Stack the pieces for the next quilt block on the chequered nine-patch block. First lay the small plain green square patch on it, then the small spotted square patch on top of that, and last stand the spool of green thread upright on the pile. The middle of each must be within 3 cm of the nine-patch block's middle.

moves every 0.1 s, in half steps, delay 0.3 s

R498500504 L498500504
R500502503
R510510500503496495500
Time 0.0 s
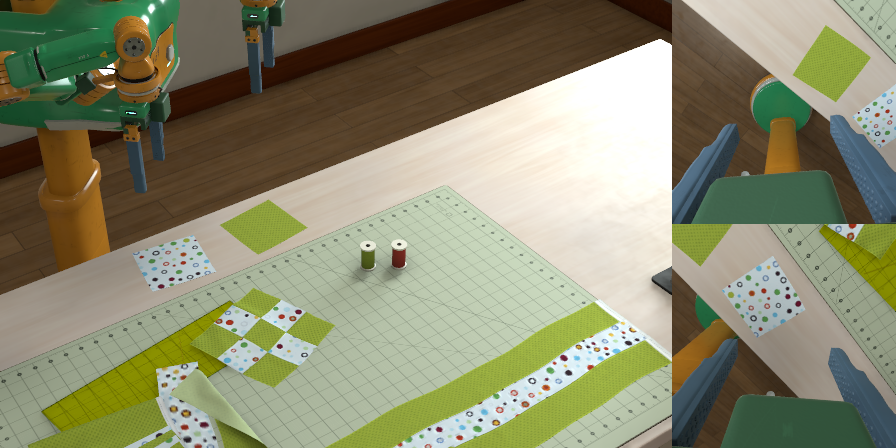C537 R421752613499600500481500402080e373705607 L464744673500600500481500402080e448694721

R527524499510492490500
R546542499513486484500e517548471
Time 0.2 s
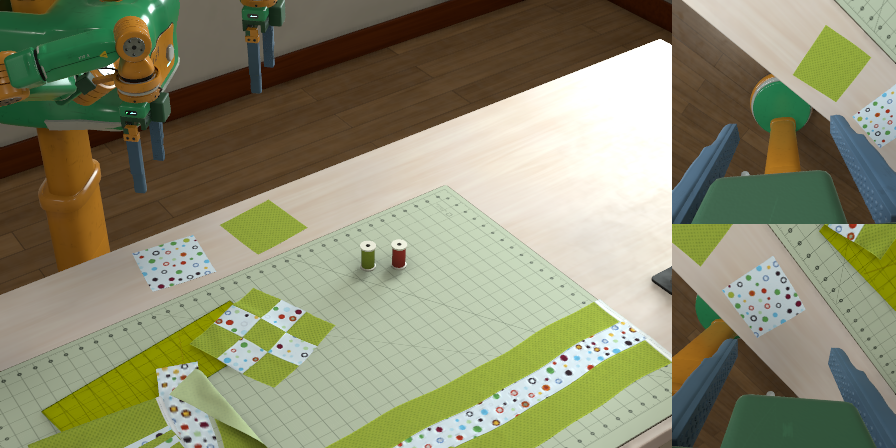C537 R421752613499600500481500402080e373705607 L464744673500600501481500402080e448694721

R564560503516480482500e530566463 L498500501
R582574513517470476500e541574465
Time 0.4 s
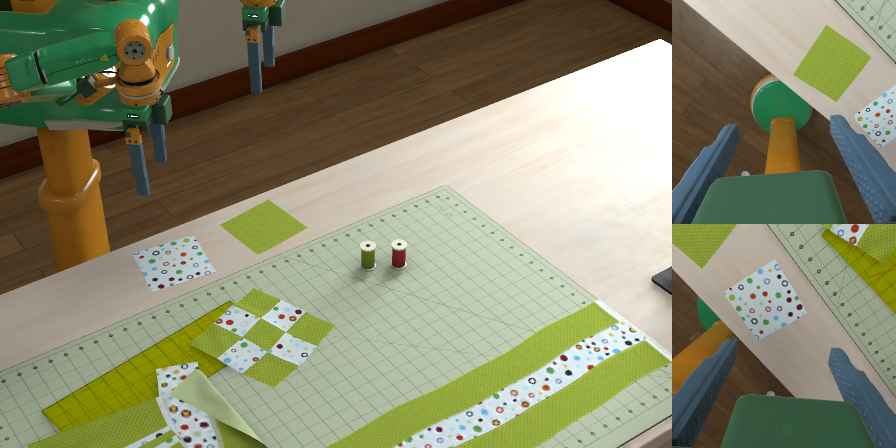C537 R422753613500600501482501402080e373706606 L464744674500600500481500402080e448694721

R596582530513462474500e559578468
R604582550507454474500e571576476
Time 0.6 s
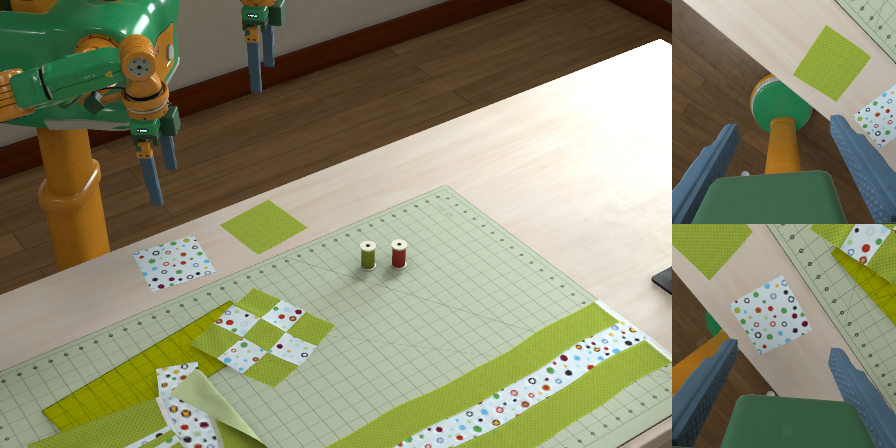C537 R428759613506599508489509401080e374710604 L464744673500600500481500402080e449694721

R604578565502448473500e583568485
R597572576496444473500e584556496
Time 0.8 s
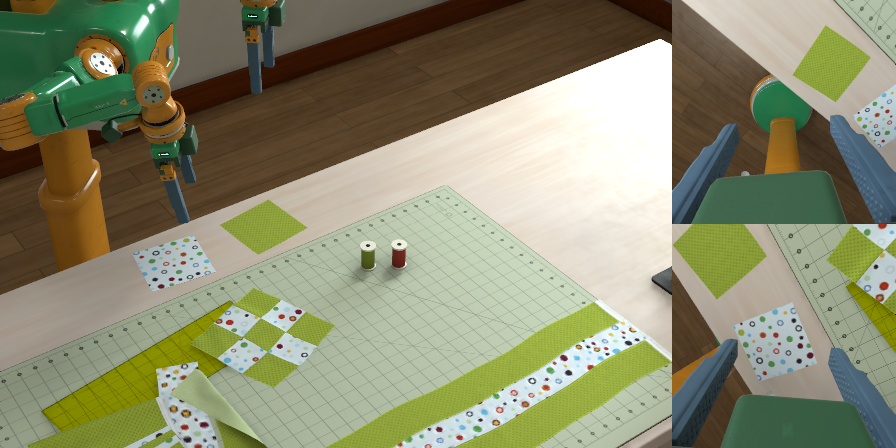C537 R437768614512598516502516401080e379718600 L464744673500600500481500402080e448694721

R586558582492442473500e581536505
R569544576488446476500e569520509
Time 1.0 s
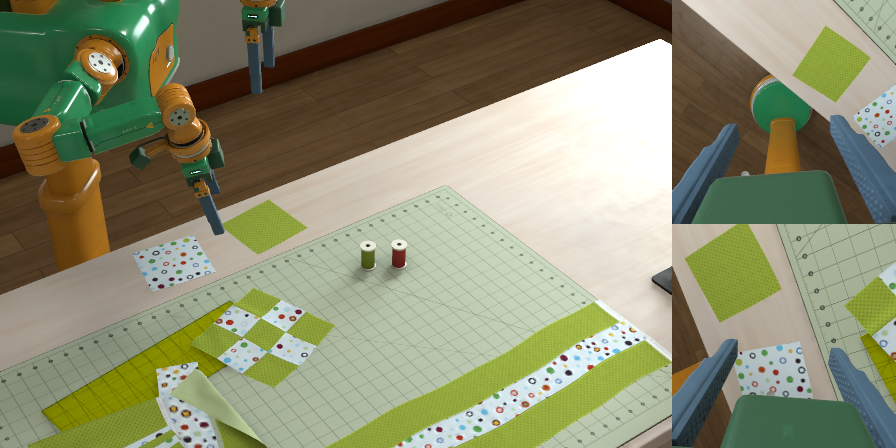C537 R448777619517596521520518404080e387726597 L464744673500600501481501402080e448694721

R551532564488456479500e560514514
R533522548492470483500e536510510
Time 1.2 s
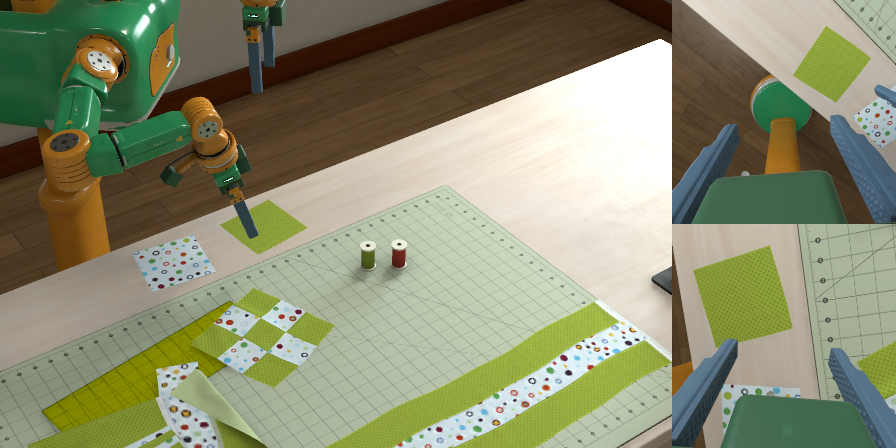C537 R456783625519595523536515408080e396733596 L464744673500600500481500402080e448694721

R517510527496482488500e517504505
hold
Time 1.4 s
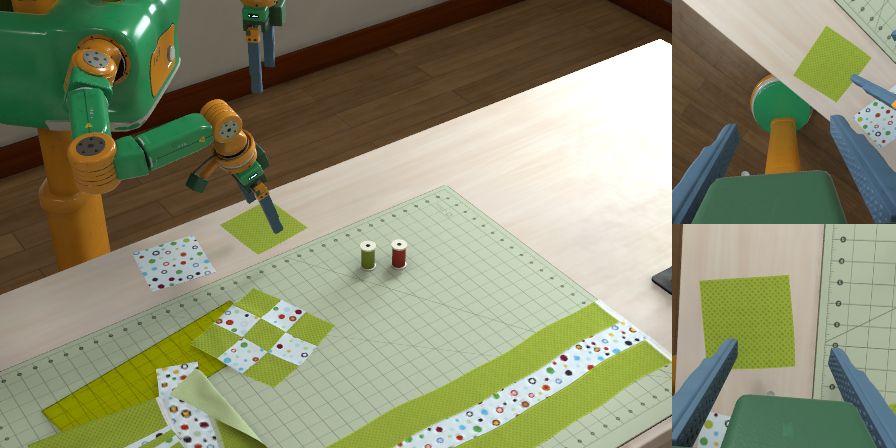C537 R465789634522595523558506419080e404735598 L464744673500600501481501402080e448694721

hold
hold
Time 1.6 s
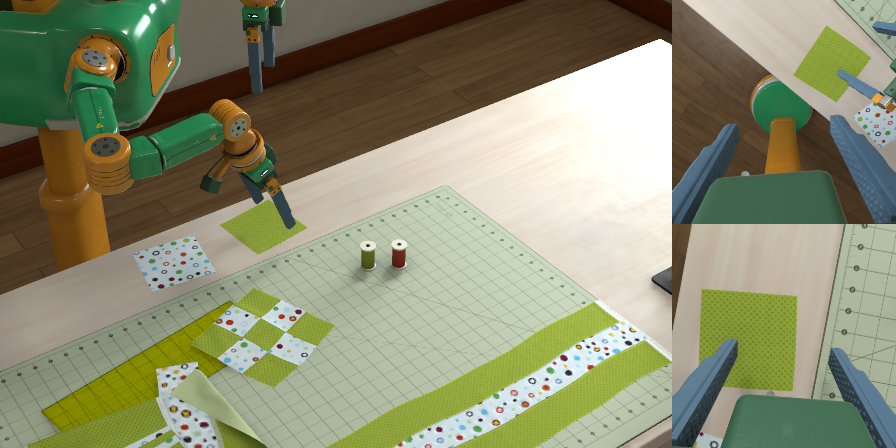C537 R468790638524594523564502423080e409737599 L464744673500600501481501402080e448694721

hold
hold
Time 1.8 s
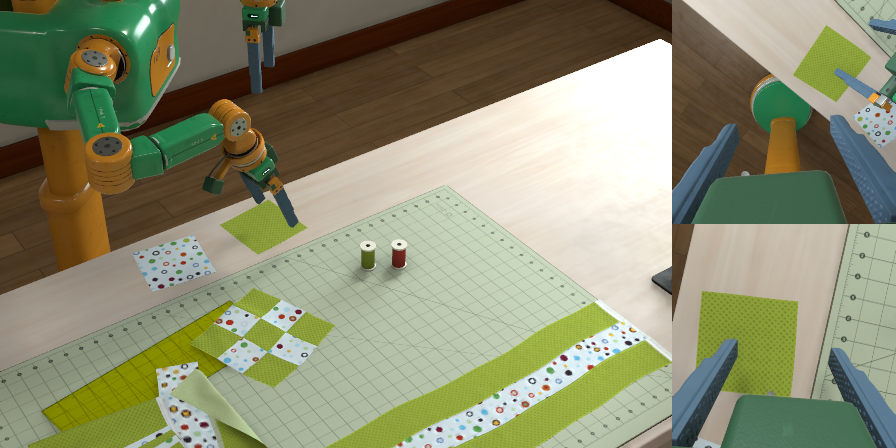C537 R469791639526594523567500426080e409737599 L464744673500600501481501402080e448694721

hold
R497500505
hold
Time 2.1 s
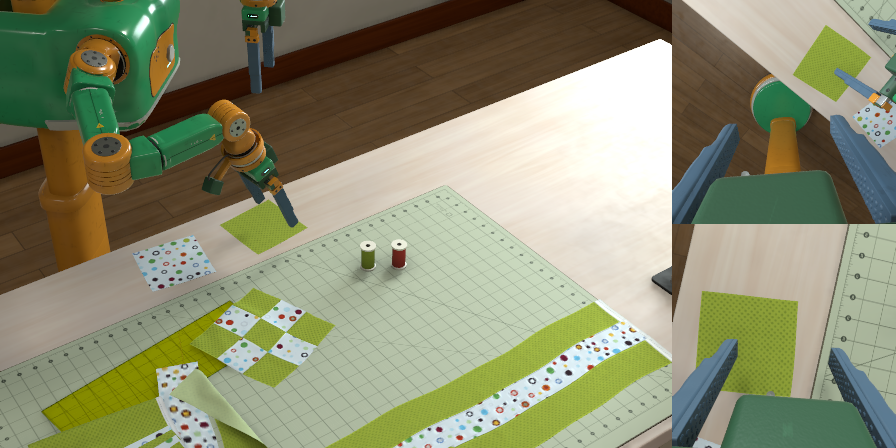C537 R469791639526594523567500426080e409736599 L464744673500600501481501402080e448694721

hold
hold
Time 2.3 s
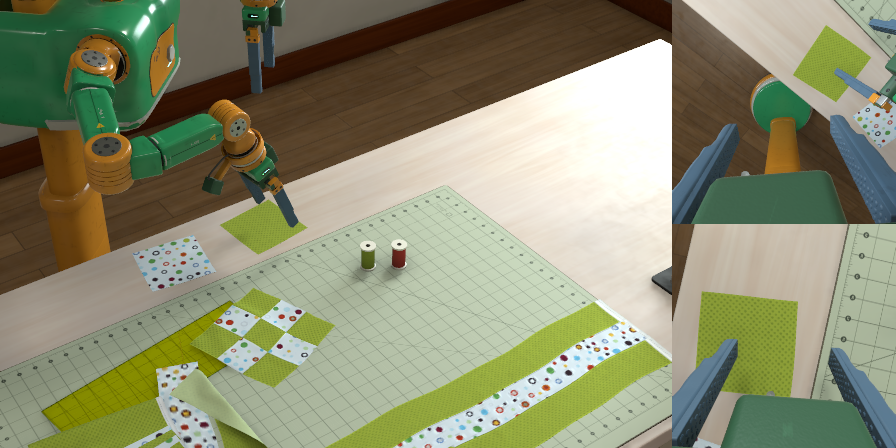C537 R469791639526594523567500426080e409736599 L464744673500600501481500402080e448694721

R504524502500500500460
R508548501500500500460
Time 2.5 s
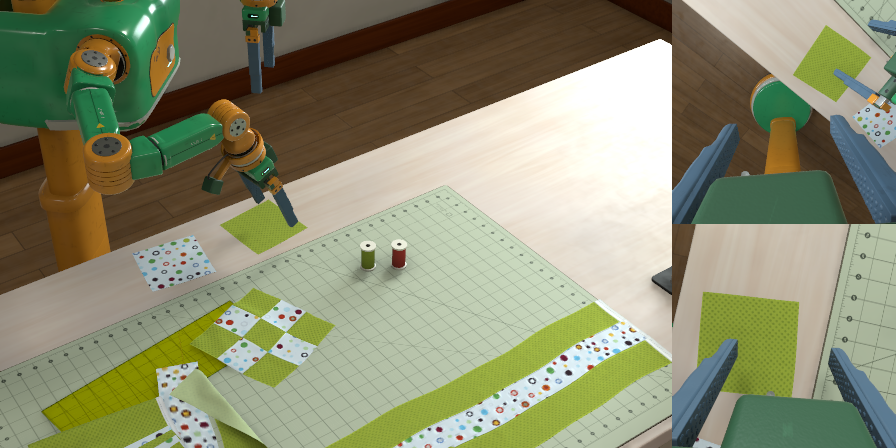C537 R469791639526594523567500426080e409737599 L464744673500600501481500402080e448694721

R507556499500500500470
R503550500
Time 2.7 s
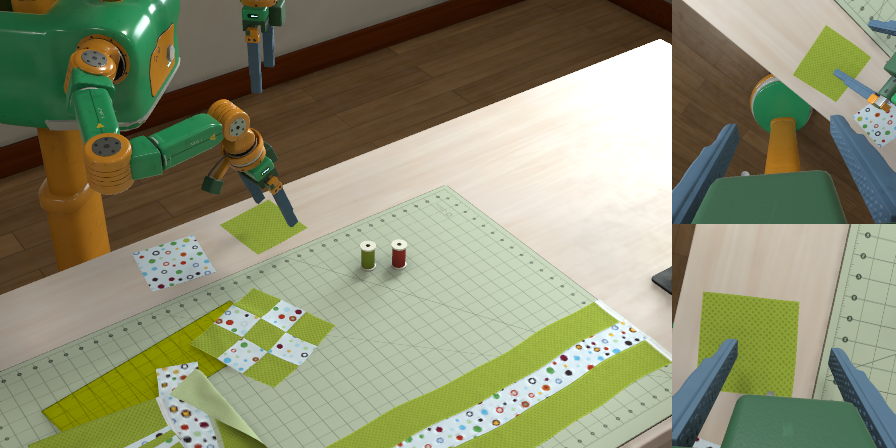C537 R468791639526594523567500426080e409737599 L464744673500600501481501402080e448694721

R498538501
R497524503
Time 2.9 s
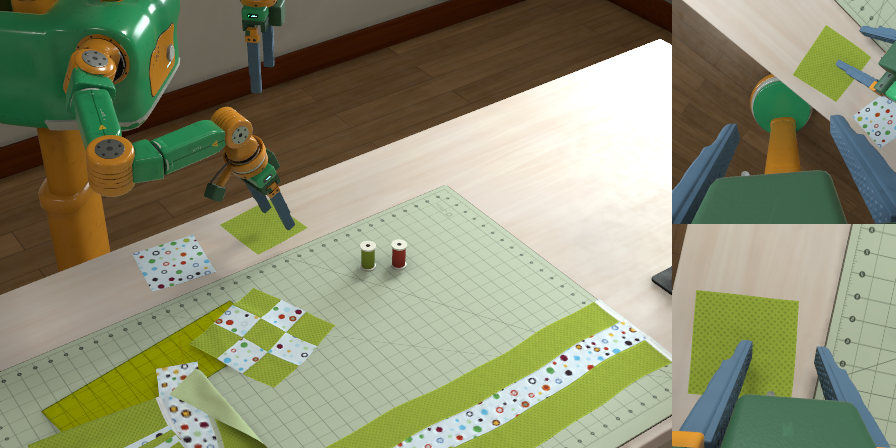C537 R469794639526594523567500426055e410738599 L464744673500600501481500402080e448694721

R498512501
hold
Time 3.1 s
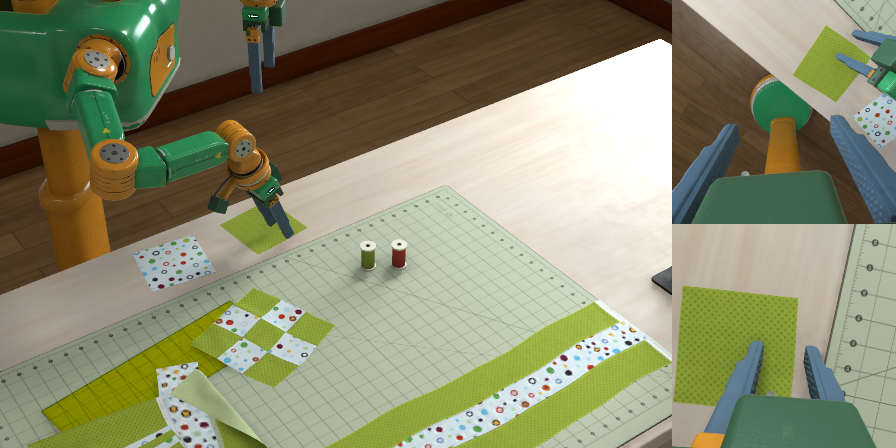C537 R470801639525594523567501426035e410740600 L464744673500600501481501402080e448694721

R500504503498500501465
hold
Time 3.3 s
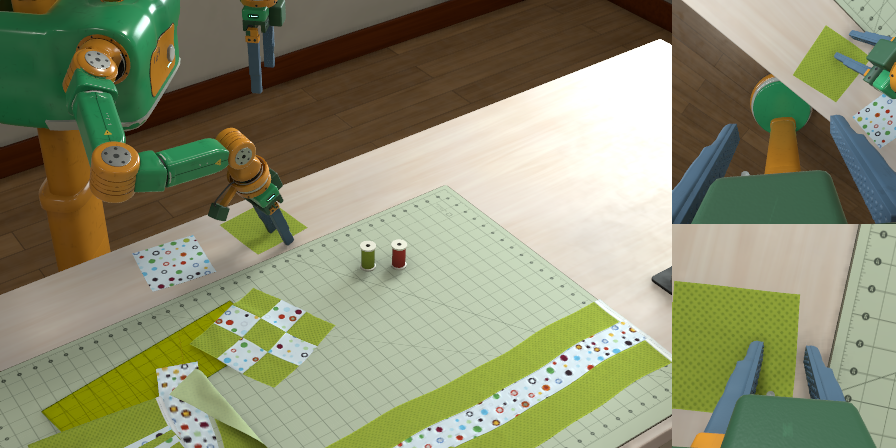C537 R470804639525594523567500426035e410741600 L464744673500600501481501402080e448694721

hold
hold
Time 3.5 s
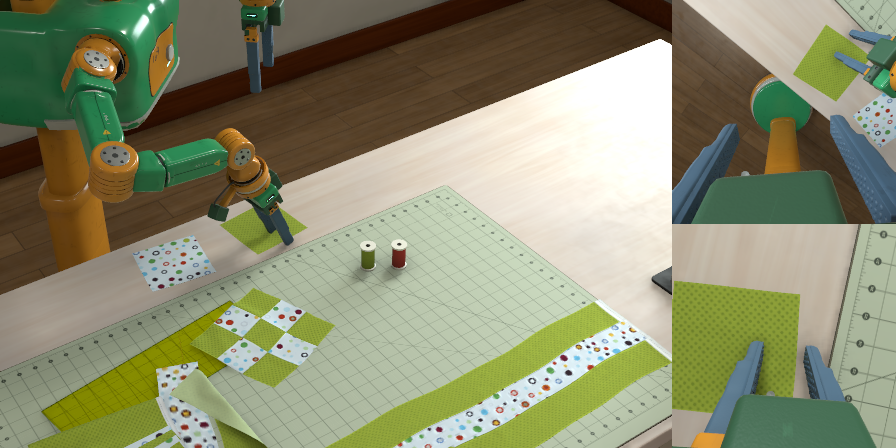C537 R470804639526594523567500426035e410741600 L464744674500600500481500402080e448694721

hold
hold
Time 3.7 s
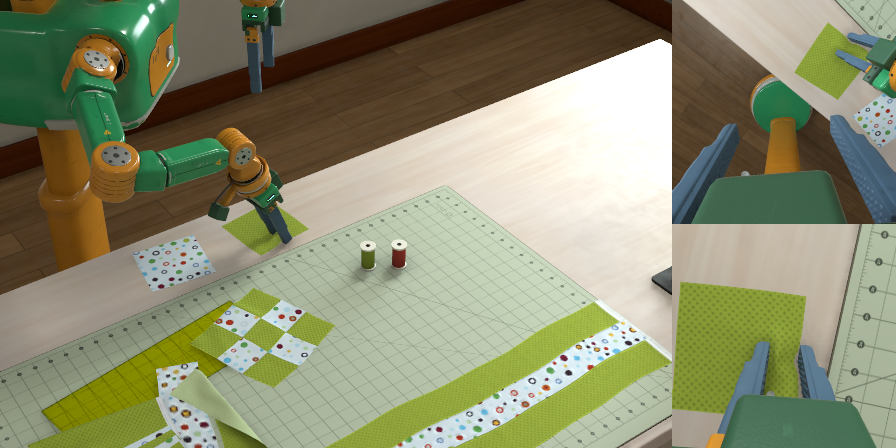C537 R470804639525594523567501426014e411741600 L464744674500600501481500402080e448694721

hold
hold
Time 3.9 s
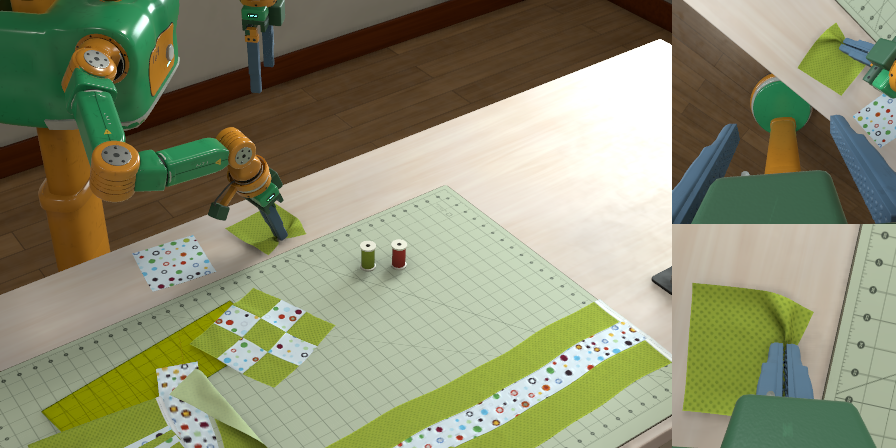C537 R470804639525594523567500426002e411741600 L464744674500600500481500402080e448694721

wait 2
R500494500
R500476500
R497452503
R493436508
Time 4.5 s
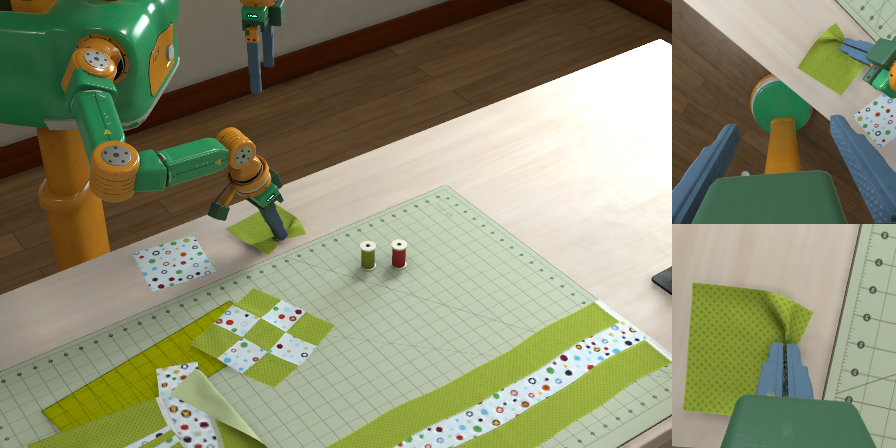C537 R470804639525594523567500426002e411741600 L464744674500600500481500402080e448694721

R488426514
R484420518
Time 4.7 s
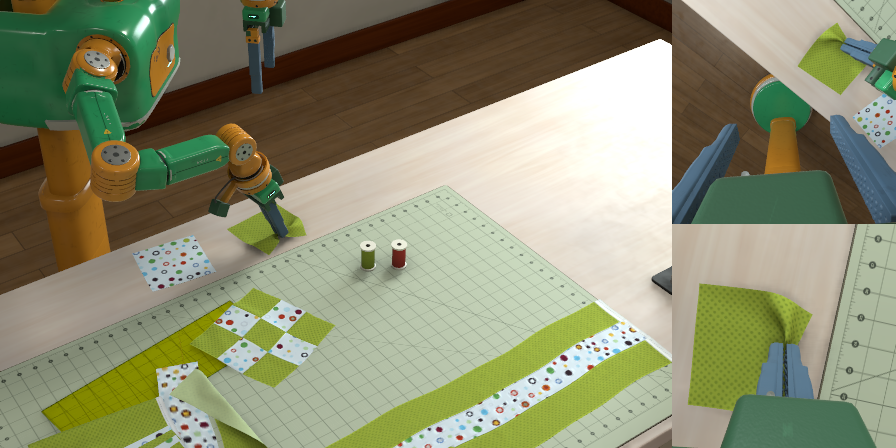C537 R470801638525594523567500425002e411741600 L464744673500600501481501402080e448694721

R482422519
R485432517
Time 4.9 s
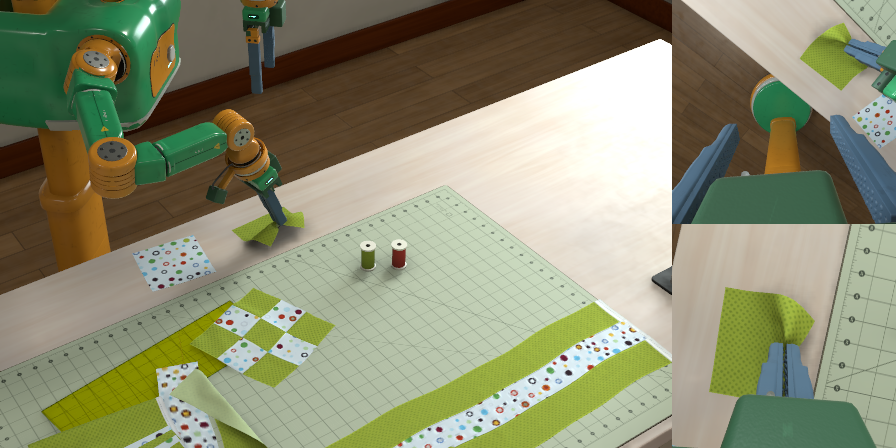C537 R470796639526594523567500425002e410739600 L464744673500600501481501402080e448694721

R490452513
R495478509
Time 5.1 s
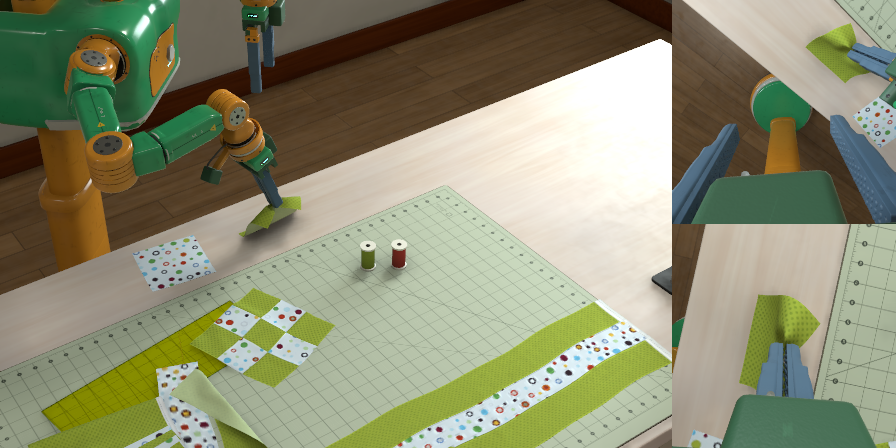C537 R468787640526594522566499425002e410736599 L464744673500600500481500402080e448694721

hold
hold
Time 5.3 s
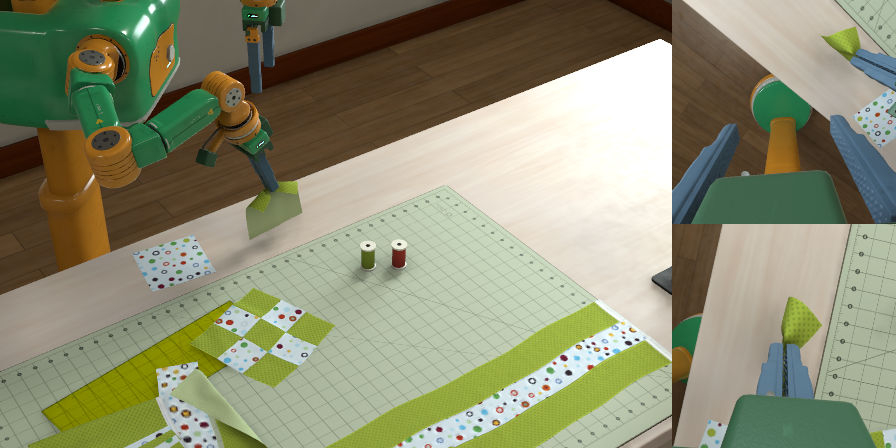C537 R467778642526594522567500425002e411734599 L464744673500600501481501402080e448694721

R497500503
hold
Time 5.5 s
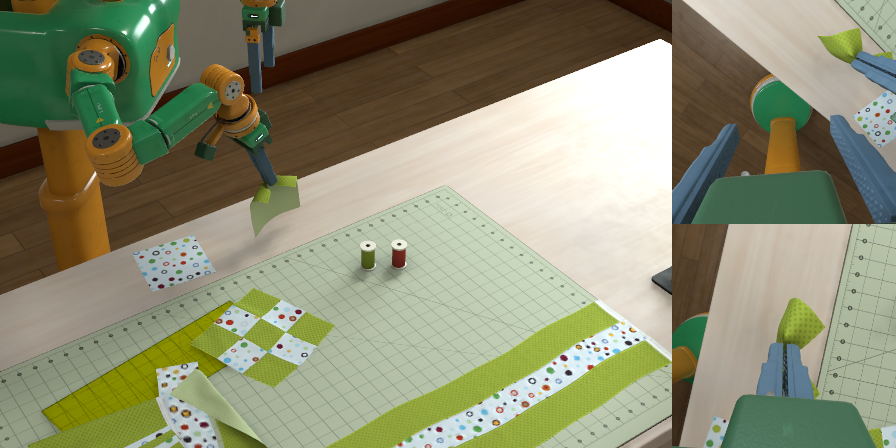C537 R466777643525594523567500426002e412733599 L464744673500600501481501402080e448694721

hold
hold
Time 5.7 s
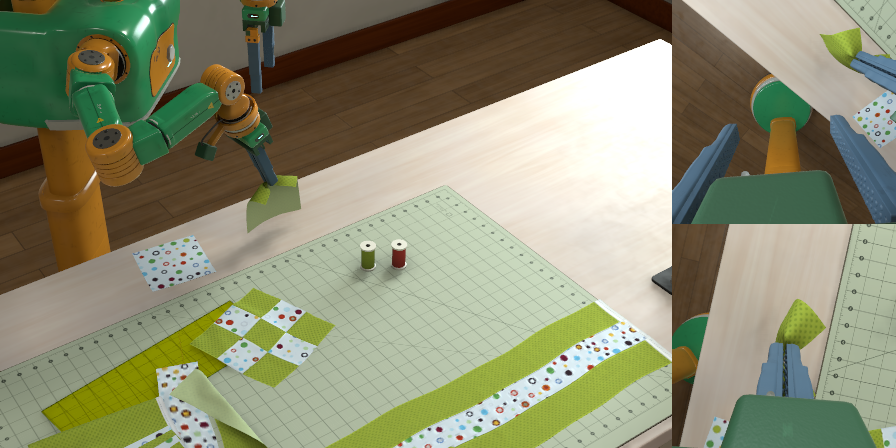C537 R467777643525594523567500426002e412733599 L464744673500600501481501402080e448694721

hold
hold
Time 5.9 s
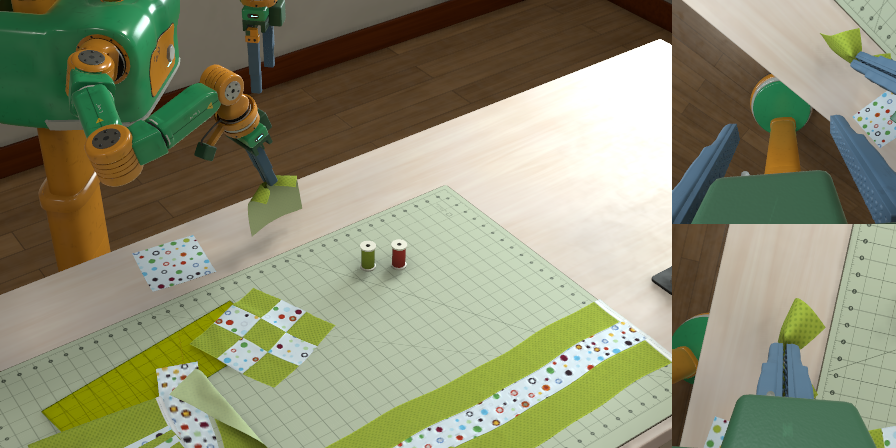C537 R466777643525594523567500426002e412733599 L464744673500600501481501402080e448694721

hold
hold
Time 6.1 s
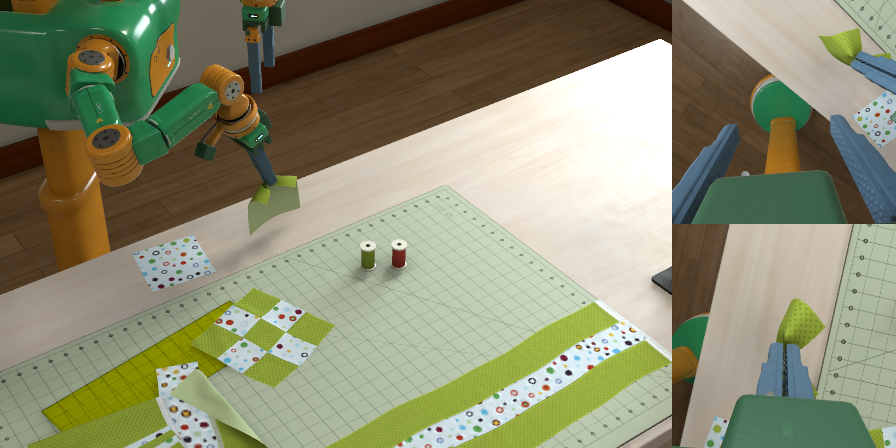C537 R466777643525594523567500426002e412733599 L464744673500600501481501402080e448694721

hold
hold
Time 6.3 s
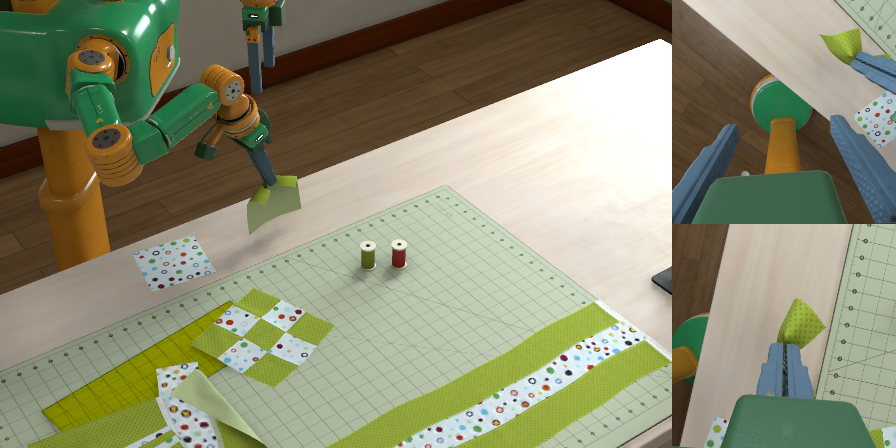C537 R466777643525594523567500426002e412733599 L464744673500600501481500402080e448694721

hold
hold
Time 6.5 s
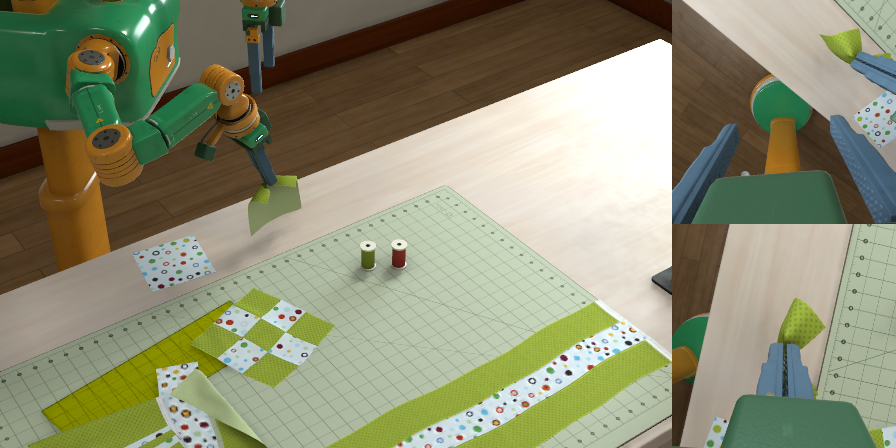C537 R466777643525594523567500426002e412733599 L464744673500600501481500402080e448694721

hold
R503498488502510499500
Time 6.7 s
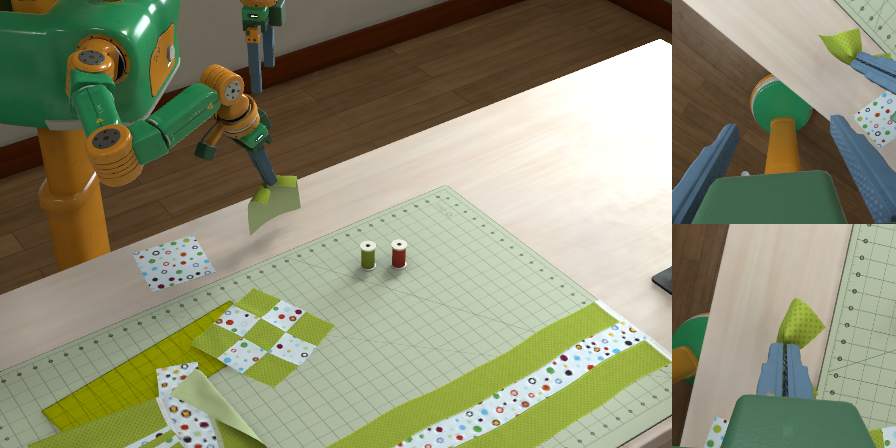C537 R466777643525594523567500426002e412733599 L464744673500600501481501402080e448694721

R506498472503522500500
R509496460504532502500
R511496456504536499500
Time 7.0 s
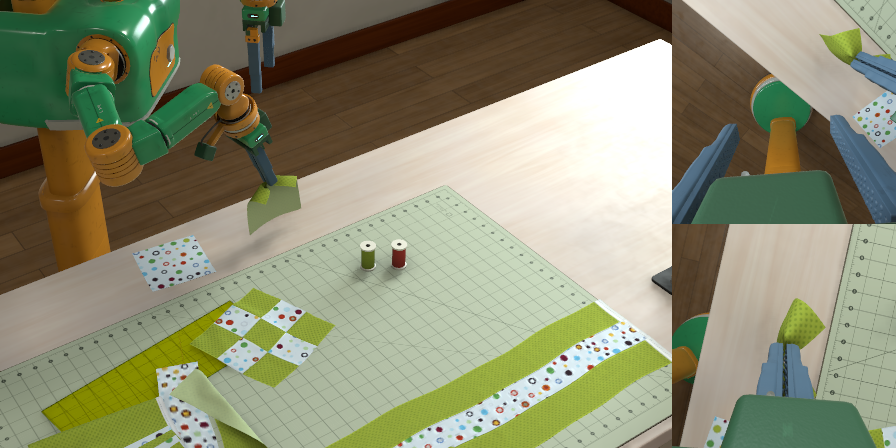C537 R466777643525594523567500426002e412733599 L464744673500600501481501402080e448694721

R511496456504536499500
R511496456504536499500
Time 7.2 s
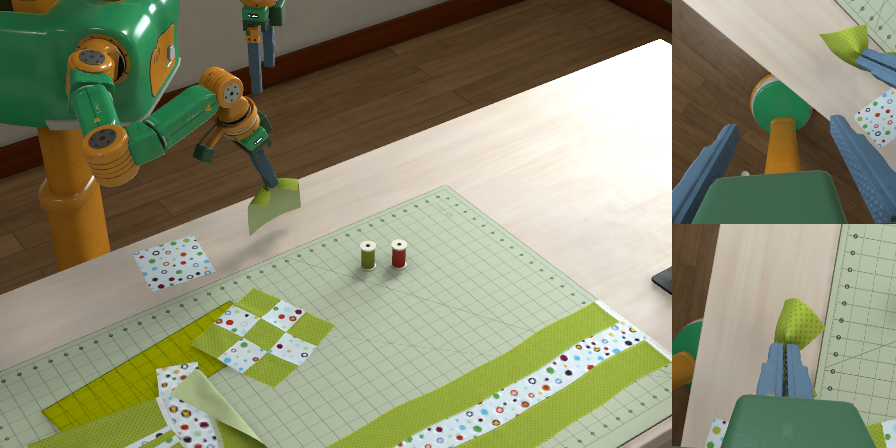C537 R467777641527594523563501422002e410733599 L464744673500600500481500402080e448694721

R511496453507536499500
R511498453507536499500
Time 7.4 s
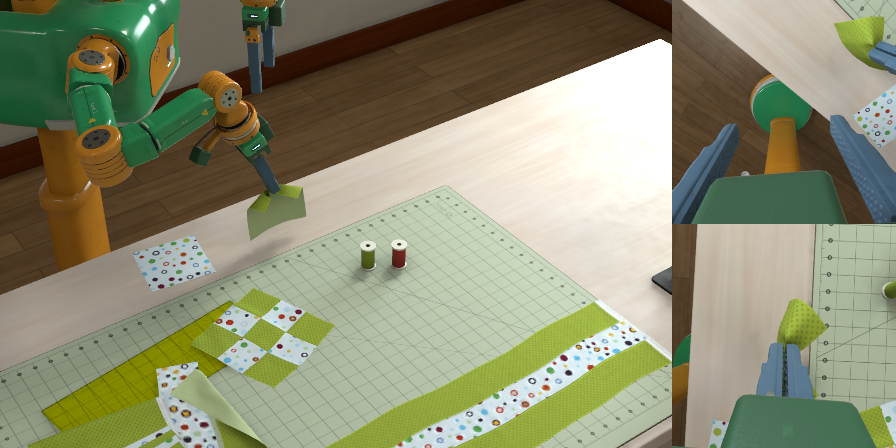C537 R468776635530593521550503414002e407732598 L464744673500600500481500402080e448694721

R511498453506536498500
R511496456507536497500
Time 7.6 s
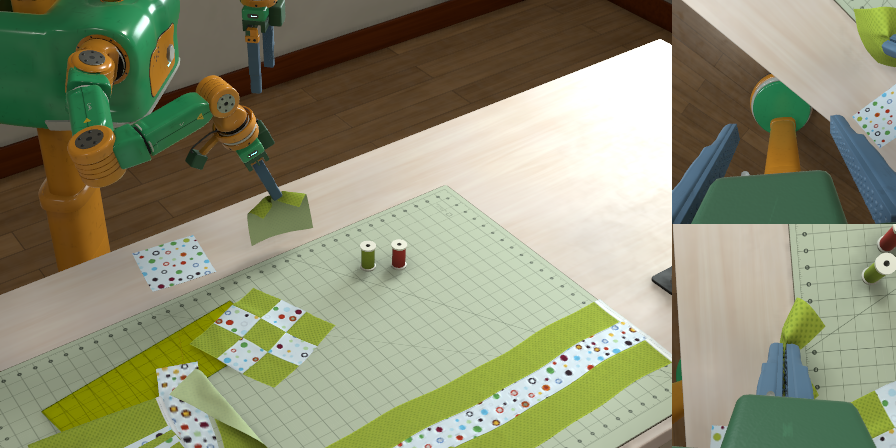C537 R469776630532593519539505408002e405732598 L464744673500600500481500402080e448694721

R511496456509536498500
R511498456509536498500
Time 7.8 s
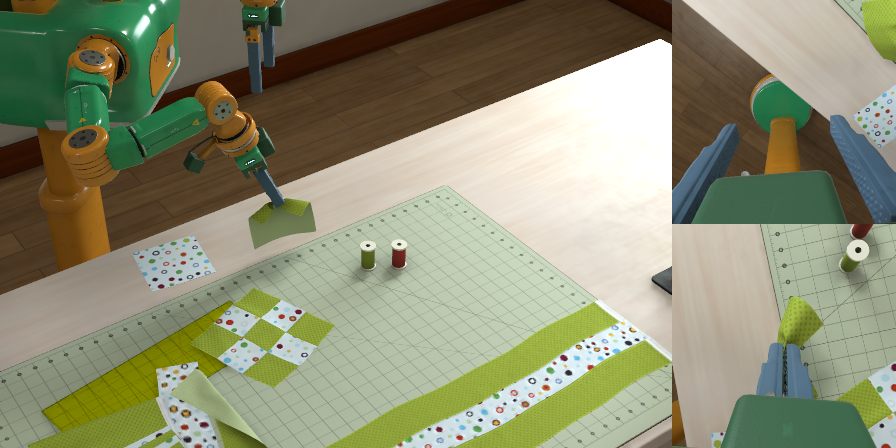C537 R471776625535592518527508404002e403732597 L464744673500600500481500402080e448694721

R512500457509536495500
R513500459509536495500
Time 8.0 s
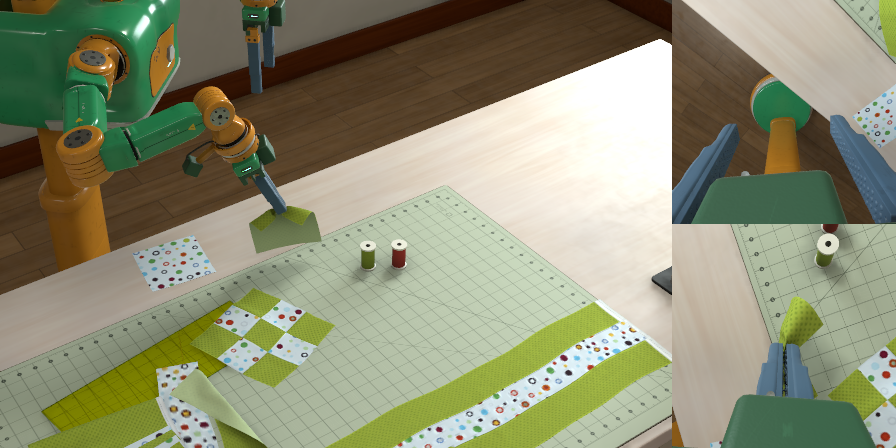C537 R472776620538591516514511402002e401732597 L464744673500600500481500402080e448694721

R512500457510536497500
R512500457512534496500
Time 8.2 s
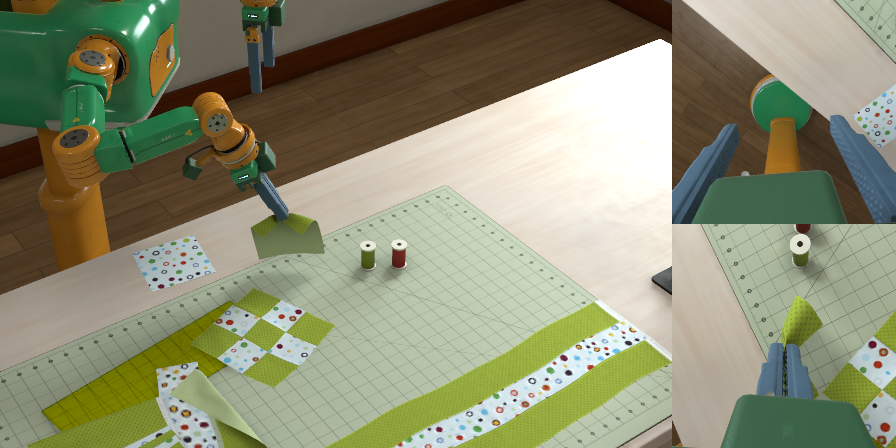C537 R473775616539591514504514401002e400732597 L464744673500600500481500402080e448694721

R512498457512534496500
R510500458511534494500
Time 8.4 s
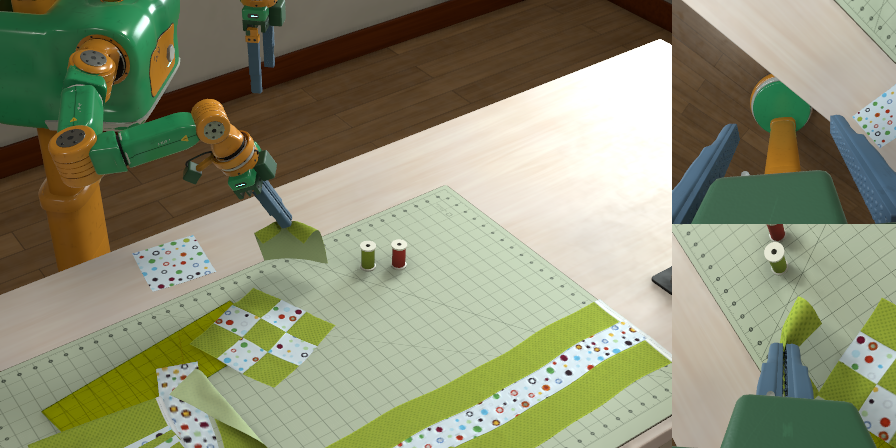C537 R474776612543590512492517402002e399731597 L464744673500600500481500402080e448694721

R506506454511534494500
R499516447511530494500
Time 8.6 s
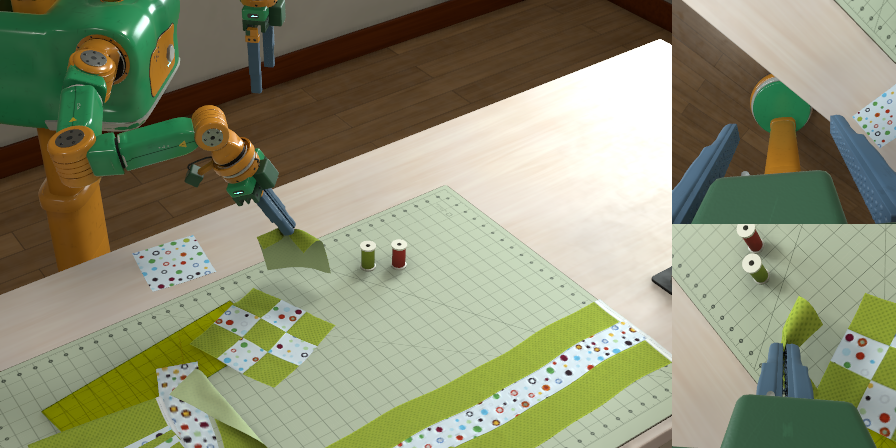C537 R476776606546588510477523405002e398732596 L464744673500600500481500402080e448694721

R483528444507518497500
R468540441502508499500
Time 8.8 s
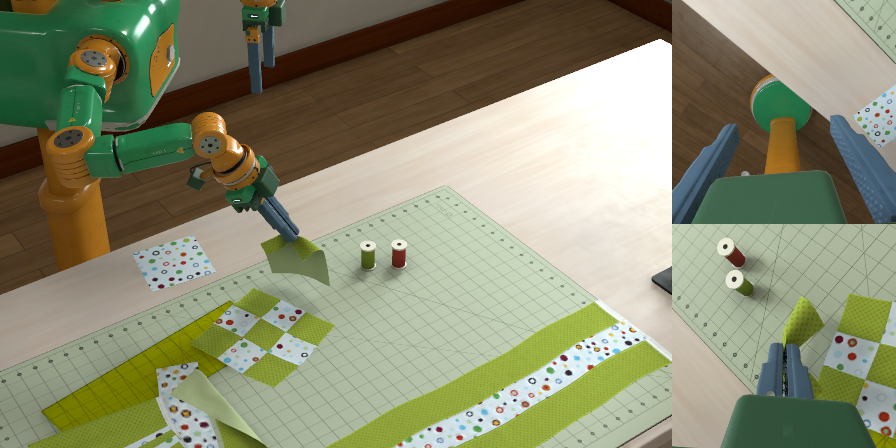C537 R477776601548587509466528410002e398732596 L464744673500600500481500402080e448694721

R460542440
R456540438
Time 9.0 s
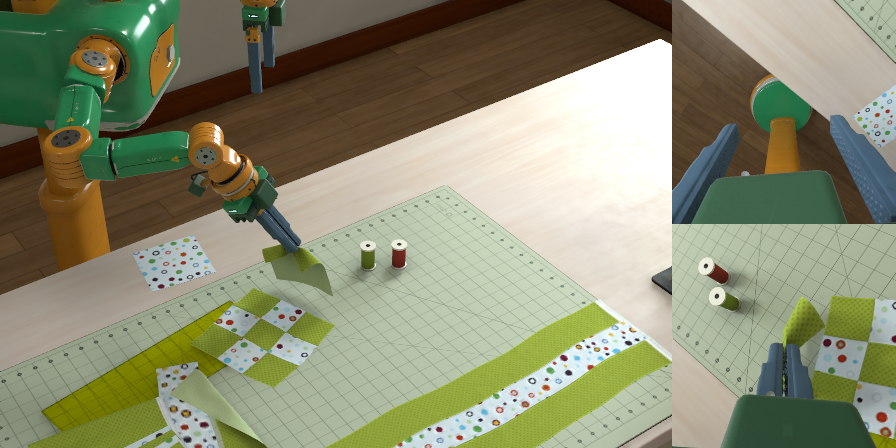C537 R478778596551586507457532416002e396732596 L464744673500600500481500402080e448694721

R456540438497502503500
R458544441
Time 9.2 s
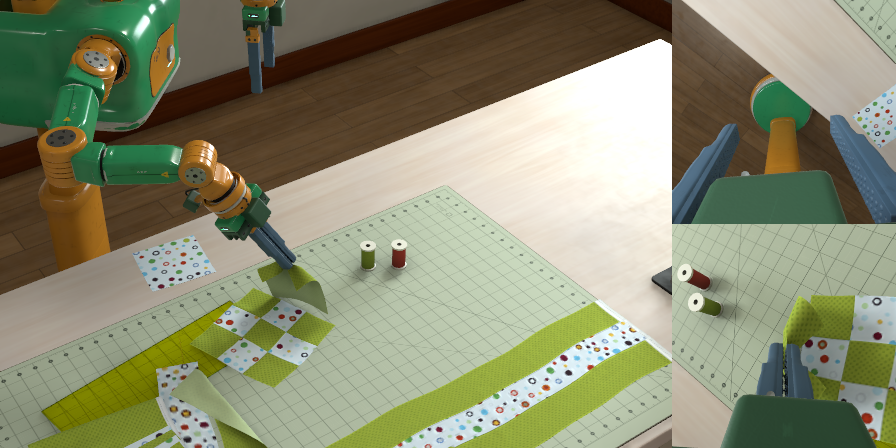C537 R476780591552585507455534417002e393731596 L464744673500600500481500402080e448694721

R463548450
R469548458
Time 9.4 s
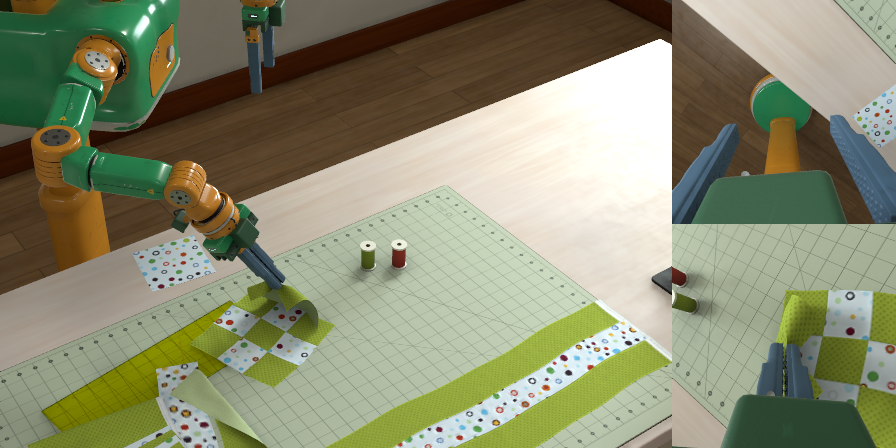C537 R471786583552585507455534418002e391731596 L464744673500600500481500402080e448694721

R475544469
R481536479
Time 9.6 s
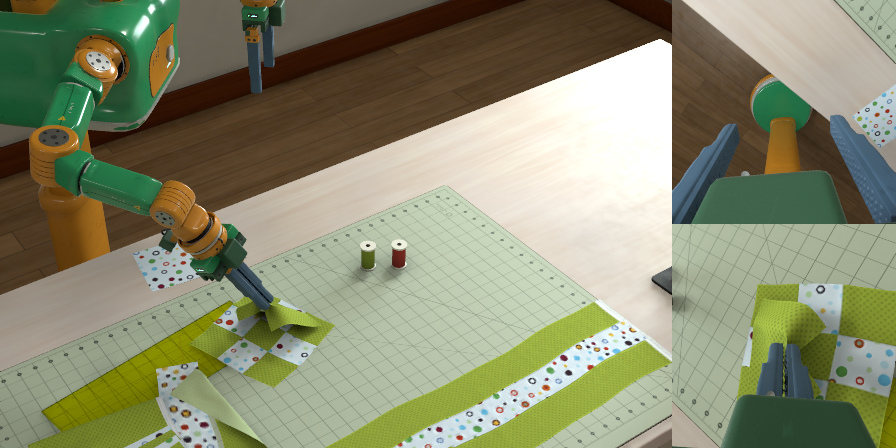C537 R466791577552585507455534418002e390731596 L464744673500600500481500402080e448694721

R490520490
hold
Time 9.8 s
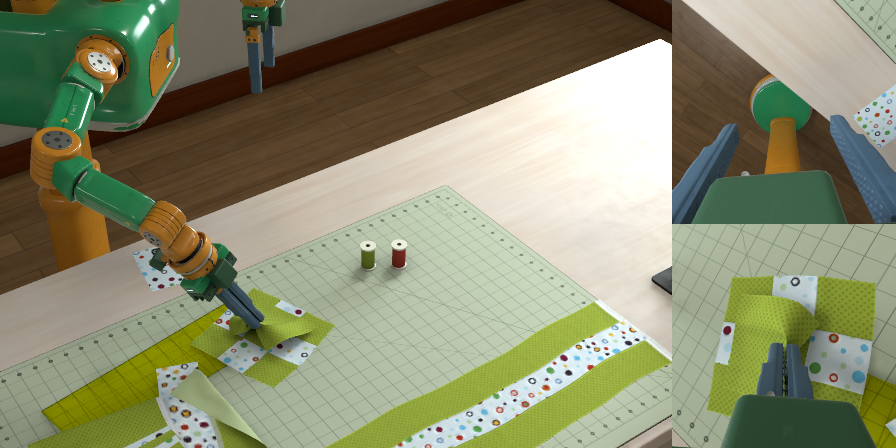C537 R463796572552585507455534418002e391732596 L464744673500600500481500402080e448694721

hold
R498498504
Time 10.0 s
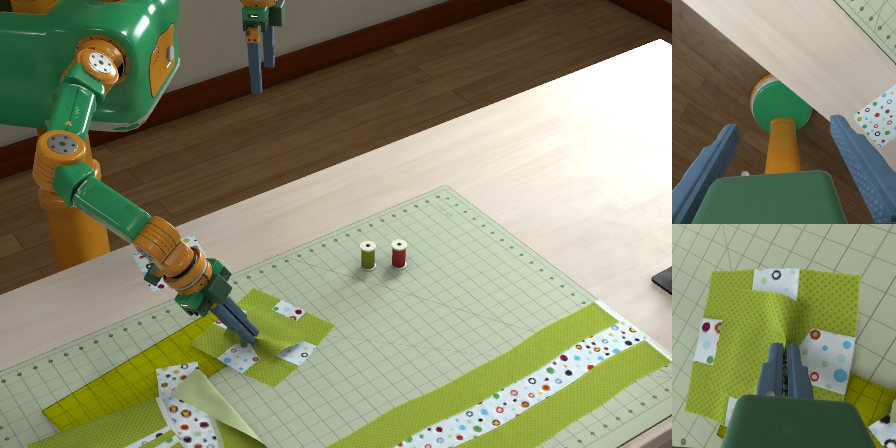C537 R461800569552585507455534418002e392734596 L464744673500600500481500402080e448694721

hold
hold
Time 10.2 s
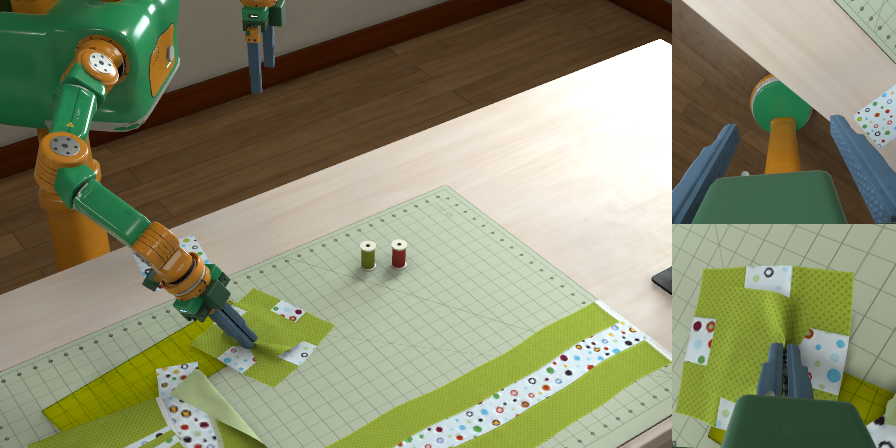C537 R461801568552585506454534418002e392734596 L464744673500600500481500402080e448694721

R498498504500500500514
hold
hold
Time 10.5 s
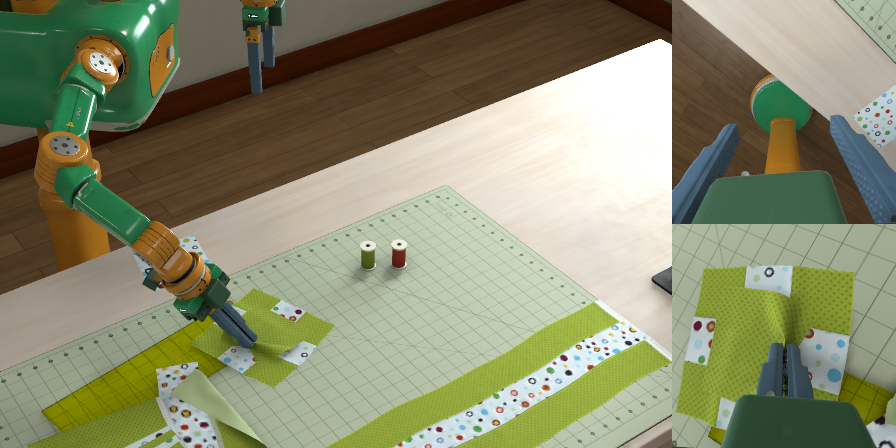C537 R461801569552585506454533417002e392734596 L464744673500600500481500402080e448694721

hold
R498498501
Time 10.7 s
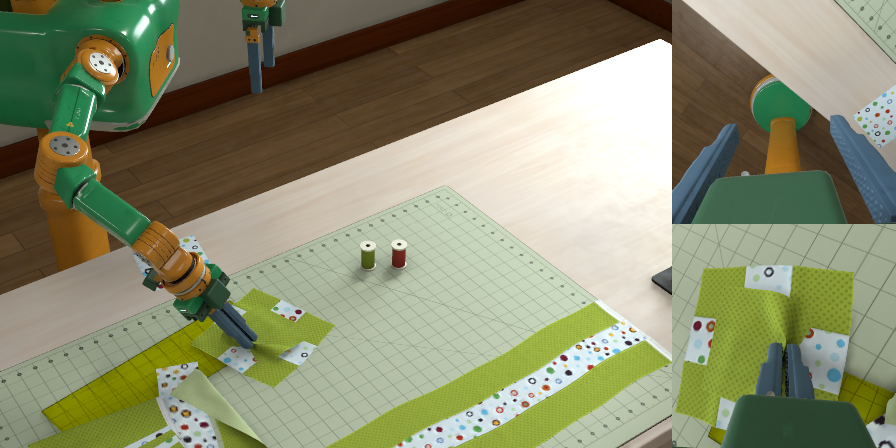C537 R461801569552585506454533418003e392734596 L464744673500600501481501402080e448694721

hold
R493486503
R484464503
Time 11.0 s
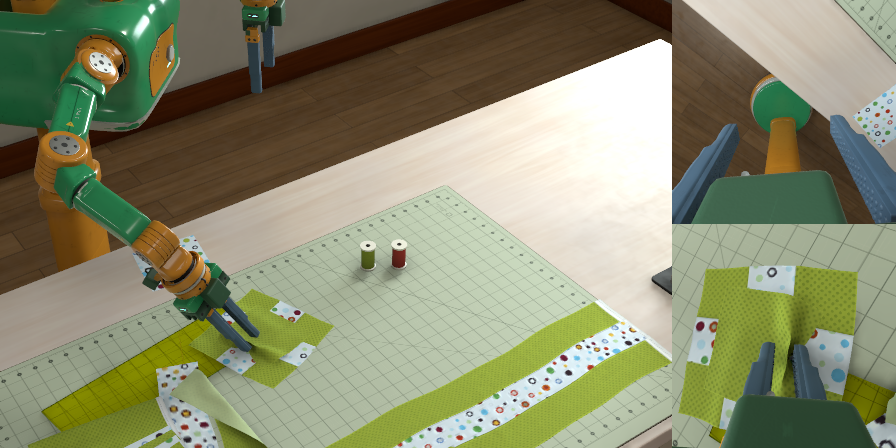C537 R461801569552585506454533417016e392734596 L464744673500600501481500402080e448694721

R473450514501502504503
R464452539506506511500
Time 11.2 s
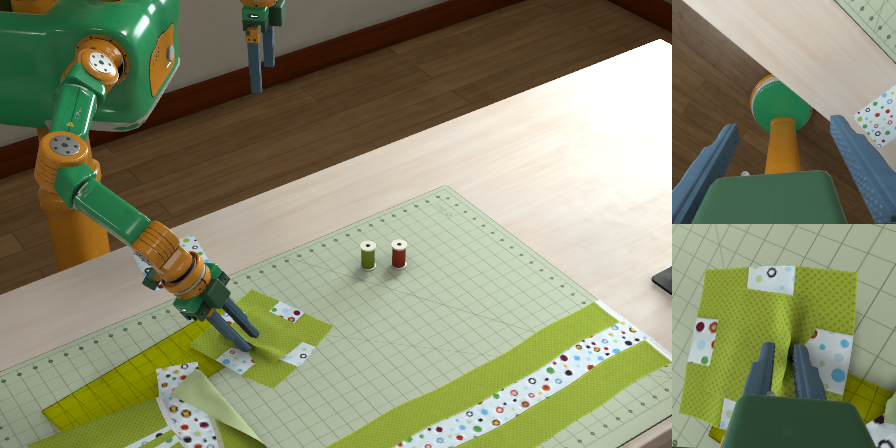C537 R461800568551586506454533418016e392734596 L464744673500600501481501402080e448694721

R461466567511512517500
R460484588513516523500
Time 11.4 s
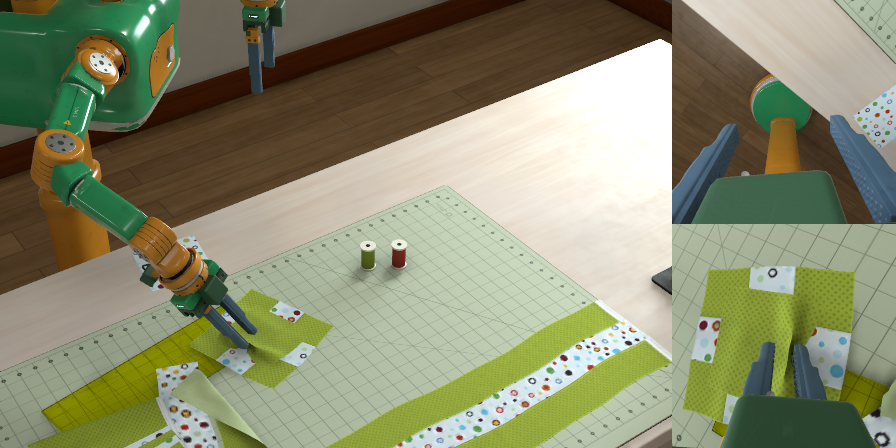C537 R460797568552586506454533418016e390732596 L464744673500600501481501402080e448694721

R461498601515516529505
R461502605517518530500
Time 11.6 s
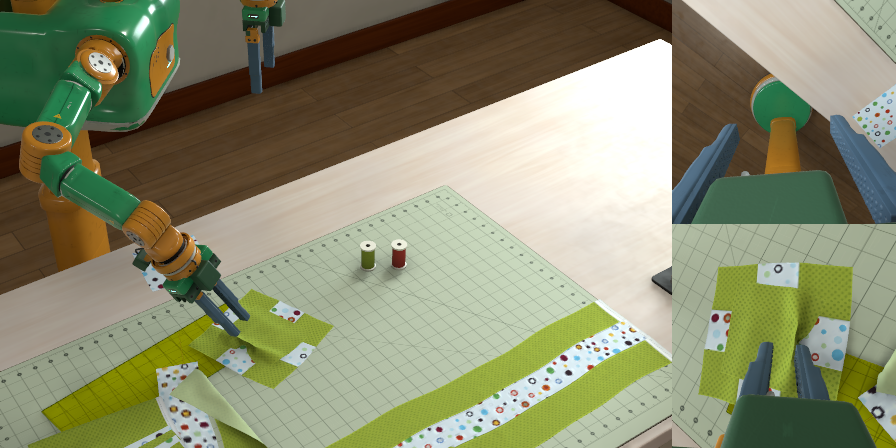C537 R456792571549587506451533419019e386728597 L464744673500600501481501402080e448694721

R463504604514518530503
R460504604514518530500
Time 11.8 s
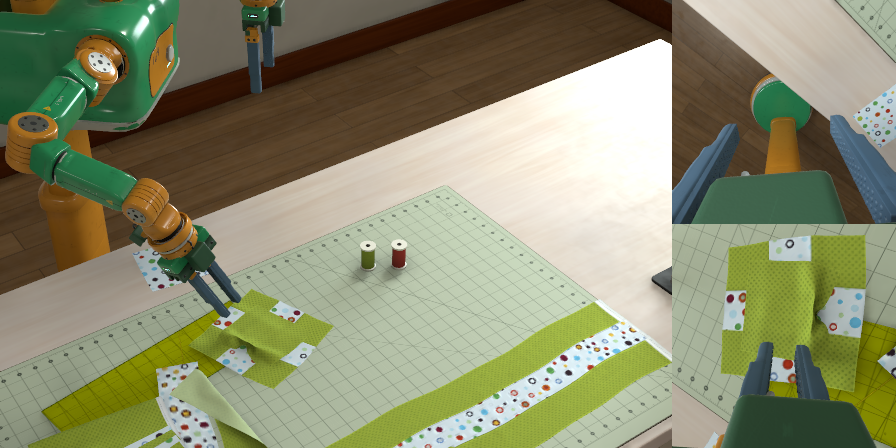C537 R453790577544589506446532422019e382725598 L464744673500600501481501402080e448694721

R459504605515520532503
R460502604512520531500
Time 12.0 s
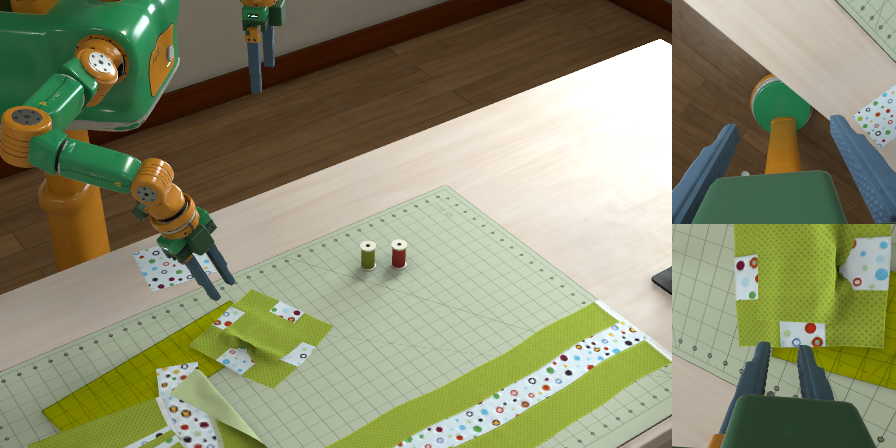C537 R448790590533594508435528429024e380723598 L464744673500600501481501402080e448694721

R460502604511520532503
R460502604511520532500
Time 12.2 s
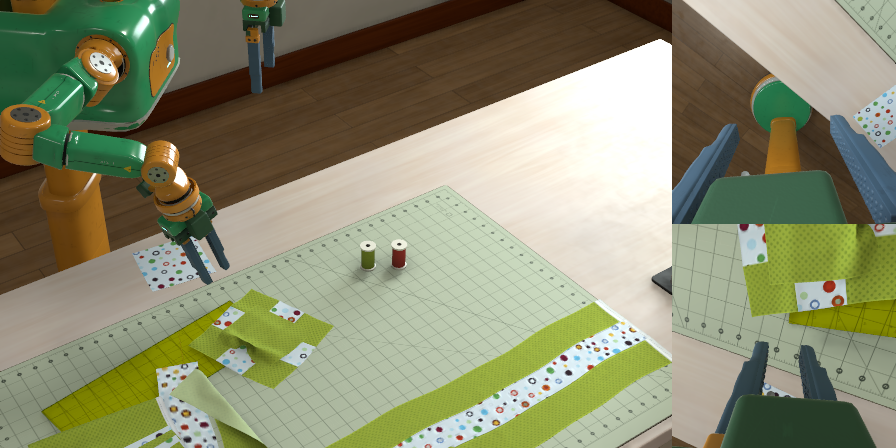C537 R444791600523597509428523435027e380723598 L464744673500600501481501402080e448694721

R464502596508518529500
R470502581506516523500
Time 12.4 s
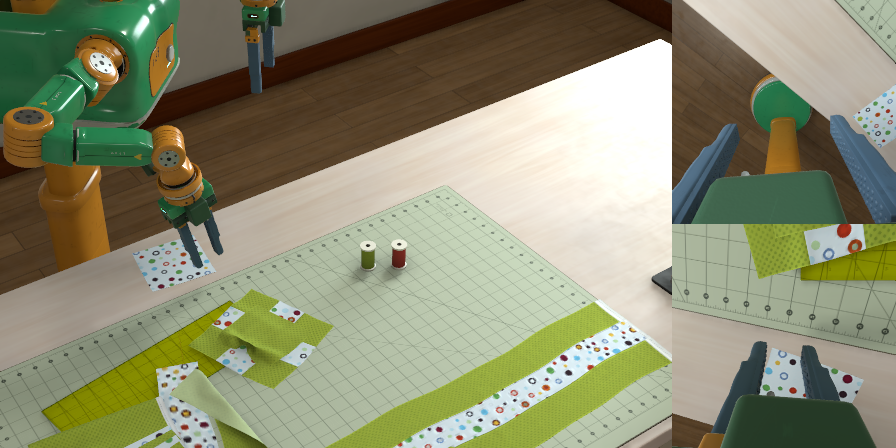C537 R441791610513598511421517441030e382724598 L464744673500600501481501402080e448694721

R478502556505510516500
R488500527505504509500
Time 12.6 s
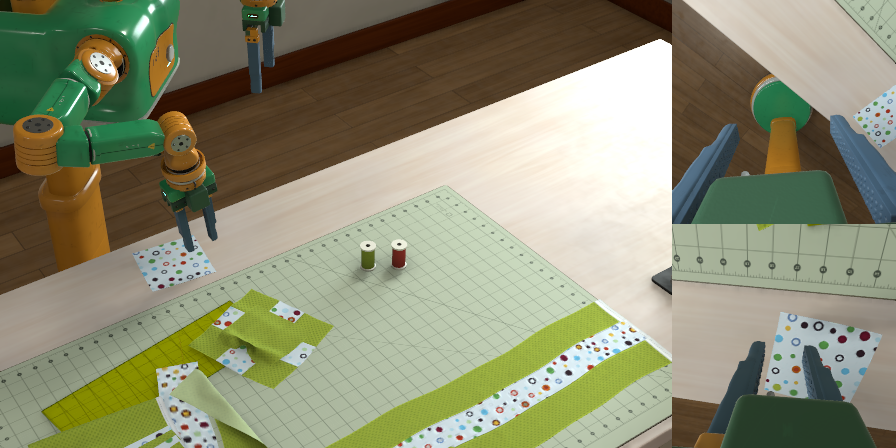C537 R437791621503599513415509448033e387728597 L464744673500600501481501402080e448694721

R495500509503502503503
hold
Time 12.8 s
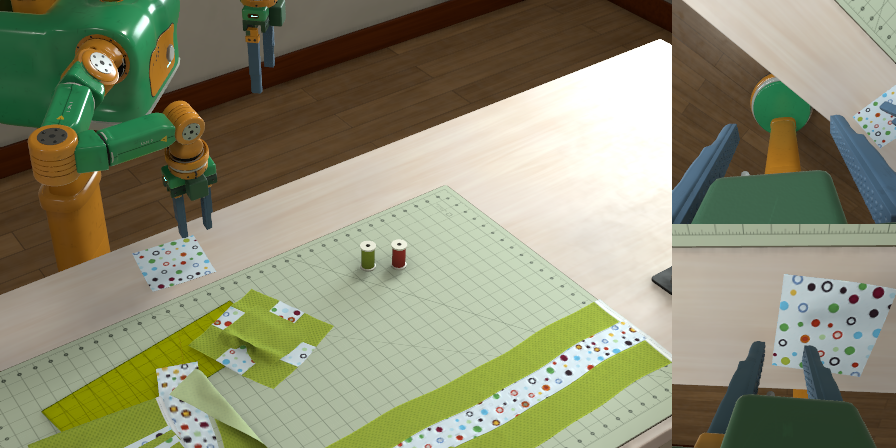C537 R434791627497599513412504452033e392732596 L464744673500600501481501402080e448694721

R498500504
hold
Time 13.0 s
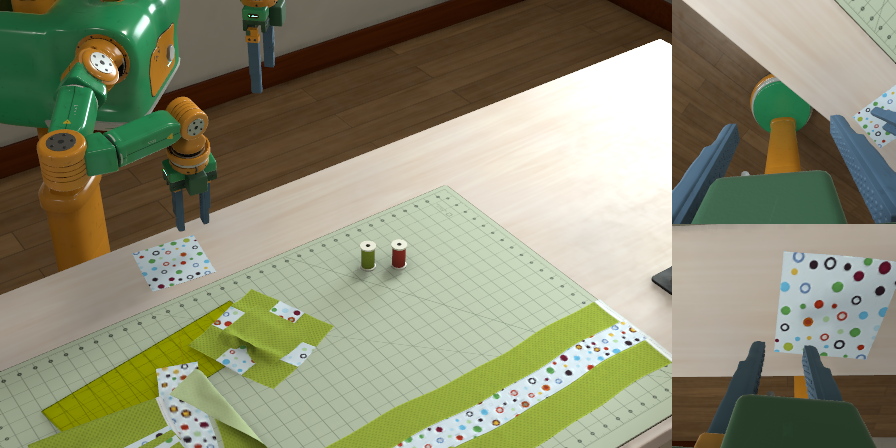C537 R433791631493599514411500455033e394733596 L464744673500600501481501402080e448694721

hold
hold
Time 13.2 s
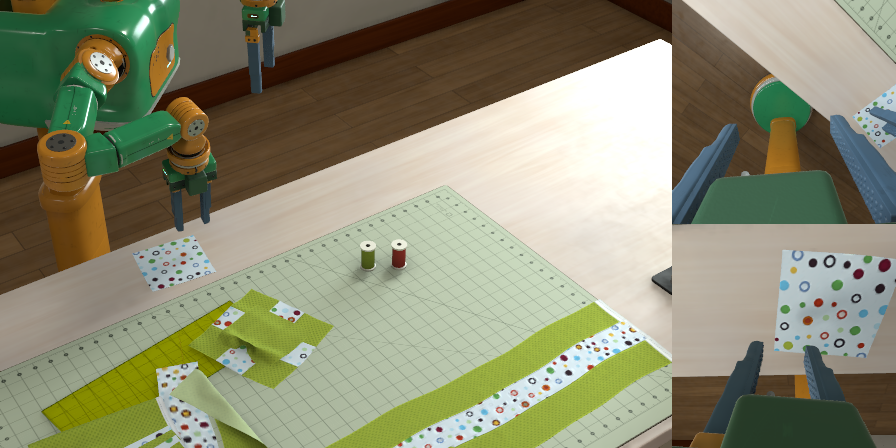C537 R432791632492599515410500455036e394733596 L464744673500600501481501402080e448694721

hold
R504520489
R508542478500502500500
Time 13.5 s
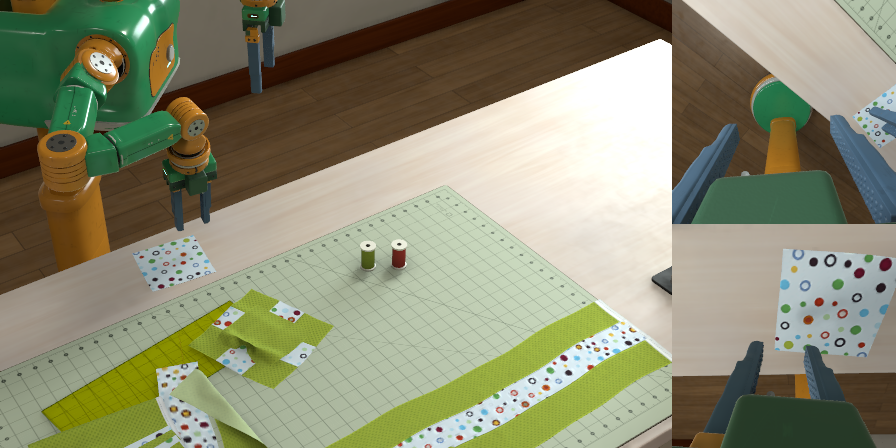C537 R433791632492599515411500455036e394733596 L464744673500600501481500402080e448694721

R507552479
R503550488
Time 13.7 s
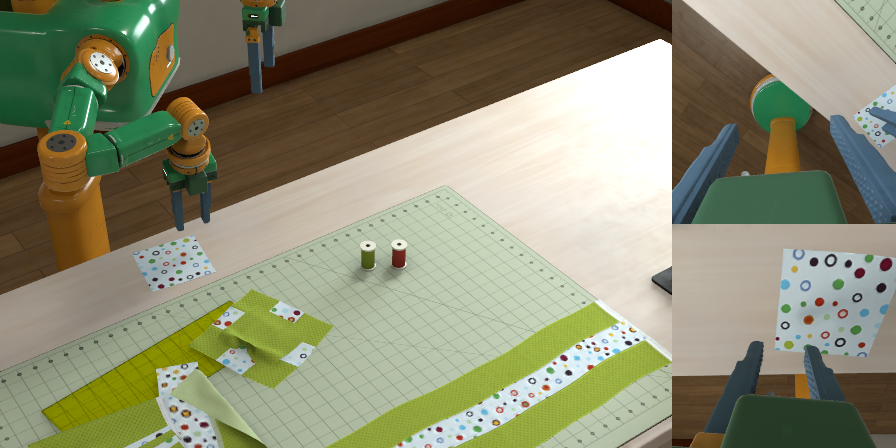C537 R433791632492599515411500455036e394733596 L464744673500600501481500402080e448694721

R501538494
R500524500
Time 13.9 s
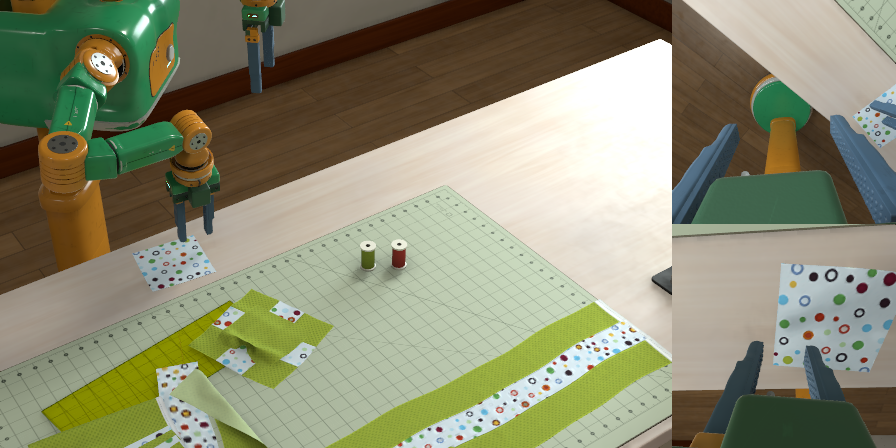C537 R434797629492598516410500456036e393734596 L464744673500600500481500402080e448694721

R500512503
hold
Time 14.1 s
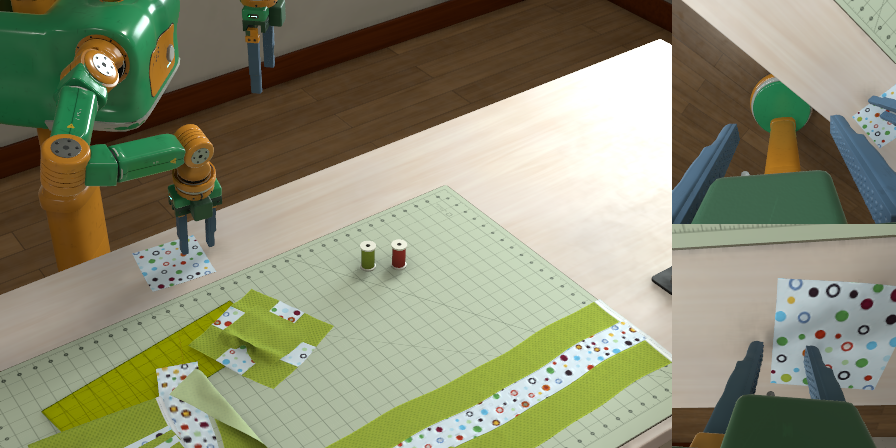C537 R434801628492598516410500456036e394735597 L464744673500600501481500402080e448694721

R500504503502500499464
hold
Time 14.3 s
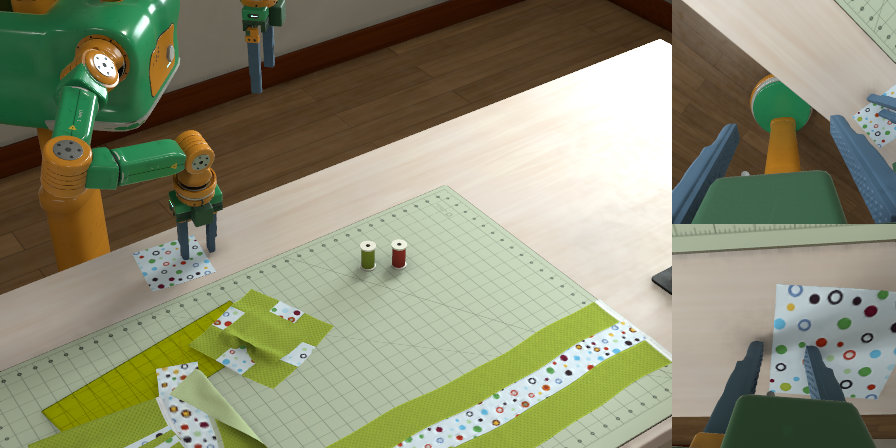C537 R434804628492598515410499456036e394736597 L464744673500600500481500402080e448694721

hold
hold
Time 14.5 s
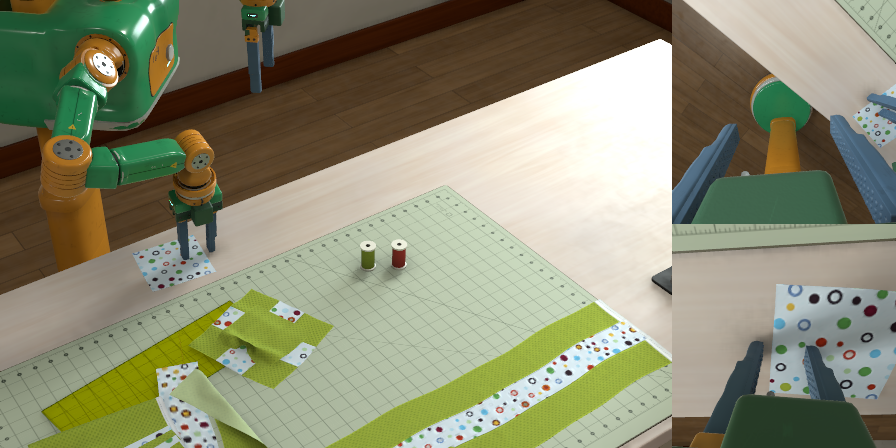C537 R434804628492599515410499456036e394736597 L464744674500600500481500402080e448694721

hold
hold
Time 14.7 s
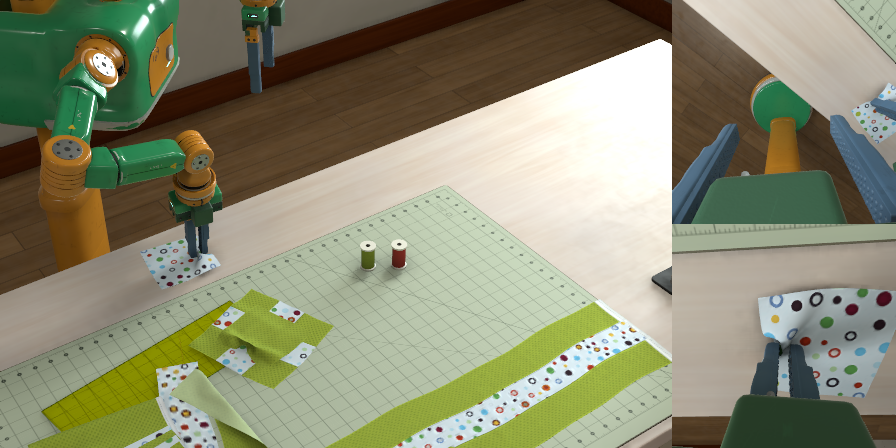C537 R434804628492598516410500456002e394736597 L464744673500600501481501402080e448694721

hold
hold
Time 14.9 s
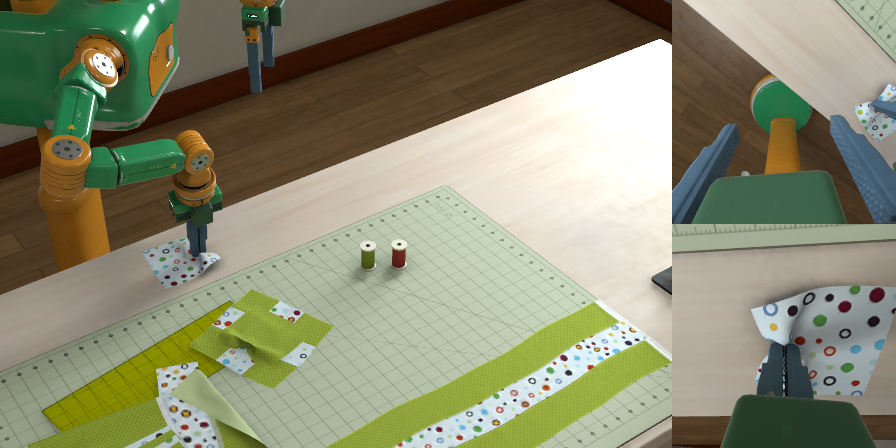C537 R434804628492598516410500456002e394736597 L464744674500600500481500402080e448694721

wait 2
R498492501
R498474501
R497452503
R491436502498500501500
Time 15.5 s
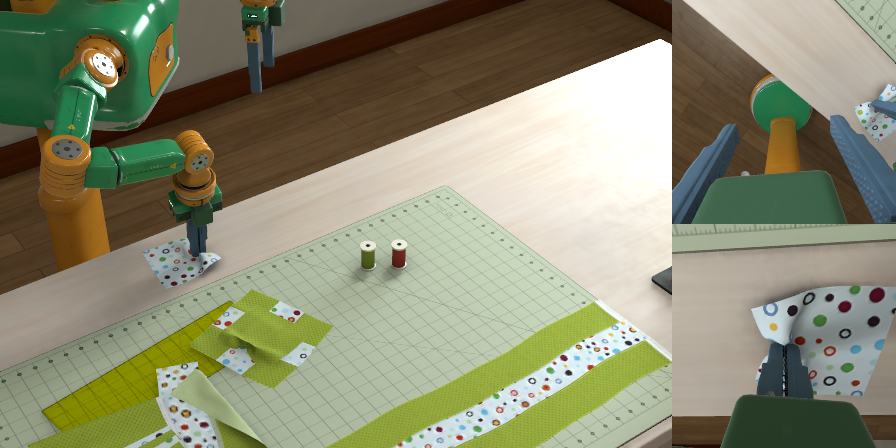C537 R434804628492598516410500456002e394736597 L464744674500600500481500402080e448694721

R486426498
R479422493
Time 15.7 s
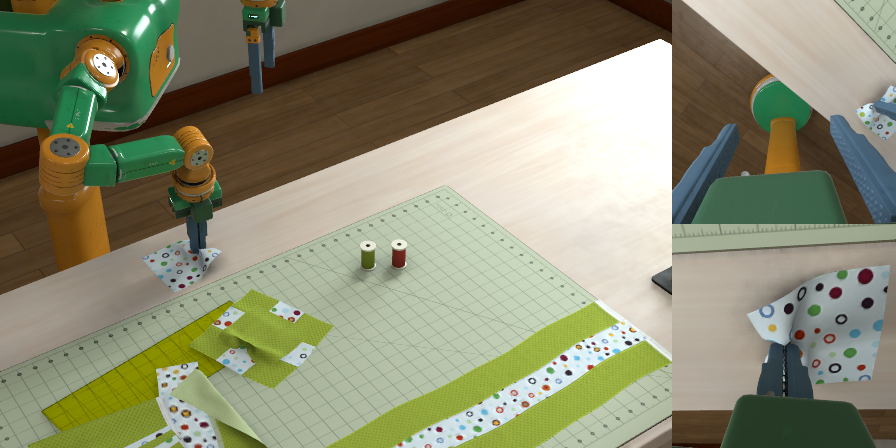C537 R434801627493598516410501456002e393735597 L464744673500600501481501402080e448694721

R478424492
R478434492
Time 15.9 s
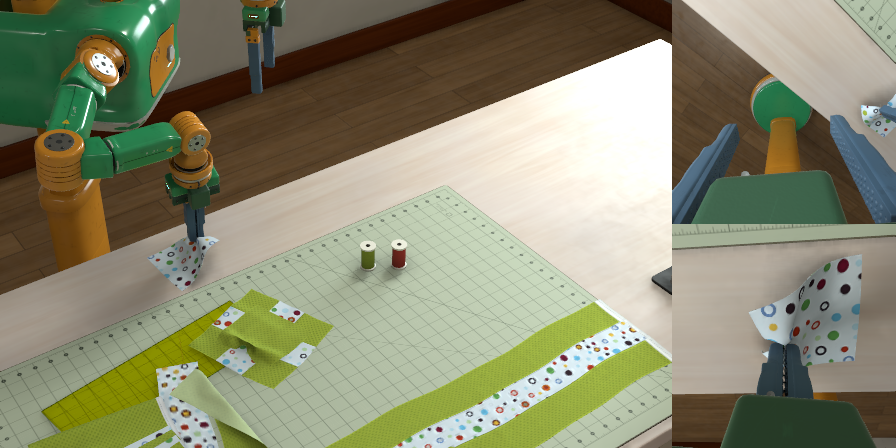C537 R434793627493599515410501456002e392733596 L464744673500600501481501402080e448694721

R485452494
R492478499
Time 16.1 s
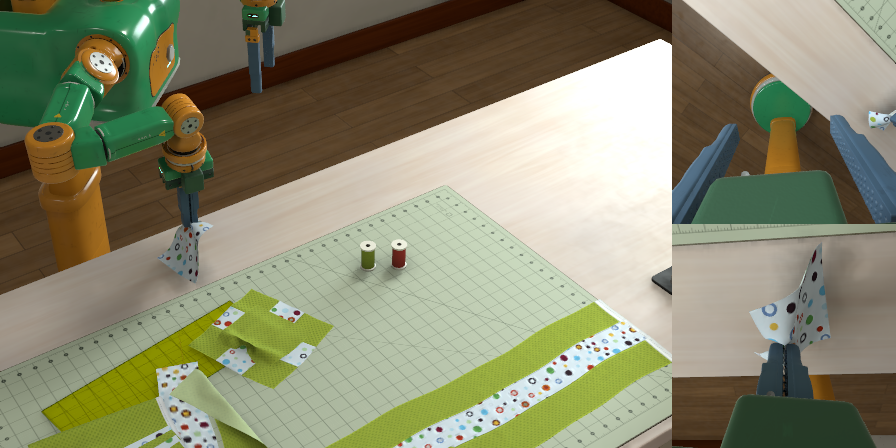C537 R432785626493599515410501456002e390730596 L464744673500600500481500402080e448694721

hold
hold
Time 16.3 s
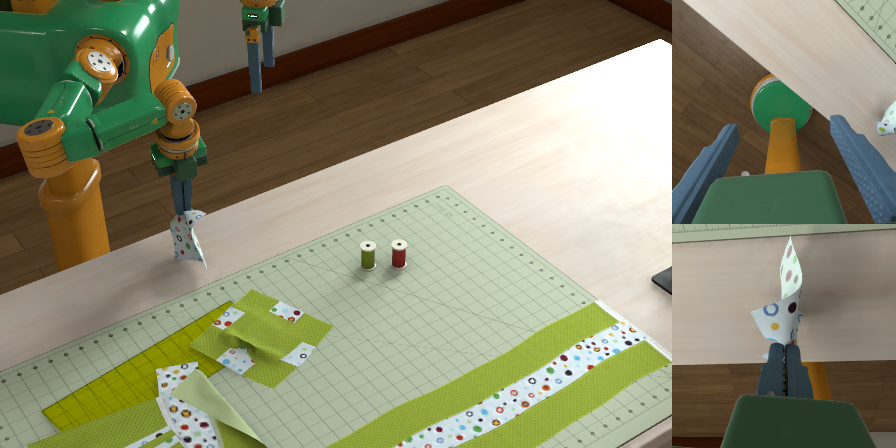C537 R430778625493599516410501456002e388727597 L464744673500600501481501402080e448694721

hold
hold
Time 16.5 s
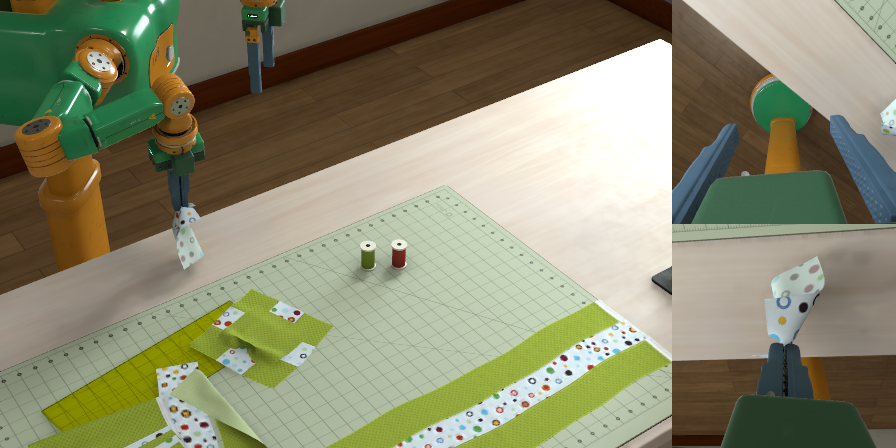C537 R429777625493598516410500456002e388727597 L464744673500600501481501402080e448694721

hold
hold
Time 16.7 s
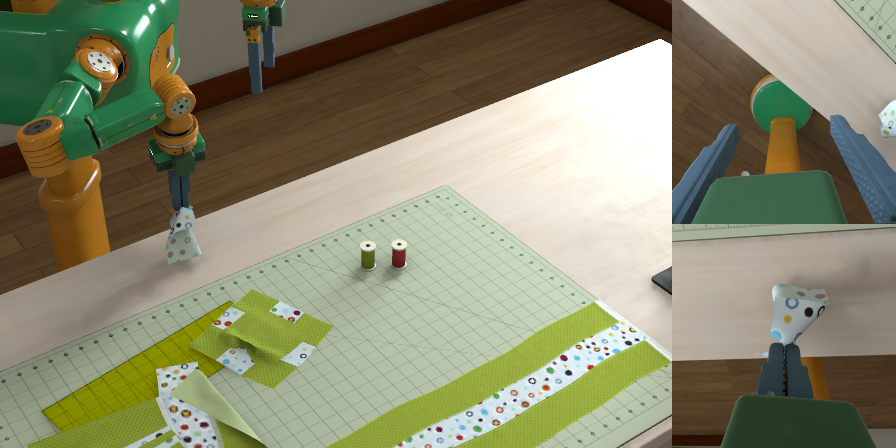C537 R429777625492598516410500456002e388727597 L464744673500600501481501402080e448694721

hold
hold
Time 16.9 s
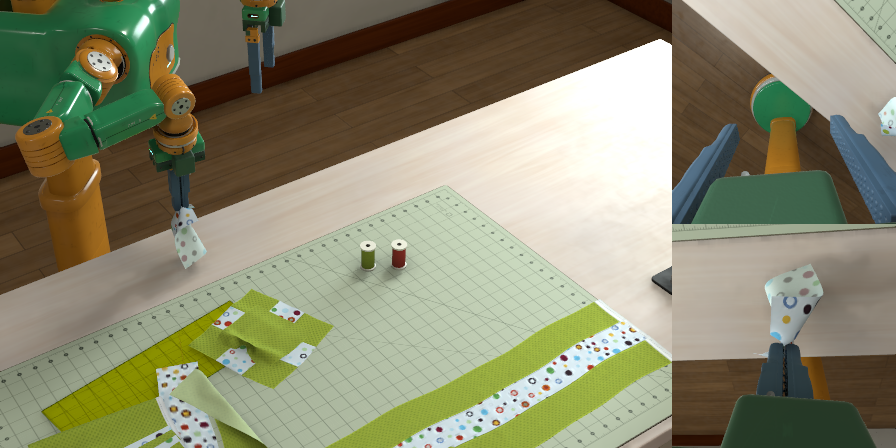C537 R429777625492598516410500456002e388727597 L464744673500600501481500402080e448694721

hold
hold
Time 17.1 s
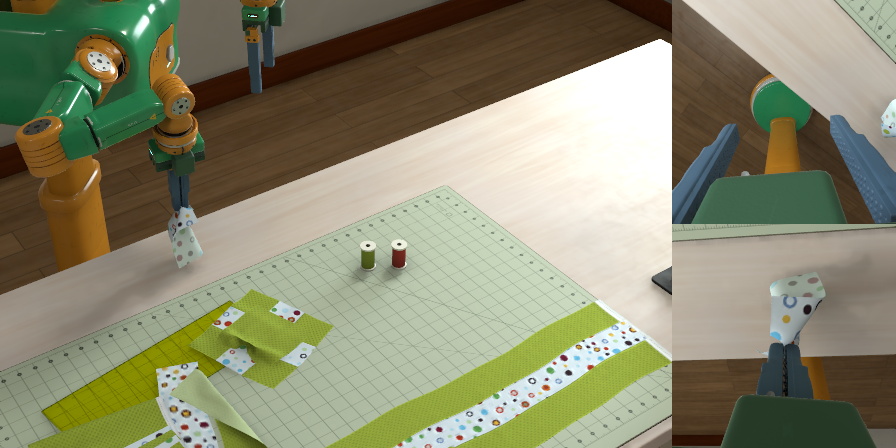C537 R429777625492598516410500456002e388727597 L464744673500600501481501402080e448694721

hold
hold
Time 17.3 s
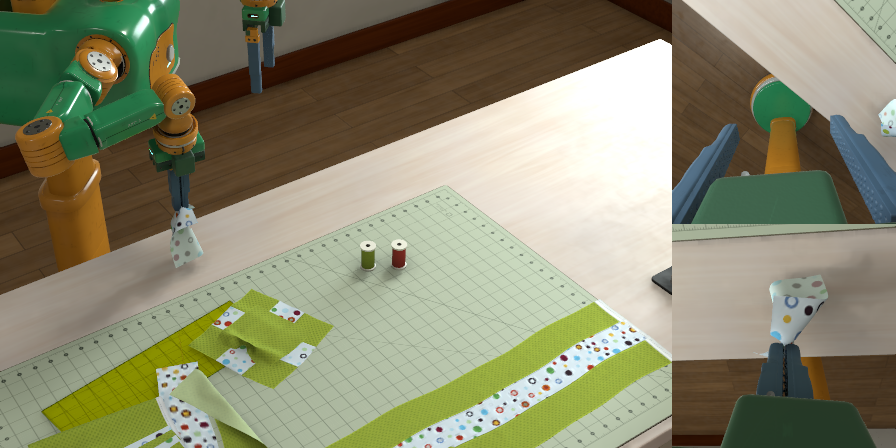C537 R429777625492598516410500456002e388727597 L464744673500600501481500402080e448694721

hold
hold
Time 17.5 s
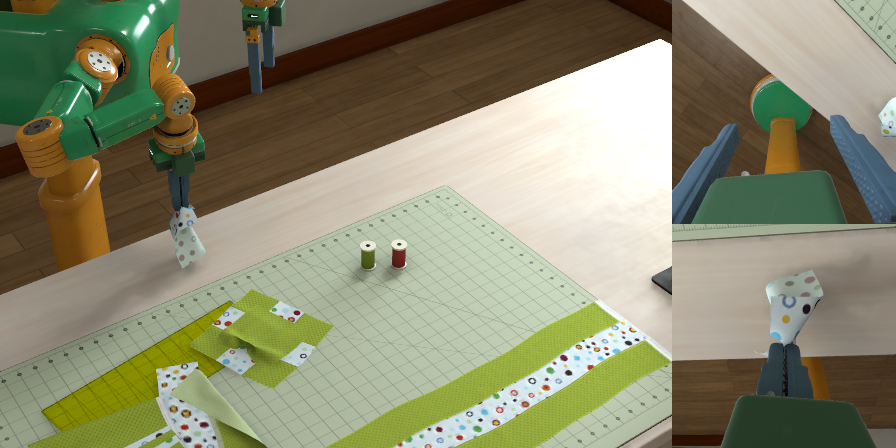C537 R429777625492598516410500456002e388727597 L464744673500600501481500402080e448694721

hold
hold
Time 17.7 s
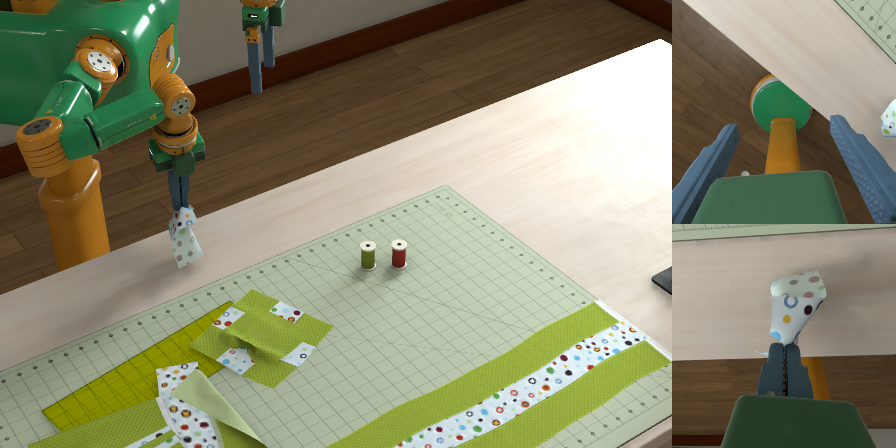C537 R429777625492598516410500456002e388727597 L464744673500600501481501402080e448694721

hold
hold
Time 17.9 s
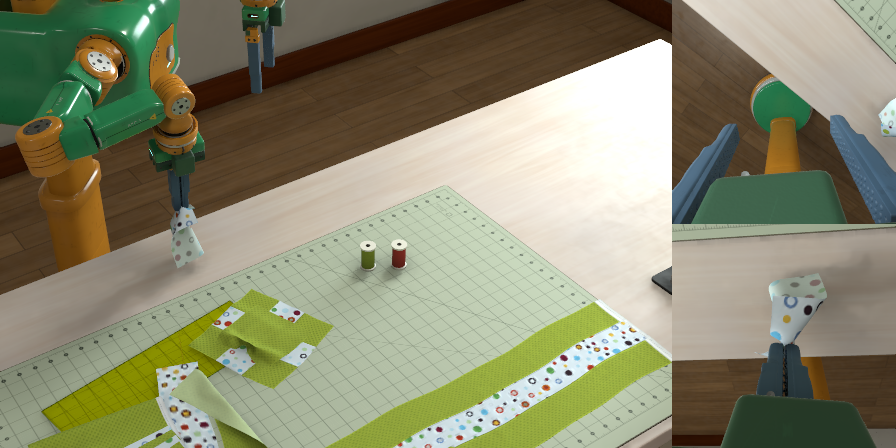C537 R429777625492598516410500456002e388727597 L464744673500600501481501402080e448694721

hold
hold
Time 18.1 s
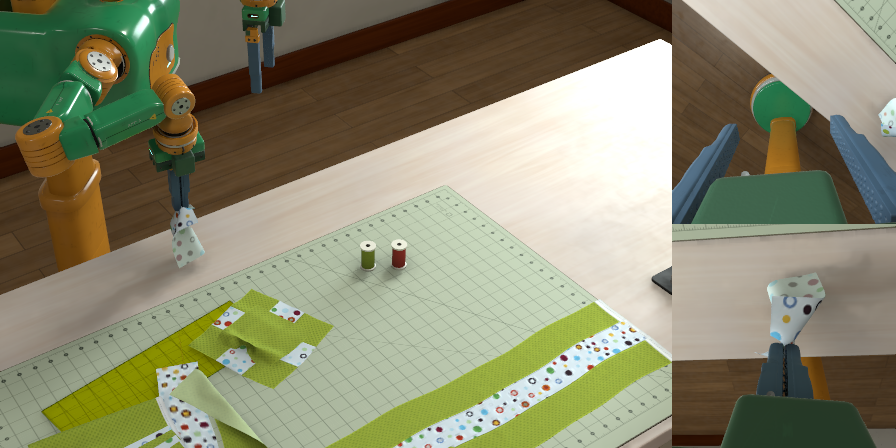C537 R429777625492598516410500456002e388727597 L464744673500600501481501402080e448694721

R500498497
R510496474493492501500
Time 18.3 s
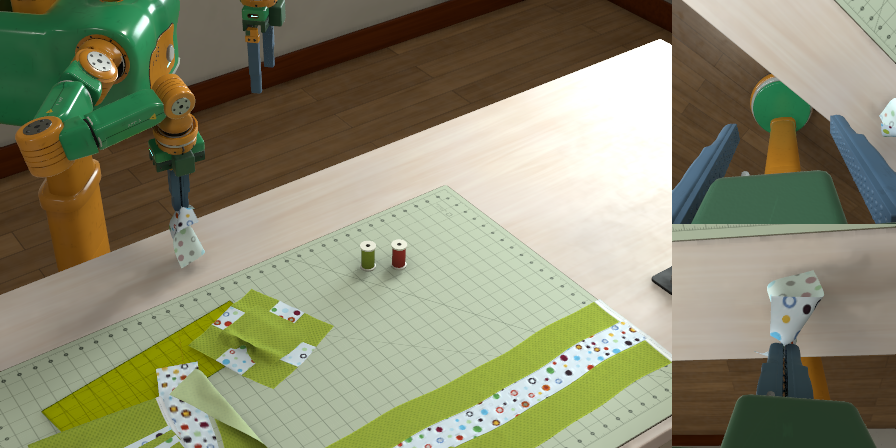C537 R429777625492598516410500456002e388727597 L464744673500600501481501402080e448694721

R521496447484482500500
R531496427479474499500
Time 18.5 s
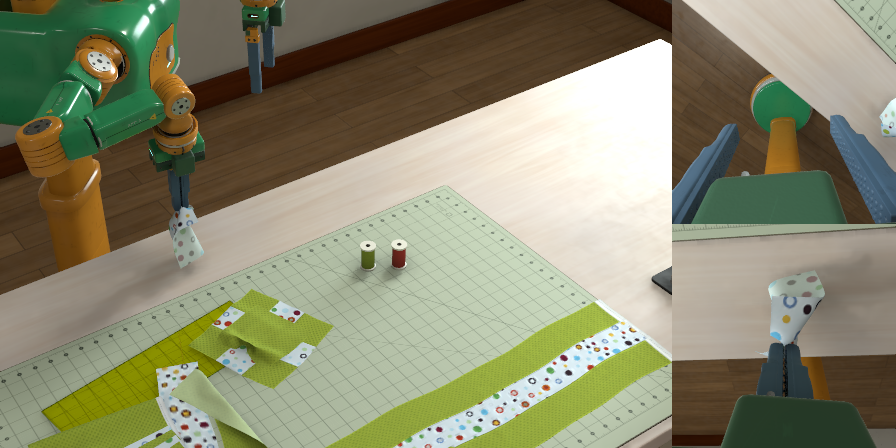C537 R429777625492598516410500456002e388727597 L464744673500600501481501402080e448694721

R535494416476472499500
R535494410474470500500e537512498
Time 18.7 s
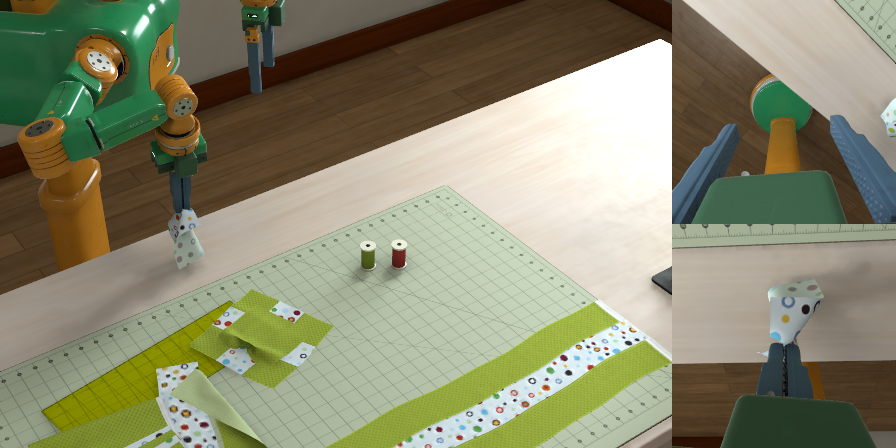C537 R430777623492599515411499454002e389728597 L464744673500600500481500402080e448694721

R535494410474470503500e536504500
R535494410474468503500e534494501
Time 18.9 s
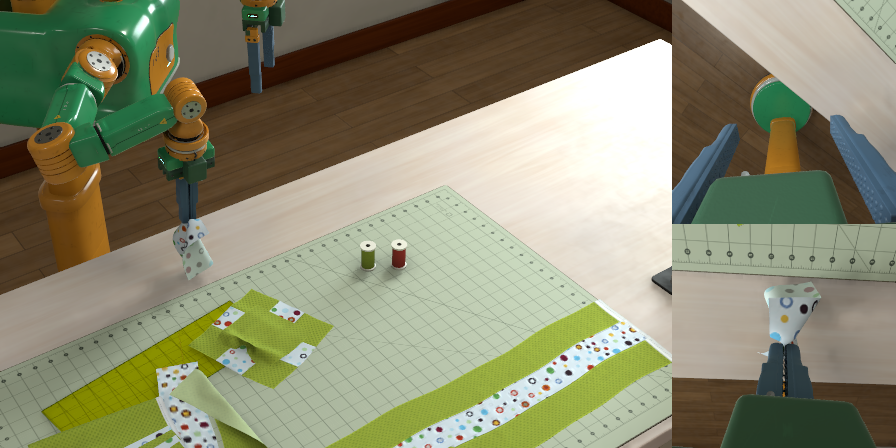C537 R434776613490599506417495444002e392730596 L464744673500600500481500402080e448694721

R535494410474468503500e534492504 Le500502497
R535494406474468506500e534498504
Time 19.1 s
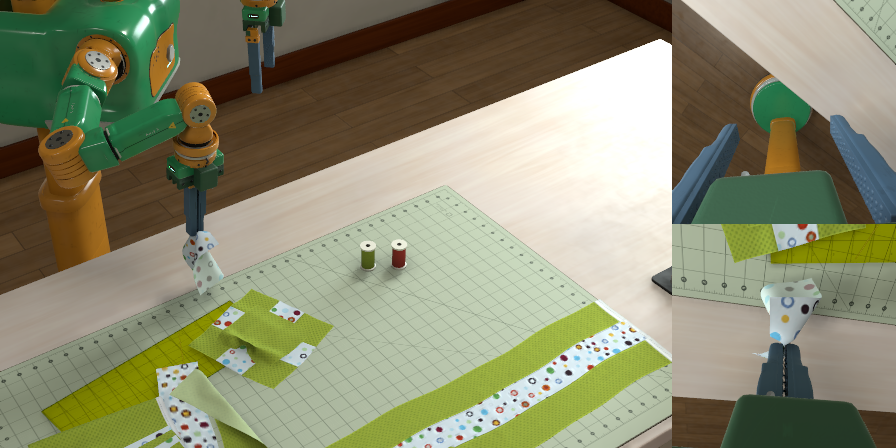C537 R437776606489599500422492438002e396731596 L464744673500600500481500402080e448694721

R535496403472470507500e538500506
R534498401473470508500
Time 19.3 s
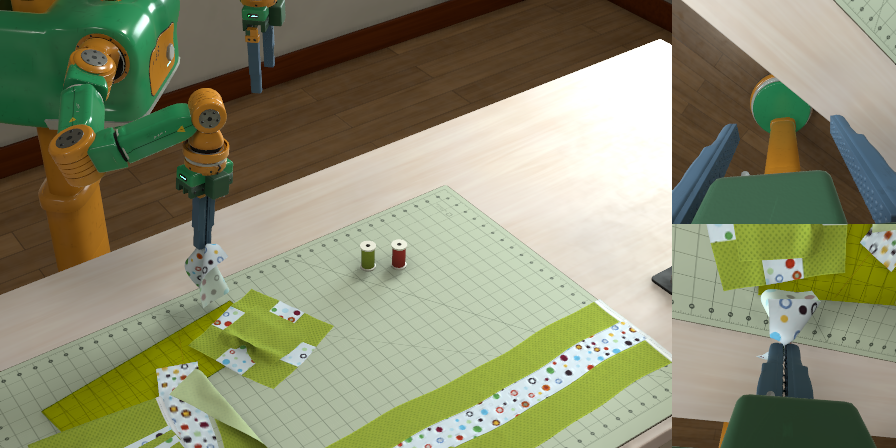C537 R442775595488599490431484429002e400731597 L464744673500600500481500402080e449693721

R534498401473470508500
R535498403473468511500
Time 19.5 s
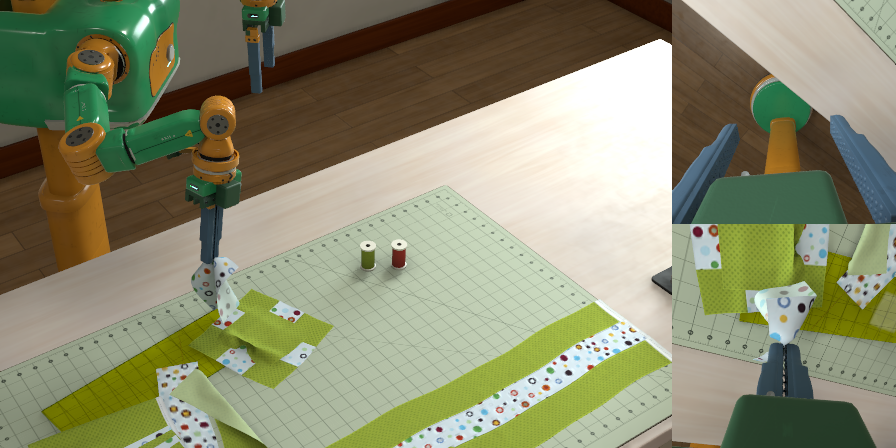C537 R444775587487598484437479425002e403731597 L464744673500600500481500402080e448694721

R535500406473470511500
R534508424474472513500
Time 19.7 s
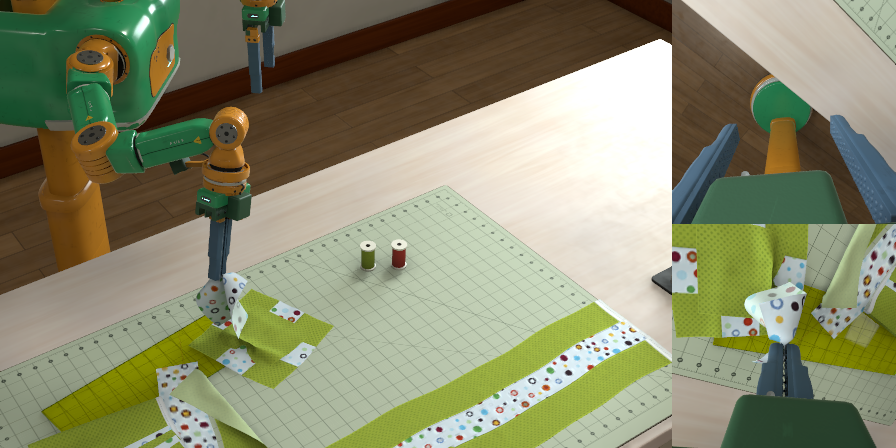C537 R449775575485595473449470420002e407731598 L464744673500600500481500402080e448694721

R534518450479476512500
R530532499487486506500
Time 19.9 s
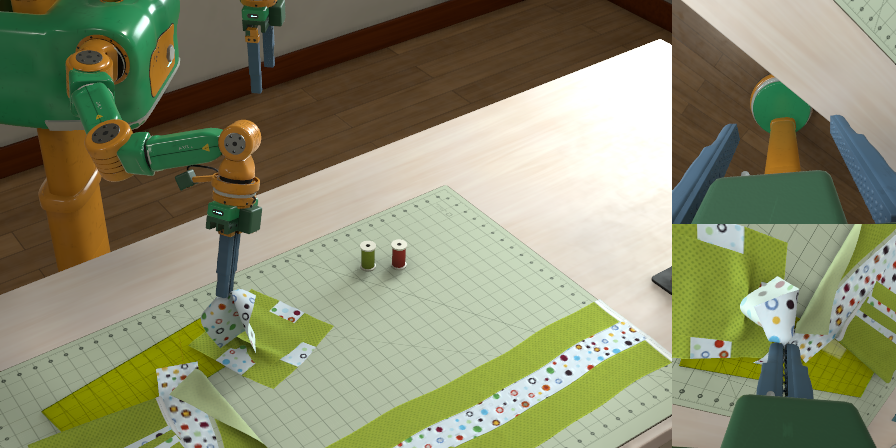C537 R452775567485593467456464418002e412731599 L464744673500600500481500402080e448694721

R524542542
R519544569499498498500
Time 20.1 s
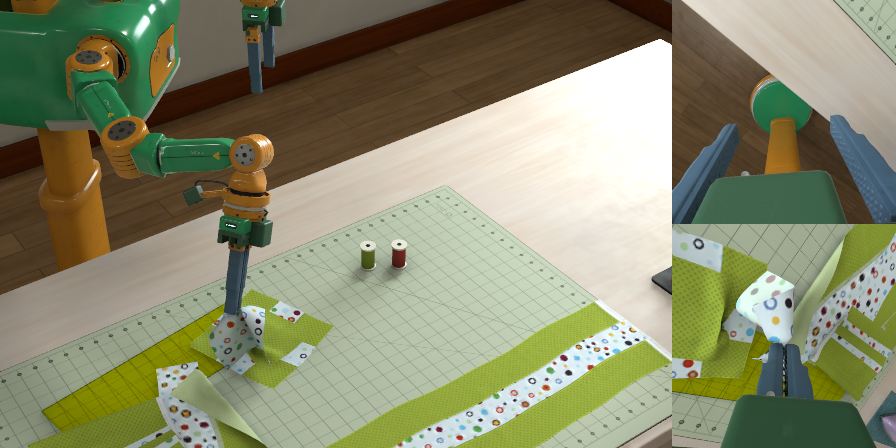C537 R456777557483589457468454417002e417731602 L464744673500600500481500402080e448694721

R519540577
R519540577
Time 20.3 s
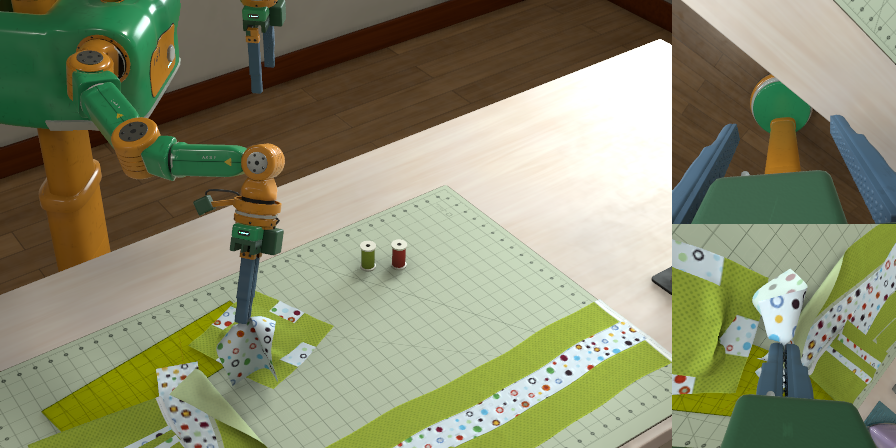C537 R459779557483587454472451418002e421732603 L464744673500600501481501402080e448694721

R520546573
R519548565503500500500
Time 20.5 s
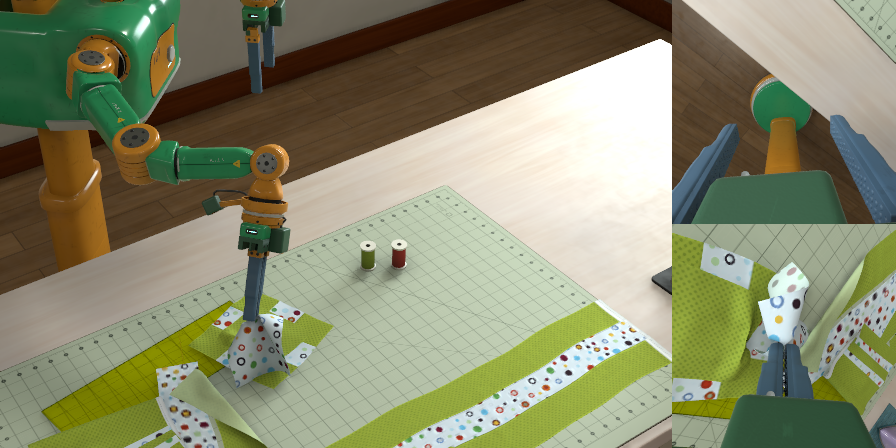C537 R461784563484586452472449418002e420735603 L464744673500600501481501402080e448694721

R513548554
R508542542
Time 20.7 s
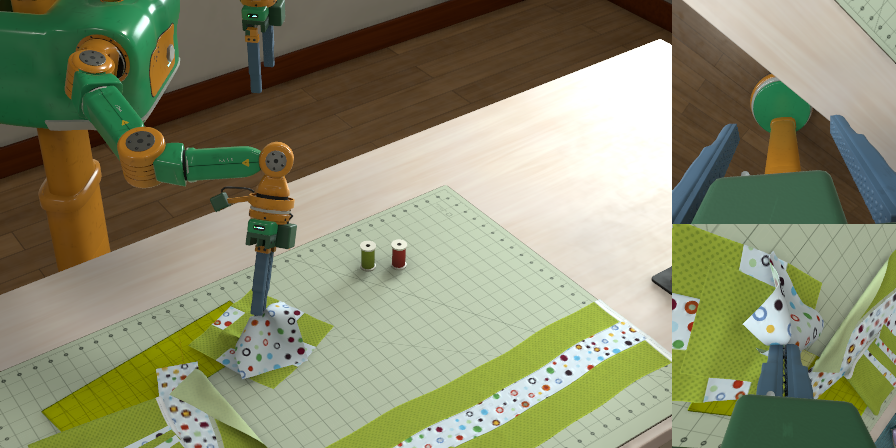C537 R464789573484586451473449418002e422737604 L464744673500600501481501402080e448694721

R507536531e513510513
R501520517503500500500
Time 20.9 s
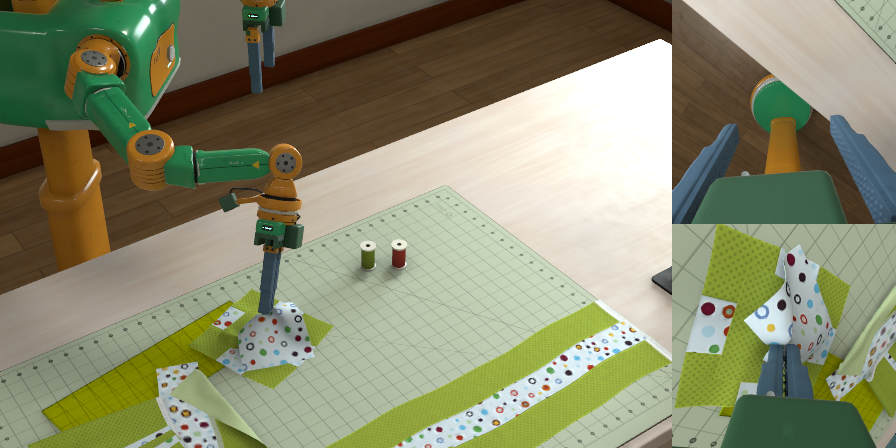C537 R466794579484586452473449418002e424740606 L464744673500600501481501402080e448694721

hold
R498498504502500499500
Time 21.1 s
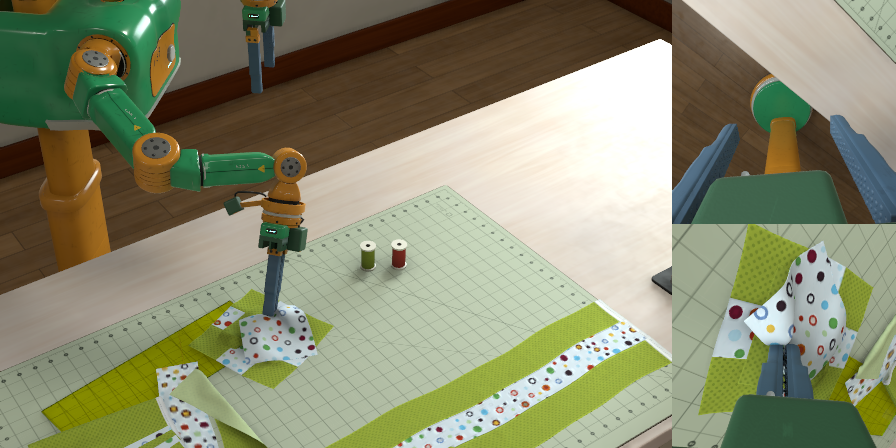C537 R467799582484586452473449418002e425742608 L464744673500600501481501402080e448694721

hold
hold
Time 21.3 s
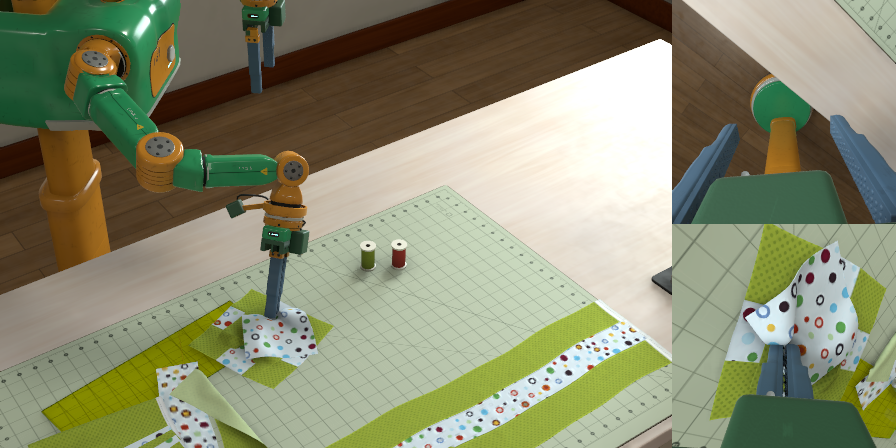C537 R468800583484586452473449418002e426743609 L464744673500600501481501402080e448694721

R490490500
R483482501
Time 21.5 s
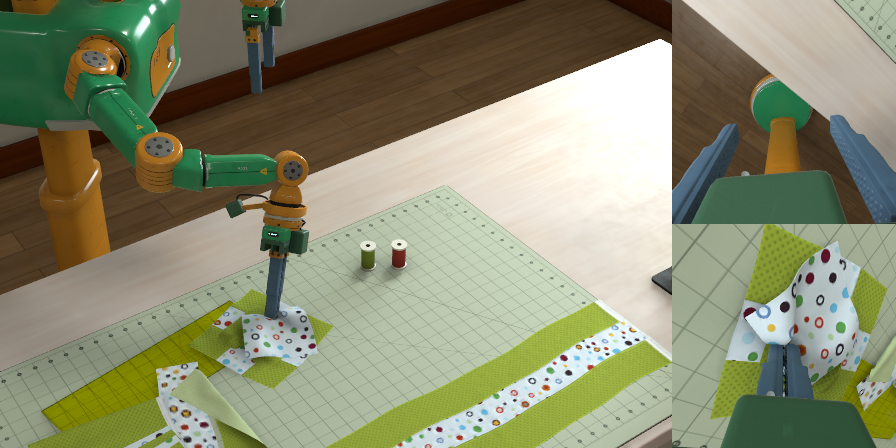C537 R468800584484587453473450418002e426743609 L464744673500600501481501402080e448694721

R476488502
R476500502
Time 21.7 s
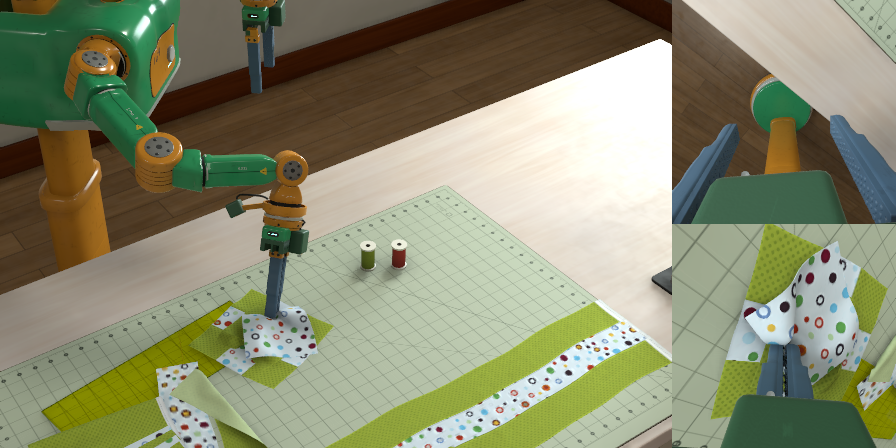C537 R468800584484587453473450418002e426743609 L464744673500600501481501402080e448694721

R478508502
R483510504
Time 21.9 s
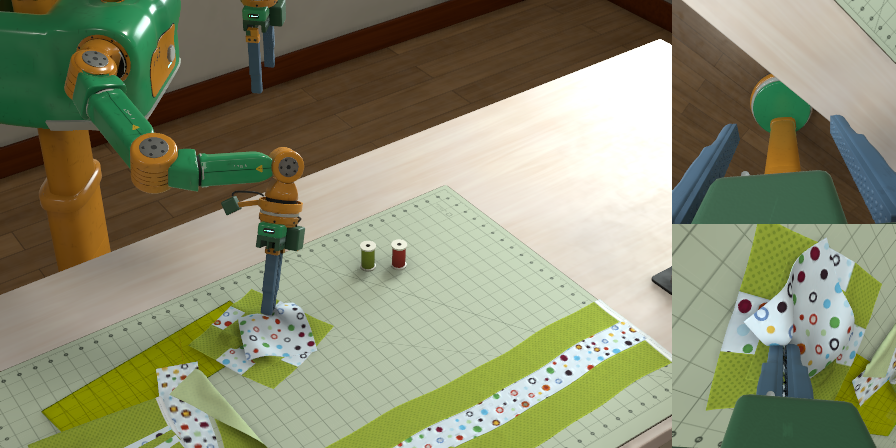C537 R466798583485587453473450418002e424742607 L464744673500600501481500402080e448694721

R488508504
hold
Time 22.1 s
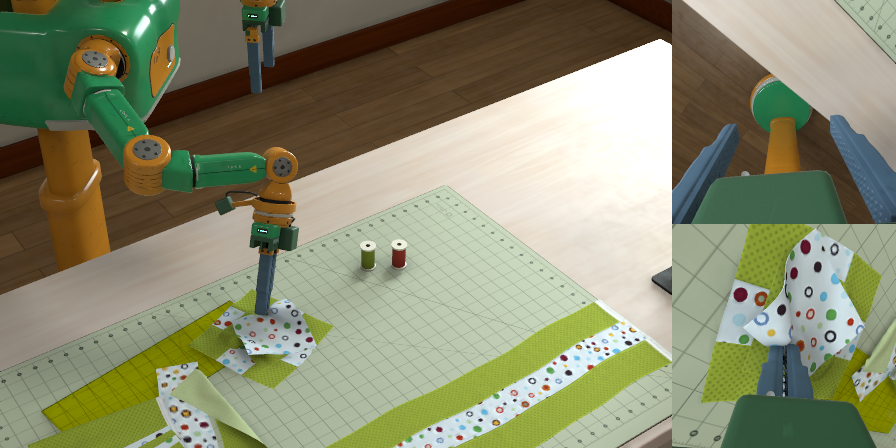C537 R464799583485587453473450418002e422742606 L464744673500600501481500402080e448694721

hold
hold
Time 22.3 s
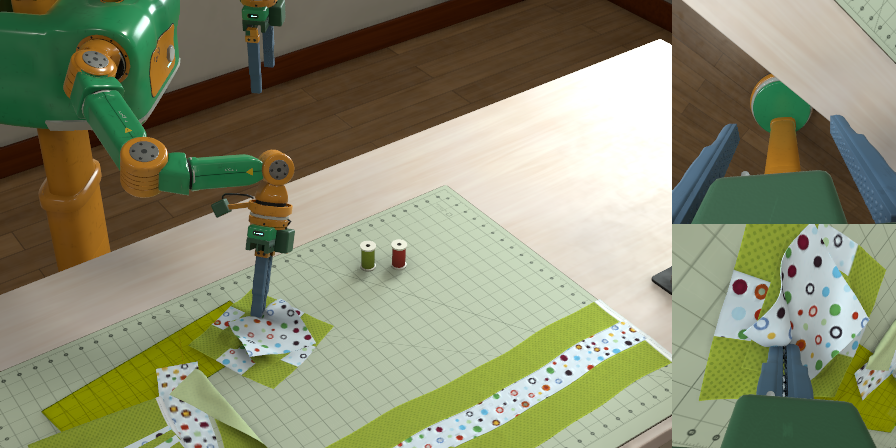C537 R462800583485587453473450418002e421742605 L464744673500600501481501402080e448694721

hold
R498498501500500500514
hold
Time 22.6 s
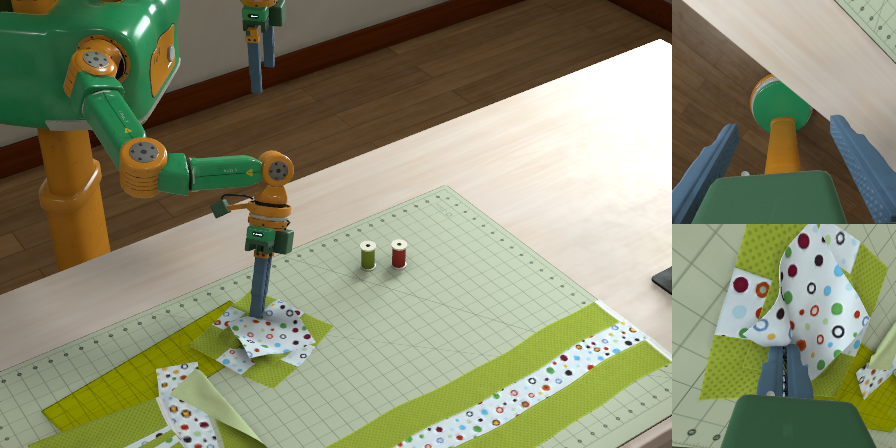C537 R462800584484587453473450418002e421742605 L464744673500600501481500402080e448694721

hold
hold
hold
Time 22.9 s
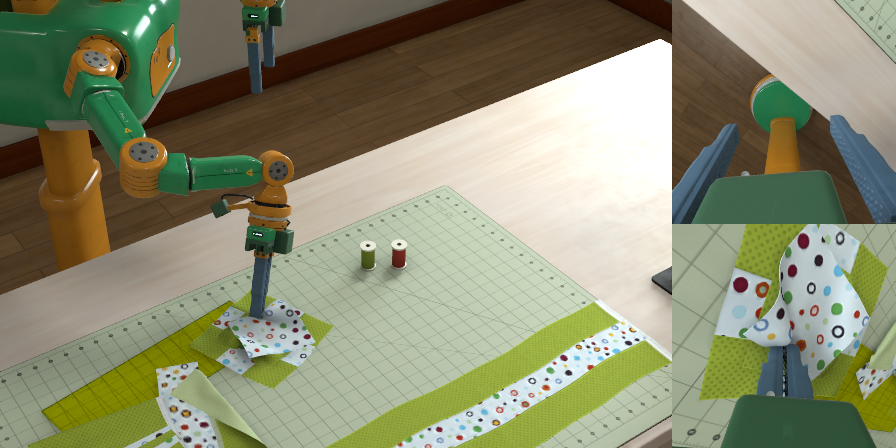C537 R462800583484587453473450418010e421742605 L464744673500600501481500402080e448694721

hold
R501486507
R503466516
R511452527500500497504
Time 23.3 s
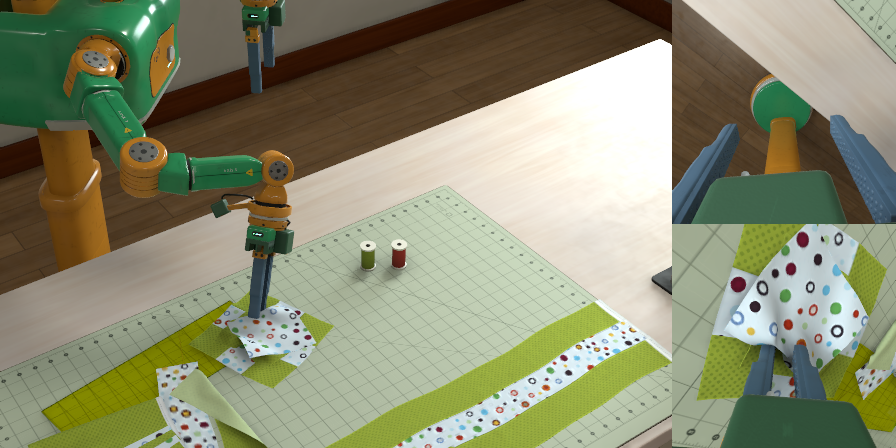C537 R462800583484587453473450418015e421742605 L464744673500600501481501402080e448694721

R524450537505498493500
R546458548511496488507
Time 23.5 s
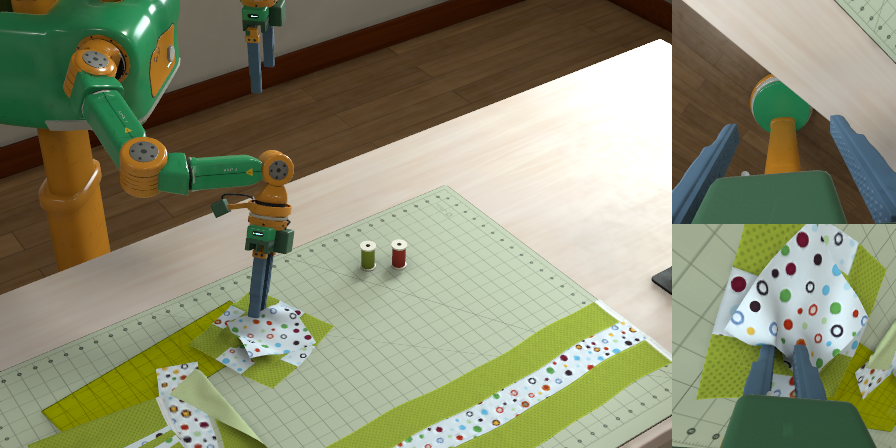C537 R462800583484587453473450418015e421742605 L464744673500600501481501402080e448694721

R566474557518494481500
R579486563521494475507
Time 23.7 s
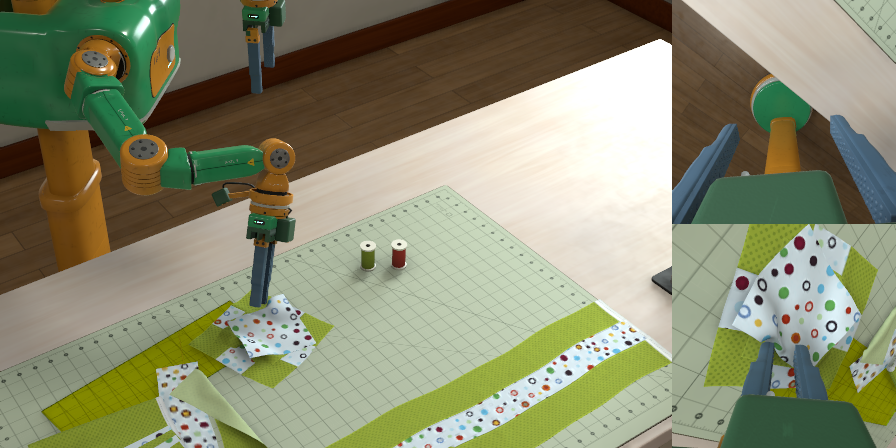C537 R463795586485587453472451417020e422741605 L464744673500600501481501402080e448694721

R581488566523494474500
R580488564522492472507
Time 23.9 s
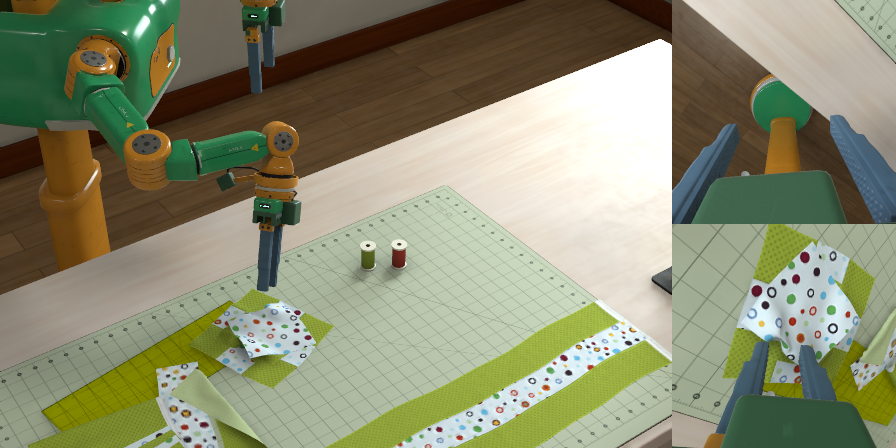C537 R468790591489589456472455415027e424739606 L464744673500600501481501402080e448694721

R581488563523492471500
R581490563523492471507
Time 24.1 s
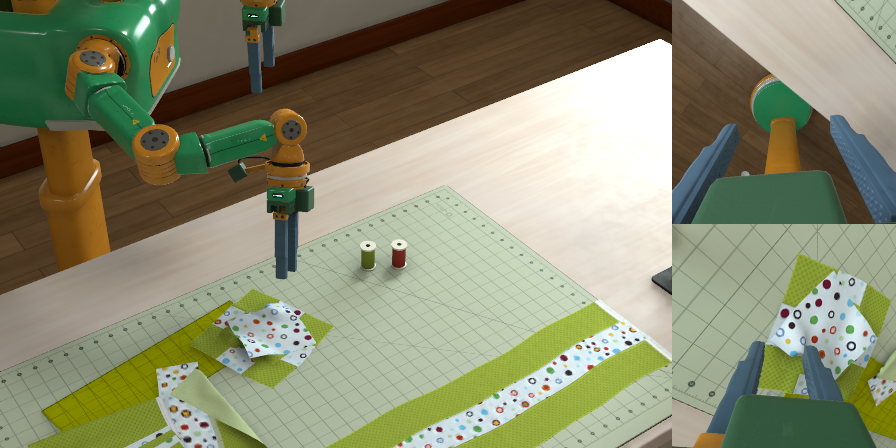C537 R474789595495592461471461413033e427739609 L464744673500600501481501402080e448694721

R580488564520492471500
R572490558519494472504
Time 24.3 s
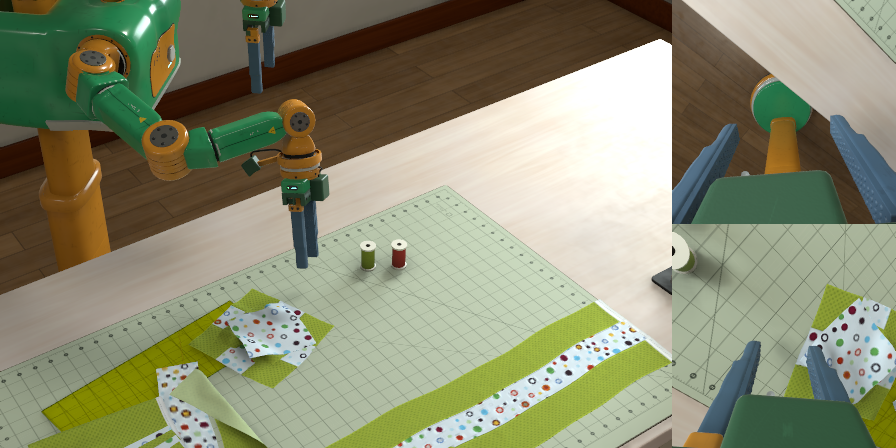C537 R484787603507595470470473408041e430738611 L464744673500600501481501402080e448694721

R562490548517494476500
R542494533510496484500
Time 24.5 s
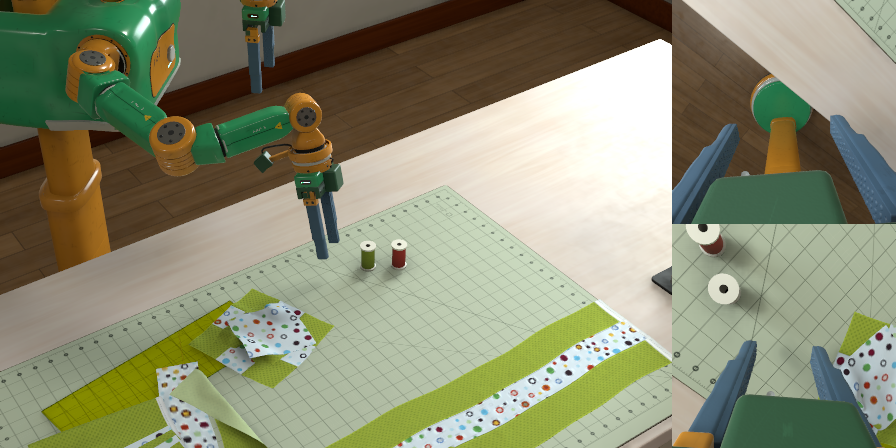C537 R491787608514596477470482406047e433738614 L464744673500600501481501402080e448694721

R518496516505498491500
hold
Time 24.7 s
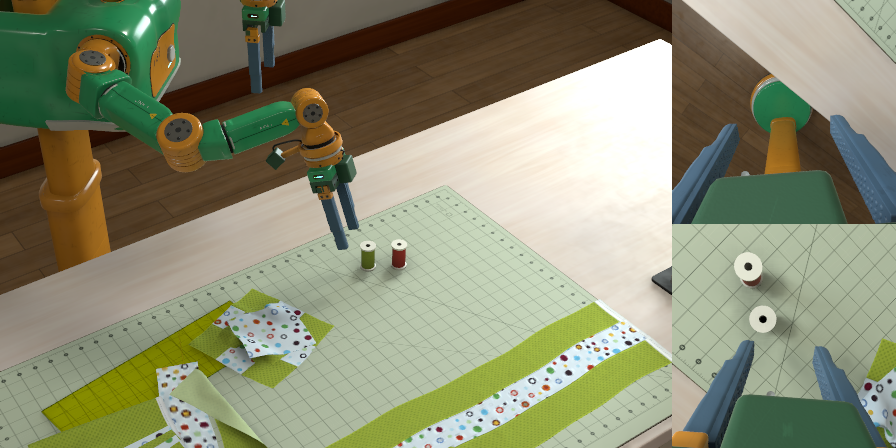C537 R501785615526596485471493404052e436738616 L464744673500600501481501402080e448694721

hold
hold
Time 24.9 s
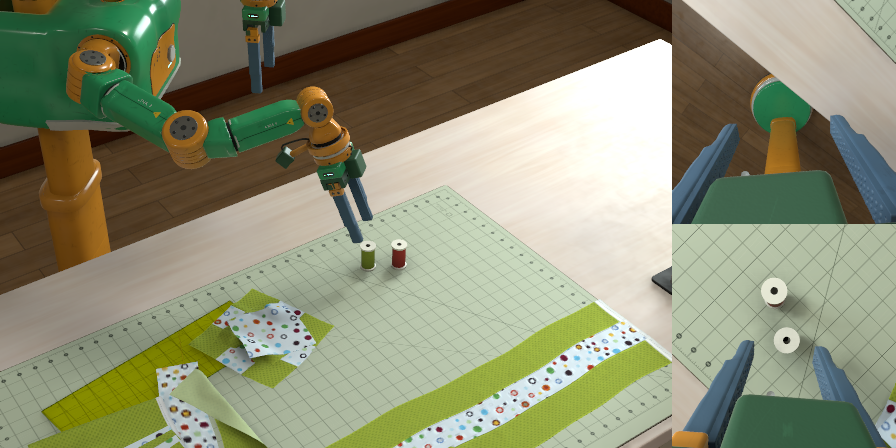C537 R506785619531595490473499404052e437739618 L464744673500600501481501402080e448694721

hold
R500524497
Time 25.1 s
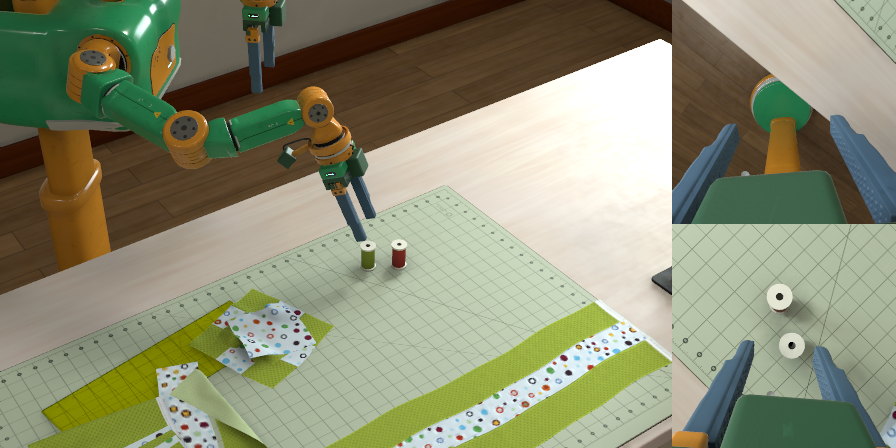C537 R507785620533594491473500404052e437739618 L464744673500600501481501402080e448694721

R504548492
R504556489
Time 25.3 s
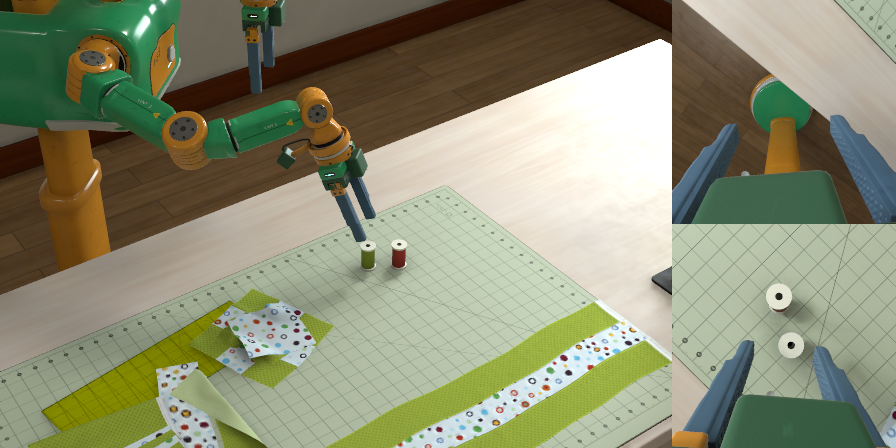C537 R507785619533594491473500404052e437739618 L464744673500600501481501402080e448694721

R507552492
R507544497
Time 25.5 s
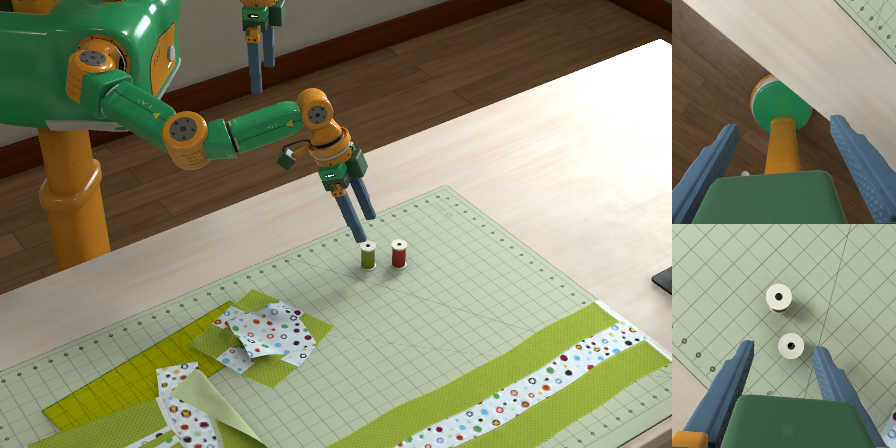C537 R507786619533594491473500404052e437740618 L464744673500600501481500402080e448694721

R507532499
R503516500
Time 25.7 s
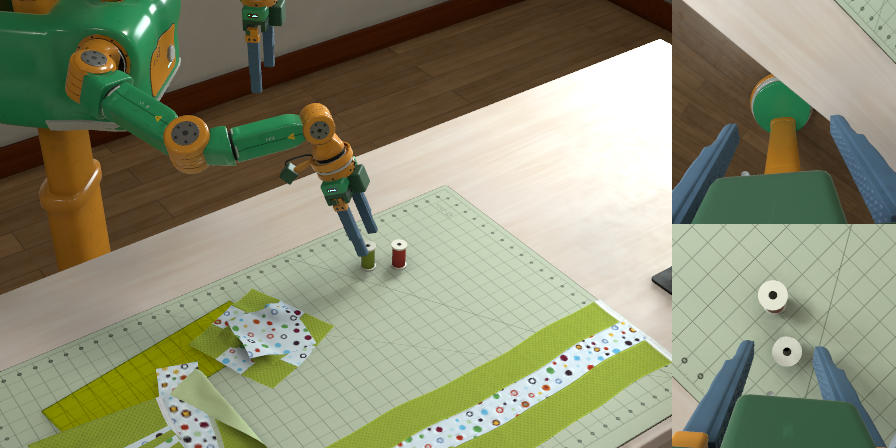C537 R507791618533594491473500404052e437742619 L464744673500600500481500402080e448694721

hold
R497500503
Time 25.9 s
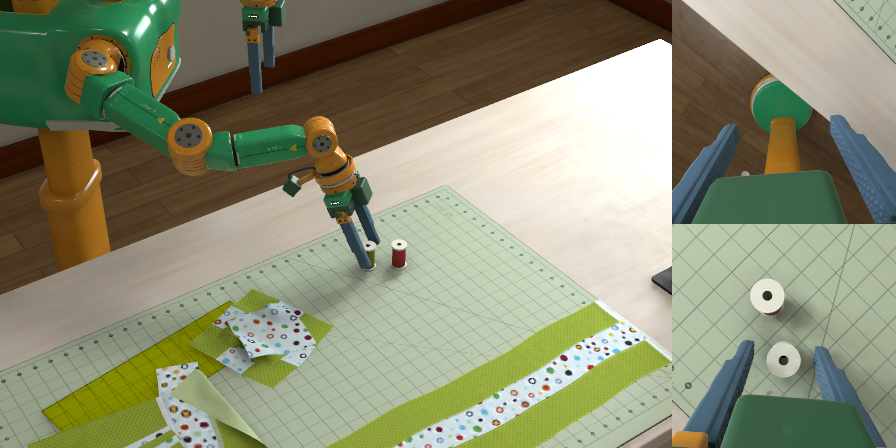C537 R509798617533594491473501404052e438744621 L464744673500600501481501402080e448694721

hold
hold
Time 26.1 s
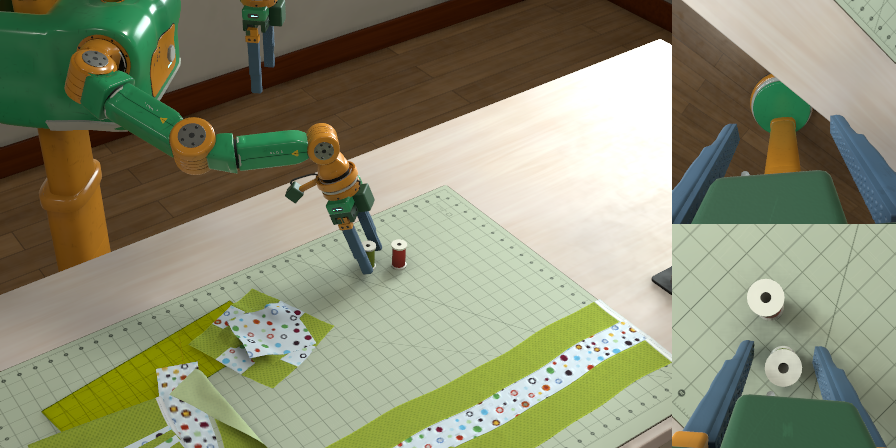C537 R510800617533594491473501404052e438744622 L464744673500600501481500402080e448694721

R497498503500500500460
R497498503500500500460
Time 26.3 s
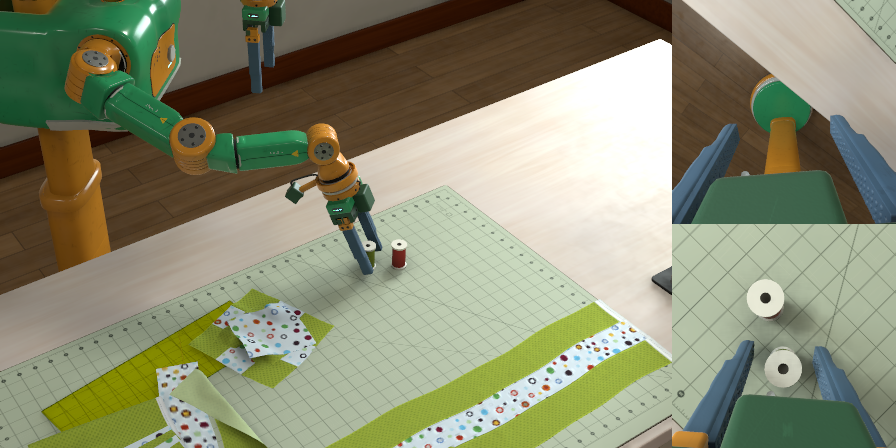C537 R510800617533594491473500404052e438744622 L464744673500600501481500402080e448694721

R497498503500500500460
R495498504498500501473
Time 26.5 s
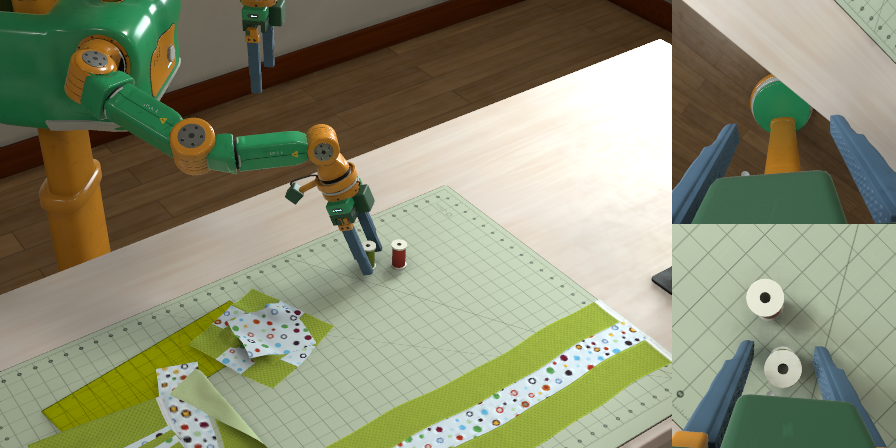C537 R510800617533594491473500404052e438744622 L464744673500600501481501402080e448694721

hold
R497498503
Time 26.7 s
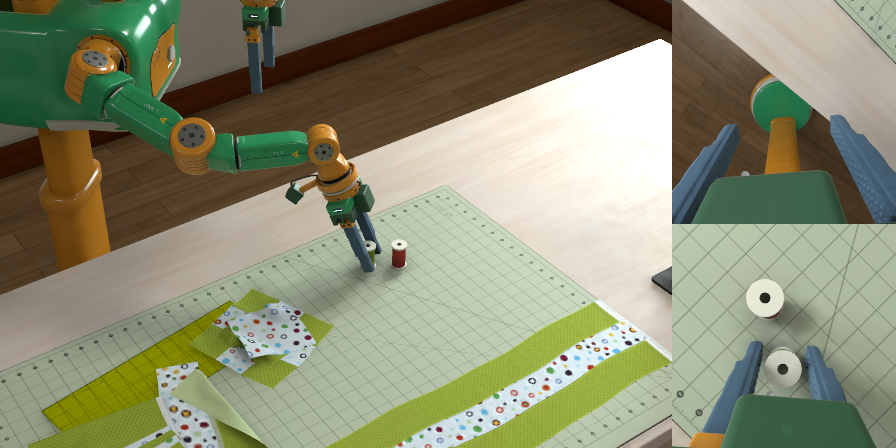C537 R510800617533594491473501404027e438744622 L464744673500600501481501402080e448694721

hold
hold
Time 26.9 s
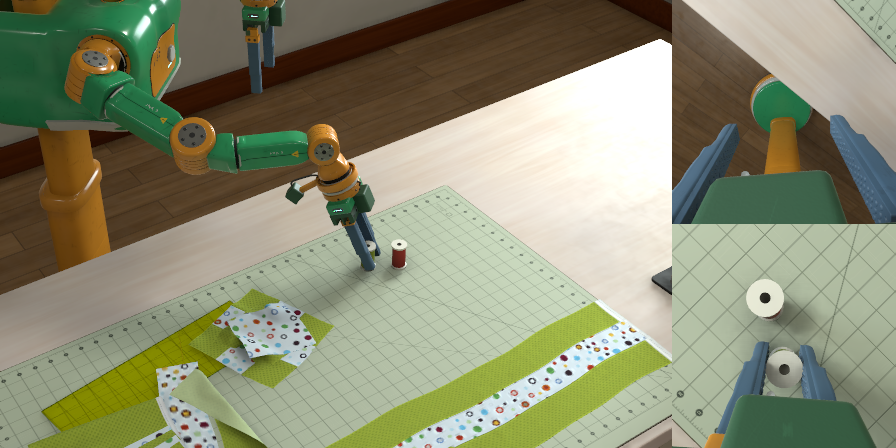C537 R510800617533594491473500404026e438744622 L464744673500600501481501402080e448694721

R497494503
R497480503
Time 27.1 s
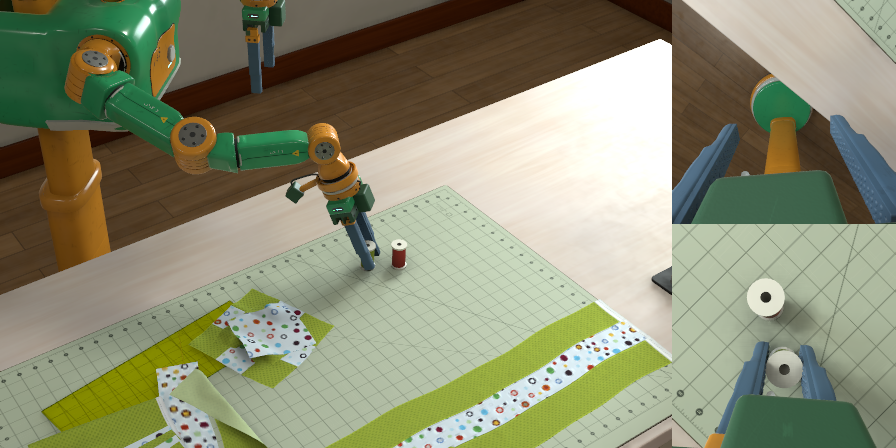C537 R510800617532594491473500404026e438744622 L464744673500600501481501402080e448694721

R497464503
R497454503
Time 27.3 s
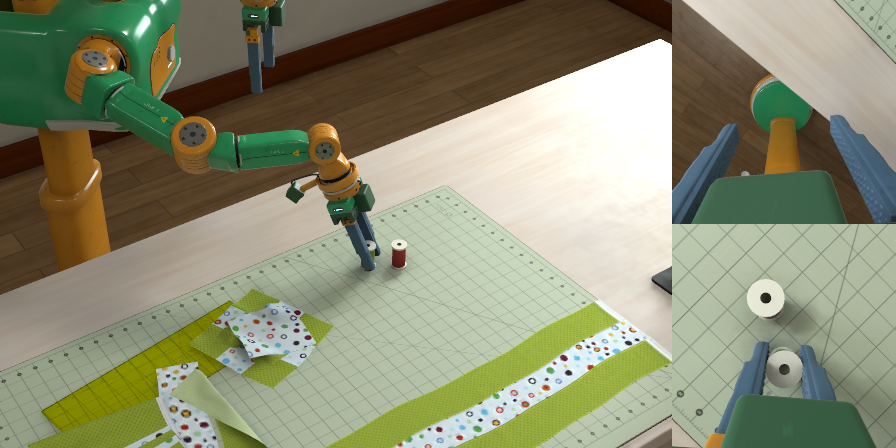C537 R510800617532594491473500404026e438744623 L464744673500600501481501402080e448694721

R497454503e502474496
R497468503
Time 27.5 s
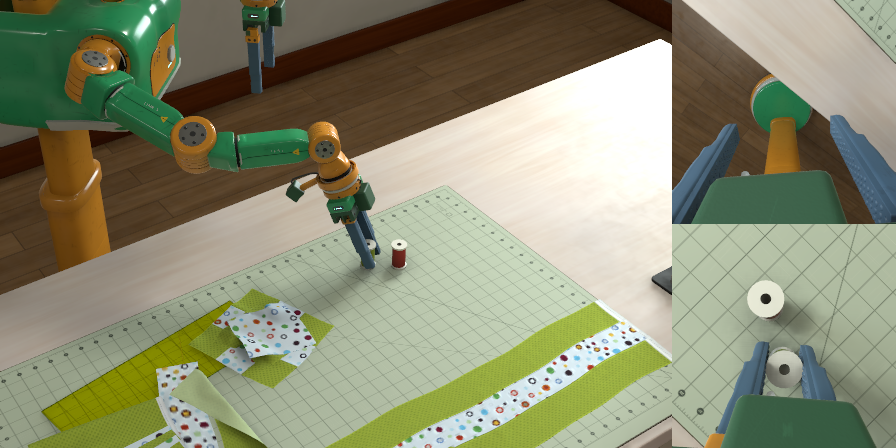C537 R510798617532594491473500404026e438743622 L464744673500600501481501402080e448694721

hold
hold
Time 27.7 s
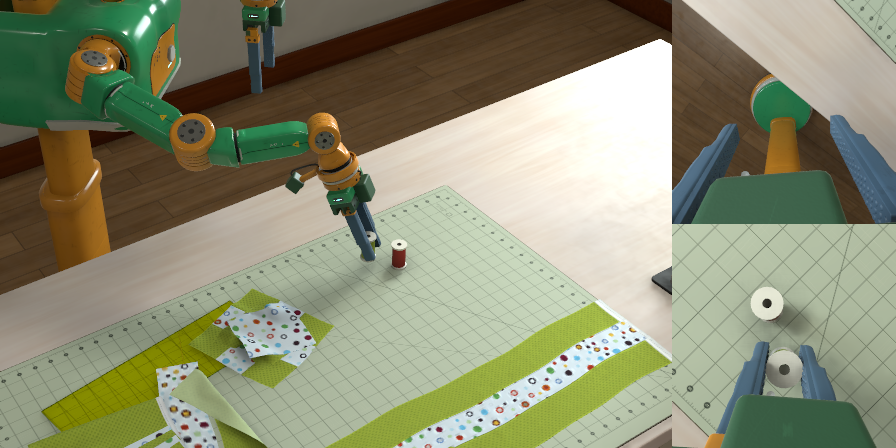C537 R510794617532594491473500404026e439742622 L464744673500600501481501402080e448694721

hold
R477482485
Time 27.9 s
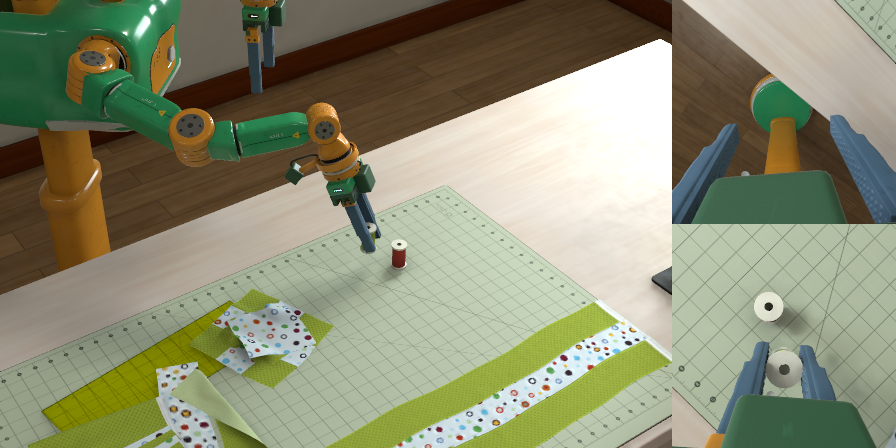C537 R510790616532594491473500404026e439739621 L464744673500600501481501402080e448694721

R454468462499500498500
R435474442
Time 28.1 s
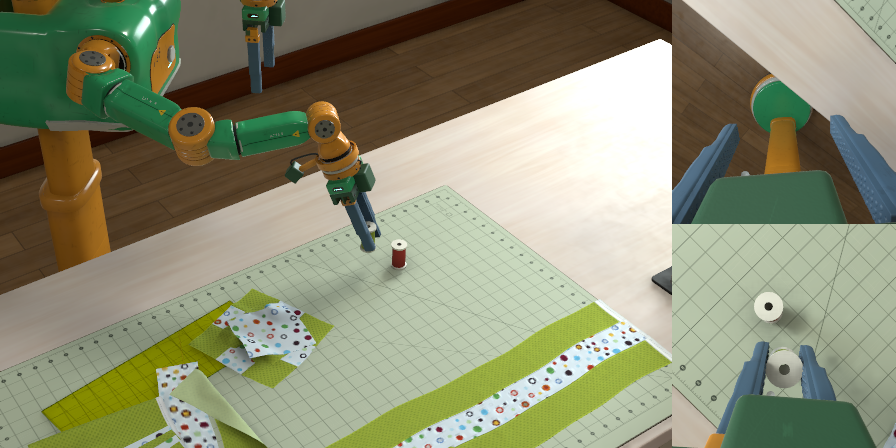C537 R510790617532594491473500404026e439739621 L464744673500600501481501402080e448694721

R425488432
R421496427
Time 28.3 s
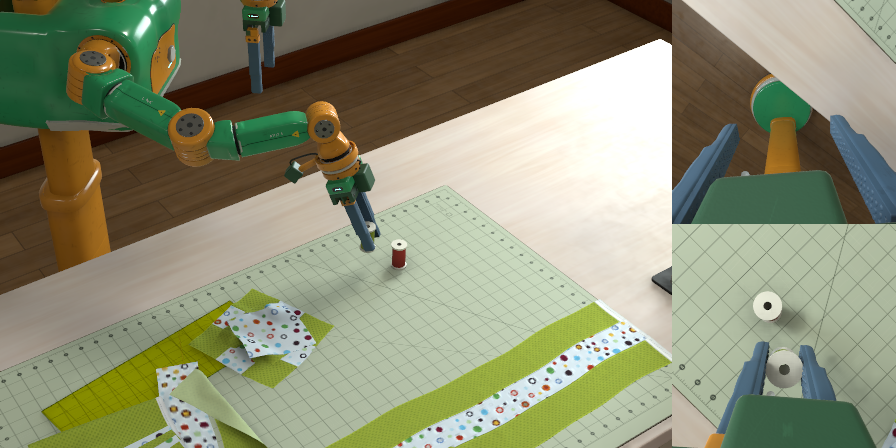C537 R508789615532594491473500404026e438739619 L464744673500600500481500402080e448694721

R421498427500502503500
R421498427
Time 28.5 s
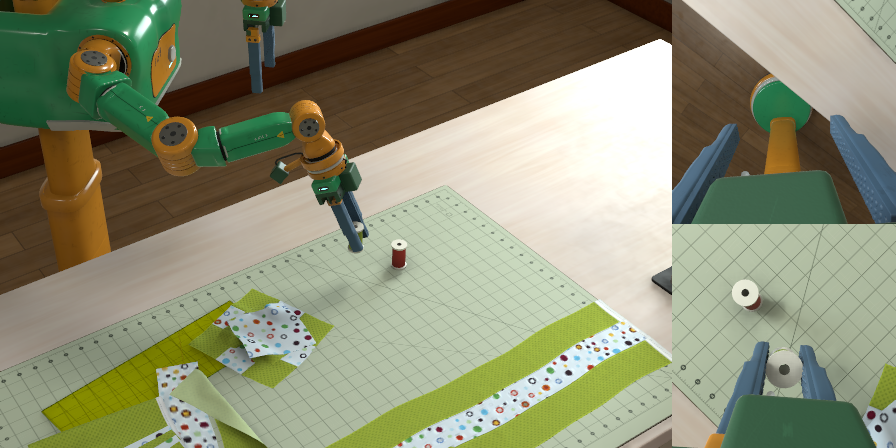C537 R502786609534594490473500404026e431739612 L464744673500600500481500402080e448694721

R421498427498502501500
R420500426
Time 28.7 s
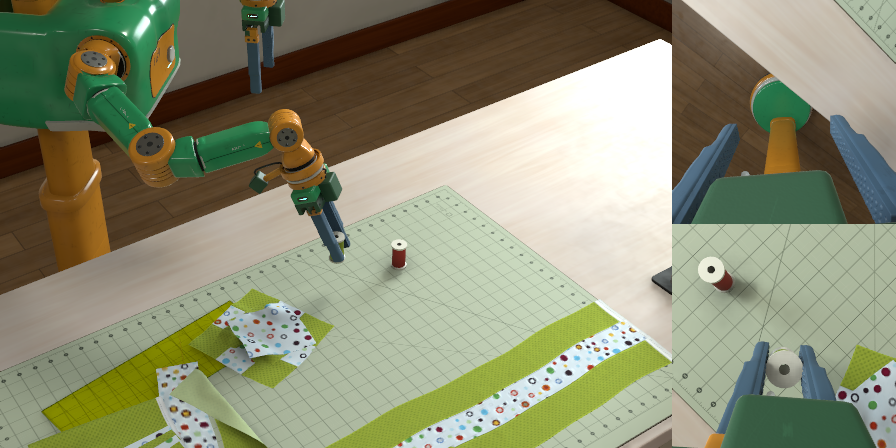C537 R494785602534594491473500404026e424740606 L464744673500600500481500402080e448694721

R422504429
R427518435
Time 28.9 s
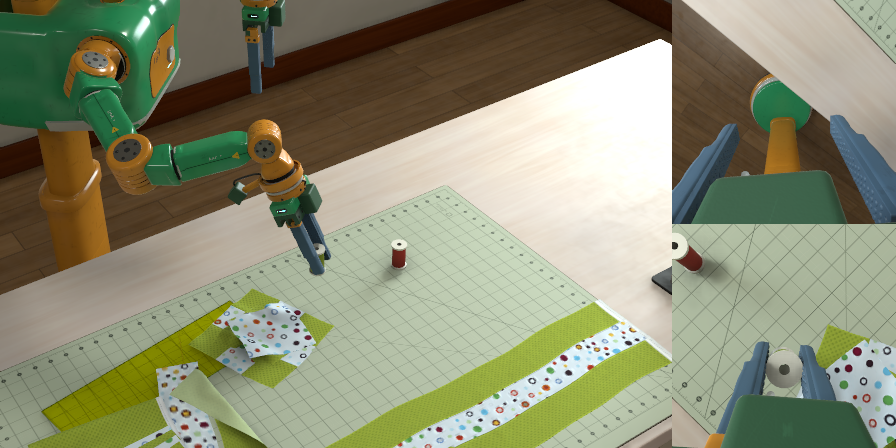C537 R487785594533594491472500404026e416739602 L464744673500600500481500402080e448694721

R439534446
R461548467
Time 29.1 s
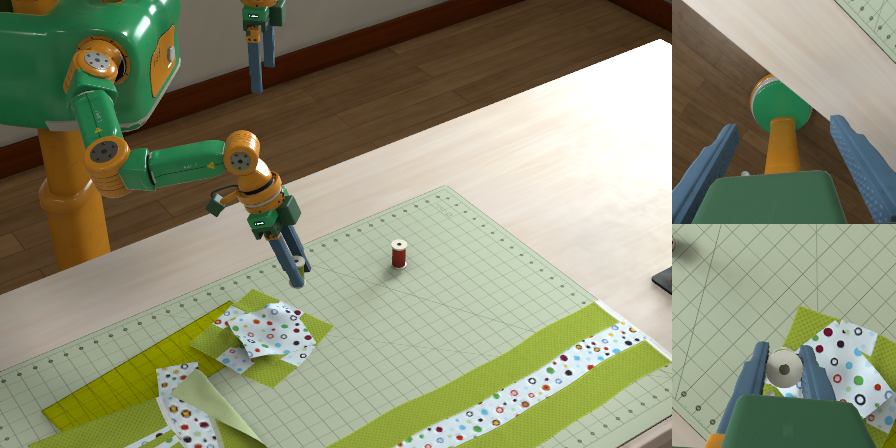C537 R479785586534594491472501404026e408738599 L464744673500600500481500402080e448694721

R483550488
R494540499
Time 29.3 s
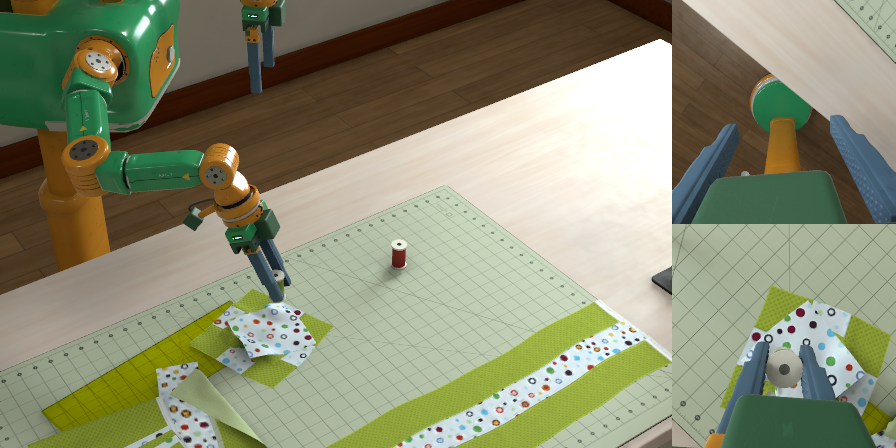C537 R471787579534594491472501404026e401736597 L464744673500600500481500402080e448694721

R497524503
R498510504
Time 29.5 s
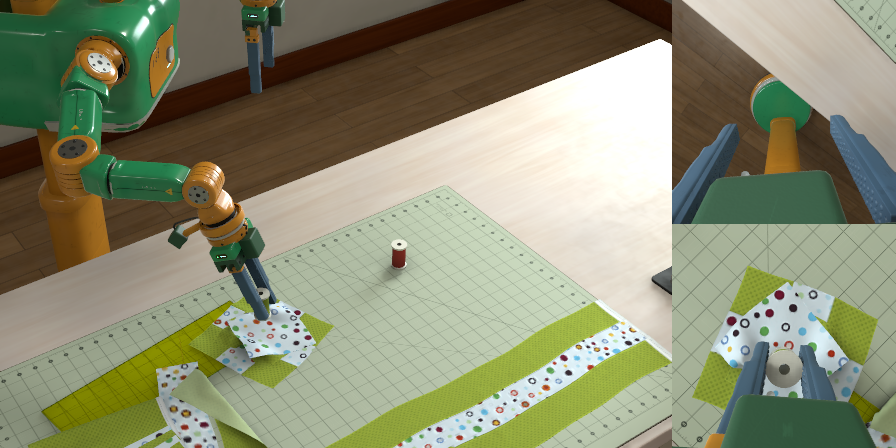C537 R467792575534594491472501404026e398736597 L464744673500600500481500402080e448694721

hold
hold
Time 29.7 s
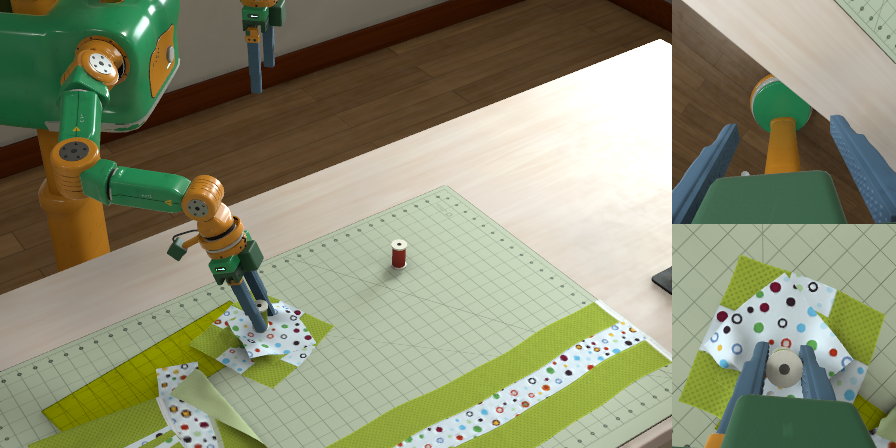C537 R466796575533594491472501404026e398737597 L464744673500600500481500402080e448694721

hold
R498502501
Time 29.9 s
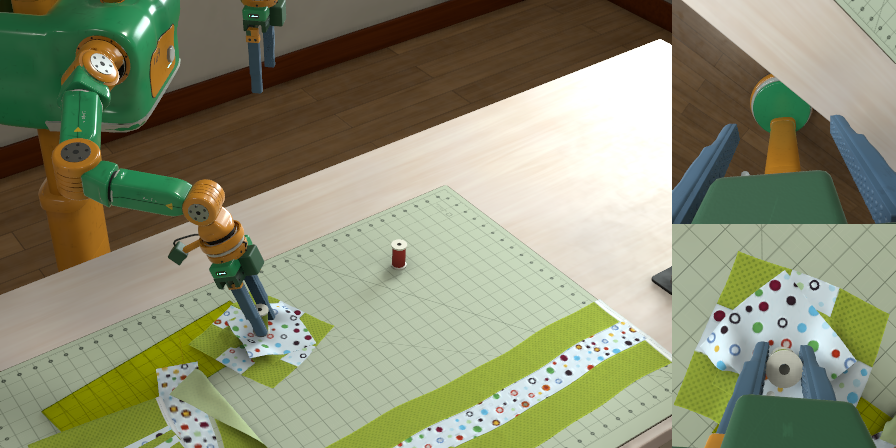C537 R466798575533594491472500404026e398737597 L464744673500600500481500402080e448694721

R498506501
R498506504
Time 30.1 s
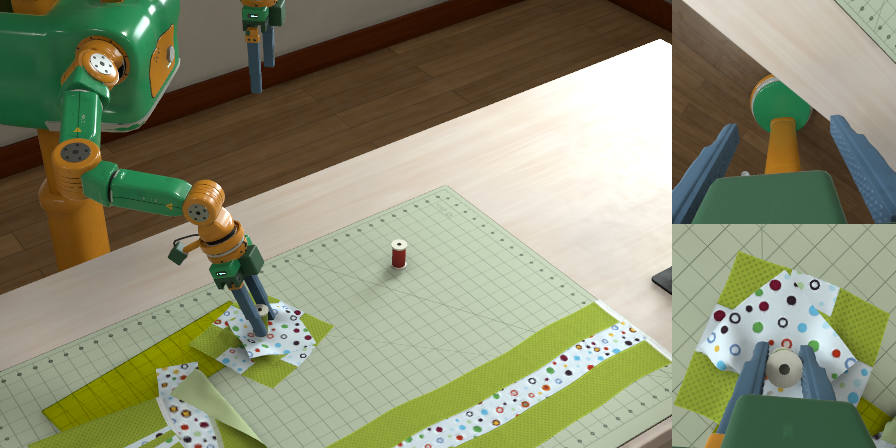C537 R466798575533594491472500404026e398737597 L464744673500600501481501402080e448694721

hold
hold
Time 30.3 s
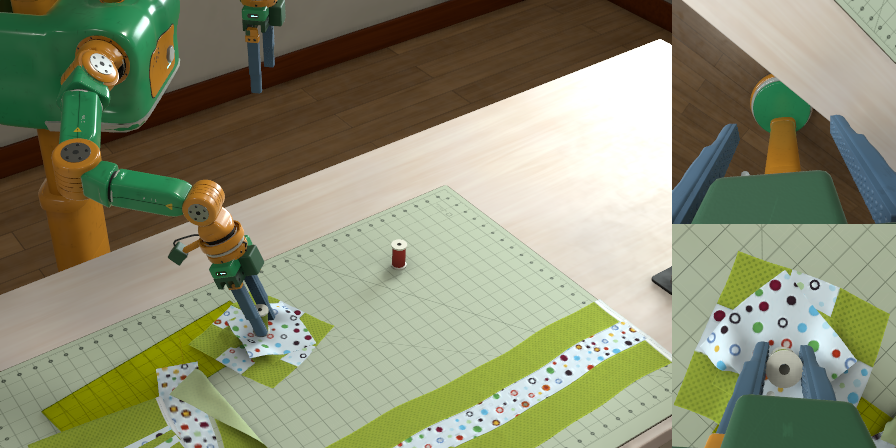C537 R466798575533594491472500404026e398738597 L464744673500600501481501402080e448694721

hold
R498500501500500500522
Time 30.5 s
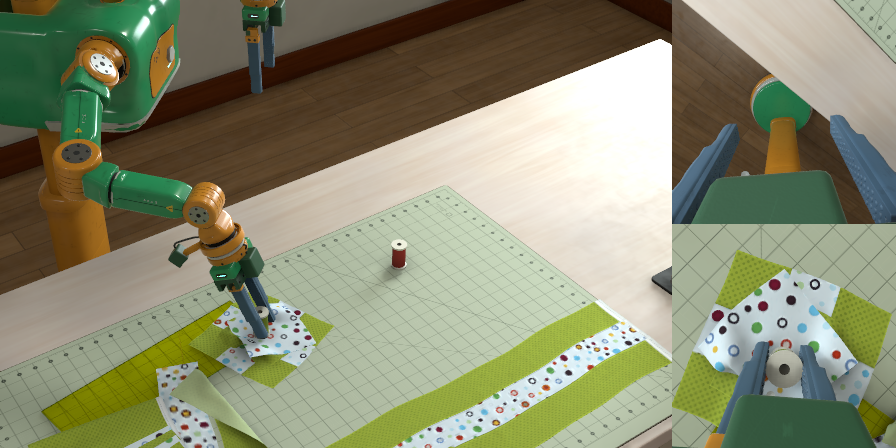C537 R467799575533594491472500404026e398738597 L464744673500600501481501402080e448694721

hold
hold
R498498504
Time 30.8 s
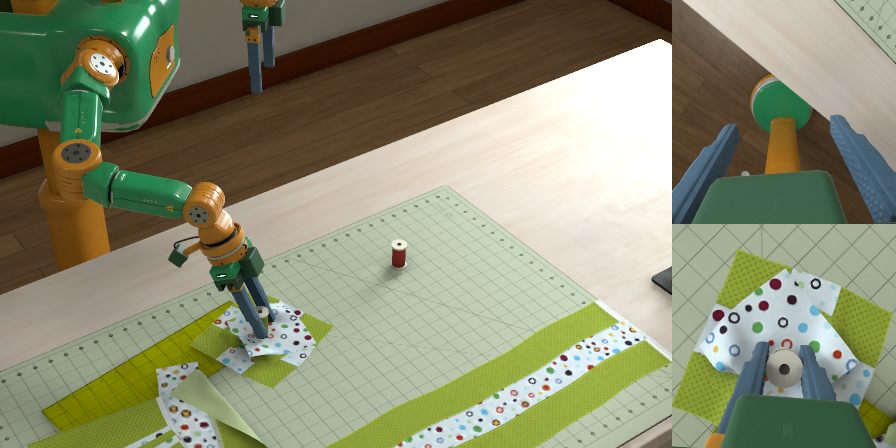C537 R466799575533594491472500404026e398738597 L464744673500600501481501402080e448694721

hold
hold
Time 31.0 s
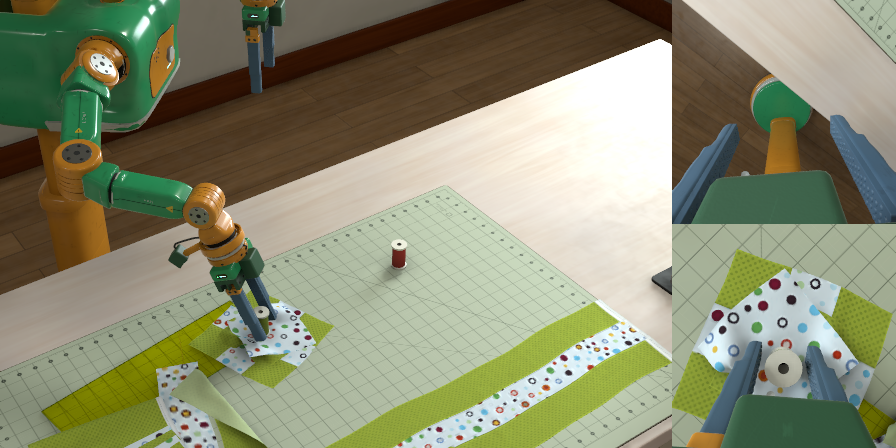C537 R467800575533594491472501404047e398738597 L464744673500600501481500402080e448694721

R493486503
R487464506
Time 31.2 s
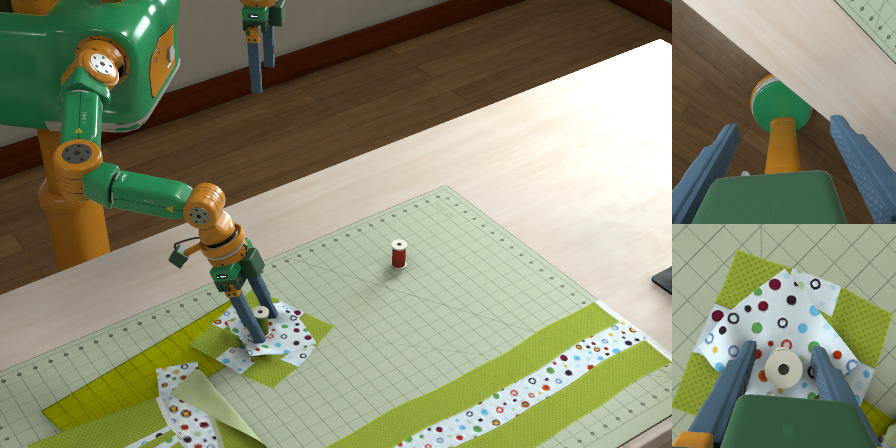C537 R467800575533594491472501404048e398738597 L464744673500600501481501402080e448694721

R482442507
R481426508
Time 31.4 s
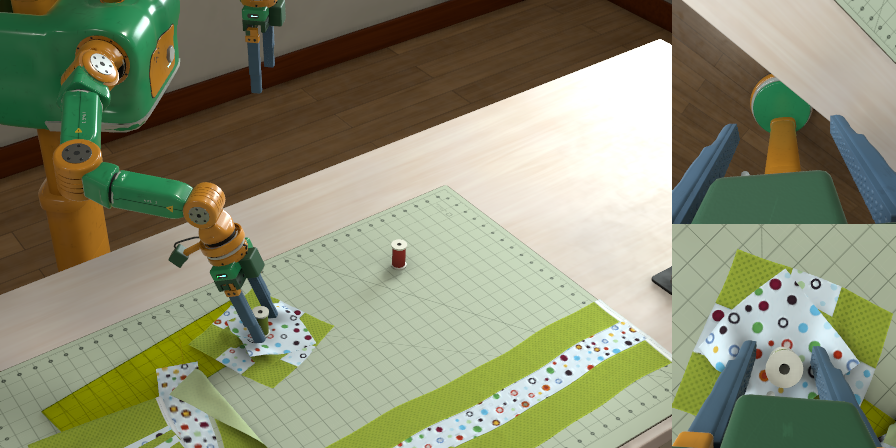C537 R467800575533594491472500404048e398738597 L464744673500600501481501402080e448694721

R481414508
R483402508498500501500
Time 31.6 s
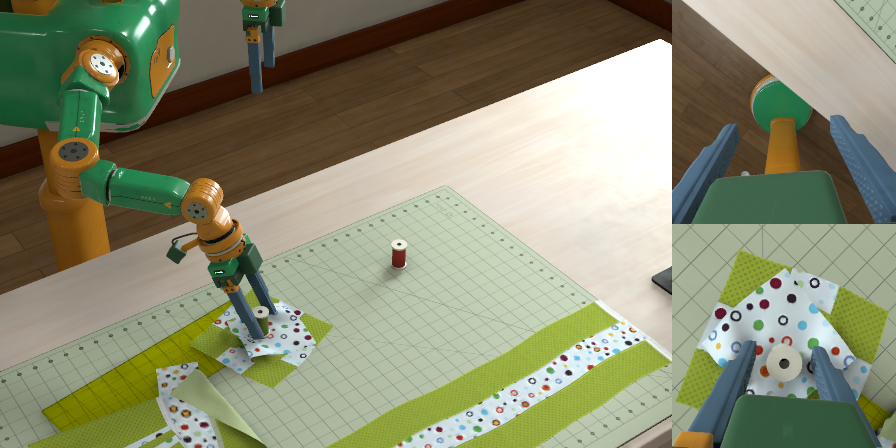C537 R465796575533594491472500404048e397736597 L464744673500600501481501402080e448694721

R487404506
R488418504
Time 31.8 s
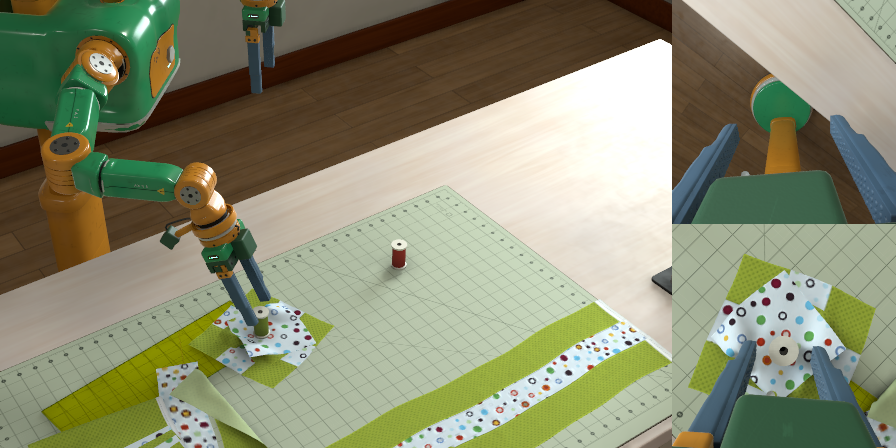C537 R464789575533594490472500404048e394734596 L464744673500600501481501402080e448694721

R491444505
R495474504
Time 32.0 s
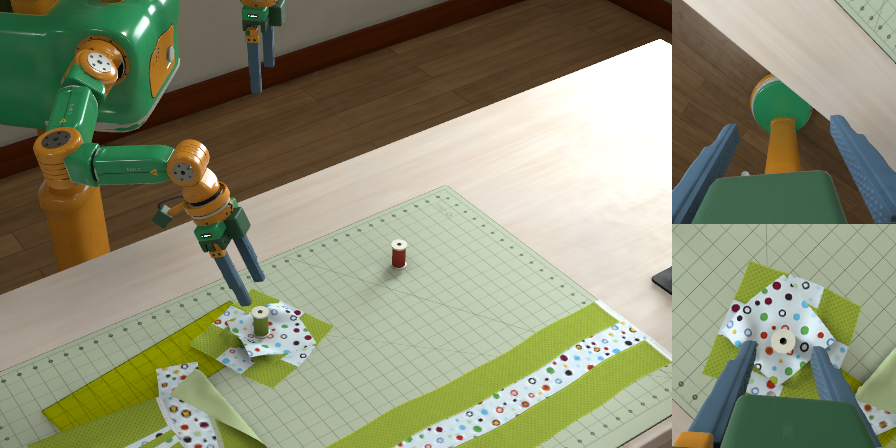C537 R462779576533594490472500404048e393731596 L464744673500600501481501402080e448694721

Re504496499
hold
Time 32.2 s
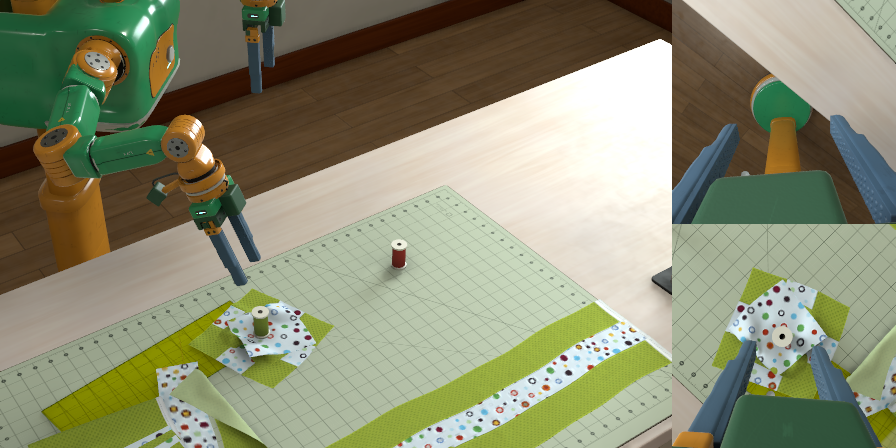C537 R461772576533594490472500404048e395731596 L464744673500600501481501402080e448694721

hold
hold
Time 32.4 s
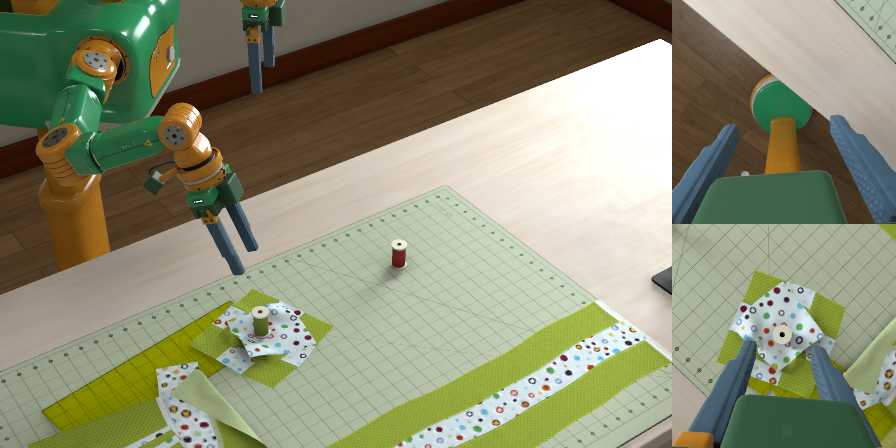C537 R460767577533594490472500404048e395730596 L464744673500600501481501402080e448694721

hold
hold
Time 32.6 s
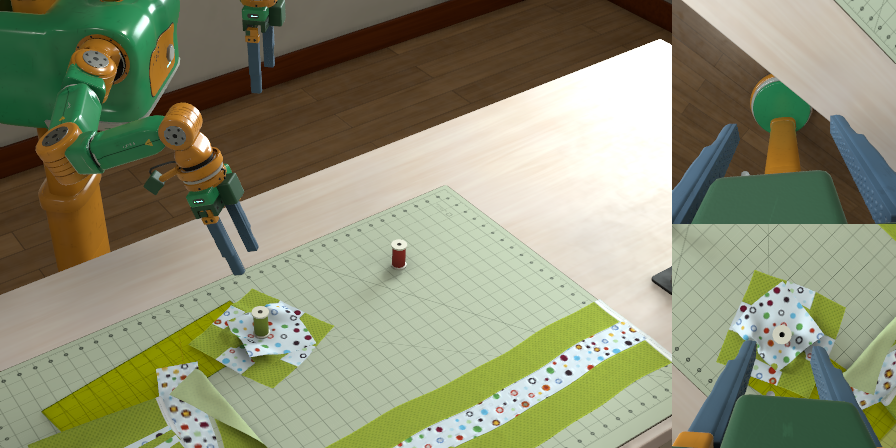C537 R460767576533594490472500404048e395730596 L464744673500600501481500402080e448694721

hold
hold
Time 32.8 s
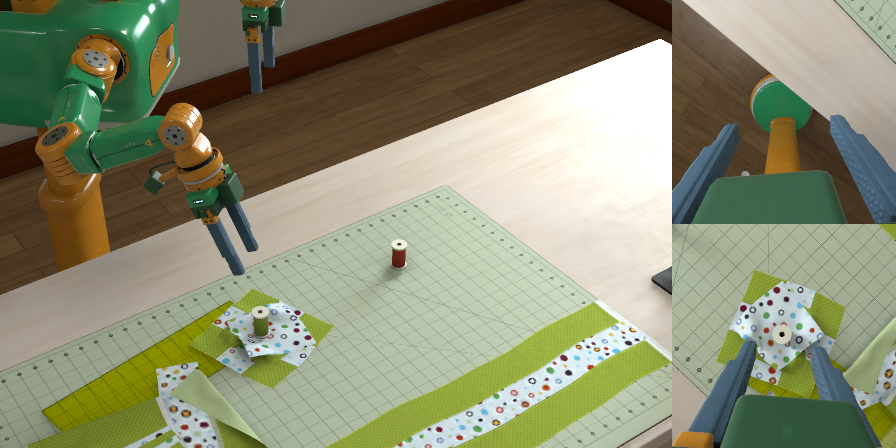C537 R460767576533594490472500404048e395730596 L464744673500600501481501402080e449694721

hold
hold
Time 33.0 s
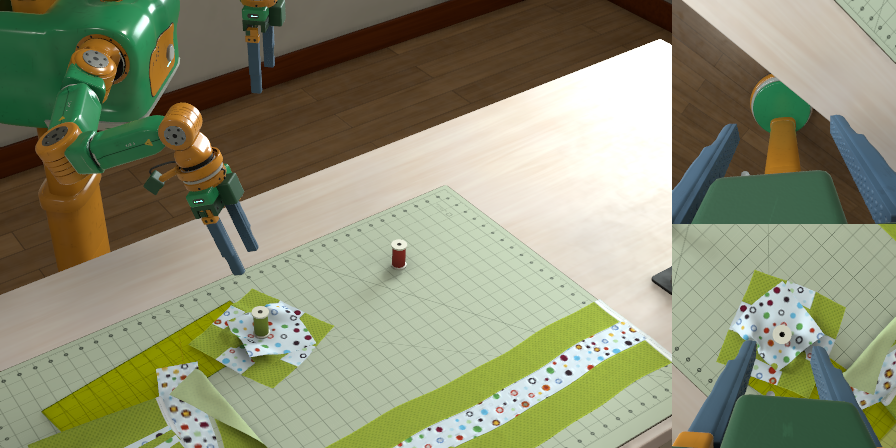C537 R460767576533594490472500404048e395730596 L464744673500600501481500402080e448694721

hold
hold
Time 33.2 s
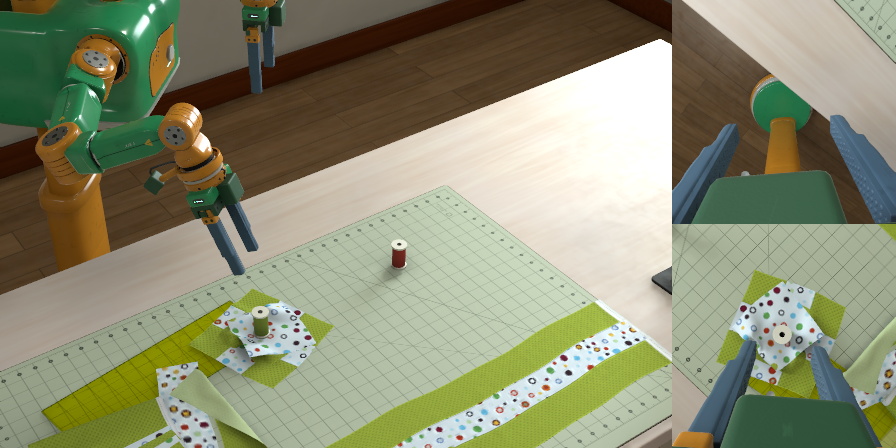C537 R460767576533594490472500404048e395730596 L464744673500600501481500402080e448694721

hold
hold
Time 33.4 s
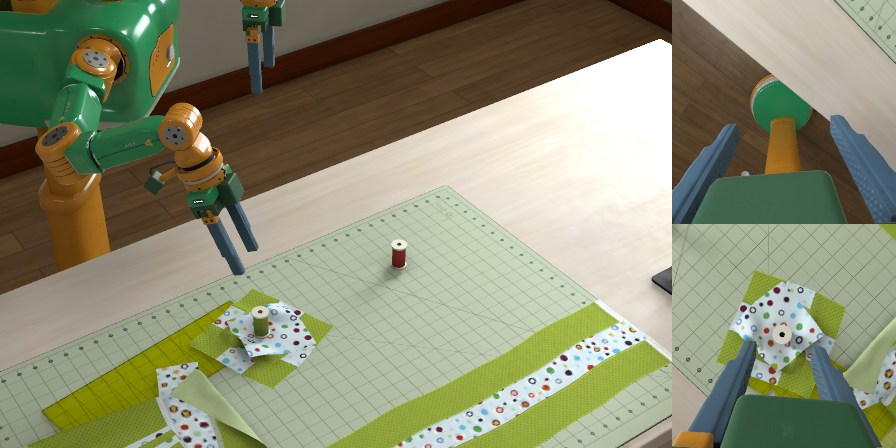C537 R460767576533594490472500404048e395730596 L464744673500600501481500402080e448694721

done
